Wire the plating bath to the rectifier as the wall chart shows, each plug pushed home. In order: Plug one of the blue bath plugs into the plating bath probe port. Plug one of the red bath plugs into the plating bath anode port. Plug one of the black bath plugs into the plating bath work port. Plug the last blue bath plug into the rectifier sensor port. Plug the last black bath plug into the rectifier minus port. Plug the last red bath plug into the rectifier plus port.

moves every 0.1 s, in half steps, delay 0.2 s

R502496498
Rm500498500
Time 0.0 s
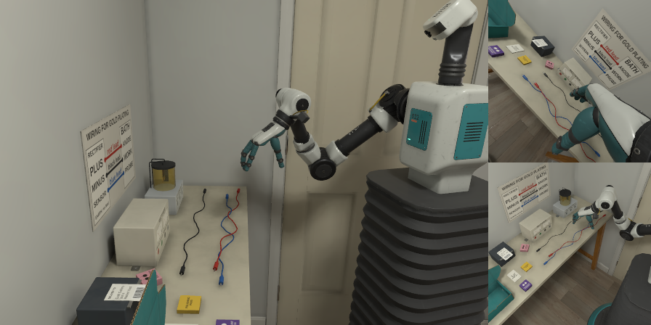C518 R515592525500600500403500475096t515488623i521606624m504606625r487607622l472604602e572604570

Ri498500500m500481499r500489501l500498501
Ri496500500m500456485r500458494l502476507
Ri495500500m502445462r502437467l506446496
Rm502459456r503450448l507439468
Ri498500500m502483469r502477457l505462455
Rl501489465
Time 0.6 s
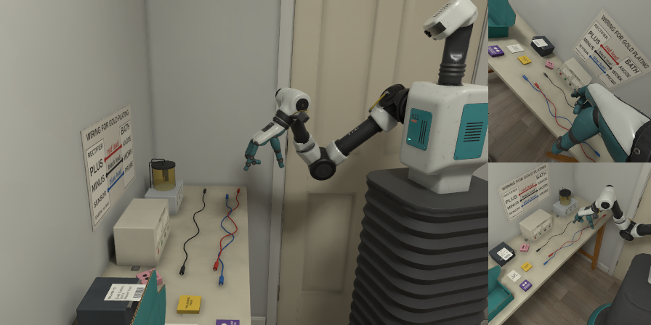C518 R515592525500600500403500475073t515488623i516605624m505548591r489543590l477549597e571604570

Rm500499494l500500486
Rm500500496r500500498l500501494
Rm500500497r500500498 B503498498
Rr500500498 B510493494
Rr500500498 B520486489
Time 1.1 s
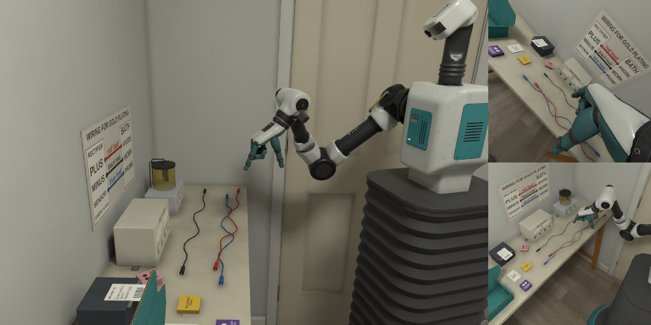C518 R515591525500600500403500475072t515488623i515605624m506544575r490539569l478539561e571604570

B530479484
B538474480
Rr500501499 B543471477
B544470476
Rr500501499 B543470477
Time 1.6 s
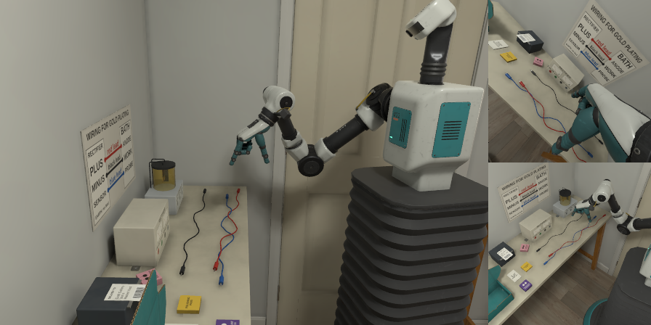C518 R498592540500600500402500481072t515488623i515605624m506544575r490539567l478539560e557603581

B539473479
B533478482
B523484487
B513491493
hold
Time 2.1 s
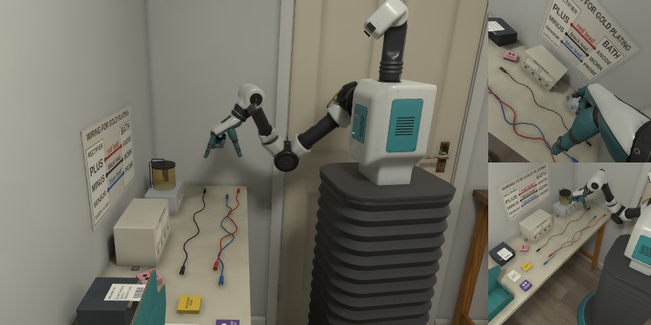C518 R479592558501600500401501488072t515488623i515605624m506544575r490540566l478539560e542604594

hold
hold
R498500500
hold
hold
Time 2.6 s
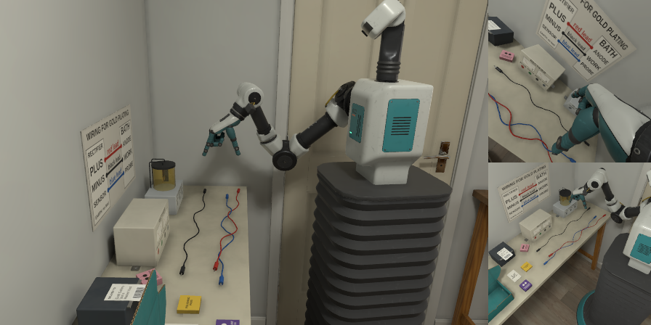C518 R480591558500600500401500488072t515488623i515605624m506544575r490540566l478539560e541604595

hold
hold
hold
R489506502484508501500t500511501i500489501
R474516508465514501500
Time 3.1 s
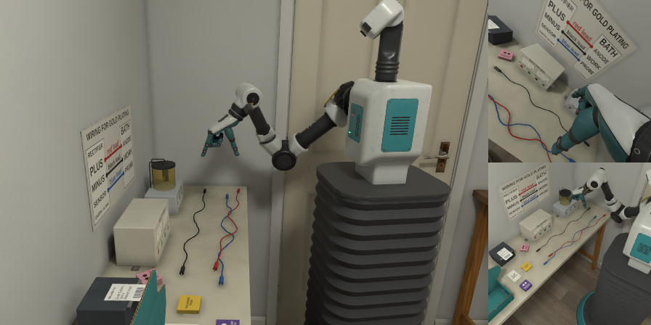C518 R479592558500600500401500488072t515488623i515605624m506544575r490540566l478539560e541604595

R466522509449520500500t500513501i500487500
R469520503441524499500t500510497i499487489
R473516494432528497500t500511490i500486484
R476512486424530496500t501513483i501489485
R480508485422532496500i502490492
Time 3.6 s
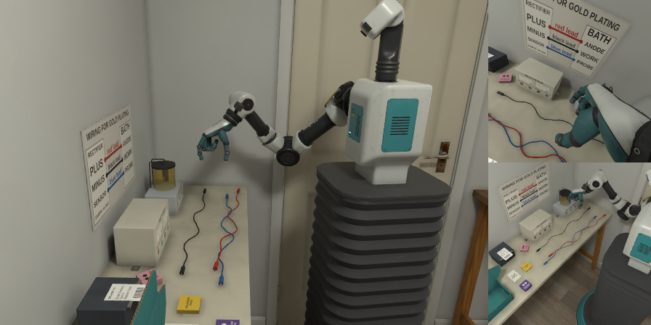C518 R472596558498591459400501506040t515507621i515581615m506544575r490540566l478539560e549603609

R482506485420532495500t501511491i502490497
R486504488420534495500t501510497i501494499
R489506490420534495500t501510499i501495500
R497508495422534496500t500502500i500499500
R502510500422536496500t500503498i501493497m500500498r500500498l501500498
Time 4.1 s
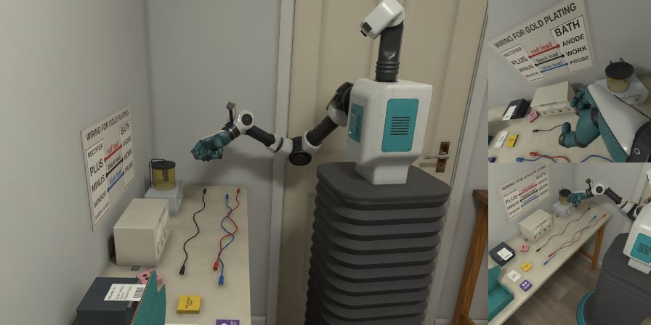C518 R467597553484546413406518527018t517524607i517569607m506544575r490540566l478539560e563607617

R504504511422536494500t500501500i500498500m500500499r500500499l501500500
R505496519422536496500t500502500
R503488533420536495500t500503499i500497500l500501500
R504484541420536495500t501509496i502490496m500500497r500500497l500500498
R502478553421534498500t500501500i500498500m500500501r500500501l500499500
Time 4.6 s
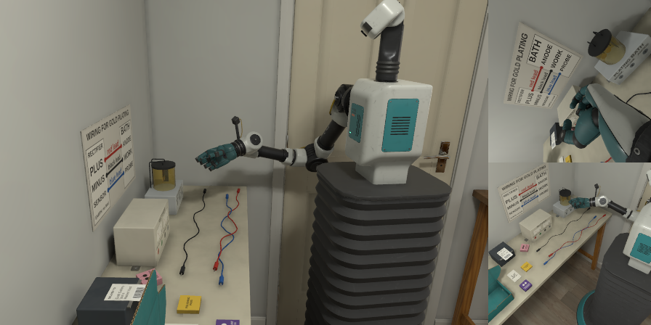C518 R466595557456485411417546533012t517527606i518565607m506544573r490540566l479539560e579613615

R501476559423532498500t500498502i499504502r500500501l500499501
R501478555436528498500m500500502l500500501
R503482545449522500500t500498501m500500501
R502484539457518501500e516514478
R502488541455518501500e514522462
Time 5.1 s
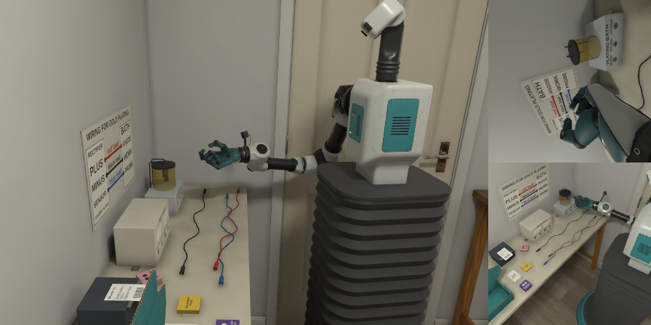C518 R465589572437443447426565519012t517528606i518566608m506544574r490540566l478539559e587616613

R501490543453518501500e513516472
R504490549449520500500e509506493
R505492558445522503500e506500499
R507496570434524506500
R508504578424526506500
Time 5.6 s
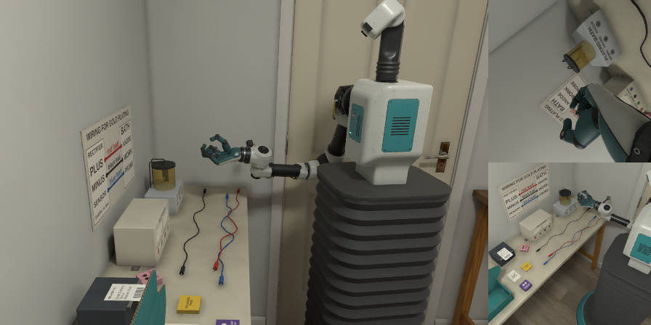C518 R465587587431429486428569502012t517528606i518566608m506544574r490540566l478539559e590619608

R511508581420528508500
R512516577418528509500
R513524571420528509500
R514530567420528509500
R515538559419528511500
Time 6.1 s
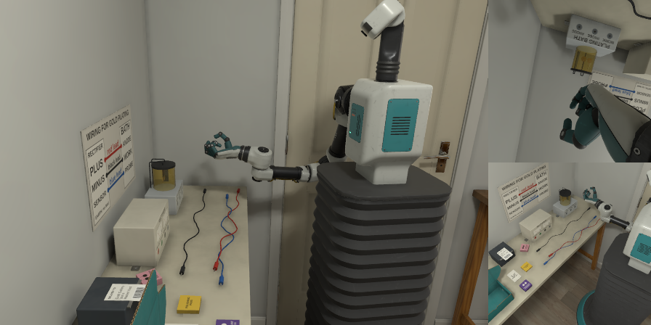C518 R468591610439438549422557475012t517528606i518566608m506544574r490540566l478539559e591621603

R516546551419528513500
R516556541419528513500
R517564533419530511500
R519572521420530509500
R519578509421532510500
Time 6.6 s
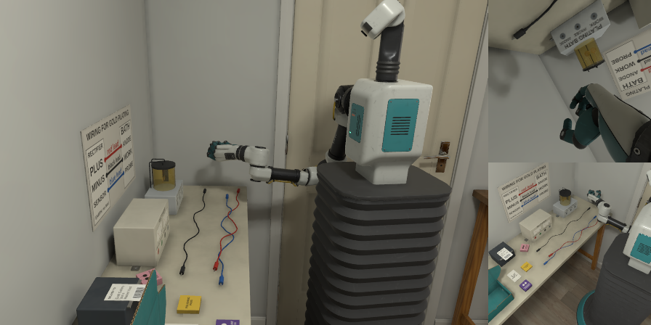C518 R473606624460485590410527465012t517528606i518566608m506544574r490540566l478539559e588624596

R519580497426532508500
R518580489432530505500
R517574484441526505500
R517570480449524504500
R516566478457522501500
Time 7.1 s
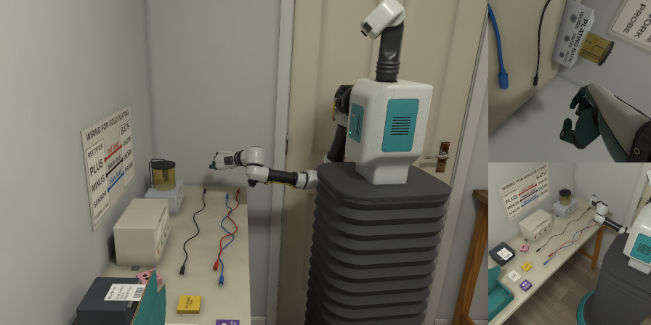C518 R478629625484541590402504480012t517528606i518566608m506544574r490540566l478539559e585625589

R514562476464520500500
R512560478469518501500
R511554482476514500500
R508544485484508499500
R506530491492504499500
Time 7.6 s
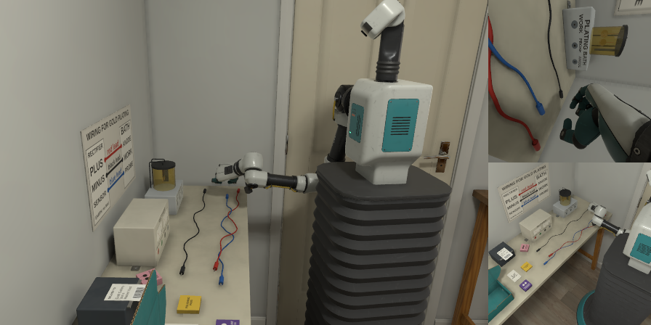C518 R482646619497567575400500497012t517528606i518566608m506544574r490540566l478539559e585626585

R503516494496502499500
R500506498
hold
hold
hold
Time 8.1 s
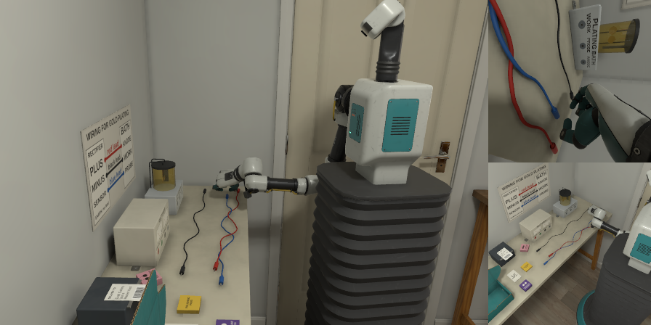C518 R483651618499570572400500499012t517528606i518566608m506544574r490540566l478539559e585626584

hold
hold
R503494496
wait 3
R502508498502500500500
R504518499502502500500
R506524499502502500500
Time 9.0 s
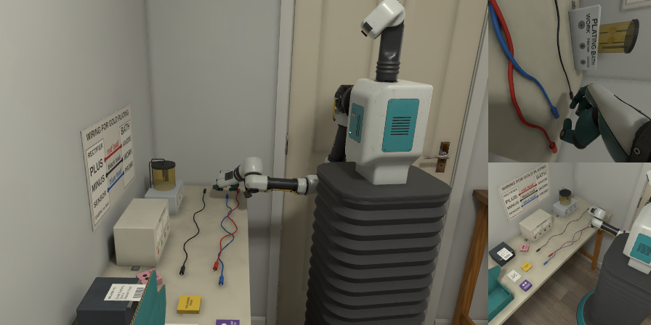C518 R483651618499570572400500499012t517528606i518566608m506544574r490540566l478539559e585626584

R504520499
R502518498
R500514498
R500510498
R500508498
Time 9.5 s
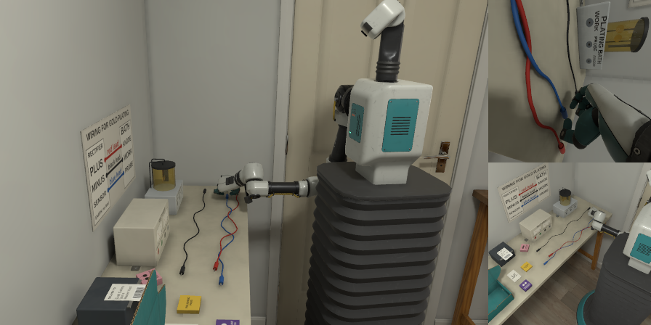C518 R484657618500569572400500500012t517528606i518566608m506544574r490540566l478539559e587626583

hold
R500500498
hold
Rt500505500i500495500
hold
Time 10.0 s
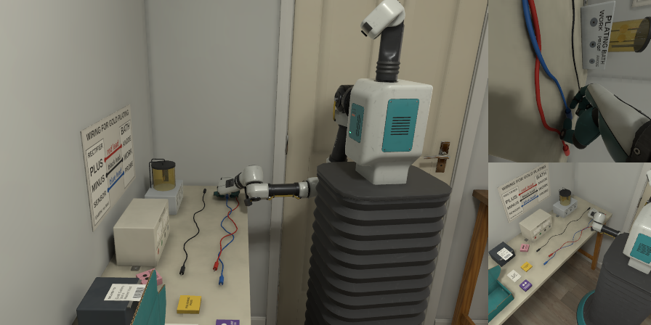C518 R484659618500569572400500500012t517528606i518566608m506544574r490540566l478539559e587626583

Ri501495500
Rt500502500i501495500
Ri501495500
Rt500502500i500495500
Rt500499499i500499499
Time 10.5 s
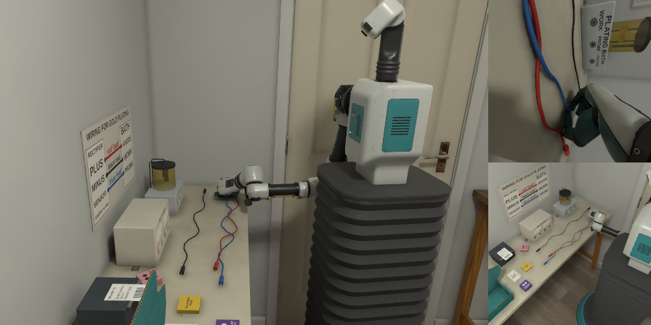C518 R484659618500569572400500499003t517533607i519559608m506543574r490540566l478539559e587626583

Rt500501498i500498498m500500499r500500499
Rt501504497i501496497m500500497r500500497l501500498
Rt501505497i501495497
Rt501504498m500500497r500500497l501501497
Rt500505498i501494497m500500497r500500497
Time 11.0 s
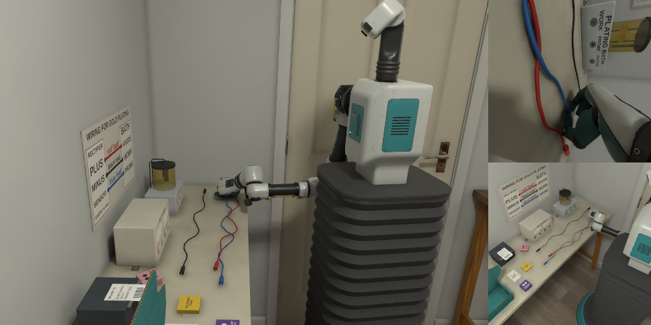C518 R484659618500569572400500499002t518534606i519557607m506544572r490540564l479539558e587626583

Rm500500497l501500498
Rm500500497r500500497l500500498
Rm500500497l500500498
hold
Rm500500497r500501497l500501498
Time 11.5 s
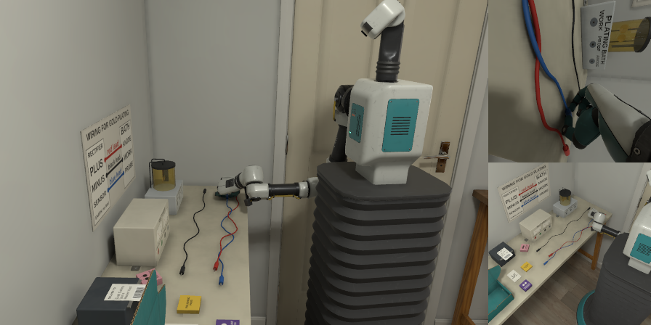C518 R484659618500569572400500499002t518534606i518557608m506544567r490540560l479540554e587626583

R498488498500498500500t501509496i502490495r500501498
R497468495500490500500t501515492i503484491m500501498r500501499
R493452493500480498500t502518489i504482488r500501499l500501499
R488446488501470496500t502519489i503481488m500501499
R480450485501464496500t503520488i504481487r500501499l500501499
R475460480501462496500m500500499r499501499
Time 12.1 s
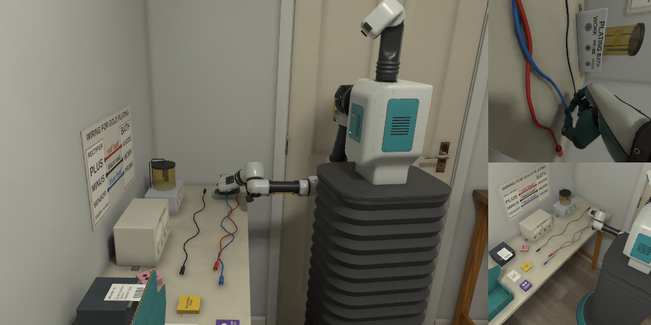C518 R482653617494569572400501490002t517534606i519557608m506545564r490541557l478541552e588626586

R473472479501462496500t502514492i502487492m500500499r499501499
R471478479501462496500t500499503i500501503m500499508r500499507l501498506
R471484479500462498500t500501503m500499511r500498510l501497508
R469486479500460498500t500503502i499501502
R473490479500466498500t500503499i500497499
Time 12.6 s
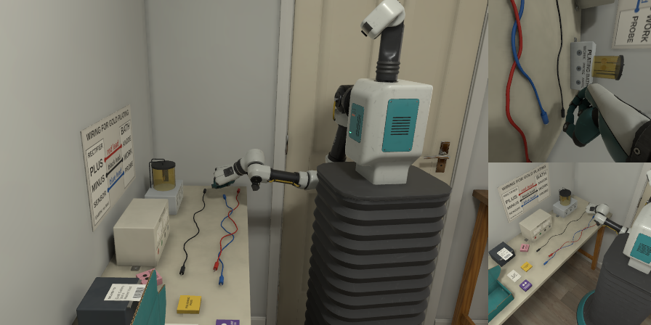C518 R475645612473569567409505458000t518539606i520550607m506544567r490541560l479540555e586625592

Rt502510493i502490493m500500499r500500499l500500499
Rt501505496i501494496m500500497r500500497l501500497
Rt501502499i501498499m500500497
R502498500500502500500t500501499i500499499m500500498r500500498
R511504506500514502500t500497500i500504500m500499500r501500500l500501500
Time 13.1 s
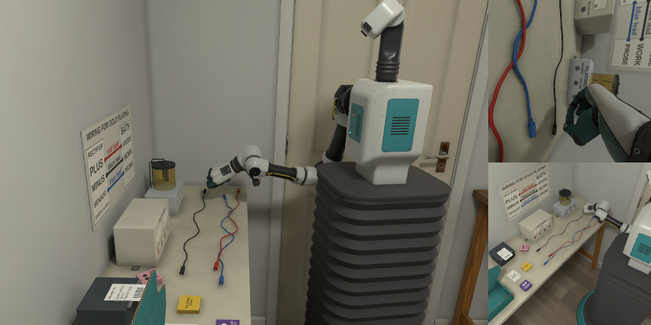C518 R470644609462569561418506443000t517540606i519551607m506544571r490540564l479539557e584624594

R520510513497528504500t500491500i499511500m500500502r500500502l500500502
R525514518497534504500t500489501i498515501l500500503
R523514520499534504500t500490501m500500502r500500502l500500502
R521516520499534504500i499506500m500500502r500500502l500500501
R522518516499534504500t500498499r500500501
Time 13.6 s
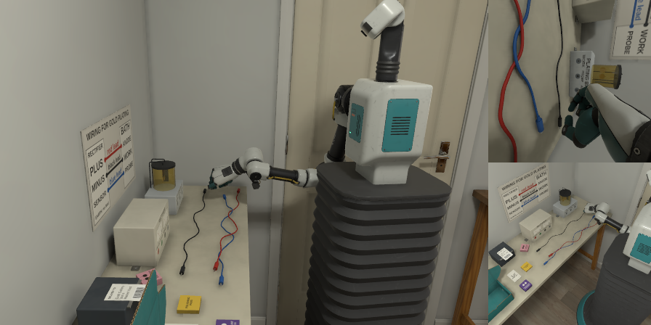C518 R474646613472569566409503458008t517531607i518564608m506543572r490540565l479539559e587625591

R516516513500528502500t500500499i500500499
R511514508500520502500i500499500
R506510503500512502500
R504506501
R502502500500502500500
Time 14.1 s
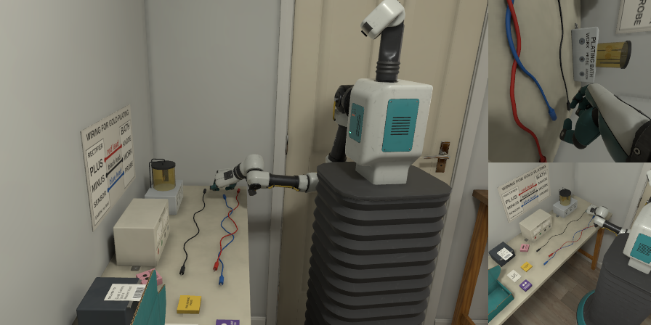C518 R479651617486570570402500481012t517528606i517566608m506543574r490540566l479539559e587626588

hold
hold
R500498498
R505506497500502500500
R507518497500504500500
R509524497502506500500
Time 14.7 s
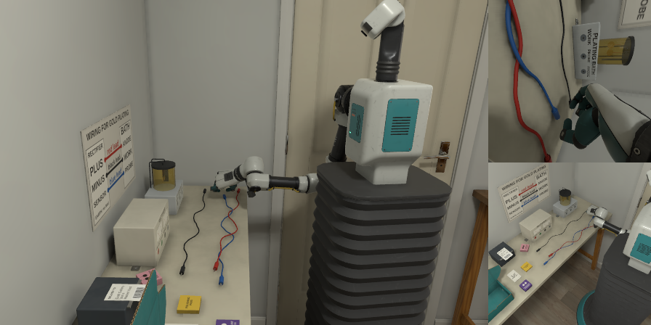C518 R479652617487570571402500482012t517528606i517566608m506543574r490540566l479539559e587626587

R506522499
R504518499500502500500
R500516498
R500512498
R500510498
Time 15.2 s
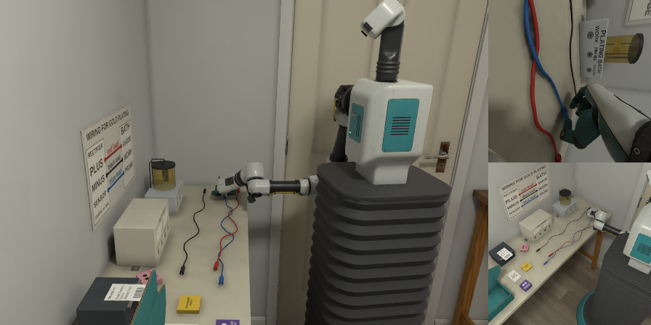C518 R481657617489569571401500485012t517528606i517566608m506543574r490540566l479539559e588626586

hold
hold
Rt501504500i501495500
hold
hold
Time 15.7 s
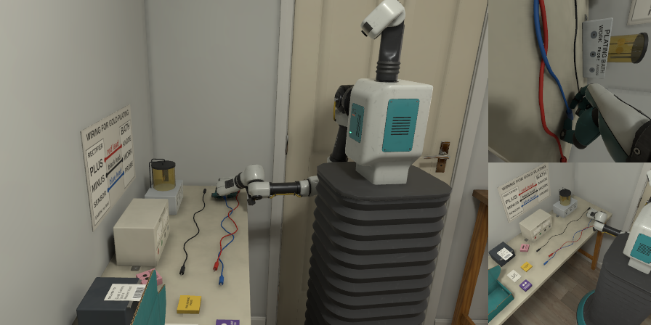C518 R481659617489569571401500485011t517528606i517565608m506543574r490540566l479539559e588626586

Rt500503500i500495500
Ri500495500
Ri501495500
Rt500502500i501495500
Rt500499500i500499499
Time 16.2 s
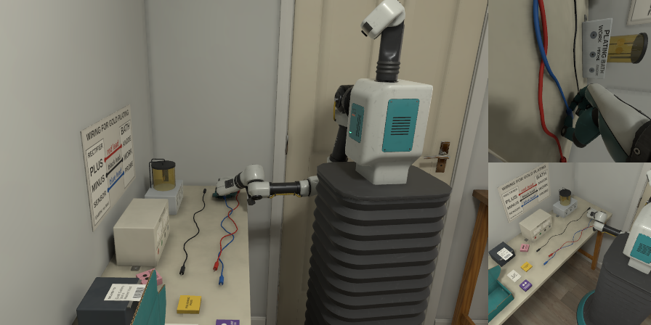C518 R480659617489569571401500485003t517533606i518559608m507543574r490540566l479539559e588626586

Rt500501499i500497498m500500499r500500499
Rt501504497i501495497m500500497r500500497l500500497
Rt501505497l501500497
Rt501505498i501494498m500500497r500500497
Rm500500497r500500497l501501498
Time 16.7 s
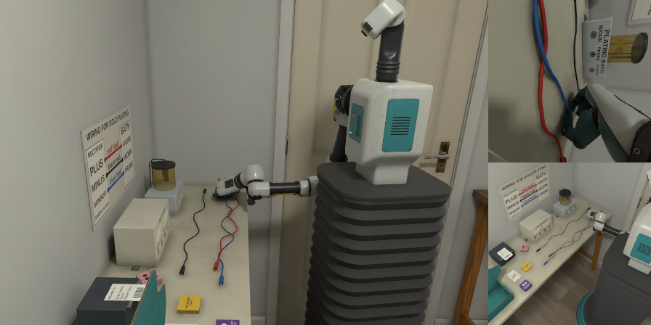C518 R481659617489569571401500485002t518534605i519558607m507543572r490540563l479539557e588626586

Rm500500497l500500498
Rm500500497r500500497l500500498
Rm500500497r500500497l500500498
R500490498500496498500t501510495i502489494m500500497l500501498
R501472496500490498500t502516491i504484490r500501498
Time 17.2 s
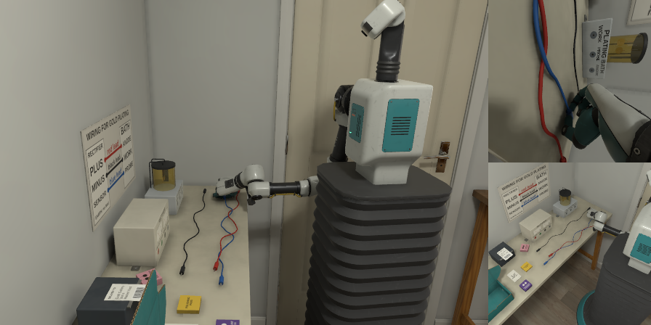C518 R481659617489569571401500485002t518534606i518558608m507544567r490540559l479539554e588626586

R493452493500482498500m500501498l500501499
R486444488501472496500t501512494i502488493m500501498r500501498l500501498
R478446484501464496500t501508496i502492495m500501498
R475458482501462496500r499501499l500501499
R473468479501462496500t501510495i502490494r499502499
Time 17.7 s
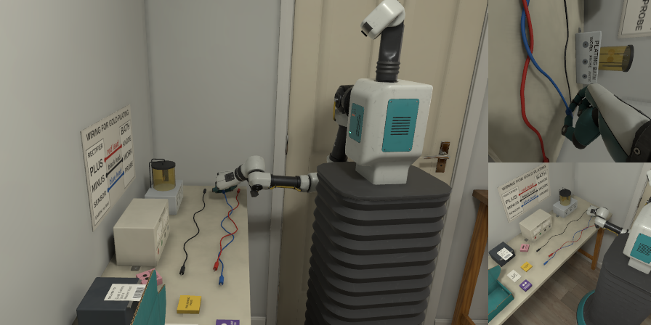C518 R478650615478570568406502467002t518534606i518558608m507545563r490541557l478541551e588625591

R471476477501462496500t501512494i502488493
R469482477503460496500t501514493i503486492
R467488479503460496500t501516491i503485490
R467490479500462498500t502518490i504483489
R467492479500462498500t502518489i504483488
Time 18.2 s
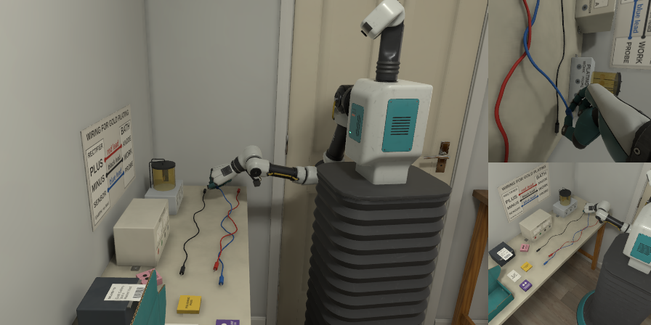C518 R470645609459570559422507438002t518534606i518557608m507545563r490543556l478542551e584623597

R469496477503462496500t502520488i504481487
R467498479503462496500
R467500479503462496500
R465500478502462498500
R465500478502460498500
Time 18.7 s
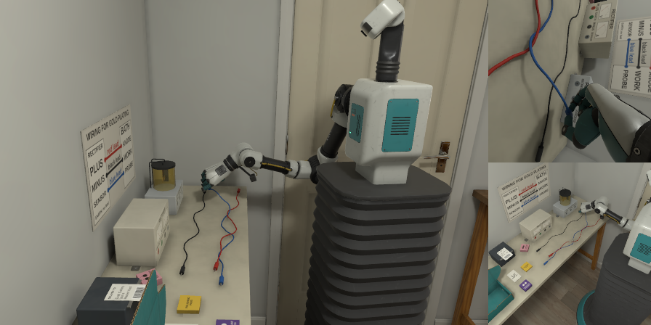C518 R460644604444570544447510416002t518534607i518557608m507545563r490543556l478542551e576620602

R467504481502460498500
R466506483502462498500
R466510483504462499500
R466514483504462499500
R466522486504462499500
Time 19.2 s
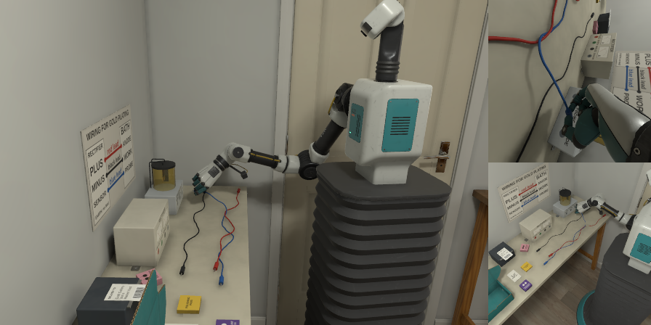C518 R451646598433570525477513403002t518534607i518557608m507545563r490543556l478542551e565615604

R471524489502468498500
R481518493502480500500
R493510495500490500500
Rt501516491i503485490
Rt501511494i503489493m500501499r500501499l500500499
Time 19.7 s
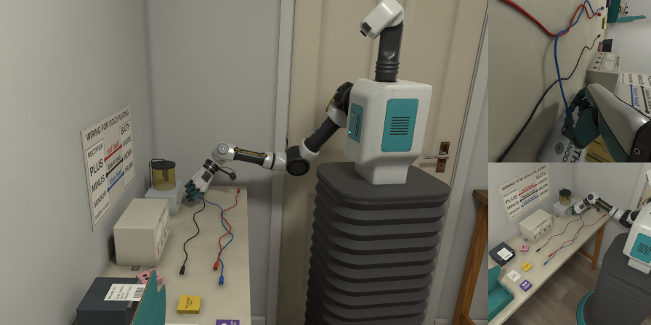C518 R445652595429570511500515401002t518534607i518557608m507545563r490543556l478542551e555611601

Rt501509495i502490494
hold
hold
hold
hold
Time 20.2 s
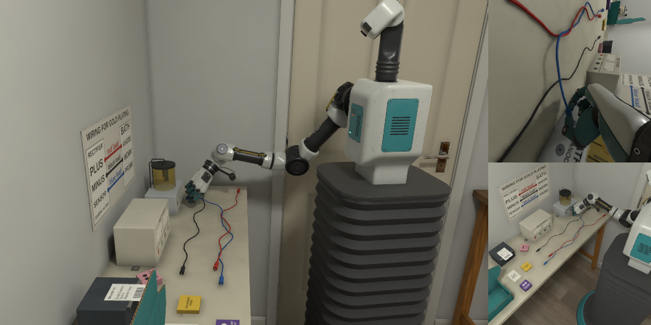C518 R445652595429570511500515401002t517534606i520557608m507546562r490543555l478542550e554611601

hold
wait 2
R498494500501500504500
R492494501501502506500
R490494500501502506500
R488496498
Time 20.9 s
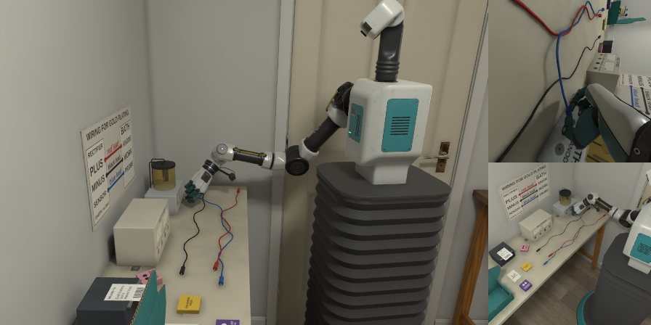C518 R444652596428568511499515401002t517534606i519557608m507546562r490543555l478542550e554611601

R492496499
R494496499
R496496497
R496496497
R496496497
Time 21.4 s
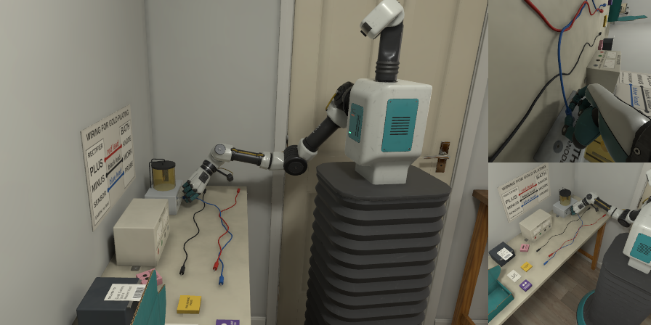C518 R441652596427567512499515401002t517534606i519557608m507546562r490543555l478542550e552610600

R496494499
R496494499t502511494i501489493m500499501r500500501l501500501
R494494499t502513493i501487492
R492496499500500502500t503515492i503485491
R492498499t502517491i503484489
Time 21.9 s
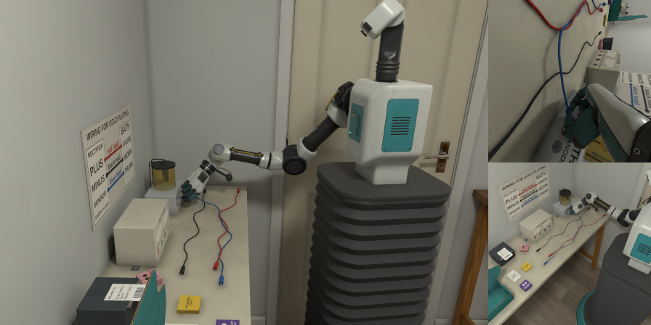C518 R440651596427567511499515401002t519534606i520557608m507545563r490543556l478542551e551610600

R494498499500500502500t502518490i501482488
R490494500t502520489
R489494502501500504500i504482488
R488496502
R488494500
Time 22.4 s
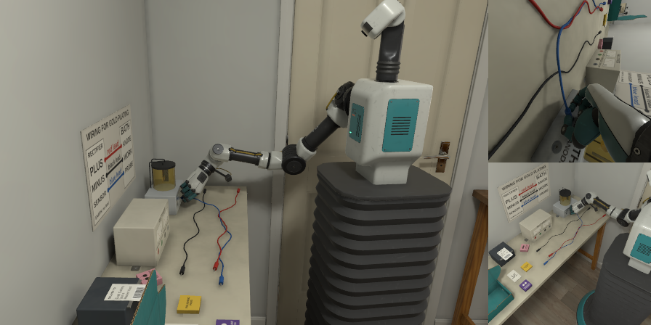C518 R439652595426567511499515401002t519534606i518557608m507545563r490543556l478542551e550609599

R484492497
R484494497
R484496499
R484496499500500502500
R484494501
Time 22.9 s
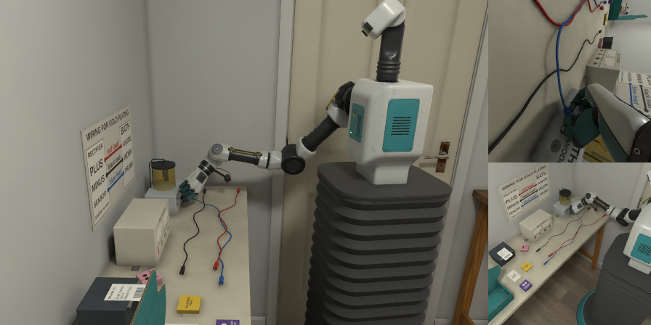C518 R438651595426566511499515401002t520534606i519557608m507545563r490543556l478542551e549609599

R486496502
R486498500
hold
hold
hold
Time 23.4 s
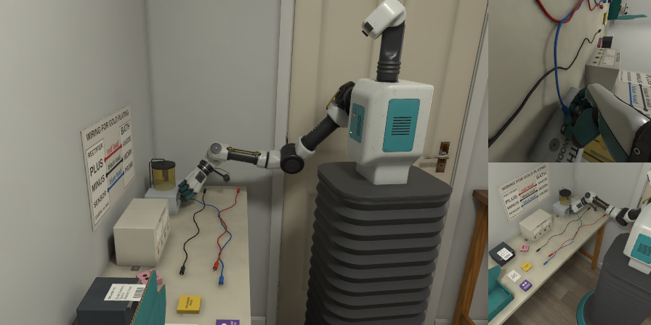C518 R437651595425566511499515401001t520535606i519557608m507545563r490543556l478542551e548608599

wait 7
R498498500t500518489i504483489
R502496498t500513493i503488493
R502496498t500504498i501495498
R502496498t500499500i500501500
Rt501496501i500503500
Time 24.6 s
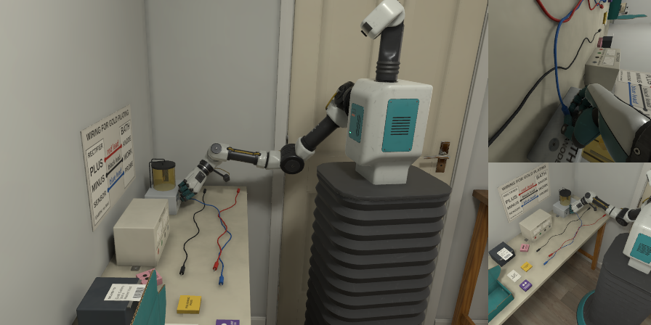C518 R437651595425566511499515401001t519535606i518557608m507545563r490543556l478542551e549609599

Rt500496500
Rt500497500i500503500
Rt500500499
hold
R504498499t500501500
R512500498
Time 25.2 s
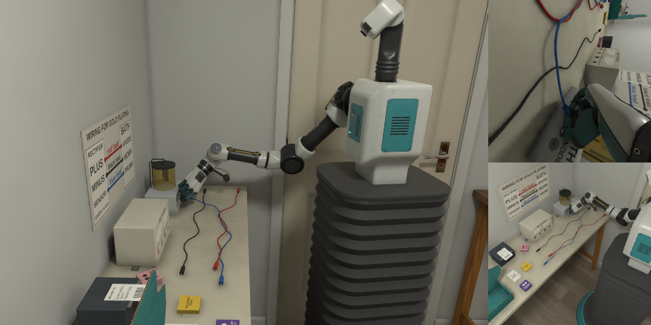C518 R437651596425565511499515401006t520532606i518560608m507545563r490543556l478542551e549609599

R521500497t499500500i499501500m500499503r500499502l500499501
R525500498m500499506r500498506l501497503
R524500500t499500500m500500506r500499504l500499504
R522500499t499500500i500501500m500500506r500497504l500499503
R520500499m500500505r500498504l500501504
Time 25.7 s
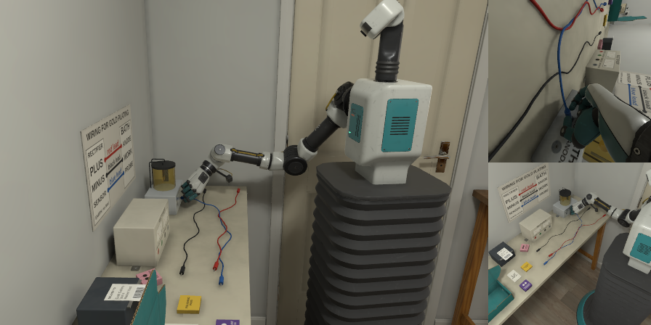C518 R441652596425566511499515401006t519532606i518561608m507544568r490542561l479540554e554611601

R512498498t499500500m500500502r500499505
Rm499500502
R503496496m499500502l500500501
Rt500505500i501495500m500500502l501499502
hold
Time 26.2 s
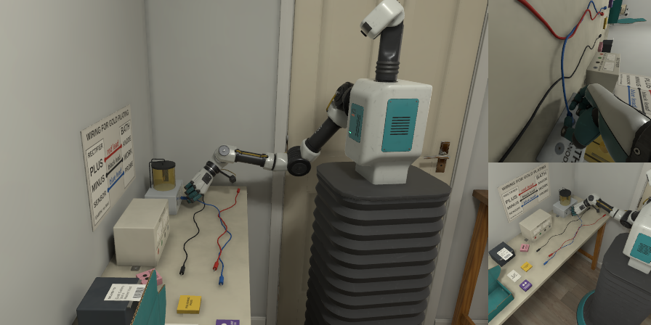C518 R444652596425565511499515401006t518532606i518562608m506544573r490540566l478541558e556612602

Ri500495500
Ri500495500
Rt499496500i500495500
Rt500498499i501498499
Rt500501498i501498497m500500498r500500497l500500498
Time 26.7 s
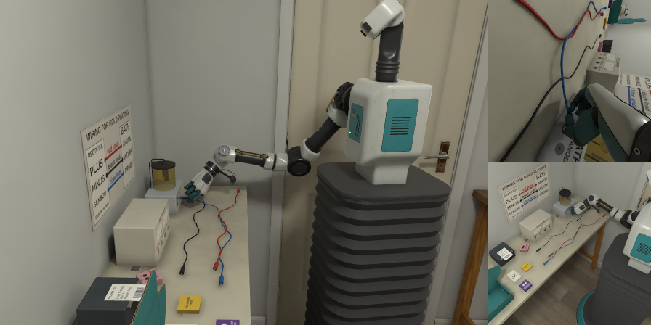C518 R444652596425566511499515401000t518536606i519555608m507544574r490540566l479540559e556612602

Rt501505498i501496497m500500497
Rt500505498m500500497r500500497l500500497
R498494498m500500497r500500497
R494492499t500505498i500495498m500500497r500500497l501501498
R490494498t501506498i501495498m500500497r500500497l501501498
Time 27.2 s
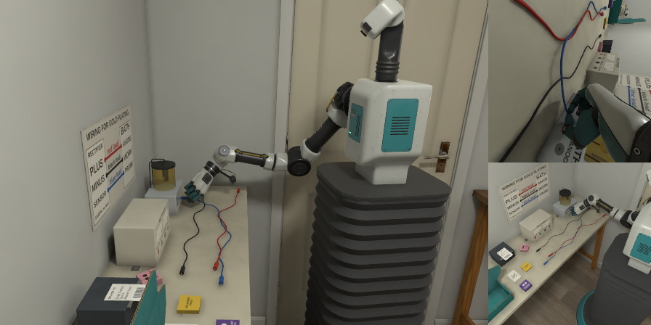C518 R444652596425566511499515401000t518536605i519554607m507544571r490540563l479540556e556612602

R490496498t500507497i501494497m500500497r500500497l500501498
R490496498t500508496i502493496m500500497l500500498
R488492500t499509496i501492496m500500497r500501497l500500498
R486494500t499510496m500500497l500501498
R484496499i501491495
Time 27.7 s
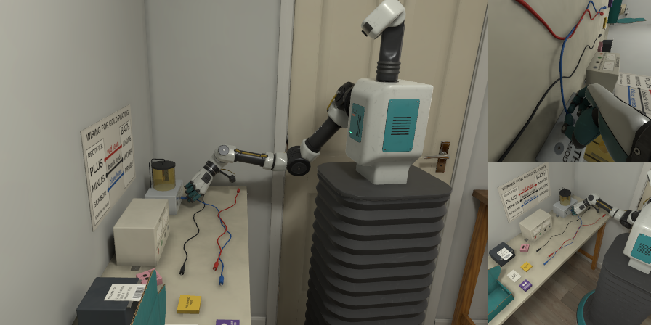C518 R444652596426566511499515401000t519536605i520554607m507544566r490540559l479541553e555611601

R482496497t499510495m500501498r500501499l500501499
R480492497l500500499
hold
R482494499t500511496r499501499
R494500499
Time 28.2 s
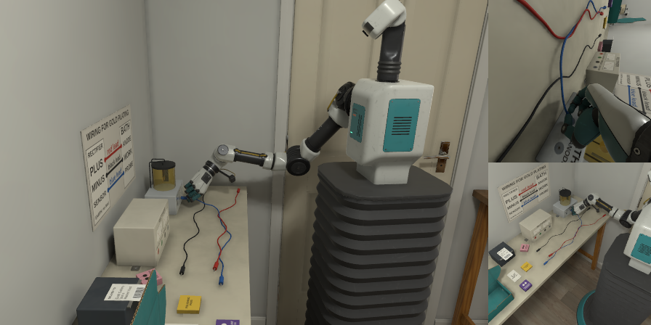C518 R443652596425566511499515401000t519536605i519553606m507545563r490542557l478542551e554611601

R506502499
R508502499t499507497i501495498m500499502r500500502l500499501
Rt499499499i500503499m500499506r500499506l500499503
Rt499494502i499508501m500497508l501497506
Rt499493503i498509501m500499508r500497505l501498507
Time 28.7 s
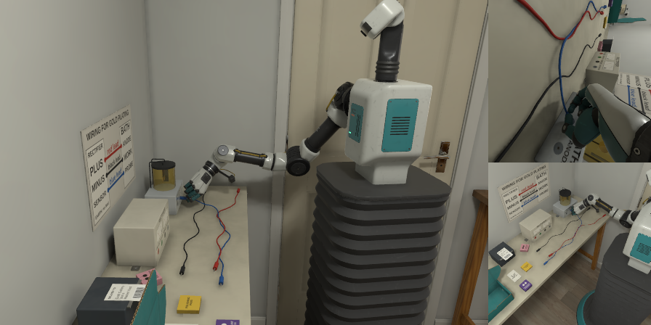C518 R443652596425565511499515401000t518537606i519554607m507544565r490542558l478541552e556612602

Rt500495501i499507501m499500506r500498504
Rt500498499m500500502
Rm500501501
Rm500501501r500501501
Ri500499500r500501501
Rr500501501
hold
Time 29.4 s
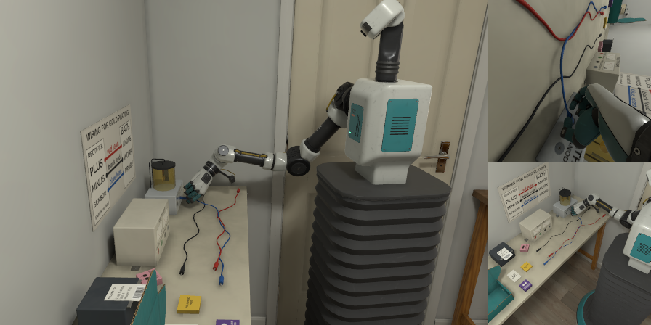C518 R443652596425565511499515401008t518531606i518563608m506544574r490540566l479539559e556612602

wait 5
R502498498
R502502498t500505500i500495500
hold
Ri501495500
Ri501495500
Rt500501500i501495500
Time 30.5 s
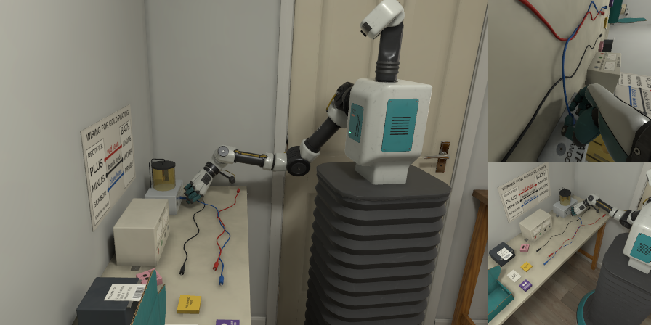C518 R443653596425566511499515401001t518535606i518558608m506544574r490540566l479539559e556612602

Rt500501500i500495500
Rt500502500i500498500
Rt500500499i500498498
Rt500505497i501493496m500500498r500500498l500501499
Rt501509495i502489494m500500497r500500497l501500497
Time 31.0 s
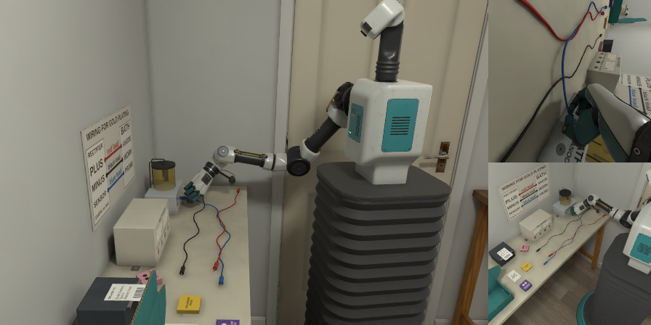C518 R443653596425565511499515401000t518536606i519555609m506544574r490540566l479539559e556612602

R500496498t501511494i502488493m500500497r500500497l501501497
R498492498m500500497r500500497
R495488495t501507497i500493496m500500497r500500497l501501498
R493490495m500500497l500500498
R491494494m500500497r500500497l500500498
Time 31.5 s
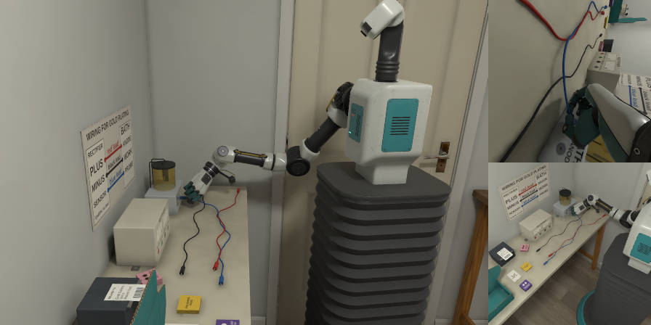C518 R443653596425566511499515401000t518537605i520552608m506544570r490540562l479540556e555611601

R490492498t501509496i502492495m500500497l500500498
R488490500t501510496i502491495m500500497r500501497l500501498
R488490502t501511495i502490494m500500497l500501498
R486492500m500500497r500501498l500501498
Rm500501498r500501499
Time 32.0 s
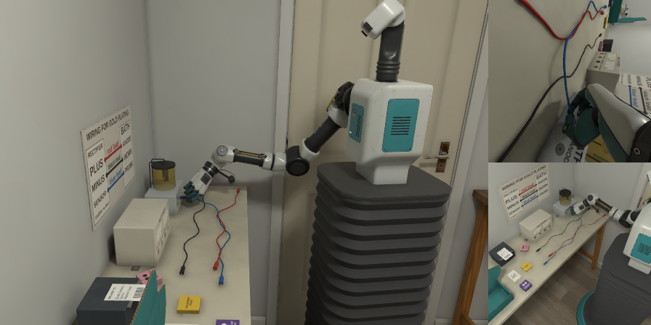C518 R443653596426566511499515401000t518537605i519552607m506544565r490541558l478541552e554611601

Rt501510496l500501499
R494492497
R503492496r500501499
R505494497
R505494497
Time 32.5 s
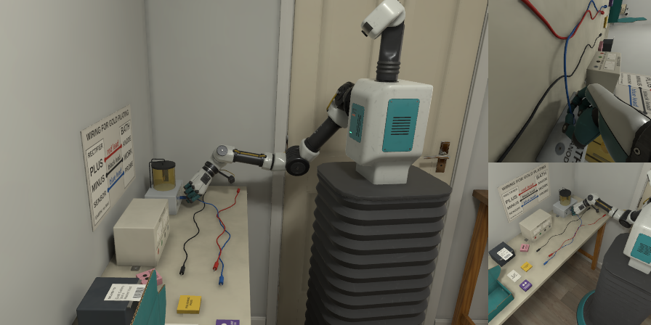C518 R443653596425566511499515401000t518537605i520552607m506545563r490542556l478542551e555611601

Rt501506497i501495496m500500502r500500502l500499501
Rt500499500i499504499m500499507r500498506l501499503
R502494498t500494502i498510500m500500508l501497506
Rt500493503i498511501m500500506l501498507
Rt500494501m500500505r500500502
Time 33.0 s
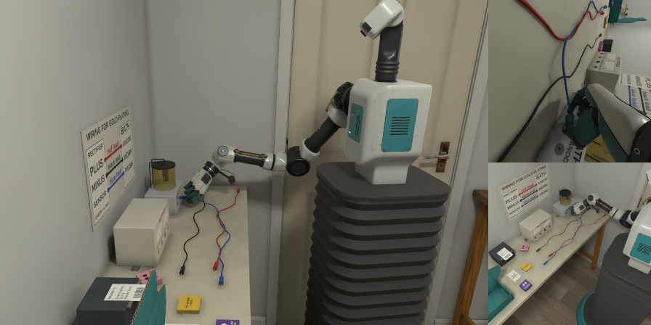C518 R443652595425565511499515401000t518535606i519556607m506544569r490540561l479540554e556612601

Rt500498499i500503500r500500502
Rr500500502l500500501
Ri500499500r500500502l500500501
Rr500500502
R504496499
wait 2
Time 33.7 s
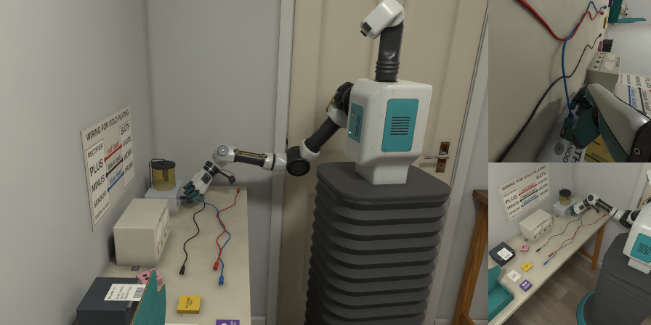C518 R443652596425565511499515401008t518531606i518563608m506544574r490540565l479539560e556612602

hold
R512478502500512500500
R523462506498522500500t499497500i499503499
R537456512498532500500
R542462517498536500500t500498500i500503500
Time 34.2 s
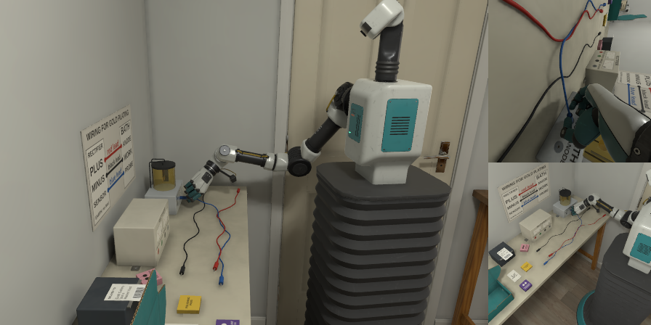C518 R445649597426566516491515401009t518530606i518564608m506544574r490540565l479539560e559613603

R545470521496538499500
R545478525496538501500
R546484528496540501500
R544488527498540502500
R544490529498540500500
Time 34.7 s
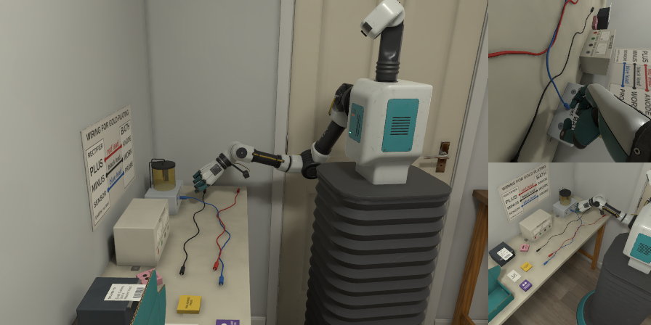C518 R456643604435567537460511409012t518528606i518566608m506544574r490540565l479539560e574617606

R546492530498538500500
R546494532498538502500
R548494532497540504500
R548496532498540502500
R546498532498540502500
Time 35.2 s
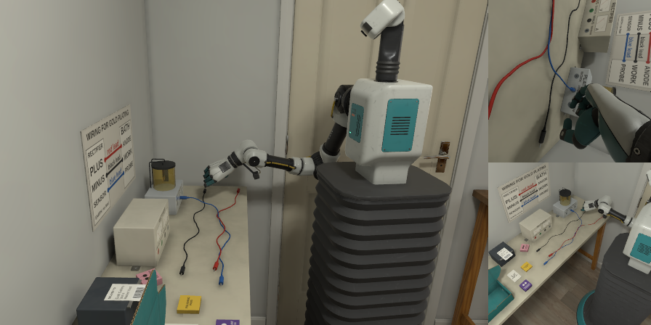C518 R468641613450568554432508427012t518528606i518566608m506544574r490540565l479539560e585619608

R544500531498540502500
R543502533497540504500
R543500533497538504500
R543502533497538504500
R542504531500540502500
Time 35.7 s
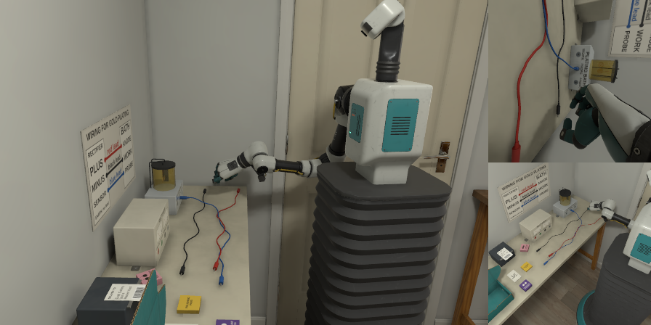C518 R480642622469569566412505453012t518528606i518566608m506544574r490540565l479539560e593619608

R540508531500540502500
R540510529500540502500
R538512528500538502500
R534518528500540502500
R530524525499538504500
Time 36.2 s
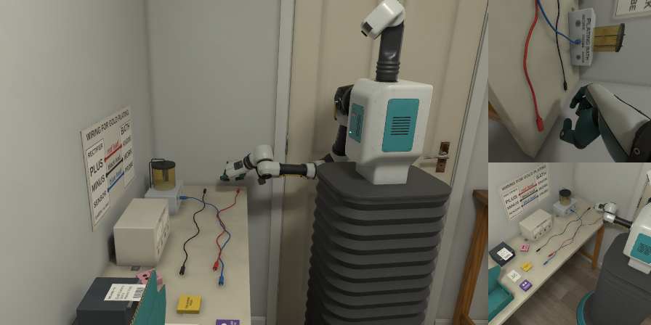C518 R491644631491569572401502485012t518528606i518566608m506544574r490540565l479539560e597619607

R522526518499532504500
R513524510500522502500
R504516503500514500500
R500508498
R498502498502502500500
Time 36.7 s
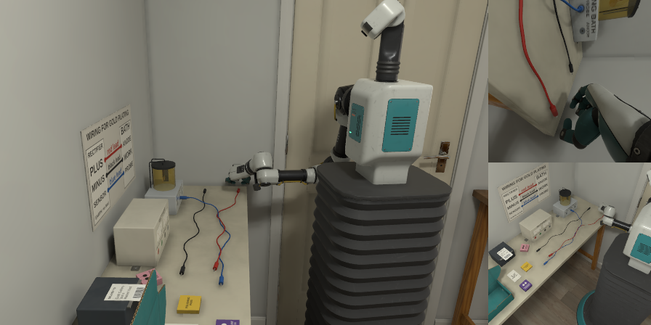C518 R496651635507570571400500510012t518528606i518566608m506544574r490540565l479539560e596621603

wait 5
R498498498
hold
hold
hold
R501510496500502500500
R499520496
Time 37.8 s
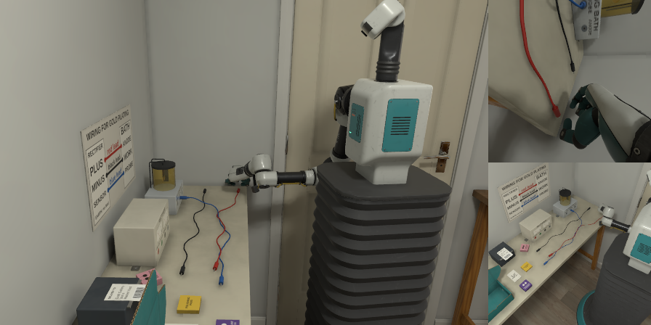C518 R496651635507570572401500511012t518528606i518566608m506544574r490540565l479539560e595622602

R499526496498502498500
R498522498
R500518498
R500516498
R500512498
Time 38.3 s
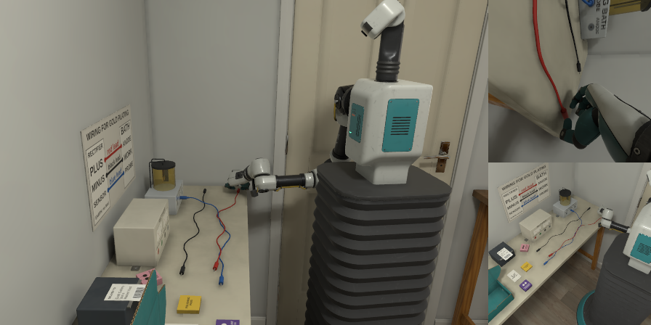C518 R496657635509570571401501512012t518528606i518566608m506544574r490540565l479539560e595623600

R500510498
hold
hold
R500502498
Rt500505500i500495500
hold
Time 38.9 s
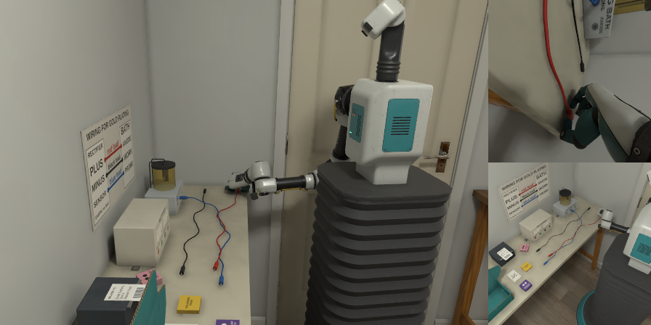C518 R496659635509570571401500512012t517528606i518566607m506544574r490540565l479539560e595623599

R500502498
Ri500495500
hold
Rt500497500i500495500
Rt500496500i501495500
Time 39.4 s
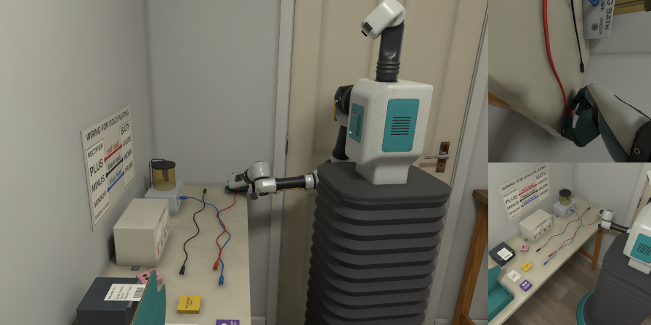C518 R496659635508570571401500512005t517533606i518561608m506544574r490540565l479539560e595623599

Ri501495500
Ri500495500
Ri500495500
Ri500495500
Ri501495500
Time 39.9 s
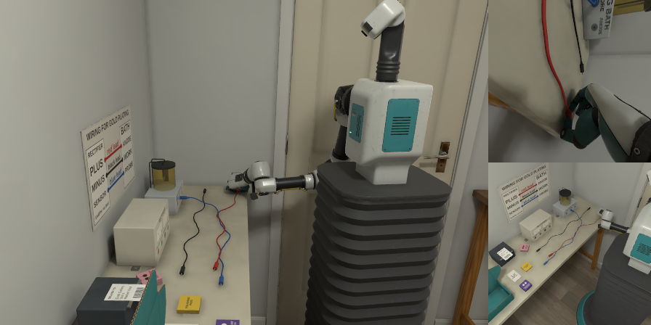C518 R496659635508570571401500512006t517529606i518556608m507544574r490540565l479539560e595623599

Rt500501500i500499499
Rt501504499i501497498m500500498r500500499l500500498
Rt501507498i501495497m500500497r500500497l501500497
Rm500500497
Rt500504498m500500497r500500497l501501497
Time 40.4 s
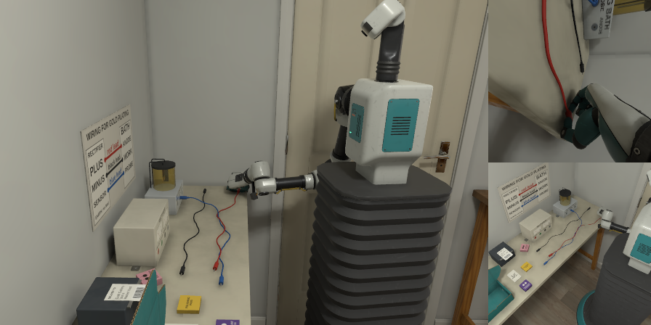C518 R496659635508570571401500512003t518531606i519555608m507544572r490540564l479539558e595623599

Ri501494497m500500497r500500497
Rm500500497l500500498
Rm500500497r500500497l500500498
hold
R500500500t501505496i502491495m500500497r499501498l500501498
R498482498500492498500t501511493i503486491
R493460495500482498500t502516490i504482487m500501498r499501499
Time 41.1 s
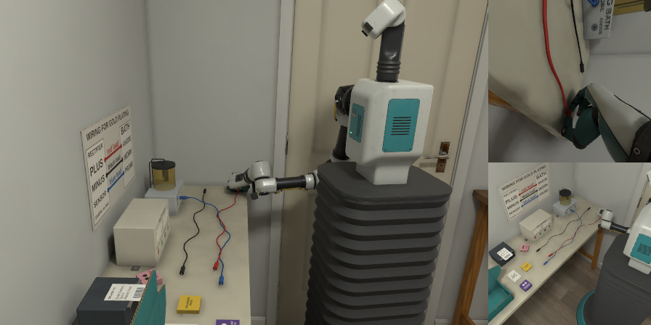C518 R496659634509570571401500512003t518533607i519556608m507544566r490540559l479540553e595623599

R483446489500472498500t501514491i503483489m500501498r500501498l500501499
R477446482500464498500t500509493i502487492m500501498l500501498
R469458479501460496500t500505496i502491495m500500498r500501498
R463466478501458496500t500506495i501490494r500501499
R461474478501458496500t500508494i500488492r500502499
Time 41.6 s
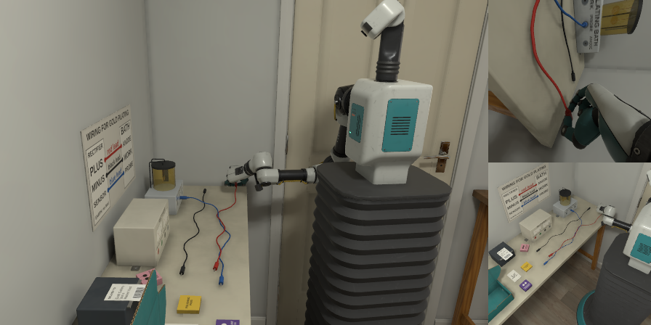C518 R491649632493570571401503487003t518533607i520556608m507545563r490542556l478542551e597620606

R459480475500458498500t500510493i502486491
R457484475500458498500t501512492i503484490
R457488475501458496500t501513491i500483488
R457490477501458496500t502515490i503481486
R457494477501460496500
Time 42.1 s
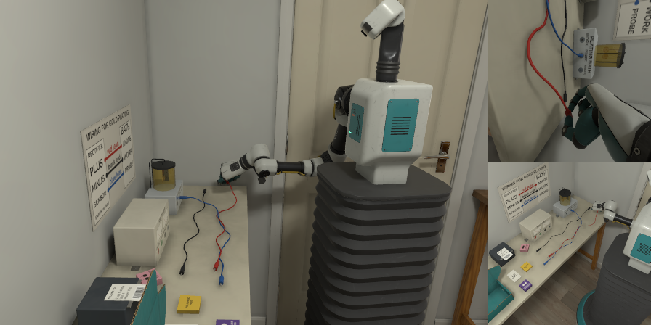C518 R480645626470570565412506453002t518533607i519556609m507545562r490543555l478542551e593617612

R455494477500460498500
R455496475500458498500
R455496477500458498500
R455498477502458498500
R455500477502458498500
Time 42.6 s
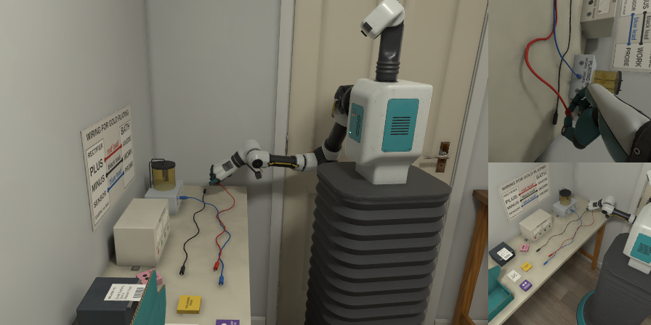C518 R468644620451570551434509425002t518533607i519556609m507545562r490543555l478542551e585614616

R455502477503458496500
R455504479503460496500
R457506479502460498500
R456508481502458498500
R456510483502458498500
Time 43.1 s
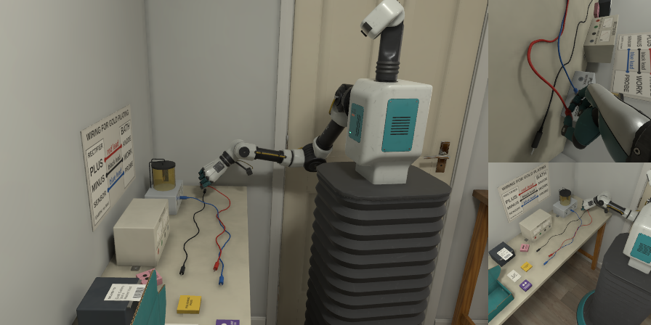C518 R456646614437570533464512407002t518533607i519556609m507545562r490543555l478542551e572612615

R458516483504458499500
R462522486504460501500
R473520490502470500500
R486514496500484500500
R496506497500494500500t501514490i504483488
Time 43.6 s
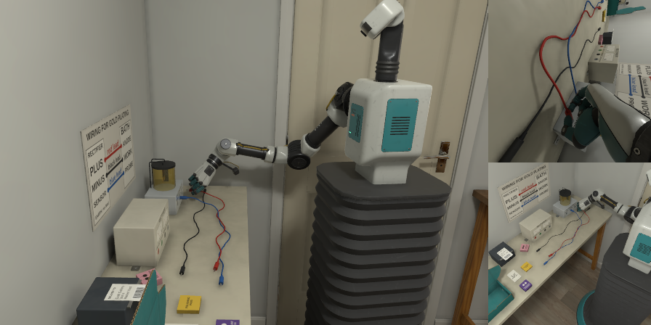C518 R445651609430570512497514401002t518533607i519556609m507545562r490543555l478542551e555607610

Rt500509493i502487492
Rt500505495i502490494
hold
hold
hold
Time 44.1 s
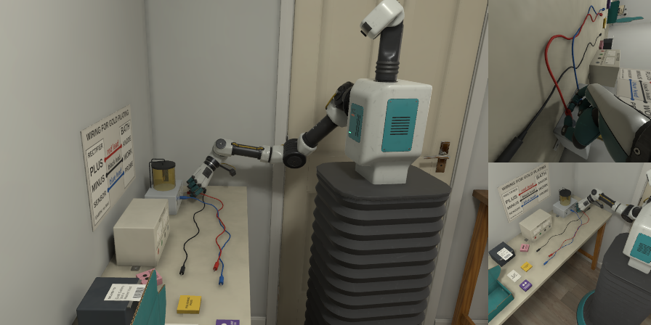C518 R445652609429570510500514401002t518533607i519556609m507545562r490543555l478542551e553606609

hold
R504494499
hold
R504496501
hold
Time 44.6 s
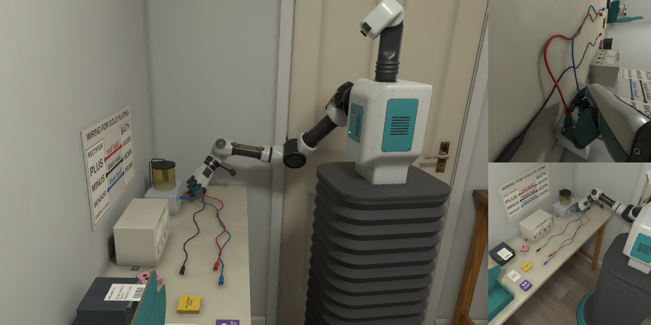C518 R445652609429570510500514401003t518533607i519556609m507545562r490543555l478542551e554606609

R502496498
hold
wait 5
R500494498501494496500
R498492498501490492500
R494492499
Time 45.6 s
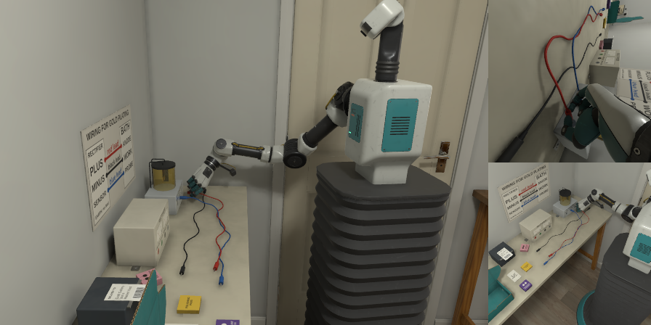C518 R445652609430571510501514401003t518533607i519556609m507545562r490543555l478542551e553606609

R494496497501496496500
R496496497
R498494498
R498496500
R496496497
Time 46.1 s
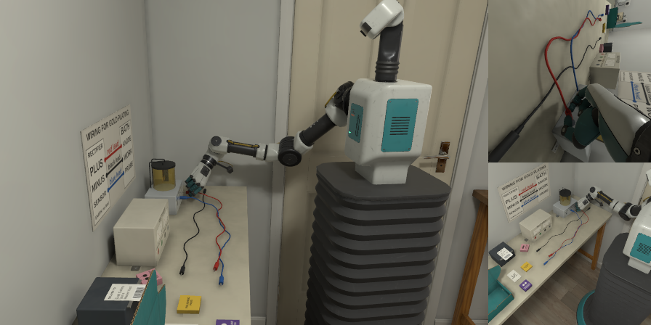C518 R443652609432573507505515401003t518533607i519556609m507545562r490543555l478542551e548603608

R496496497
R496496497
R496494499
R496494497500502502500
R496496497499500504500t499506495
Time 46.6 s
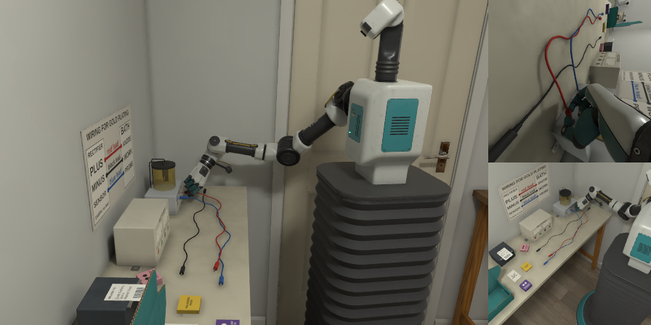C518 R442652609432573507505515401003t519533607i519556609m507545562r490543555l478542551e547603607

R496498499501500504500t498508494i502488493
R494496501501500504500t499510493i503486492
R492494499501500504500t499512492i502484490
R492494499499500506500t500513491i503483489
R492496499499500506500t500515489i504481486
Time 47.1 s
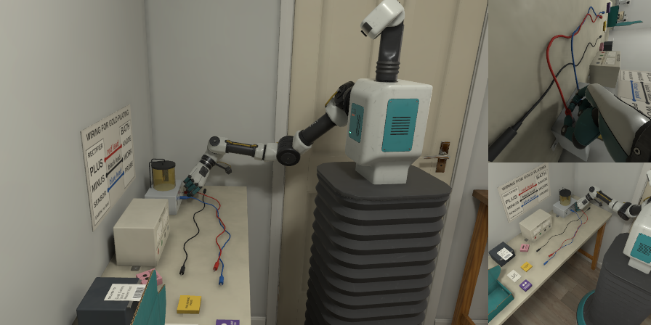C518 R441652609430571507505515401002t518533607i518556609m507545562r490543555l478542551e547603607

R492494499501500506500i504481487
R490492496501500506500
R490494496i504482488
R488496498501500506500
R486492500501500506500
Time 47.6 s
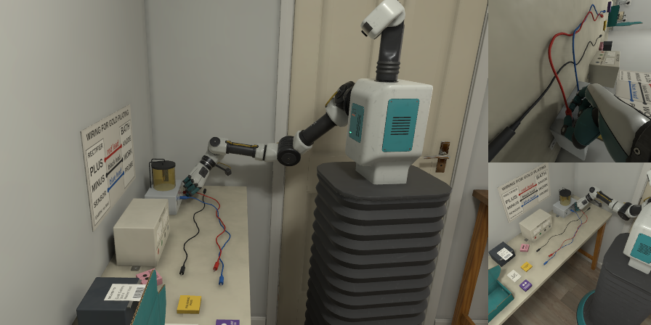C518 R440652609427568507504515401002t519533606i518557609m507545562r490543555l478542551e547603607

R486490500501500506500
R486492500
R486496500
R482494497
R482492497
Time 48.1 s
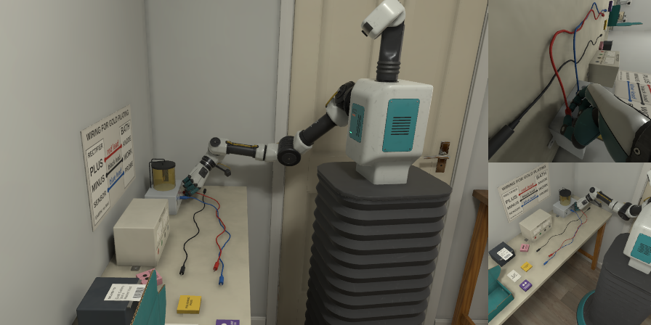C518 R439651609426566507504515401002t520534606i518557609m507545562r490543555l478542551e547603607

R486494498
hold
hold
R494494497
R502496498t497515490i504481487
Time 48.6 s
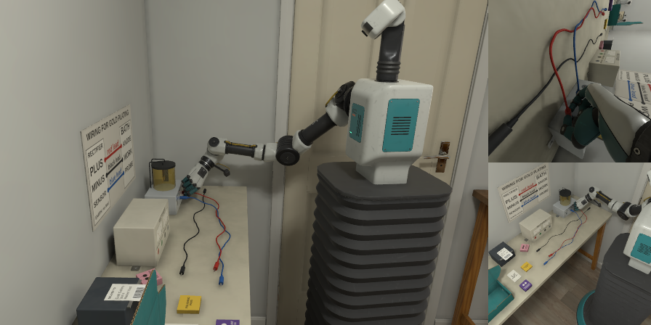C518 R438651609426566507504515401002t520534606i518557609m507545562r490543555l478542551e546602606

R504496499
Rt498512494i503485490
Rt500504498i501494497
Rt501499500i500501500
Rt501496501i499503500
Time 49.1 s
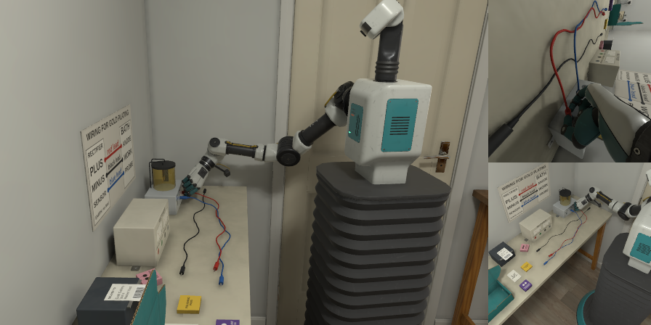C518 R439651609425566507504515401002t519534607i519557609m507545562r490543555l478542551e547603607

Rt501494501i499506500
Rt499494500i499508499m500499505r500498504l500499504
Rt498500499i499505499m500499506l500499503
Ri500502499m500500506r500498507l501498505
Ri500499500m500500506r500499504l500500503
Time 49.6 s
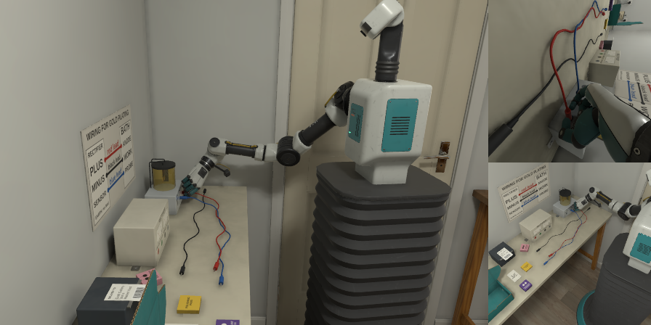C518 R439651609425566507504515401012t519527607i518565608m507544566r490542559l478541553e547603607

Rt499501500i500499500m500500506l500500503
Rr500500502l500500503
Rl500500502
Rr500500502
Rr500500502l501500501
hold
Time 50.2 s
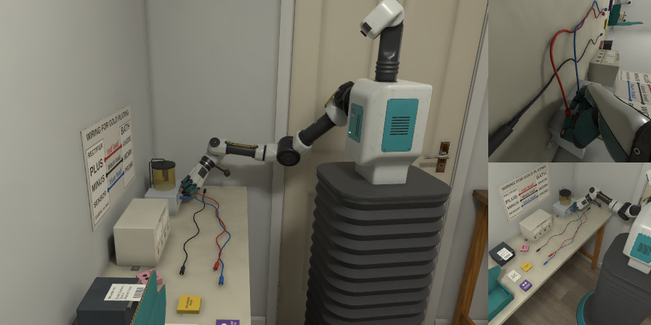C518 R439651609425566507504515401009t518530607i518564608m507544574r490541565l478540559e547603607

hold
R512476500498512500500l500499501
R522458503498524500500t500498500i500502500
R529454507498534500500
R527462508496538499500t500498500
R524472512496540501500
R520478513496542501500
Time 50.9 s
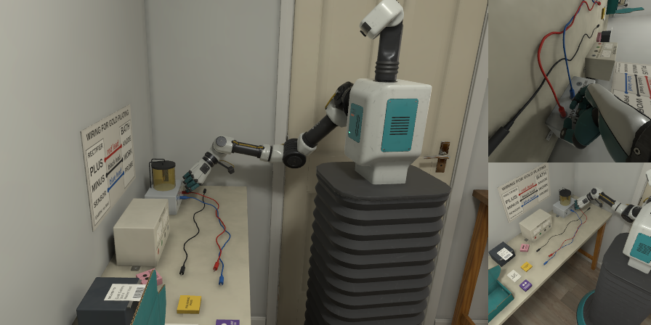C518 R443645611428567519487514402011t517529606i518566608m507544574r490541566l479539560e558608611

R520484515496542501500
R518488517496540501500
R517492519496540501500
R518494517496542501500
R516494517498542502500
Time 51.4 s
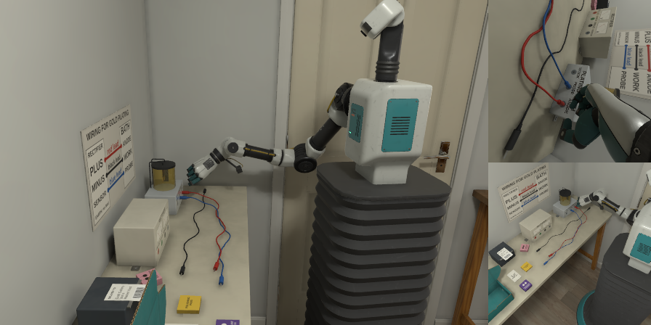C518 R448641616438568540453510412012t517528606i518566608m507544574r490541566l479539560e566612610

R515498519498542502500
R515498521498542502500
R515500521498542502500
R515500521498540502500
R513502520497540504500
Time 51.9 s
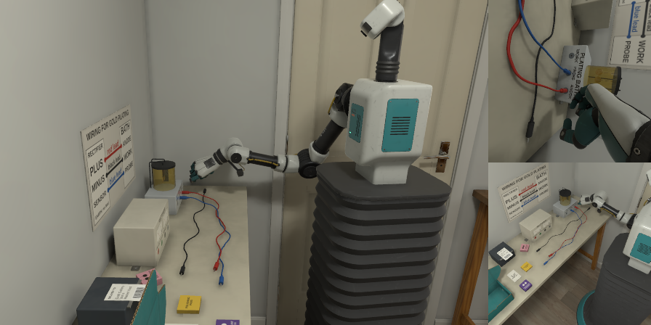C518 R452641622456569557425507434012t517528606i518566608m507544574r490541566l479539560e568616604

R513504520499542504500
R513506518499542504500
R511510518500542502500
R511514518498540502500
R509518518499540504500
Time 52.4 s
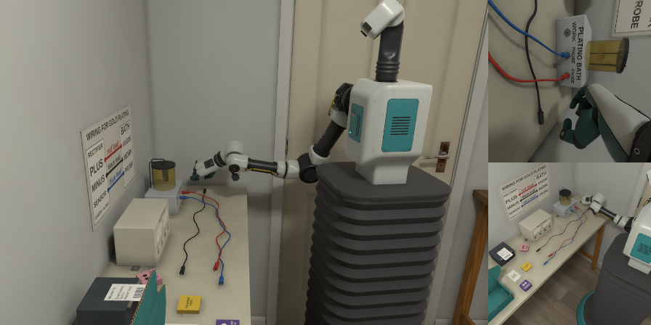C518 R456643628476569568407503464012t517528606i518566608m507544574r490541566l479539560e566618597

R510522516499540504500
R508526511499534504500
R505524505500524502500
R504518501502514500500
R502508498
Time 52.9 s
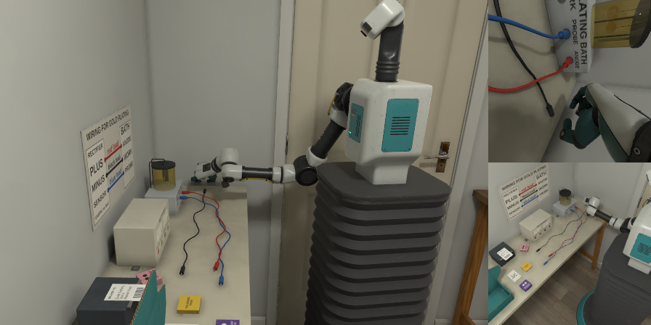C518 R458649633497570571400500496012t518528606i518566608m507544574r490541566l479539560e562618591

R500500498500502502500
hold
hold
R502496498
hold
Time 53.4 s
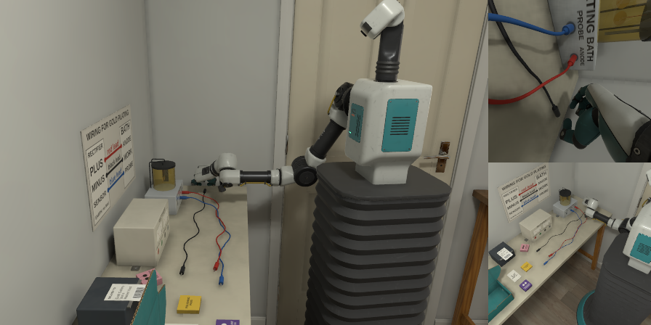C518 R459651633500570571400500501012t518528606i518566608m507544574r490541566l479539560e561618590

hold
R500508498500504498500
R500520498502506498500
R498526498502506500500
R500524498502504500500
R502518498
R502514498
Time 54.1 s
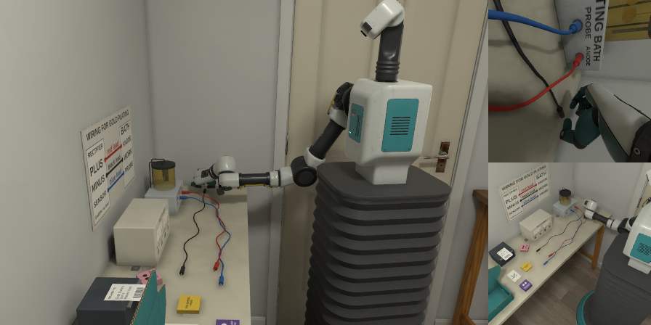C518 R458656633503569572400500504012t517528606i518566608m507544574r490541566l479539560e559618588

R502512498
R502510498
hold
hold
hold
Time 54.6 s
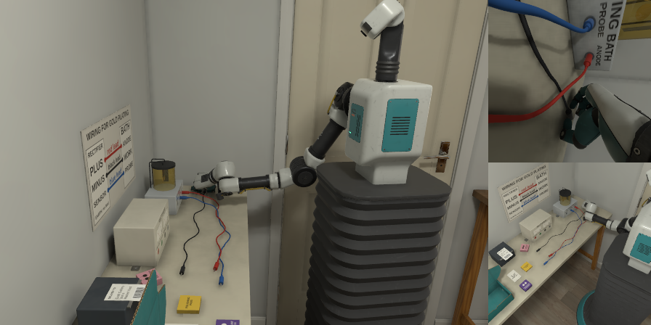C518 R458659633503569572400500505012t517528606i517566608m507544574r490541566l479539560e559618588

Rt501505500i501495500
hold
Ri501495500
R502502498t500502500i500495500
Ri500495500
Rt500498500i501495500
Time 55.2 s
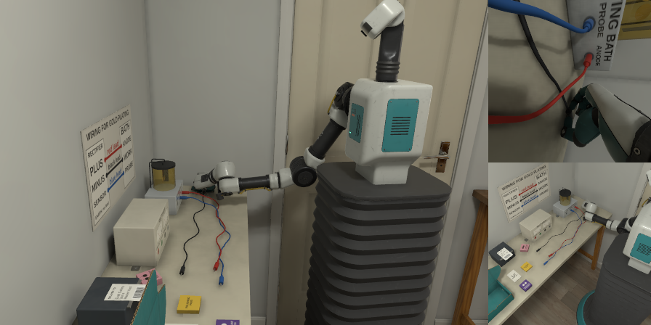C518 R458659633503569572400500505006t518532606i518562608m507544574r490541566l479539560e559618588

Rt500496500i501495500
Ri501495500
Ri500495500
Ri500495500
Rt500501500i500499499
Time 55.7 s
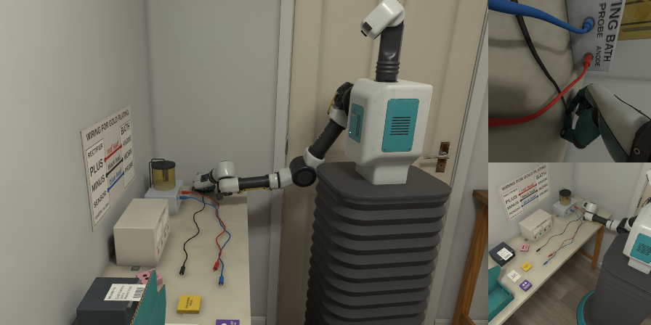C518 R458659633503569572400500505006t517530606i519556608m507544574r490541566l479539560e559618588

Rt501503499i501498498m499500499r500500499l500500499
Rt501506498i501496497m500500497r500500497l501500497
Rt501506498i501494497
Rt500504498m500500497r500500497l501501497
Rm500500497r500500497l501500497
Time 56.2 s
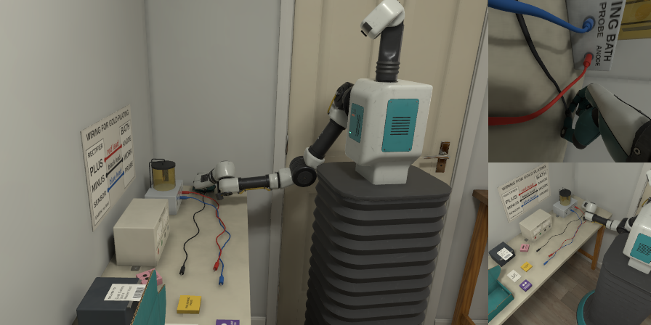C518 R458659633503569572400500505003t518532606i519556608m506544572r490541564l479539558e559618588

Rm500500497
Rm500500497r500500497l500500498
hold
R502500498t501505497i502491495m500500497r499501497l500501498
R503482494498494498500t501511493i503486491
R502462488498484498500t502516490i504482487m500500497
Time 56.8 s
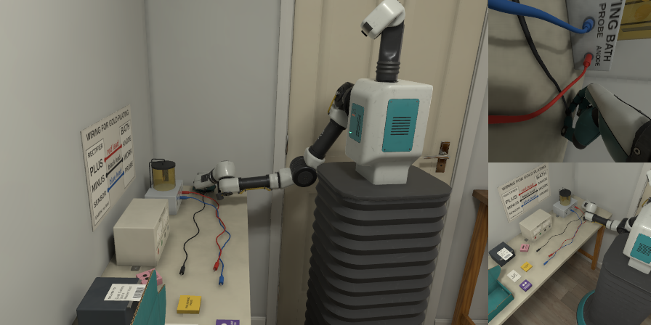C518 R458659633503569572400500505003t518533606i519556608m507544567r491540559l479540554e559618588

R499446480500472498500t501514491i504483488m500501498r500501499l500501499
R501446470501466496500t500509494i502487492m500501498r500501498l500501498
R498452461501462496500t499505496i502490494m500501498
R497464455501460496500r500501499l500501499
R495474453501460496500
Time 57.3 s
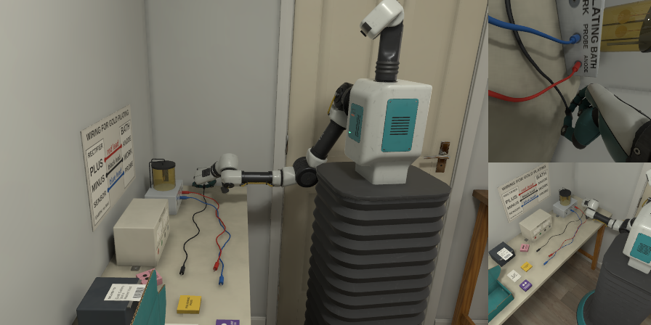C518 R458650628491570571401503485003t519533607i520556608m507545563r490542556l478541551e564620591

R495480453501460496500t499506496i502489494
R493484452500460498500t499505496i502490494m500500501
R493488452500460498500t500506495i503489493
R494490450501460496500t500508495i503487492
R494490450501460496500t501509494i501486491
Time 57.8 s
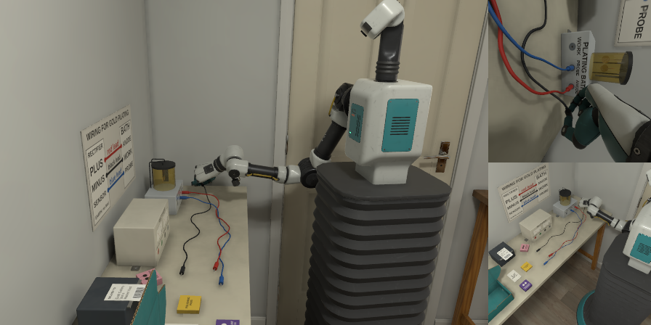C518 R455645617469570565412506452003t518533607i519557609m507545562r490543556l478542551e568621592

R494494450501462496500t501511494i498485490
R494496450500460498500t503513492i503482487
R492498450502460498500t502515490i504481486
R491498452502460498500
R491500452503460496500i504481486
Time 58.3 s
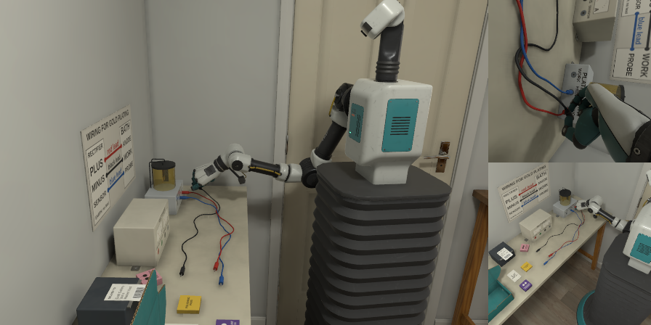C518 R453644604450570552434509425003t517533607i519556609m507545563r490543556l478542551e568620593

R491500454503460496500
R491504456502460498500
R489504456502460498500
R488508458502460498500
R486512459502460498500
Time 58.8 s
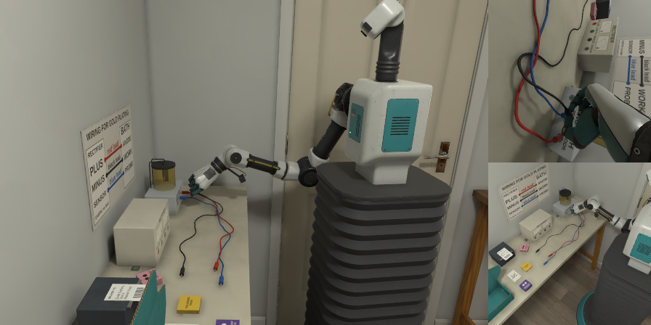C518 R450645592437570534463512408003t518533607i519556609m507545563r490543556l478542551e564619593

R485520465502460498500
R482524471502464498500
R487520482502474498500
R492514489500484500500t502514491i504482487
R499504496500492500500t501509494i503486491m500500499r500501499
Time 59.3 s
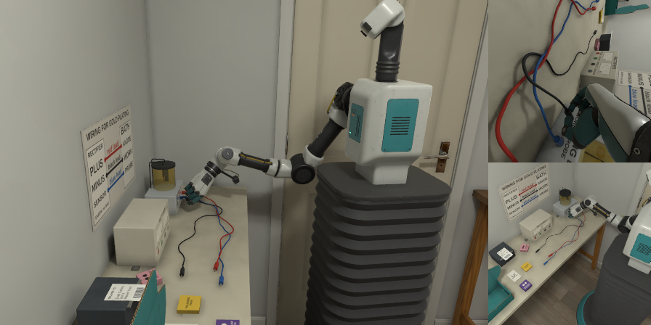C518 R445651582430570514495515401003t518533607i519556609m507545563r490543556l478542551e556615592

Rt500505496i502490494l500500499
hold
hold
Rl500500501
R502498498
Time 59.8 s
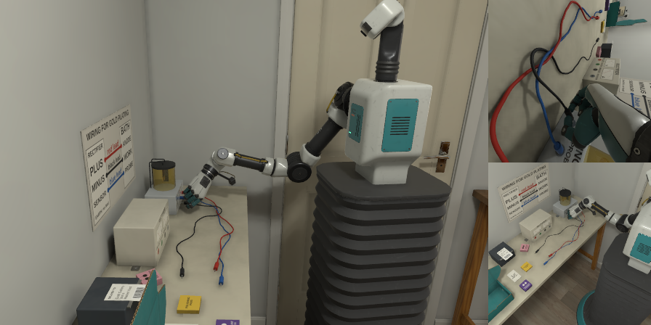C518 R445652582429570510501515401003t518533607i519556609m507545562r490543555l478542550e555615592

hold
hold
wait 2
R496496497500504490500
R492496497499506480500
R488494498501504482500t500506496i501489493m500500501r499500501l501500500
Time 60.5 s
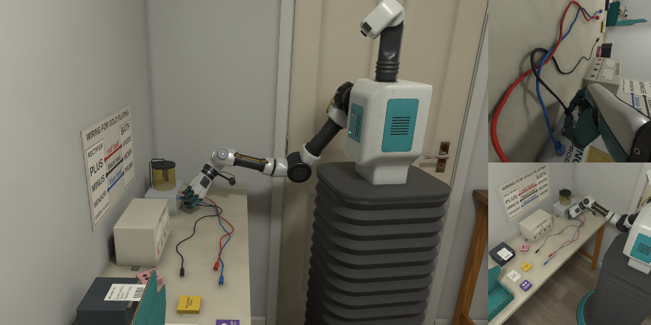C518 R445652582430570510500515401003t518533607i519556609m507545562r490543555l477542551e554614591

R492496499t500505496i501490493
R494496499
R496496497
R496496497i502490494
R496496497
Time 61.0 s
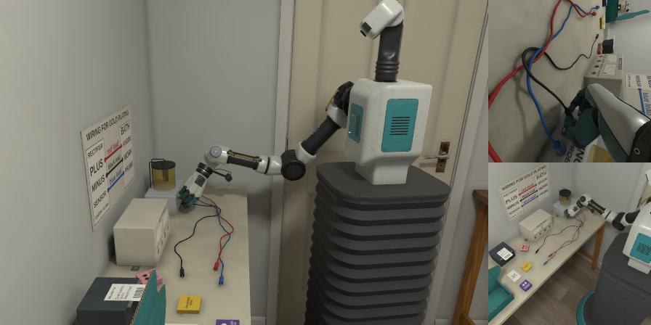C518 R442652582437577512500515401003t518533607i518556609m507545563r489543556l478542551e548611589

R496496499
R496494499
R496492499500500502500
R496492497t500507495i502488492
R494494499499500506500t500509494i503486491
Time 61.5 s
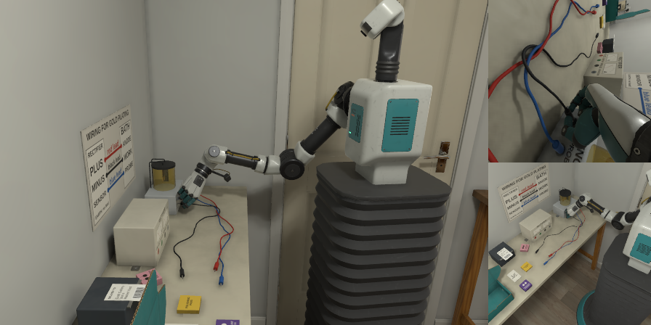C518 R441652582437577512500515401003t518533607i518556609m507545563r489543556l478542551e547611589

R494498499501500508500t500511493i501485490
R496498497501500508500t500513492i498485490
R494492497501500508500t502514491i502482487
R492492499501500508500t502515490i503481486
R490496500501500508500
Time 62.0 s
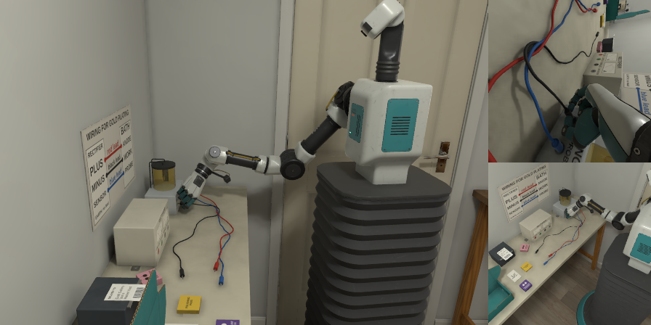C518 R440652582434574512499515401002t518533606i520556609m507545563r489543556l478542551e548611589

R492494501500502510500i504482487
R492490501500502510500
R490492500500500510500
R488494500501500508500
R488492502500500510500
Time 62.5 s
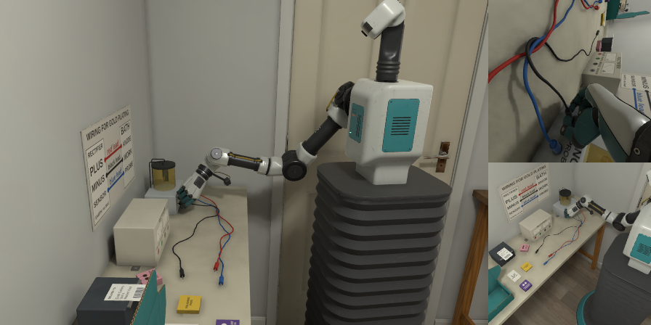C518 R439652581429570512498515401003t520533607i519556608m507545563r489543556l478542551e550612589

R485490504501502508500
R483492505501502506500t497516489i504483489
R483494503
R484494501501500504500
R482490501
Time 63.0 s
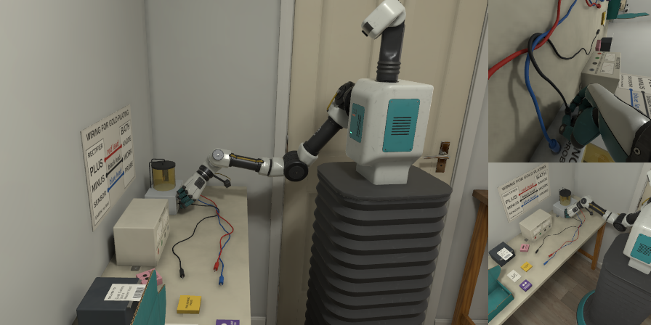C518 R438652581426566512497515401002t522533606i519556608m507545563r489543556l478542551e550613589

R484492501
hold
hold
Rt495514491i504482488
hold
hold
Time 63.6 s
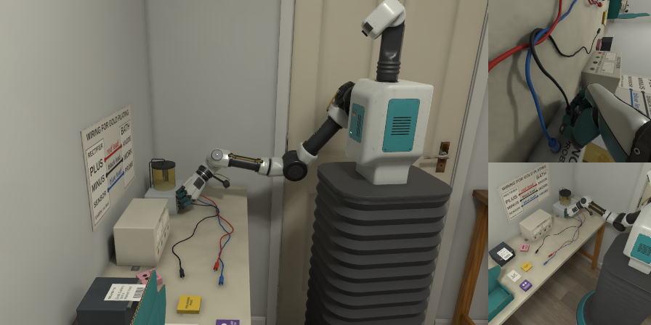C518 R437652581425566512497515401002t522534606i519556608m507545563r489543556l478542551e550612589

hold
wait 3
R494494499t494513491
R500496498t498509494i503487492
R502496498t498503498i501495497
R502496498t501499500i500501500
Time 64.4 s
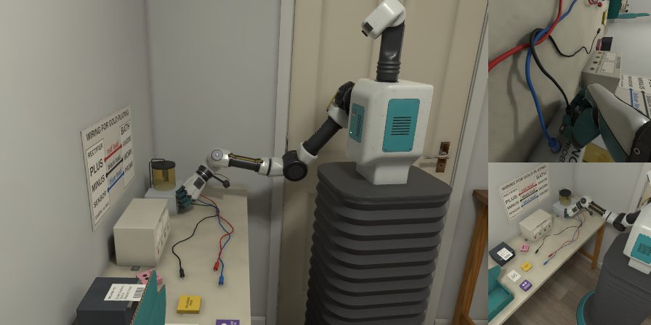C518 R438652581425565512497515401002t521534606i518557608m507545563r489543556l478542551e550613589

Rt501496500i500503499
Rt501496501i500503500
hold
R504496499t500499499
R511496498t500500499
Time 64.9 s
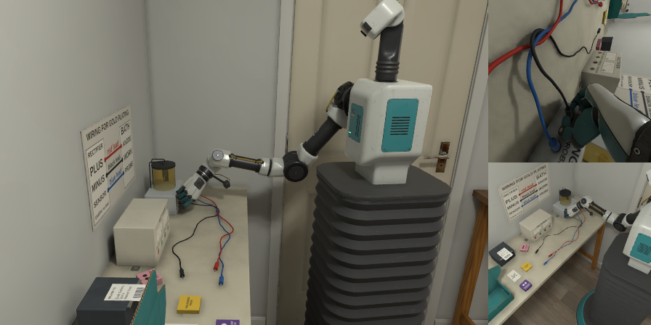C518 R438652581425565512497515401008t522530606i518560608m507545563r489543556l478542551e551613589

R521498497
R525498498t499501501i500502500m500499502r500499502l500499501
R525498498
R523498498t499501500
R521498497l501500501
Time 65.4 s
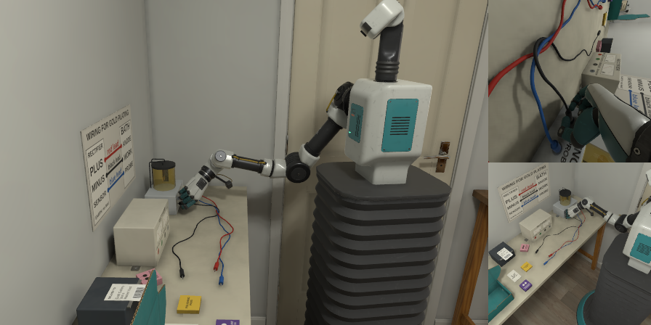C518 R441652581425565512497515401008t522530606i518561608m507545564r490543557l478542552e555615590

Rt498501500m500500503r500500502l501499502
R507496497t497501500m500500506r500499505l501499504
R502496498m500500506r500500504
Rt498505500i500495500m500499507r500498506l501499506
hold
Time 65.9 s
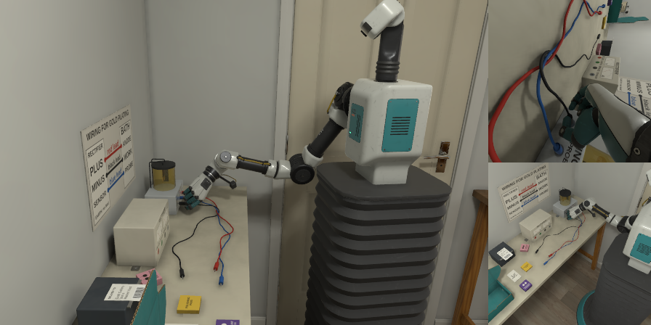C518 R444652581425565512497515401007t519531606i518562608m507544569r490542561l478540555e558616591

Rt499504500i500495500
Ri501494500
Rt500497500
Rt500497500i500499499
Rt500504498i501496497m500500499r500500499l500500499
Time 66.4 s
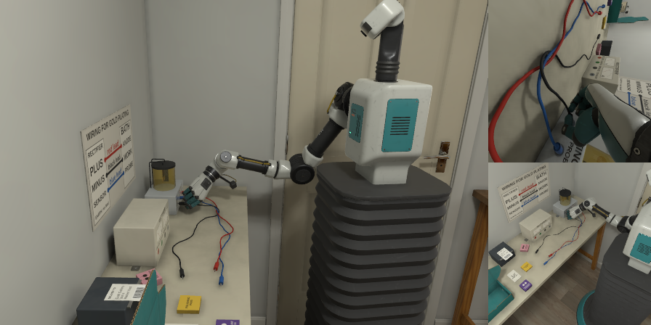C518 R444652581425565512497515401000t518536606i519555609m507543574r490540566l479539560e558616591

Rt500509496i501493495m500500497r500500497l500500497
R500496500t500507497i501495497l501500497
R496496501m500500497r500500497
R491496503t500505498i501495498m500500497r500500497l501501497
R489498502t500506497i501494497m500500497
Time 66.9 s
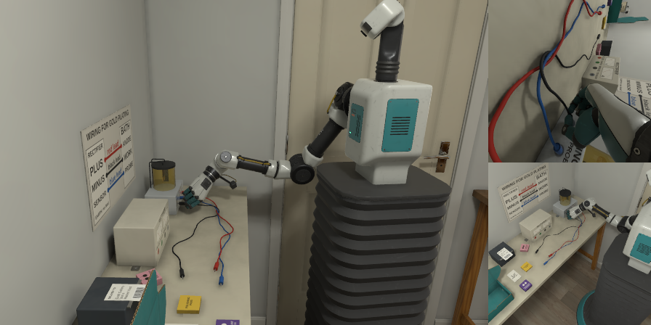C518 R444652581425565512497515401000t518535606i519554607m507543572r490540563l479539557e557616591

R488496500t500507497i501493497m500500497r500500497l500500498
R486494502t500508496i501492496m500500497r500501497l500500498
Rt500510496i501491495m500500497l500500498
R484496501t500511495i502490495m500500497r500501498l500501498
R482496501m500500497r500501498l500501498
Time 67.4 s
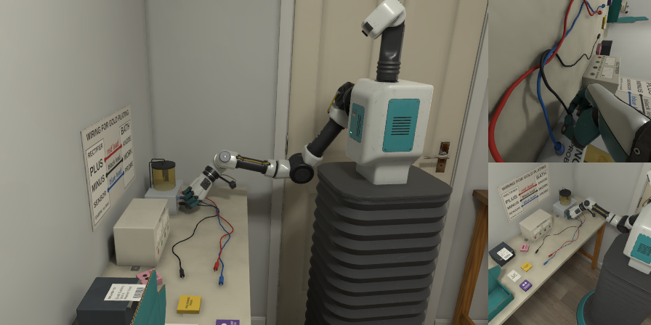C518 R444652582425565512497515401000t519535606i519554607m507543567r490540559l479540554e556616591

R480494499i502490495m500501498
R478492501m500501498r500501499l500501499
R478494501
R486498502
R498498502m500501500r500501499
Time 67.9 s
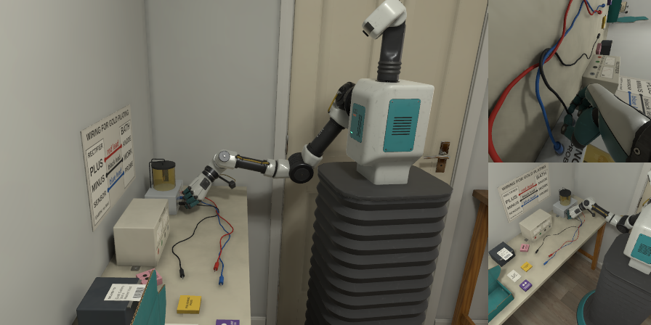C518 R442652582425565512497515401000t519535606i519553607m507544563r490542557l478541551e555615591

R504498503
R504498501
R504498501t500510495i502491495m500500501r499500500
R504498501t499504498i500498498m500499505r500500503l501499503
Rt499498500i499506500m499500507r500498508l501497505
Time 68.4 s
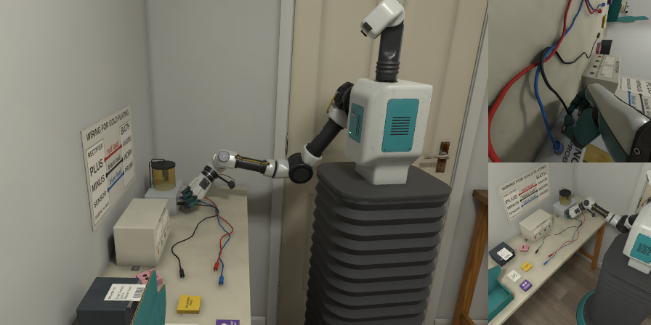C518 R443652582425565512497515401000t519535606i519554608m507545563r490543556l478542551e556616591

Rt499495501i498509500m499499509r500498508l500498504
Rt499494501i498509500m500499507r500499503
Rt500496500i499505500m500499504r500500502l500500502
Rt500499500r500500502
hold
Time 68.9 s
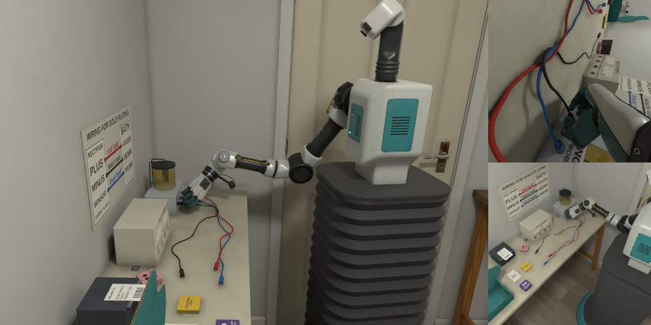C518 R443652582425565512497515401007t517531607i518563608m506544574r490541563l478539556e556616591

Rl501500502
Rr500500501
hold
Rl500500501
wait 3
Rt500505499i501495500
hold
Rt500504500i500495500
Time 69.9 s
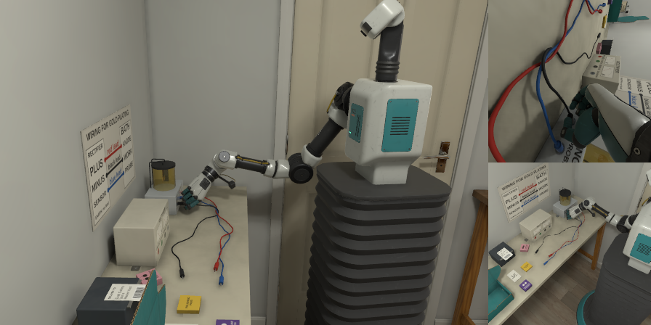C518 R443652582425565512497515401007t518532607i518563608m506543574r490540566l479539560e556616591

Ri500495500
Rt500501500i500495500
Rt500501500i501495500
Rt500502500i501495500
Rt500501499i500498499
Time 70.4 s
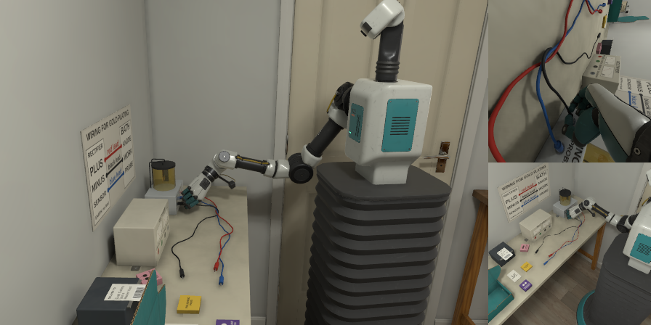C518 R443652582425565512497515401000t518536607i519555608m506543574r490540566l479539560e556616591

Rt501506497i501493496m500500498r500500498l500500498
Rt501511494i502489493m500500497r500500497l501500497
Rt501512494m500500497
R498494498i502488493m500500497r500500497l501501497
R494494497m500500497r500500497
R492494497m500500497l500500498
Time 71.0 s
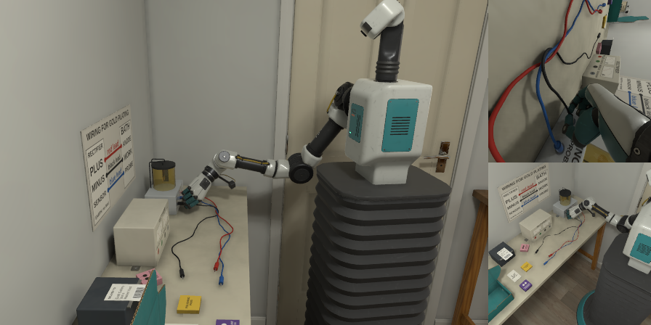C518 R443652582425565512497515401000t518536607i519554609m506543571r490540563l479539557e556616591

R492498497m500500497r500500497l500500498
R490496498
R488494498m500500497r500501497l500501498
R488496500
R486498500
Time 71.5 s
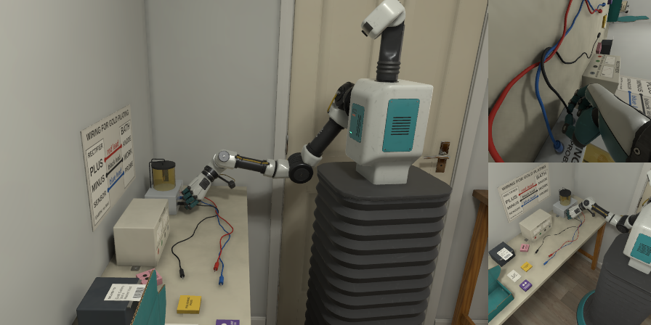C518 R443652582425565512497515401000t518537606i521554609m506544567r490540559l479540553e555615591

R486496498m500501498r500501498l500501499
hold
R492496497
R499496496t501511495m500501499r499501499l500501499
R503496496
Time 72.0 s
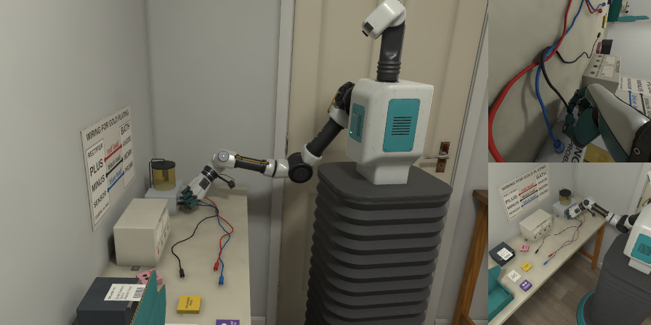C518 R443652582425565512497515401000t518537605i521554609m506545563r490542556l478541551e555615591

hold
Rt501507496i500492494m500499503r500500502l500499501
Rt501500499i499501497m500498507r500498507l501498505
Rt500494502i498508499m500499507r500498506l501497506
Rt500493502i498510499m500499508r500499507l501498506
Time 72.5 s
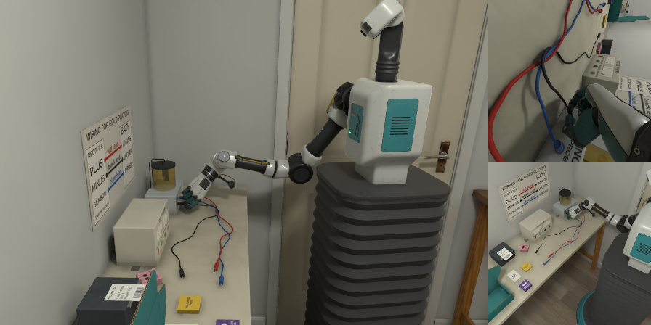C518 R443652582425565512497515401000t517536606i520554608m506544566r490542558l478541552e556616591

Rt500493503m500500506r500500505l500499504
R502498500t500496500i499503500r500500502l500500502
Rt500500499r500500501l500500501
hold
R504496499
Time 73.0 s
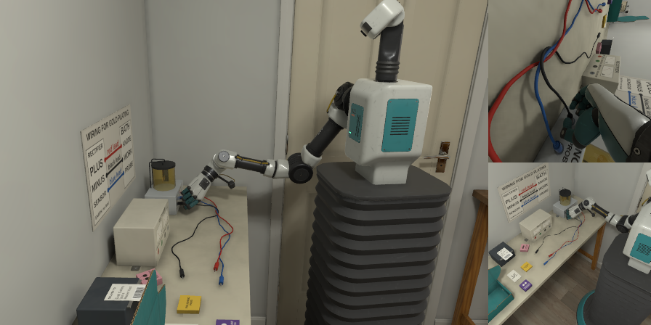C518 R443652582425565512497515401009t518530607i518564608m506543574r490540565l478539559e556616591

R507496497
hold
hold
hold
R506472499
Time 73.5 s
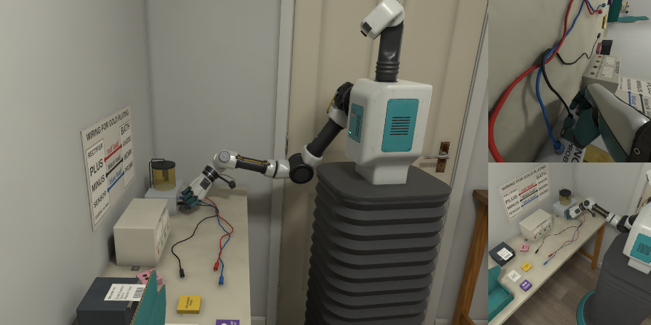C518 R443652582425565512497515401008t518531606i518564608m506543574r490540566l478539559e557616591

R512446498t500497500i500502500
R518422499
R519422497
R511444498
R504476499
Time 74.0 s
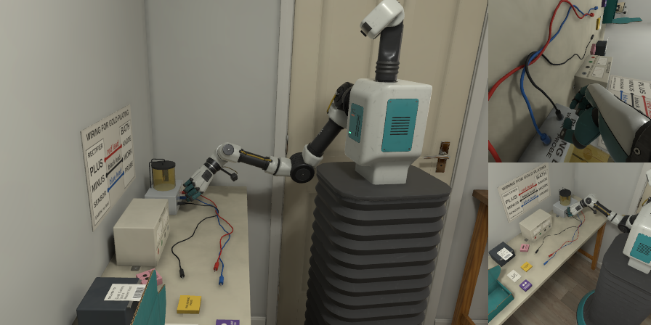C518 R446640582425565512497515401012t518528606i518566608m506543574r490540566l478539559e558616595

R500494498
hold
hold
B499501503
B498503511
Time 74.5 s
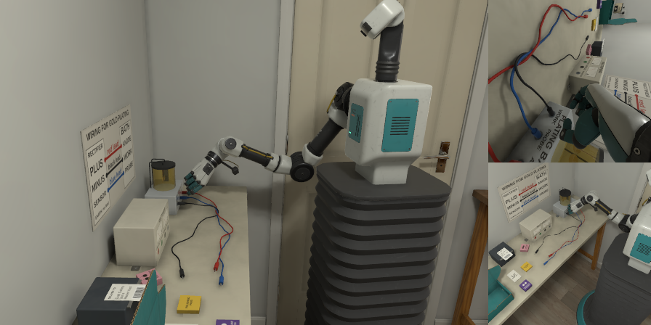C518 R446637582425565512497515401012t518528606i518566608m506543574r490540566l478539559e558615595

B496505524
B493508537
B490511549
B488514560
B486515569
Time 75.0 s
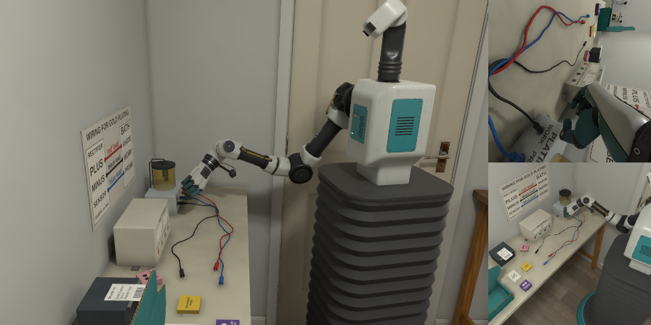C518 R444637564424565505506515401012t518528606i518566608m506543574r490540566l478539559e555615588

B485516575
B484517579
B484518581
B483518582
B484517580
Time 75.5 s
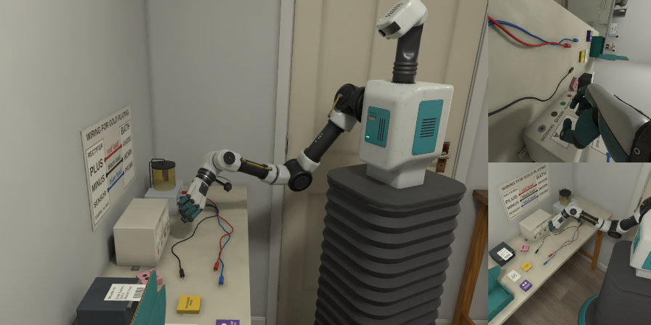C518 R450637514426565485532515406012t518528606i518566608m506543574r490540566l478539559e549615566

B485516575
B487515568
B488513559
B490511549
B493508537
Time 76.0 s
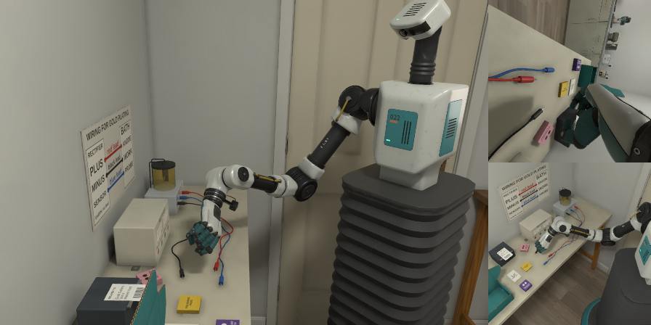C518 R467637469432565467555515418012t518528606i518566608m506543574r490540566l478539559e550615545

B495506524
B498503511
hold
hold
hold
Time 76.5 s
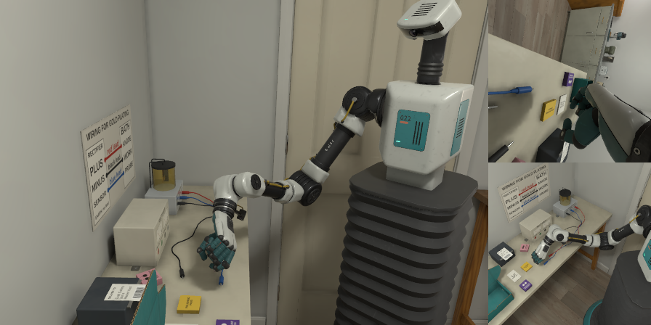C518 R474637457434565461561515422012t518528606i518566608m506543574r490540566l478539559e551615539

hold
hold
R506496501505514495500
R508498501508528487500
R512498502511536483500
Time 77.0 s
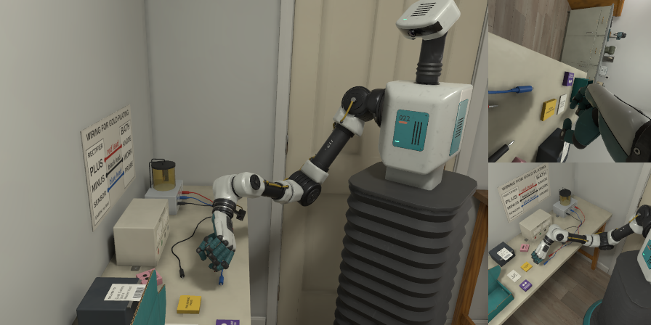C518 R474637457434566464559515421012t518528606i518566608m506543574r490540566l478539559e552616538

R512498502509536483500
R510498502509536483500
R508498503507536483500
R508500503507536483500
R508500503505536483500
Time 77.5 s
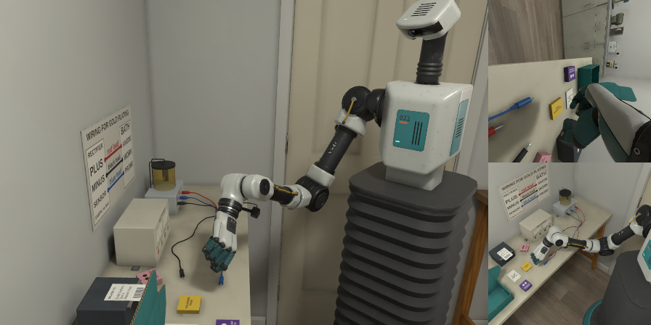C518 R476638458438578490534515407012t518528606i518566608m506543574r490540566l478539559e556617529

R510500504503536482500
R508498503501536482500
R508498503501536482500
R508500503499536482500
R507500505499536482500
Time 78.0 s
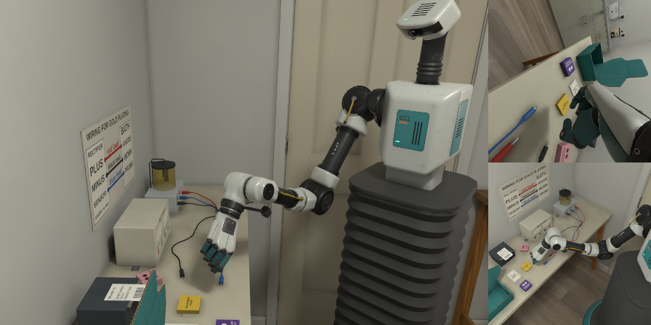C518 R478639460451587509506514401012t518528606i518566608m506543574r490540566l478539559e558616522

R507500505497536483500
R507500505497536483500
R507502505495536483500
R505500507493536483500
R507502507492536485500
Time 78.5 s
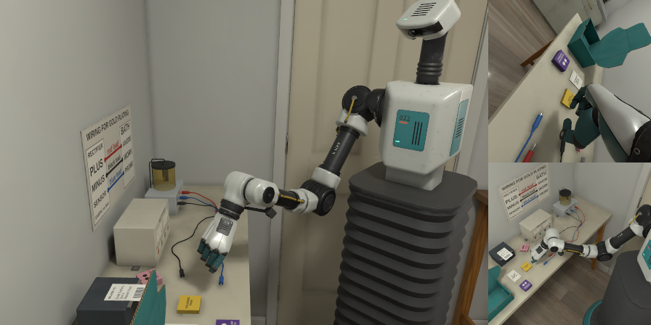C518 R479641462470594519477512404012t518528606i518566608m506543574r490540566l478539559e558615519

R507502507490536484500
R507502507490534486500
R507502509488536486500
R507502509488536486500
R507502507488536488500
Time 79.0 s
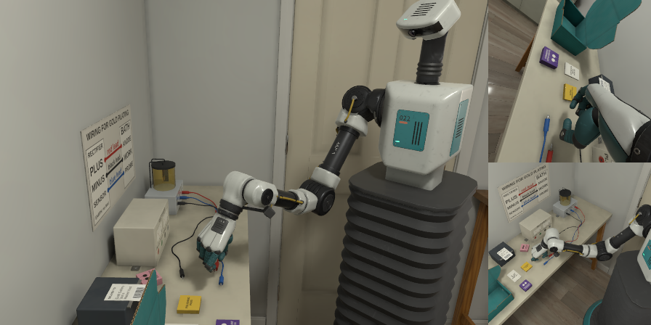C518 R481642464489598517450510414012t518528606i518566608m506543574r490540566l478539559e558616520

R507502507487536490500
R509504507485536490500
R507504509485536492500
R507504509483536491500
R509504509483536491500
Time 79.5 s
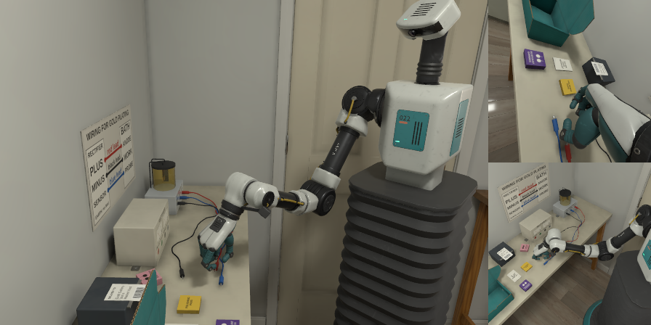C518 R483644465503600507426507433012t518528606i518566608m506543574r490540566l478539559e560617524

R509506509483534493500
R509508509485536496500
R509508509485536496500
R511508510482536497500
R509510509482536499500
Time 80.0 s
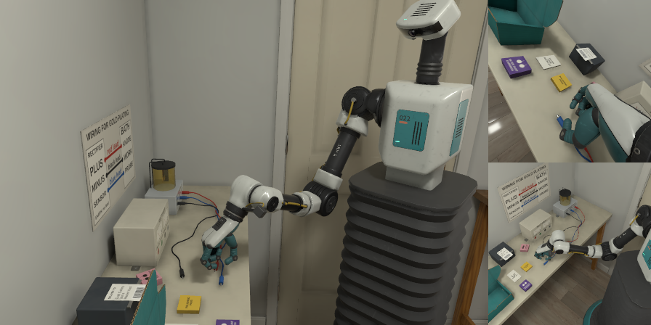C518 R484646467509599490409504459012t518528606i518566608m506543574r490540566l478539559e564620528

R511512510482536499500
R509512507482536499500
R509516506484534499500
R507516505486528502500
R508516503489522502500
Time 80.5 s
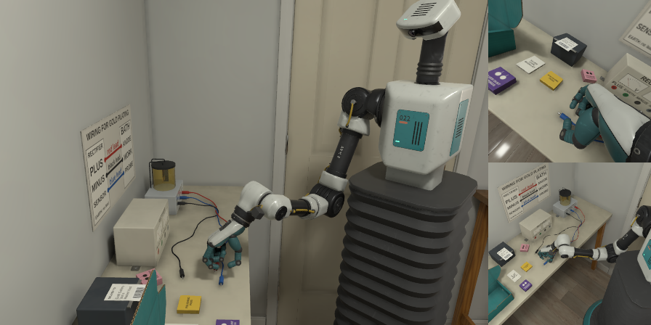C518 R486650469504596472401501488012t518528606i518566608m506543574r490540566l478539559e571623532

R506510503494514501500
R504506501498508502500
hold
R502498498500502500500
hold
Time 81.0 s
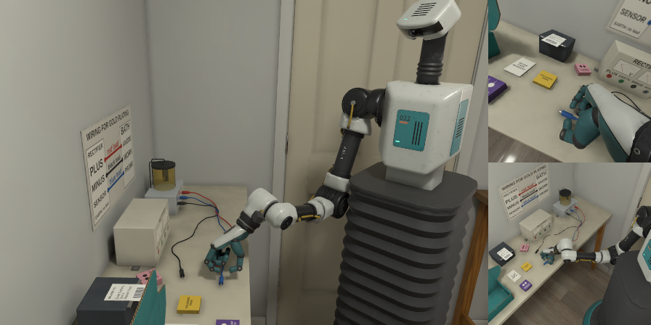C518 R487653469500594467400500500012t518528606i518566608m506543574r490540566l478539559e575625532

hold
hold
R496508501
R489520504500502502500
R487526506500504502500
R489522504
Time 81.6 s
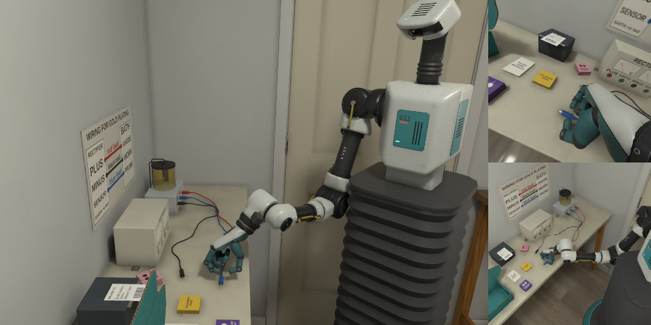C518 R485655469500594467400500501012t518528606i518566608m506543574r490540566l478539559e574624533

R496520501500502500500
R500516500
R502514498
R502510498
R502506498
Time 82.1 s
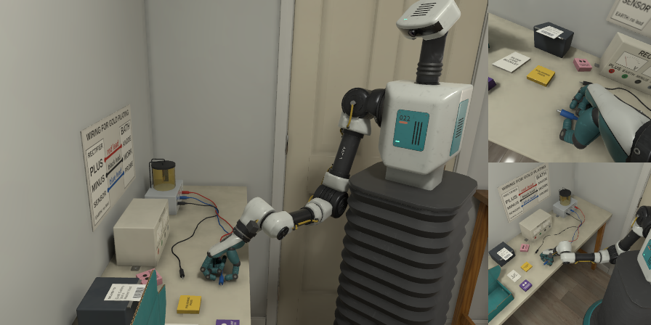C518 R484661470499594467400500503012t518528606i518566608m506543574r490540566l478539559e574624533

hold
hold
Rt499504501i500495501
hold
hold
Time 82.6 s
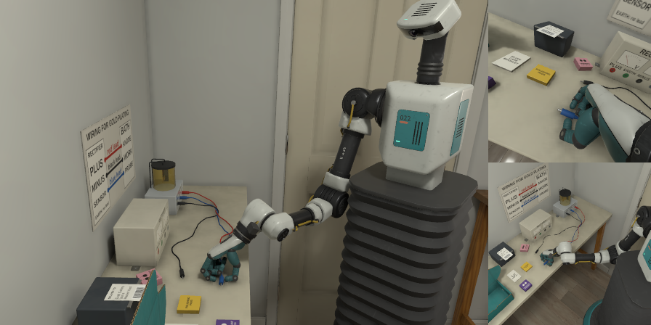C518 R484661470499594467400499503011t518528606i518565608m506543574r490540566l478539559e574624533

Rt500503500i501495500
Ri501494500
Rt500503500
Rt500501500i500499499
Rt500501499i500498498m500500499
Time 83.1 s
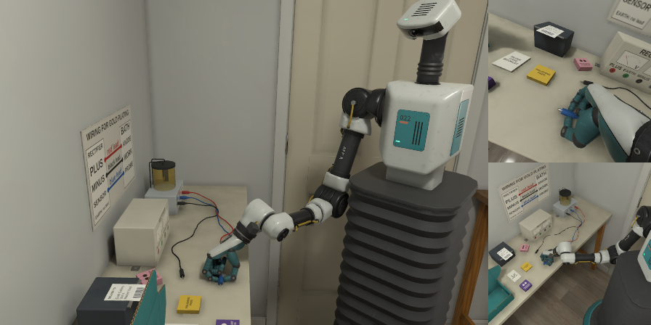C518 R483661470498594466400499503003t518532606i519557608m506543574r490540566l478539559e574624533

Rt500503498i501496497m500500497r500500497l501501498
Rt500504498i501495497
Ri501495498m500500497r500500497l501501497
Rt500504498i501494498m500500497r500500497l501500498
Rt500504499m500500497l500500498
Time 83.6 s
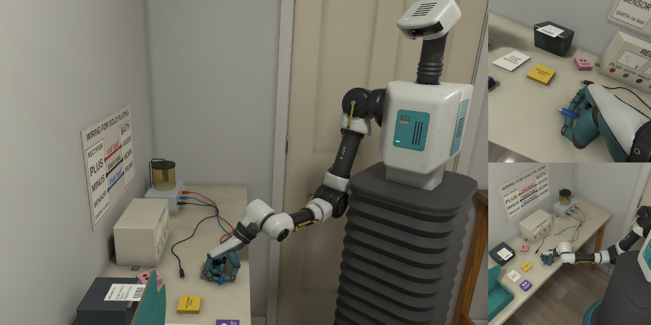C518 R484661470498594467400499503001t518534605i519557607m506544571r490541563l479540557e574624533

Rm500500497r500500497l500500498
hold
Rm500500497r500501497l500501498
hold
R502492502500504498500t500509496i501490495m500500497l500501498
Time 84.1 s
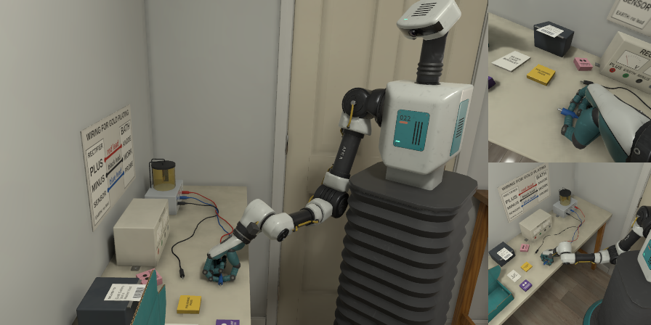C518 R484661470498594467400499503001t518534606i519557607m506544567r490541559l479540554e574624533

R499472506501512496500t501515492i503484491m500501498r500501499
R494452515501522496500i503485491m500501498r500501499
R487444528501530496500t501511494i502489494m500501498r500501498l500501499
R483450542499536494500t500507496i501493496
R478460549499540492500r500501499
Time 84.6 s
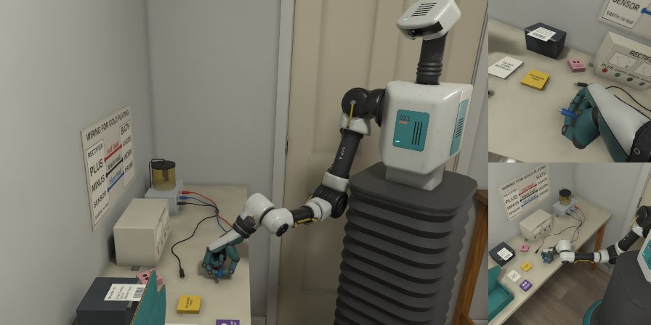C518 R482654473497594467401502516001t518534606i520556607m506545563r490542557l478541551e572624532

R473470554499540492500t501507496
R473478554499538494500t501509495i502491495
R473482556499538494500t501507496i501492496
R473484558497540493500
R470488560497540493500
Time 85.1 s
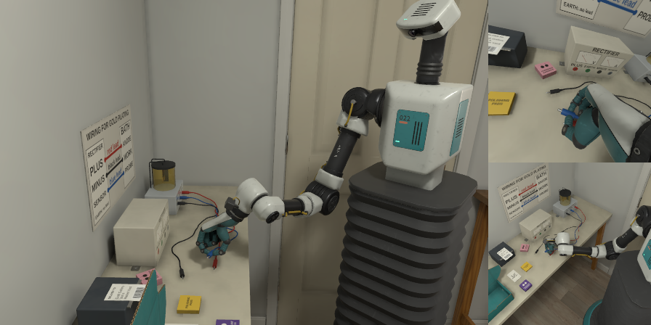C518 R475647486491594468413508548001t518535606i519556608m506545562r490543556l478542551e564622536

R470492560497540493500
R470494560497540493500
R470494562497540493500
R470496562495540493500
R472496560495538495500
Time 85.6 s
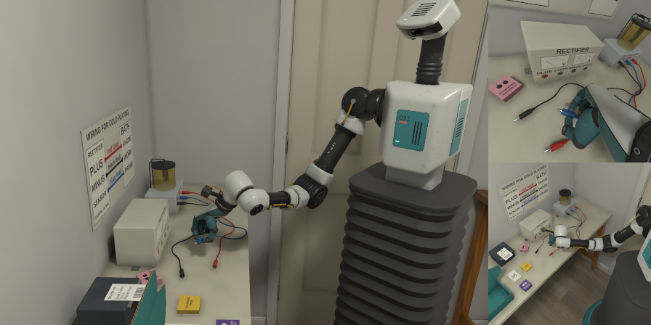C518 R466646502486594468435515575001t518534606i518556608m506545562r490543556l478542551e555618542

R472498562495538495500
R470500560495540495500
R471502558494540497500
R471502554494540497500
R471506554494538497500
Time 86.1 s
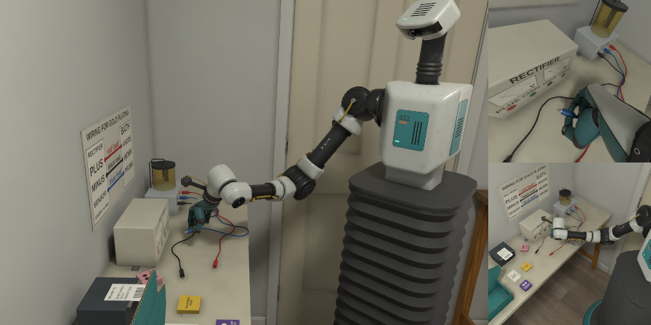C518 R458647517479593469465522591001t518534606i518556608m506545562r490543556l478542551e546612547

R469508554494540497500
R470514548492538499500
R469520542492540499500
R477522529494532499500
R485516516498520500500t501508496i502491495
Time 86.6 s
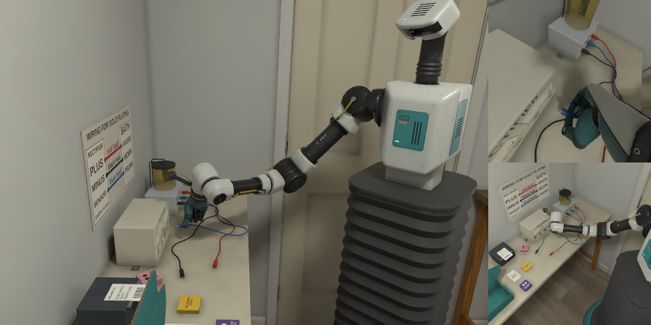C518 R449651530471592472498528596001t518534606i518556608m506545562r490543556l478542551e539607548

R495510505500510502500t501507497i502492496
hold
Rt501507496
hold
hold
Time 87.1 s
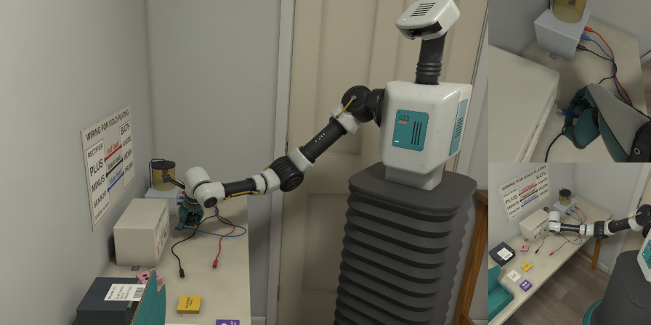C518 R446654532468591474507529595001t518534606i520556608m506545562r490543556l478542551e537605545

hold
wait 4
R498494502500502498500
R492494501498504498500
R488494500
R490496500500502500500
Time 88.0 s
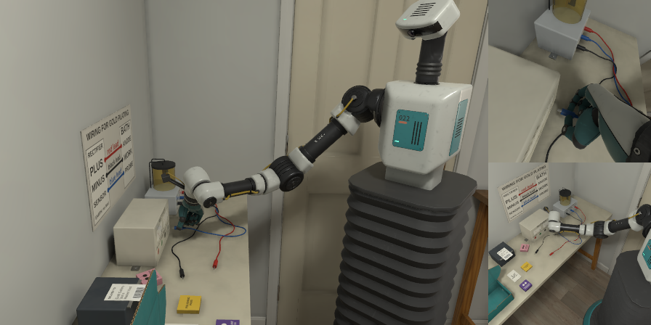C518 R445653532469591474509530595001t518534606i520556608m506545562r490543556l478542551e536604544

R494494501
R496496499
R498496500
R498496500
R498496502
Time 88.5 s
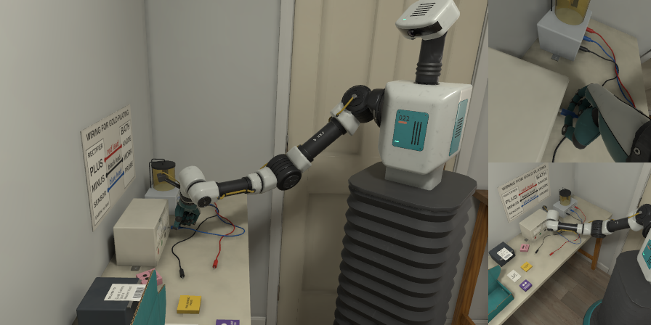C518 R443653532469591475510530595001t518534606i520556608m506545562r490543556l478542551e534602542

R496494499
R496494499t502508496i500491495
R496492497t503510495i501489494
R494494497t503512494i502488493
R492496499t503514493i503487492
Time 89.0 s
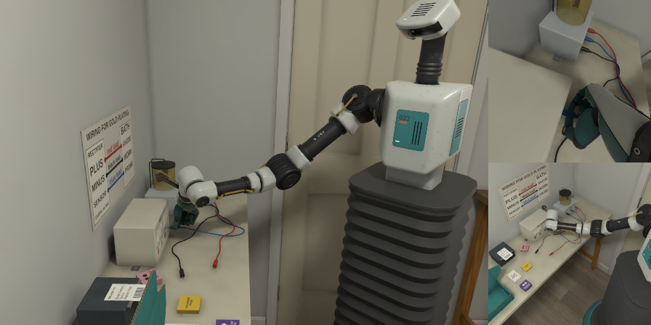C518 R442653532469591475510530595001t517535606i519556608m506545562r490543556l478542551e533601540

R492496499t503515491i503485490
R492492501t504517490i503483489
R490494500t504517490i504484490
R490496498
R488494496
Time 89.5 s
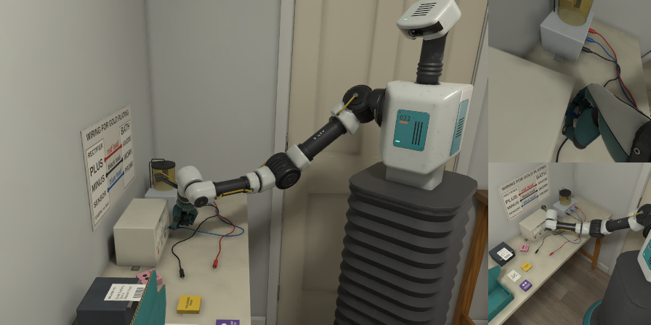C518 R441653531469592475510530595001t517535605i519556607m506545562r490543556l478542551e532600539

R486490496
R486492498
R486494498
R488494498
R486490498
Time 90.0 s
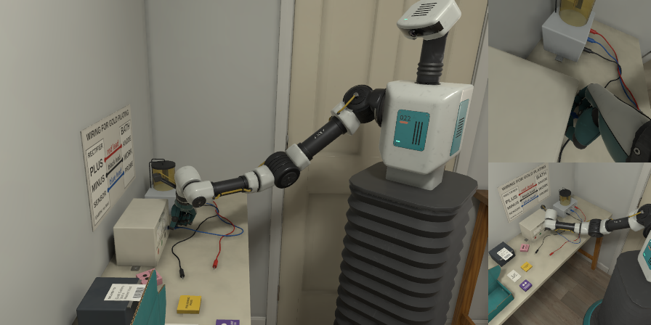C518 R440653531469592475510530595000t517535605i519556607m506545562r490543556l478542551e531599537

hold
R486492498
Rt504516491i504483489
hold
R488492496
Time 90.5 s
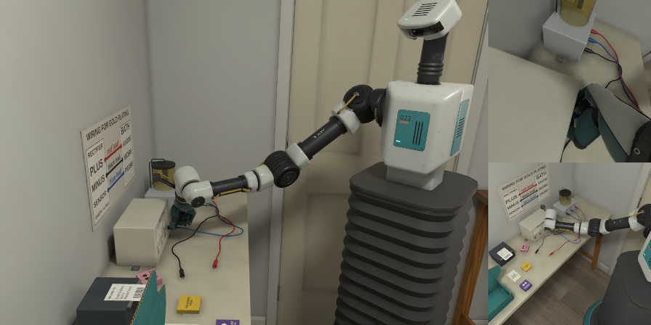C518 R440653531469592475510530595000t515536605i519556607m506545562r490543556l478542551e531598537

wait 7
R496494499
R502494500
R502496500
R502496500t503513494i503487492
Rt501504498i501495498
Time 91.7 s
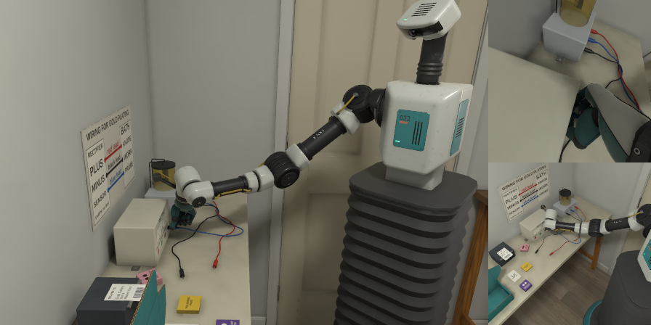C518 R440653532468591475510530595000t516535605i519556607m506545562r490543556l478542551e532599538

Rt500499500i500501500
R500496498t500496501i500503500
Rt500495501i500504499
Rt500495501
Rt500499499i499502500
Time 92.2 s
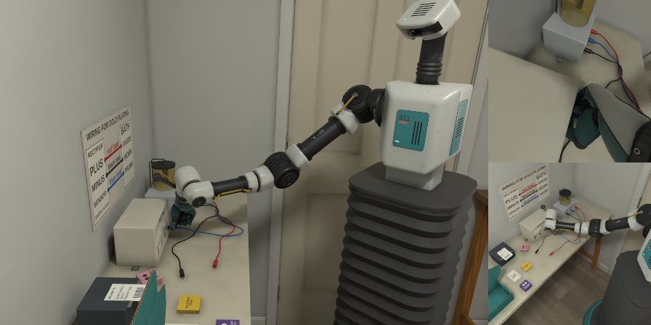C518 R440653532468591475510530595006t516532606i518559607m506545562r490543556l478542551e532599538

Rt501501499i499503500m500499505r500498503l501498502
R504494501i499502501m500499506r500498506l500499503
Rm500500506r500500505l501498505
Rt501500501m500500506r500499503l500499503
Rm500500505r500500502l501498503
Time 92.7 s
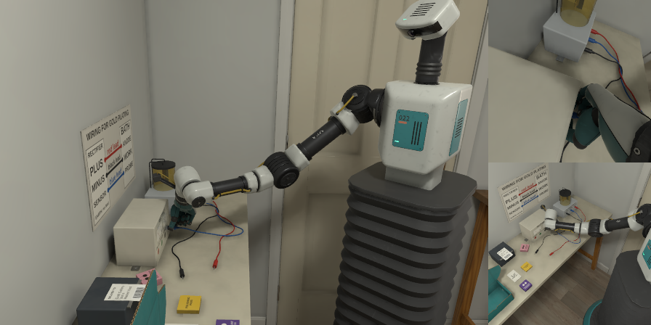C518 R440653531468591475510530595008t516531606i518563608m506544568r490541561l478540554e532599538

Rm500500502r500500502l501499503
Rm500500502r500500502
Rr500500502l500500502
hold
R510484500m500500501r500500502l500500501
R518462499r500499501
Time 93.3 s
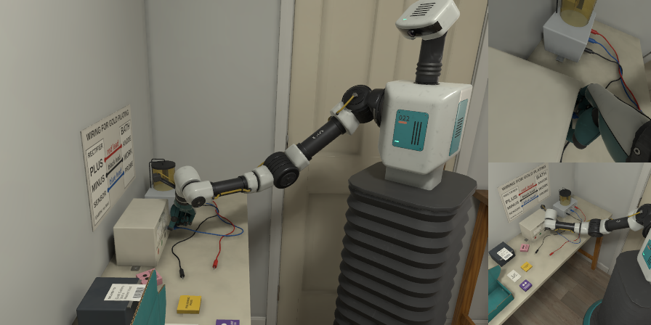C518 R440653531469591475510530595008t517531607i518563608m506544573r490541565l479539559e532599538

R530440501t500497500i500503500
R538426500
R545420499
R549416498
R551414500496498501500
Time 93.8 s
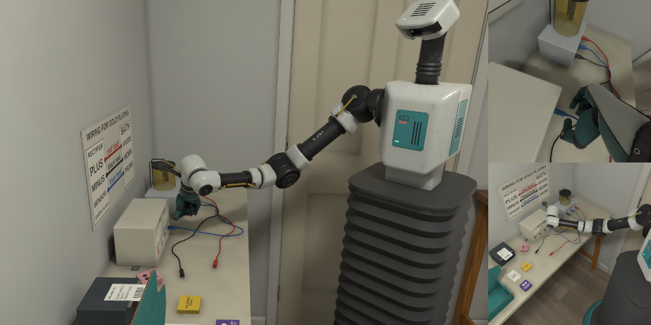C518 R446640531468591475510530595012t517528607i518566608m506544574r490540566l479539559e535602547

R552416502489492508500
R544432503488492510500
R528460500493494507500
hold
hold
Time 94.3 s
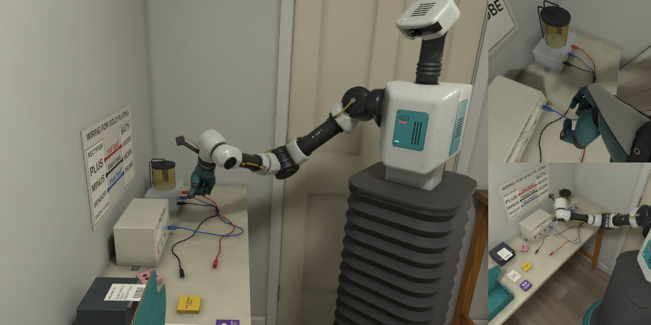C518 R457623532464588468504536593012t517528607i518566608m506544574r490540566l479539559e536600564

hold
hold
hold
B503501501
B512502502
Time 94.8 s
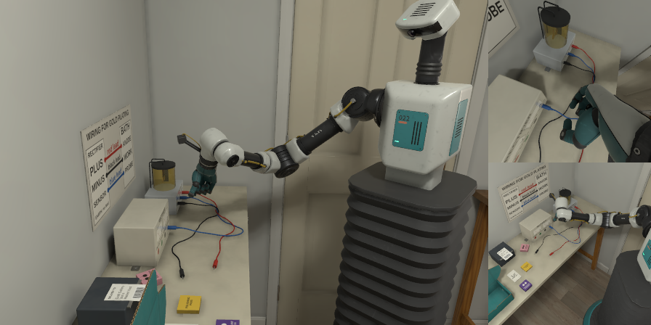C518 R457623531464588468504536593012t517528607i518566608m506544574r490540566l479539559e536600565

B523504503
B530505504
B530506504
B523505503
R506494503500500500500
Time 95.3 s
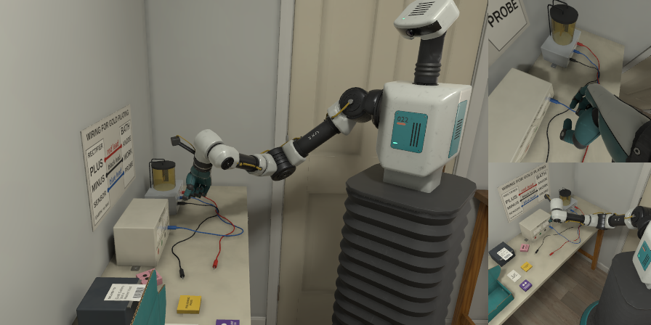C518 R450623520465588467503536593012t517528607i518566608m506544574r490540566l479539559e530600554

R510492512
hold
hold
hold
hold
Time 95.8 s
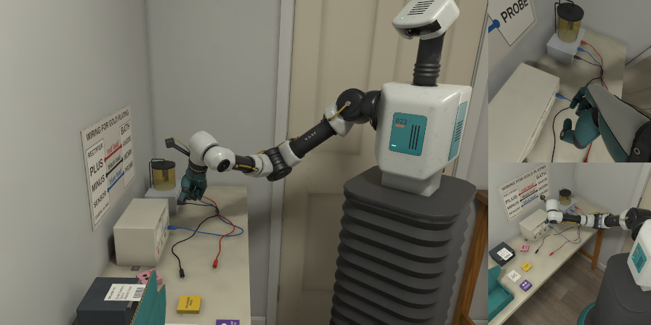C518 R450623519465588467502536593012t517528607i518566608m506544574r490540566l479539559e528600553

hold
hold
hold
R504496501500498500500
R506502489504486503500
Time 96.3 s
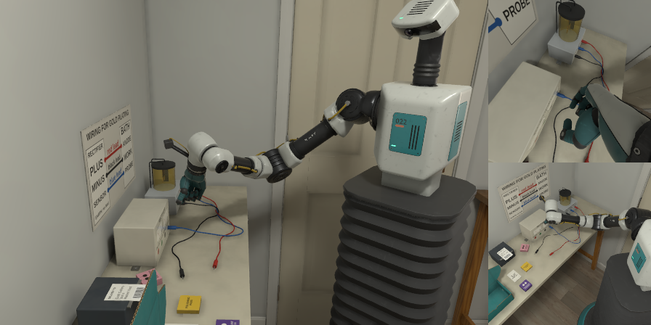C518 R449623517465588467503536593012t517528607i518566608m506544574r490540566l479539559e528600552

R506508475505472505500
R509512467507462505500
R507512467509462507500
R507512469507462507500
R509514469507462507500
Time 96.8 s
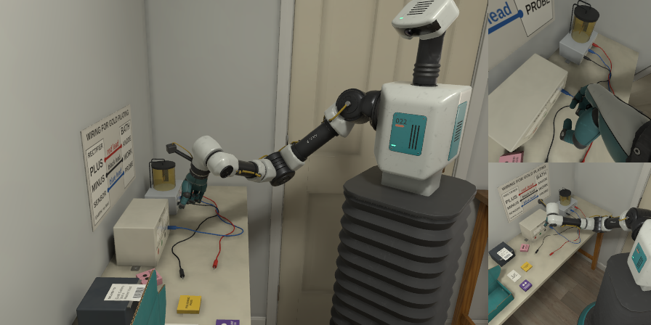C518 R451626512470588464480531593012t517528607i518566608m506544574r490540566l479539559e532604551

R509514469505462507500
R509514469505462509500
R507514469505462509500
R507514469505462509500
R507514469503462509500
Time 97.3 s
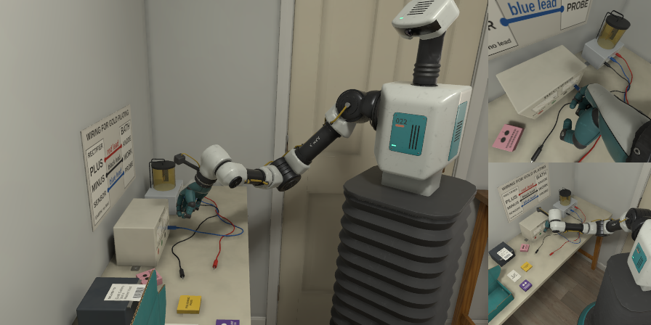C518 R452630504477589459449524582012t517528607i518566608m506544574r490540566l479539559e537608551

R507514469502462511500
R509514469502462511500
R509514469500462510500
R507516469500462510500
R507516469498462510500
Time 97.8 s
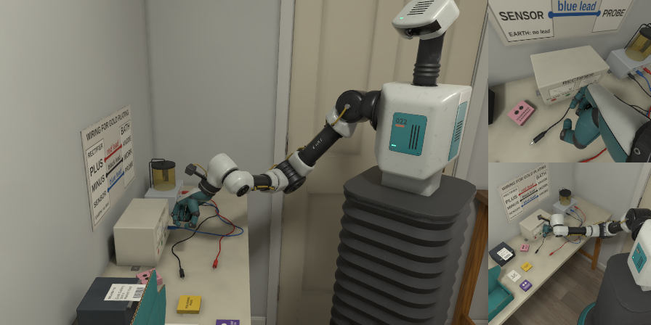C518 R454635497485588455423518561012t517528607i518566608m506544574r490540566l479539559e541611553

R507516469498462510500
R507516471498462510500
R507518471498464510500
R507518471496464510500
R507520471494462509500
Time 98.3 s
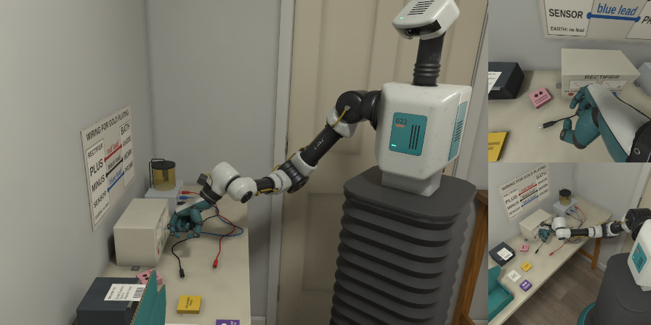C518 R456640489493587451406511532012t517528607i518566608m506544574r490540566l479539559e544611556

R507520471494462509500
R507522471495462507500
R505522470495462507500
R504526472495462507500
R504528474495464507500
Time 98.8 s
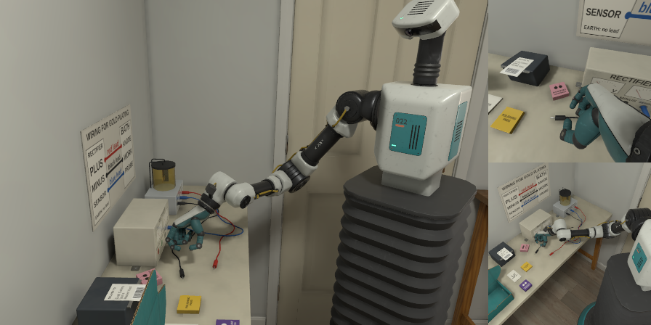C518 R458646482504584447400505499012t517528607i518566608m506544574r490540566l479539559e545611557

R505526481495470505500
R504520486495476503500
R503514494495486503500
R500508498498494502500
hold
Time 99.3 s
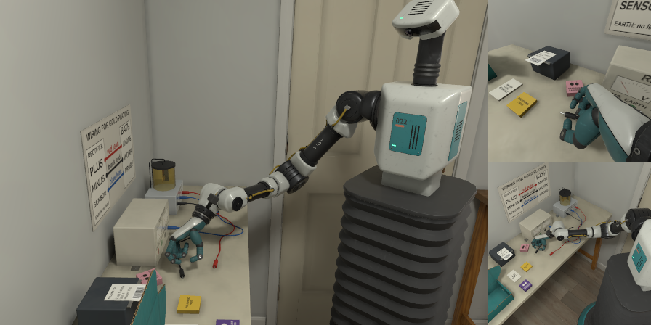C518 R459652477514583445403500475012t517528607i518566608m506544574r490540566l479539559e543611556

R502498498500498500500
hold
hold
R494508501
R488518500
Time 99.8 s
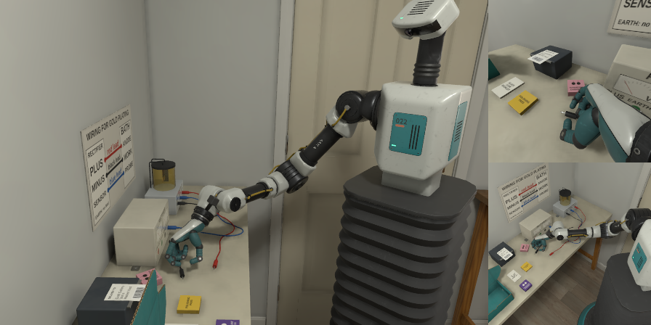C518 R459653477515582445403500474012t517528607i518566608m506544574r490540566l479539559e543611555

R486524500
R488522500
R494520501
R500516500
R502512498
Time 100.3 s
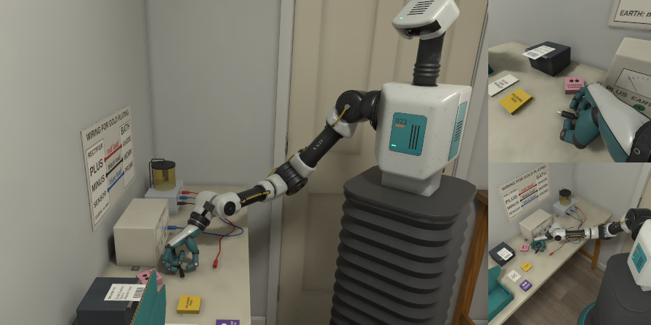C518 R455659478515582445403500474012t517528607i518566608m506544574r490540566l479539559e542612551

R502510498
R502506500502500500500
hold
Rr500500501
Rt500505500i500494500
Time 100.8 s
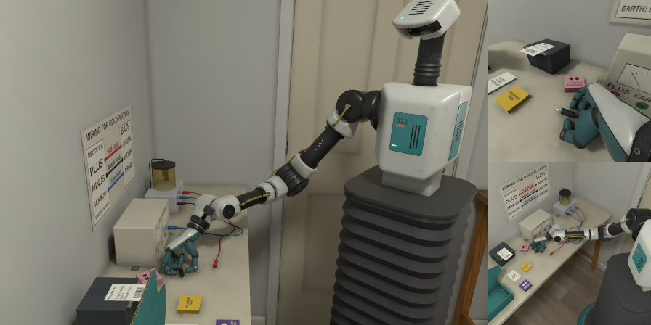C518 R455660477514583446403499474012t517528606i518566608m506544574r490540565l479539559e542612550

hold
Ri501494500
Ri501494500
Ri501495500
Rt500502500i501494500
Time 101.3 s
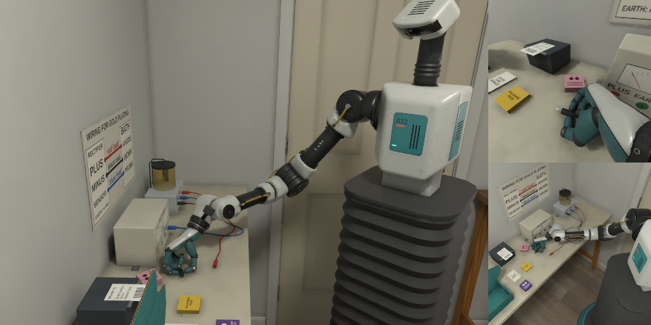C518 R455660477514583446403499474004t518533606i518559608m506544574r490540566l479539559e542612550

Rt500500499i500497498r500501500
Rt500504498i501495497m500500498r500501498l500501499
Rt500507497i501492496m500500497r500500497l501500497
Rm500500497r500500497l501500497
Rm500500497r500500497l501500497
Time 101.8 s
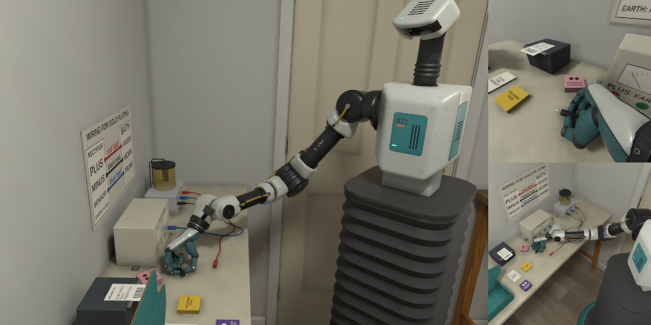C518 R455660477514583446403499474002t518533606i519556608m507544572r490540564l479539558e542612550

Rm500500497r500500497
Rm500500497r500500497l500500498
hold
Rt500507497m500500497r500500497l500500498
hold
R506494501500506498500t501511494i502488493m500500497r500501498l500501499
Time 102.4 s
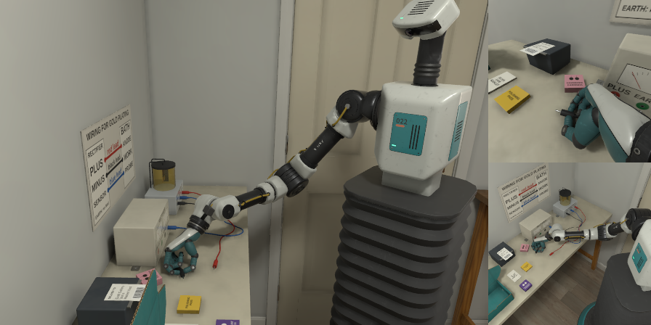C518 R455660477514583446403499474001t518534606i519556608m507544567r490540559l479539554e542612550

R505474505500514498500t502518490i504483489m500501498l500501499
R505454509500524500500t502517490m500501498
R503446517502532500500t502513493i500487492m500501498r499501499l500501499
R504454523502538500500t502510495i502489494r499501498l500501499
R502462527502540500500t502512494i503488493
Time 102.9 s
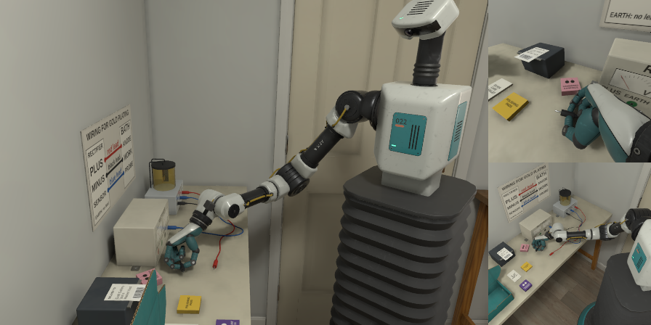C518 R455654480507583445401500488001t517534606i519555608m507545564r490541557l479540552e545613554

R502472529502540500500t502514492i503486491r500501499l500501499
R501478531502540500500t502516491i503484490r500502499
R501482531502540500500t502518490i504483489
R501486531502540500500t503520488i504481487
R499488530502538500500
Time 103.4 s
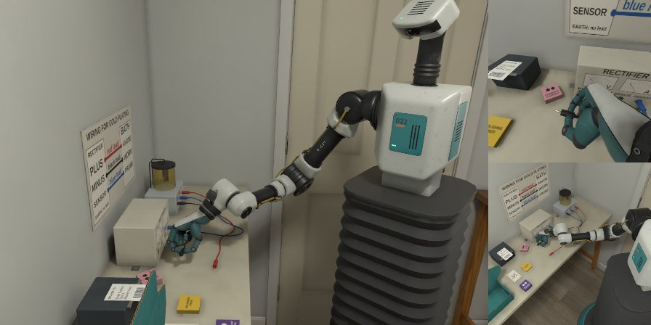C518 R454647487487584447403500523001t517534607i519555608m507545563r490543556l478542551e549614557

R499490530502540500500
R499492532502540498500t502516491i503485490
R501494533500540498500
R501496533502538498500t502515491
R499496532502538498500t502511495i502489494m500500499
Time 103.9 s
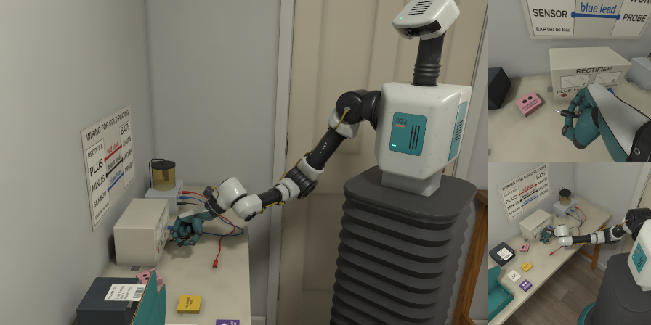C518 R453646496471585455416500555001t517534607i519555608m507545563r490543555l478542551e551616554

R499498532502540498500
R499498532502540500500t502509495i502491494
R499498532502540500500t502512494i503489493
R497500532502540498500t501510495i502490494m500500501
R497500530500540498500
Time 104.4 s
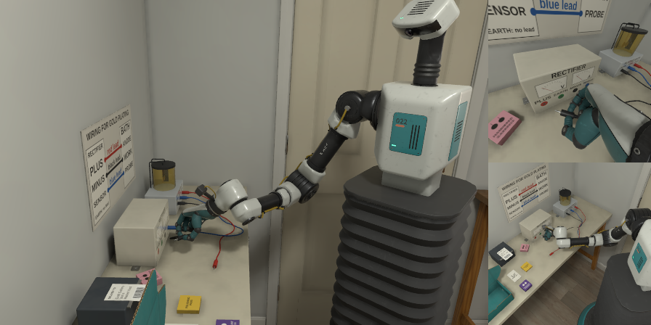C518 R452646505458585469440500580001t518534607i518555608m507545562r490543555l478542551e551618548

R496502528500538498500
R495502530502540498500
R496504528502540498500
R496506528502540498500
R494510525500538498500
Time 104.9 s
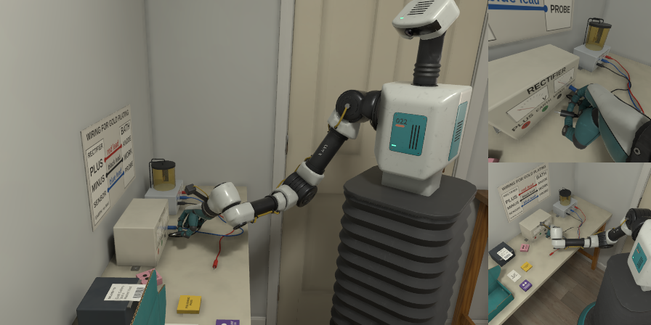C518 R450647513451586485470500596002t517534607i521555609m507545563r490543555l478542551e548617540

R490514525500540498500
R486520522500540498500
R488520514500534498500
R493516507500522498500
R498508502500512500500
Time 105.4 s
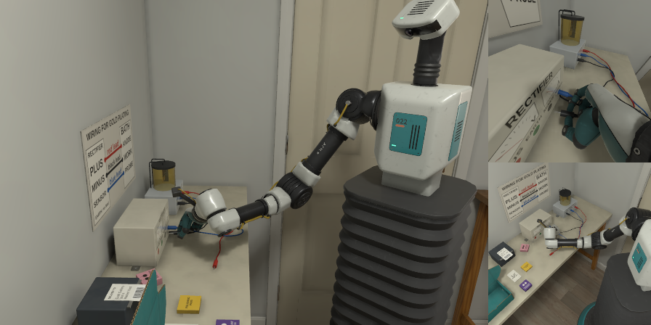C518 R447652520451587502503500600002t517534607i521555609m507545563r490543555l478542551e541614530

R500502502500504500500
R502496500
Rt503510494
hold
hold
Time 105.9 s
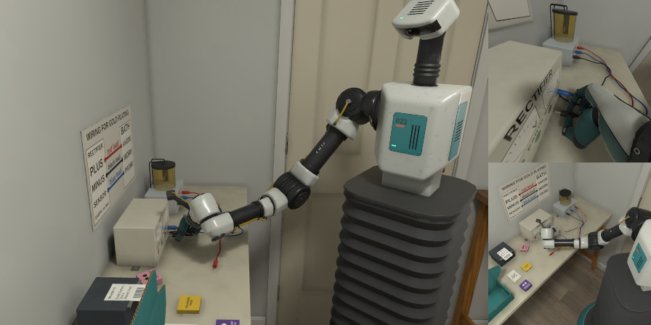C518 R446653520451587504508500600002t517534607i521555609m507545563r490543555l478542551e540613528

hold
hold
hold
hold
R498496500501504496500
R494494499499508492500
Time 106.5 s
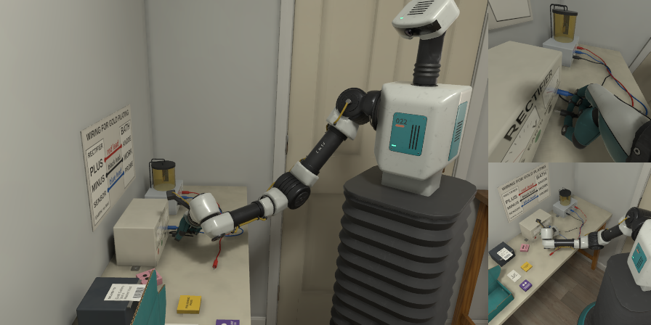C518 R446653520451587504508500600002t518534607i521555609m507545563r490543555l478542551e540613528

R492494499499506492500
R496496499
R498496500
R498496502
R496496501
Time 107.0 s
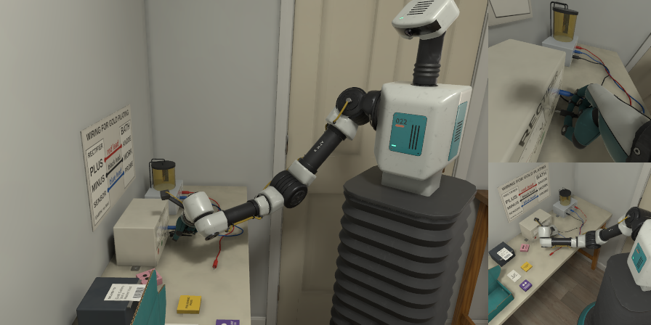C518 R444653520455589506512499599002t518534607i521555609m507545563r490543555l478542551e537611524

hold
R496496499
R496496499
R496494499
R496492499t503511494i500489493
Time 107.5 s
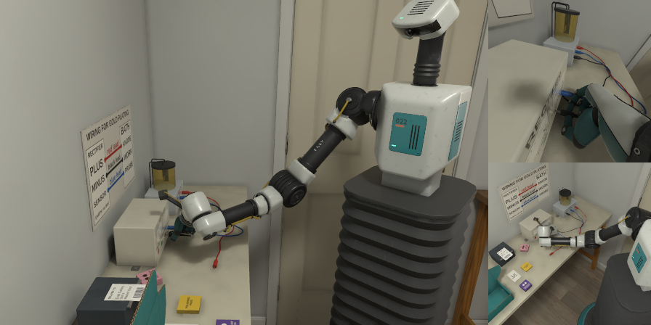C518 R443653520456589506512499599002t518534607i521555609m507545563r490543555l478542551e535610524

R494496499t503513493i500487492
R494498499t503515492i501486491
R494496499t503517491i501484489
R494494501t504518489i502483488
R494496501t504520488i504482488
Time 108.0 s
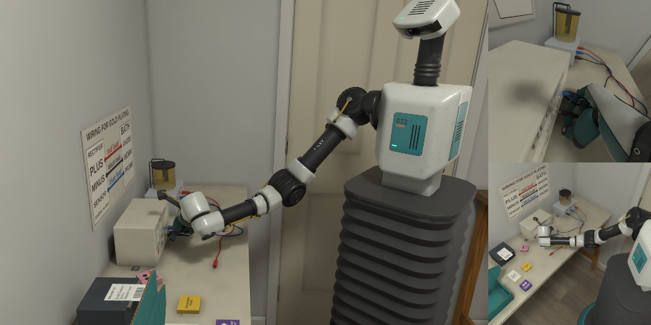C518 R442653520455589506511500599001t518534607i519555608m507545563r490543555l478542551e535609523

R494496501
R492494499
R490492496
R488494496
R488498498
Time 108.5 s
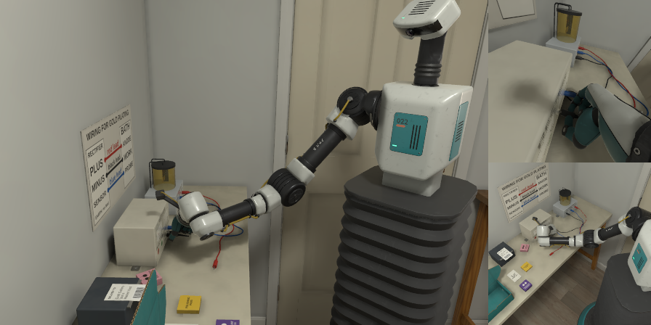C518 R441653520456589506512499599001t517534606i519555608m507545563r490543555l478542551e534608522

R488496498
R486492498
R484494499
R482496499
R482494497
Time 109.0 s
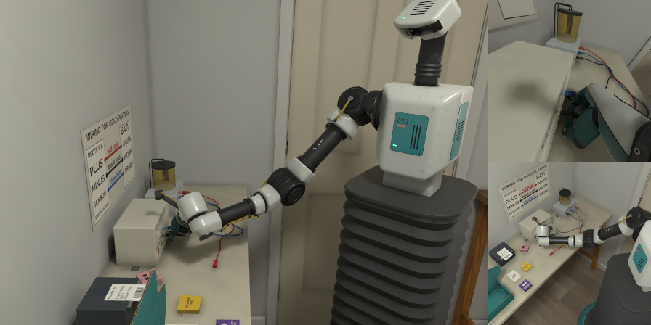C518 R441653520456589506512499599001t516535606i519556608m507545563r490543555l478542551e533607521

R486492496
hold
R486494496t503519489i504481487
hold
hold
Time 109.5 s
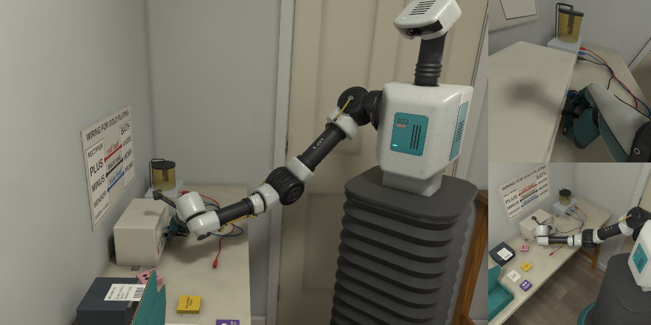C518 R440653520456589506512499599001t516535606i519556608m507545563r490543555l478542551e532606520

hold
hold
R496496497
R502496500
R504496501
Rt504515492i503485491
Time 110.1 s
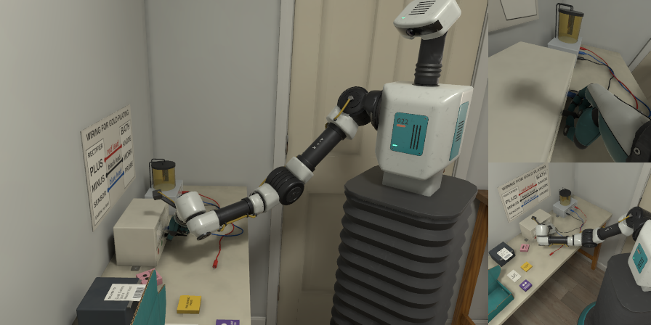C518 R439653520455589506512500599001t515535606i519556609m507545563r490543555l478542551e533607521

Rt501505497i501494497
Rt500499500i500501500
Rt500496501i500503500
Rt500494501i500505499
Rt501494500i499508499m500499505r500498504l500498504
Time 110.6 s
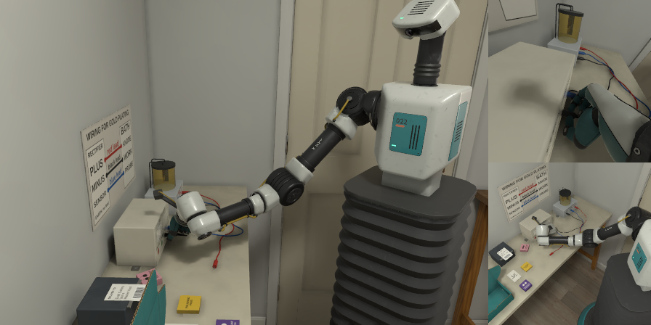C518 R440653520455589506512500599003t515534606i519557609m507545563r490543555l478542551e533607521

Rt502498499i499506499m500499506r500499503l500499503
Rt502501499i499503500m500500506r500498506l501498506
Ri500499500m500500506l501500503
Rt501502500i500499500m500499505l500500503
Rr500500502l500500502
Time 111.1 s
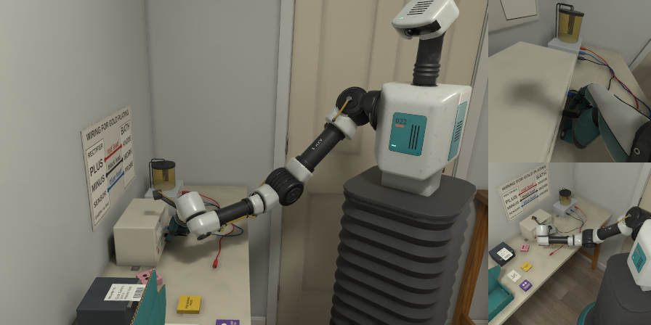C518 R439653520455589506512500599011t517529606i518565608m507544569r490541561l478540556e533607521

Rm499500502r500500502
Rr500500502
Rr500500502l500500501
Rr500500502
hold
R509486497500496500500
R521470495500486502500l501499501
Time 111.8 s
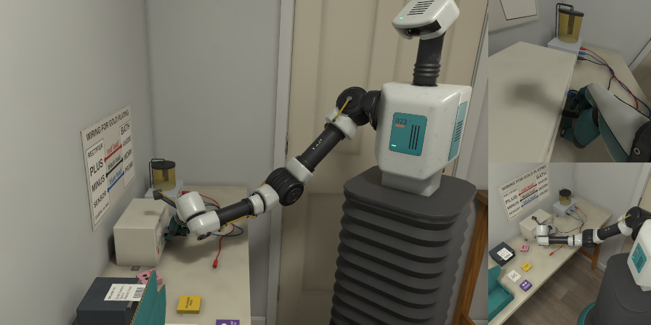C518 R439653520455589506512499599008t518531606i518564608m506543574r490541566l478540559e533607521

R532458491499476504500t500497500i500502500
R541460484499466504500
R544466479501462504500
R545476475502460502500
R541482472499460504500
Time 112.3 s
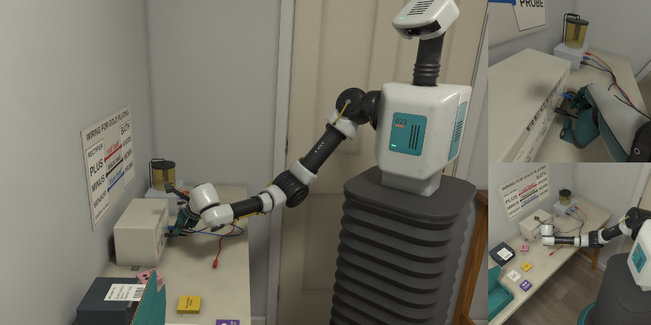C518 R447645517453588496490500599012t518528606i518566608m506544574r490541566l479539560e541614533

R539486470497460504500
R539490470499462504500
R542492468500460502500
R542494468498460502500
R540496468497462504500
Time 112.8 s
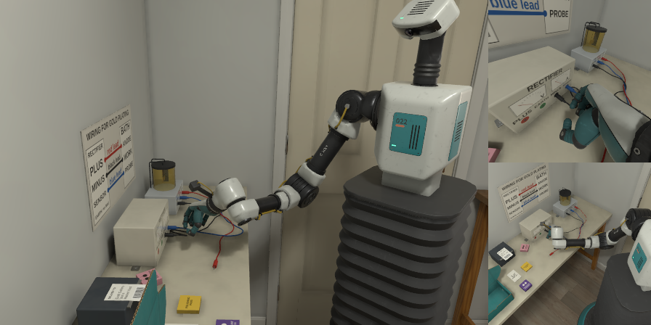C518 R457643509455587479457499590012t518528606i518566608m506544574r490541566l479539560e552619543

R538498467497462504500
R538500467497460504500
R538500467498460502500
R538502467498460502500
R536504467496462501500
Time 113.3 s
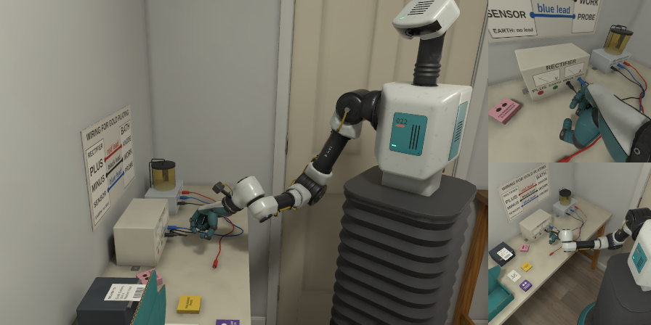C518 R467643500463586464429499570012t518528606i518566608m506544574r490541566l479539560e561621553

R533506469496462501500
R533508469496460501500
R531512469495460503500
R531518470496460501500
R528522474498460502500
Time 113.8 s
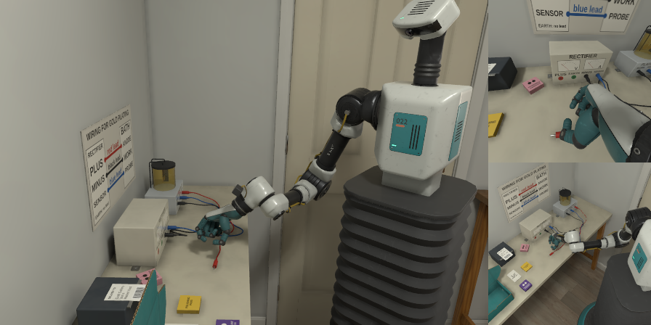C518 R476645492477584451409500542012t518528606i518566608m506544574r490541566l479539560e566619562

R522526479498464502500
R512528486498474502500
R507522491498484500500
R505512495498490500500
R502506498
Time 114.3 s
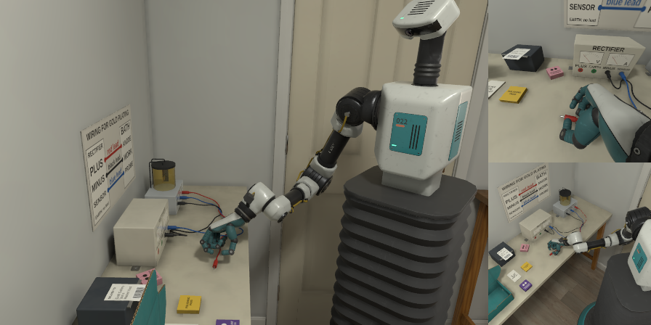C518 R481652488490583445402499517012t518528606i518566608m506544574r490541566l479539560e568617567

hold
hold
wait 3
R499498496
hold
hold
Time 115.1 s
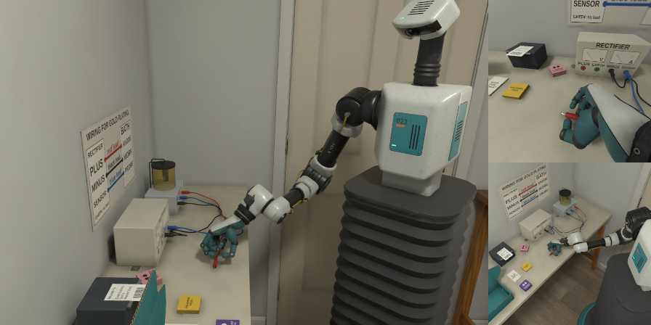C518 R481653488491582444401500515012t518528606i518566608m506544574r490541566l479539560e568617567

hold
R496508501502496500500
R489520506502492500500
R487524508500492500500
R491522509500494500500
R495520503
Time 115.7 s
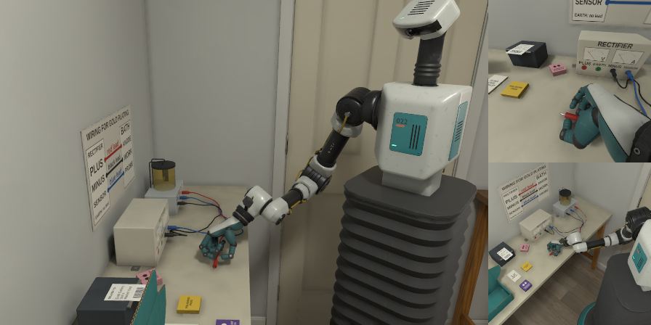C518 R479656488493583444401500512012t518528606i518566608m506544574r490541566l479539560e566616568

R500518500
R500514498
R502510498
hold
R500506498500500498500
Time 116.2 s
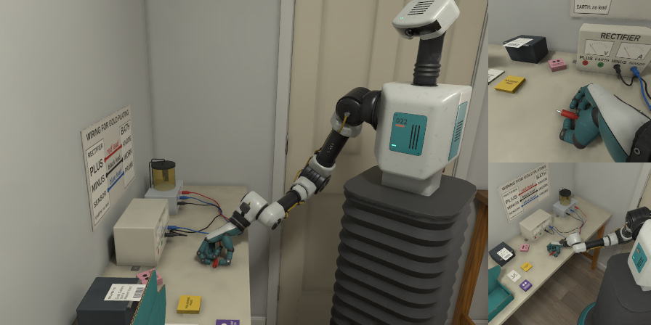C518 R478660489494583444401499510012t518528606i518566608m506544574r490540566l479539560e567617567

Rt500505500i500495500
hold
Ri501495500
Ri501495500
Ri500495500
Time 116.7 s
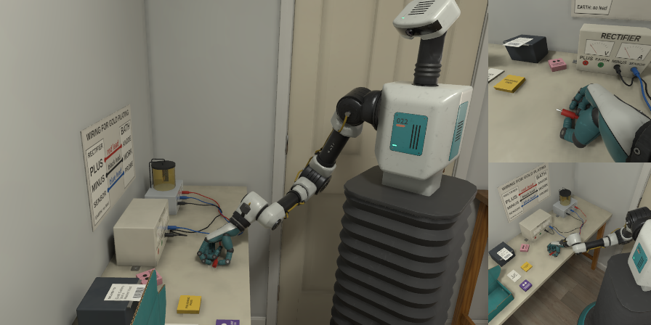C518 R478660489494583445400499510006t518532606i518562608m506543574r490540566l479539560e566617567

Rt499502500i500495500
Rt500499500i500499499
Rt500502499i501496498m500500499r500500499l500500499
Rt500505498i501494497m501500497r500500497l500500497
Rt500507497i501493497l501500497
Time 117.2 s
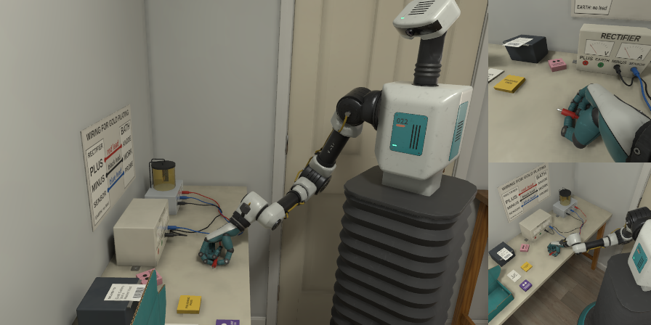C518 R478660489494583445401499510003t518532606i518558608m506543574r490540566l479539560e566617567

R502506498m500500497r500500497
Ri501494497m500500497r500500497l501501497
Rm500500497
Rm500500497r500500497
Rm500500497r500500497l500500498
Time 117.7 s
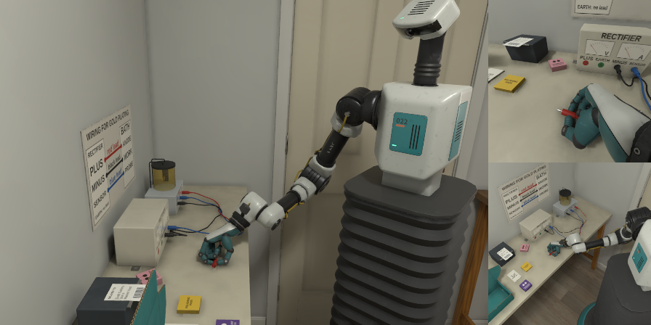C518 R478661489494583445400499510001t518534606i519557608m506544569r490540562l479539555e566617567

hold
R502494500498504498500t501511495i502489494m500501498r500501498l500501498
R500474500501512496500t502517491i504484490m500501498
R494454499501520496500t502518490i504482489m500501498r500501498l500501499
R488444498501530496500t502515492i503486491m500501498r500501498l500501499
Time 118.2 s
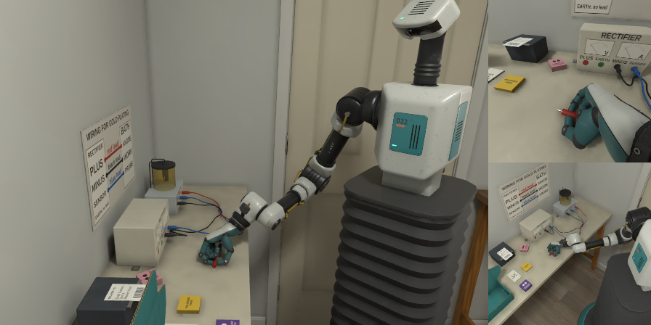C518 R478660490494583445401500511001t517534606i519556607m507544565r490541558l479540553e566617567

R484450499501534494500t501510495i502490494m500501498r500501498l500501498
R480460501501538492500i502490495
R478470501501538492500t502512494i503489493r499501499
R476478500499538492500t502511495i502489494
R475484502499538492500t502509496i502491495
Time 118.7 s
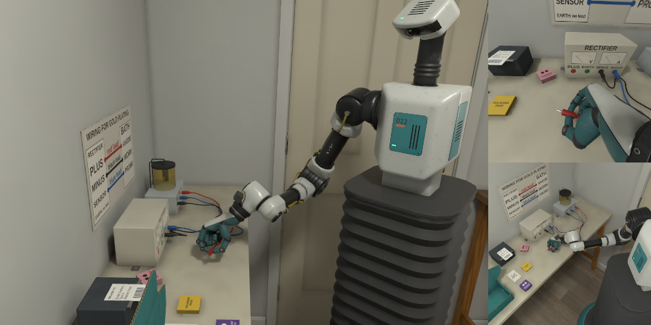C518 R474649490483584448408505538002t517534606i519556608m507546562r490542556l478542550e563619559

R475486502499538492500t501509496
R475490502499538494500
R475492502499538494500
R473494502497538493500
R473496502497538493500t502510495i501490494l500500501
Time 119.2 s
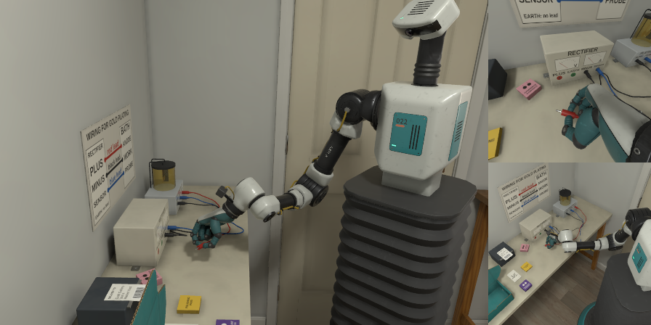C518 R467646491473585454425512566002t517534606i519556608m507546562r490543556l478542550e559622546

R473498504497536493500t502509496i501491495
R473498504497536493500
R473498504495538493500
R473500502495538495500
R473502502495538495500
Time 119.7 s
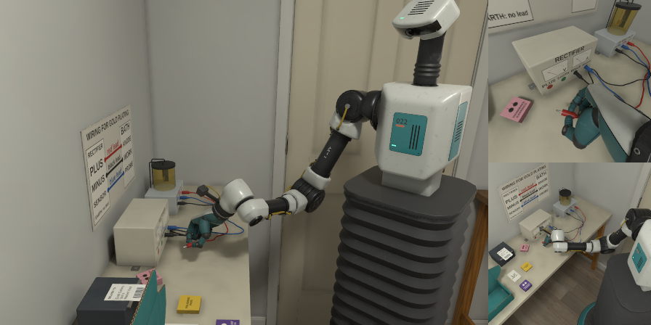C518 R459646492464585462451518585002t517534606i519556608m507546562r489543556l478542551e552620534

R473504502495538495500
R473504504494538497500
R475508504492538497500
R473514502492538497500
R473522502492536497500
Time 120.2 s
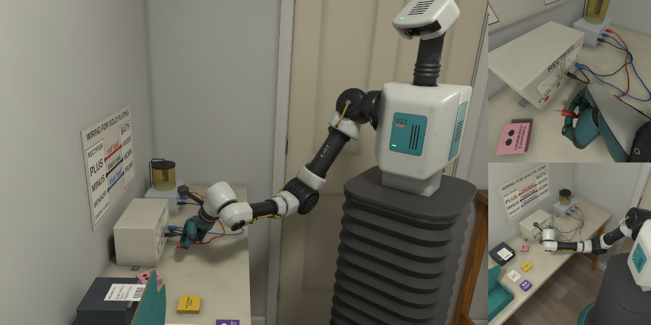C518 R452648493456585471482524595002t517534606i519556608m507546562r489543556l478542551e544616523

R478524501494530499500
R486518502496520499500
R494508499498510500500
hold
hold
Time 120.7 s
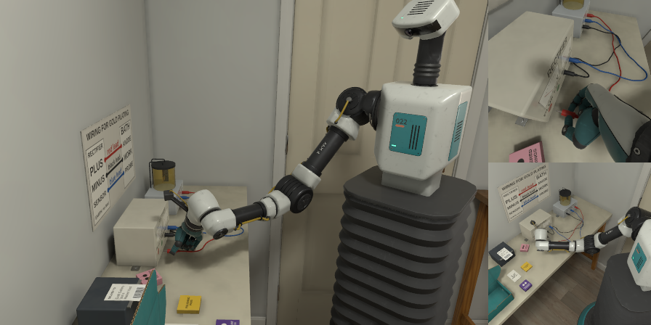C518 R446653494452585478507529595002t517534606i519556608m507546562r489543556l478542551e539611516

R504496501
hold
hold
R502496500
hold
R504494503
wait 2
R502496500
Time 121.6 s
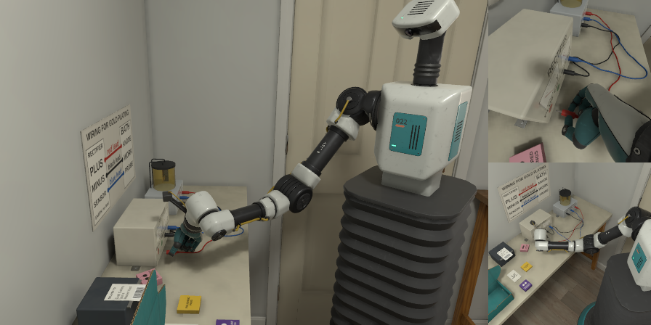C518 R446654494451585478508529595002t517534606i519556608m507546562r489543556l478542551e539611516

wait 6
R498494500501498506500
R494494499500496510500
R494494499500498510500
R494494501
R496496501
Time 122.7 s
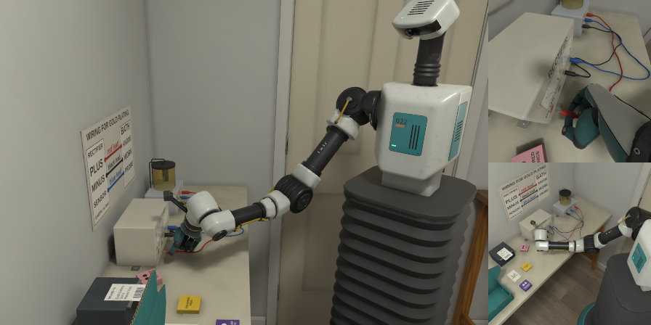C518 R444653494448583477505529596002t517534606i519556608m507546562r489543556l478542551e540612517

R496496501500500500500
R496496501
hold
R498496500
R496496499
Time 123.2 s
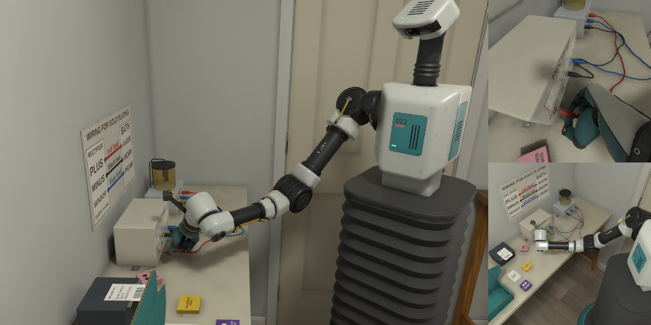C518 R443653494447582478505529596002t517534606i519556608m507546562r489543556l478542551e539611516

R496494499
R496494499t501510495i502490494
R496496499t502512494i503488493
R494498499t502514493i503486492
R494494499t503516491i504485490
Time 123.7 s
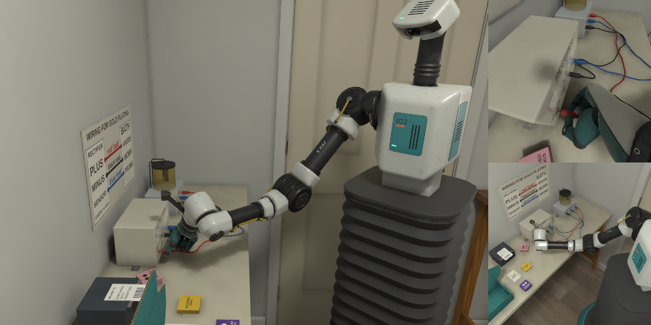C518 R442653494448582478505529596002t517534606i518556608m507546562r489543556l478542551e538610515

R492492499t503518490i504483489
R492494499t503519489i504481488
R494496499
R492492497i504481487
R491490494
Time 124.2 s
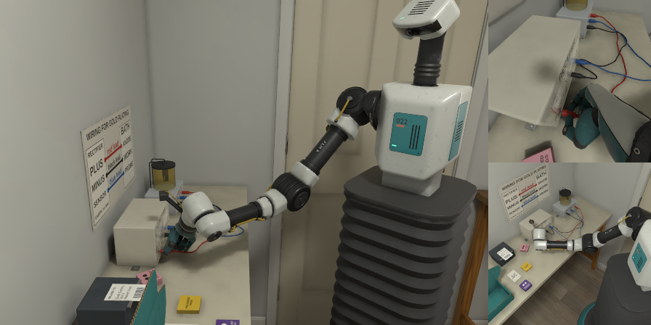C518 R440653494448582478505529596001t516535606i519556608m507546562r489543556l478542551e537609515

R489492494
R489494494
R489492494
R486490496
R485492496
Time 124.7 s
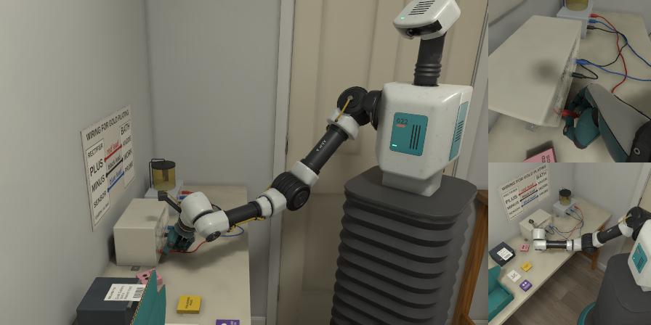C518 R440653494448582478505529596001t515535606i519556608m507546562r489543556l478542551e536608514

R483494495
R485492494
R487490494
hold
hold
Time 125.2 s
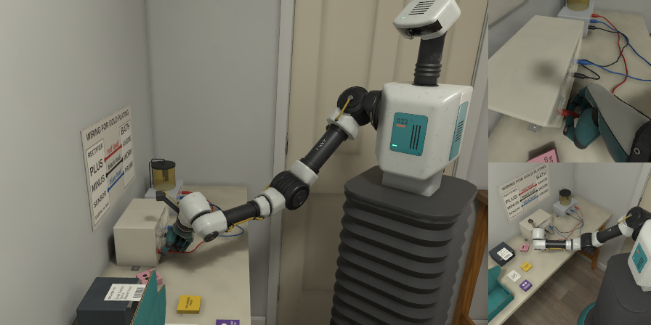C518 R439653494448582478506529596001t515535606i519557608m507546562r489543556l478542551e535607513

hold
R494494497
R502496500
R504496501
R504496501i504481487
Rt504514493i503487491m500499503r500500502l500499501
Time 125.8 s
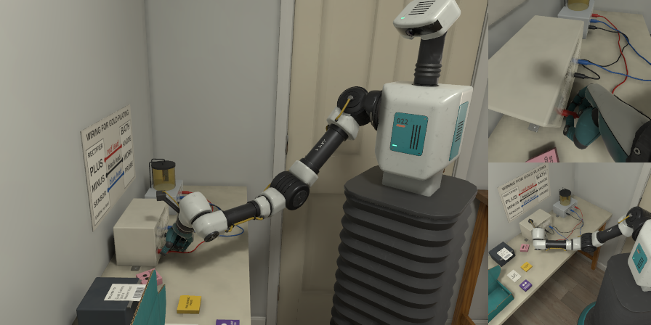C518 R439653494447582477505529595001t516535606i519556608m507546562r489543556l478542551e536608514

Rt502504498i500498497m500499506r500499503l501499503
Rt502496501i500506499m500498509r501498508l501498507
Rt501495502i499508500m500499505r500499505
Rt501494502i499507500m500500503
R502496500t500497500i499503501m500500504r500500502l500499502
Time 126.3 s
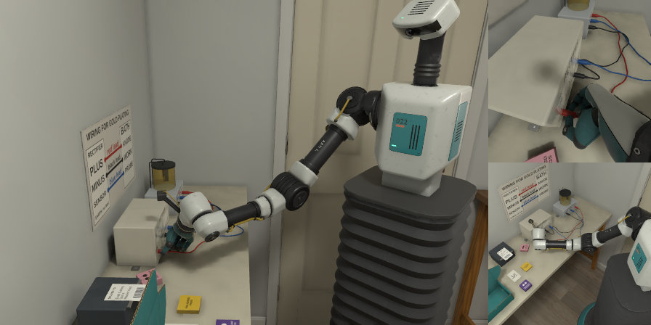C518 R439653494447582477505529595004t517533606i518560607m507544570r490541562l479540556e536608514

Rt500500499l500500501
Ri500499500r500500502l500500501
Rr500500502
hold
Rm499500500r500499501
hold
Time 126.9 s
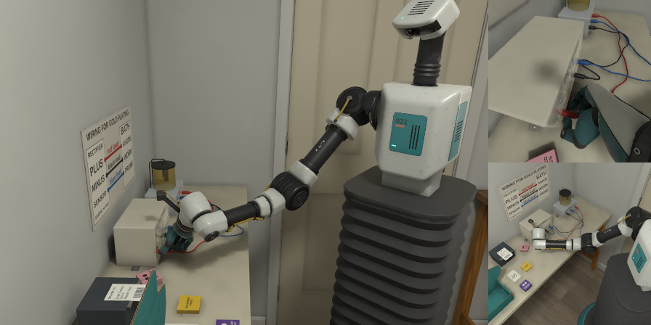C518 R439653494447582477505529596009t517530607i518564608m506543574r490540566l478539559e536608514

hold
R512480500m500501501
R522462499t499494500i499506500
R533450499t499493500
R538446500t500494500
R545444499i500502500m500500499
R549442498
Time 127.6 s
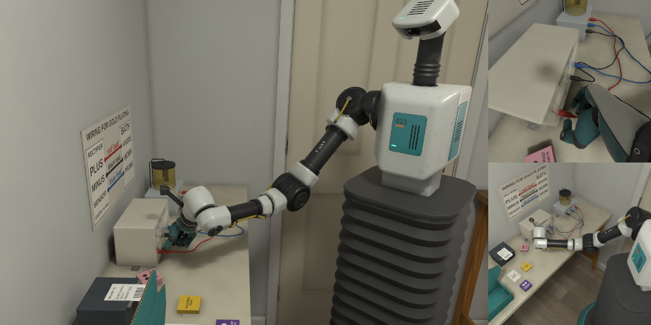C518 R443646494447582477505529595017t516525607i517569608m506544575r490540566l478539559e538611517

R557442497
R563440498
R567442498
R565444500501498504500
R555454499501496508500
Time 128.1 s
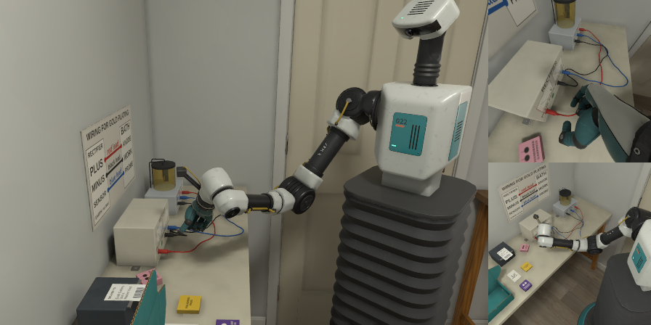C518 R456632494447582477505530595019t517523607i517570608m506544574r490540566l478539559e544615521

R543468499500496510500
R524482500
hold
hold
hold
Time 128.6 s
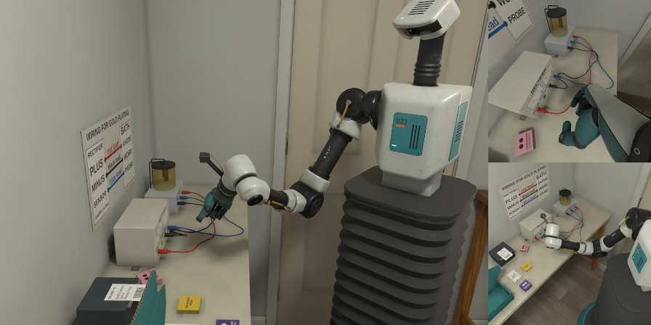C518 R466624494443579476501530596019t517523607i517570608m506544574r490540566l478539559e550618522

hold
hold
R503496496
hold
hold
hold
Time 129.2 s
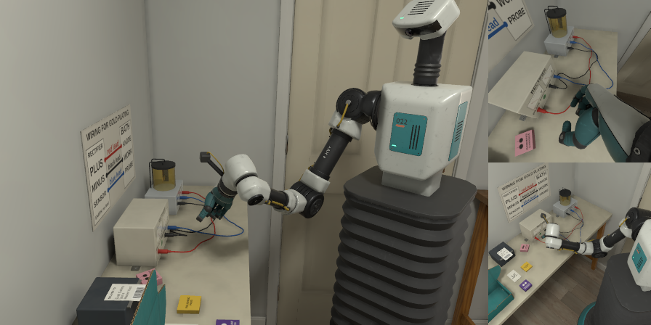C518 R466624494443579476501529596019t517523607i517570608m506544574r490540566l478539559e550618521

hold
hold
hold
hold
hold
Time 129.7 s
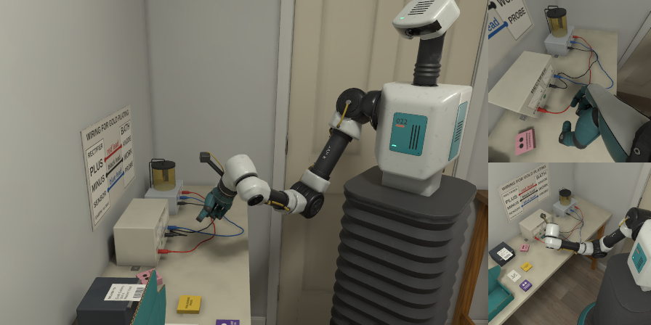C518 R466624494443579476501529596019t517523607i517570608m506544574r490540566l478539559e550618521

hold
hold
hold
hold
hold
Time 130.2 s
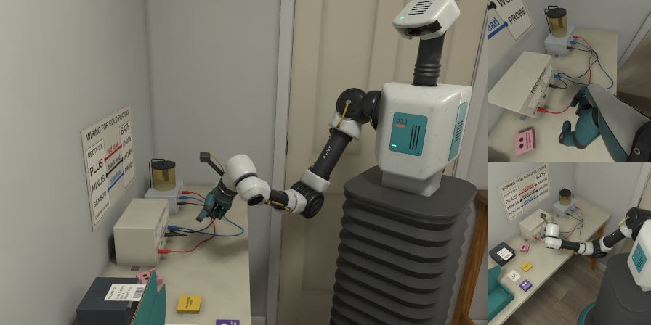C518 R466624494443579476501529596019t517523607i517570608m506544574r490540566l478539559e550618521

done
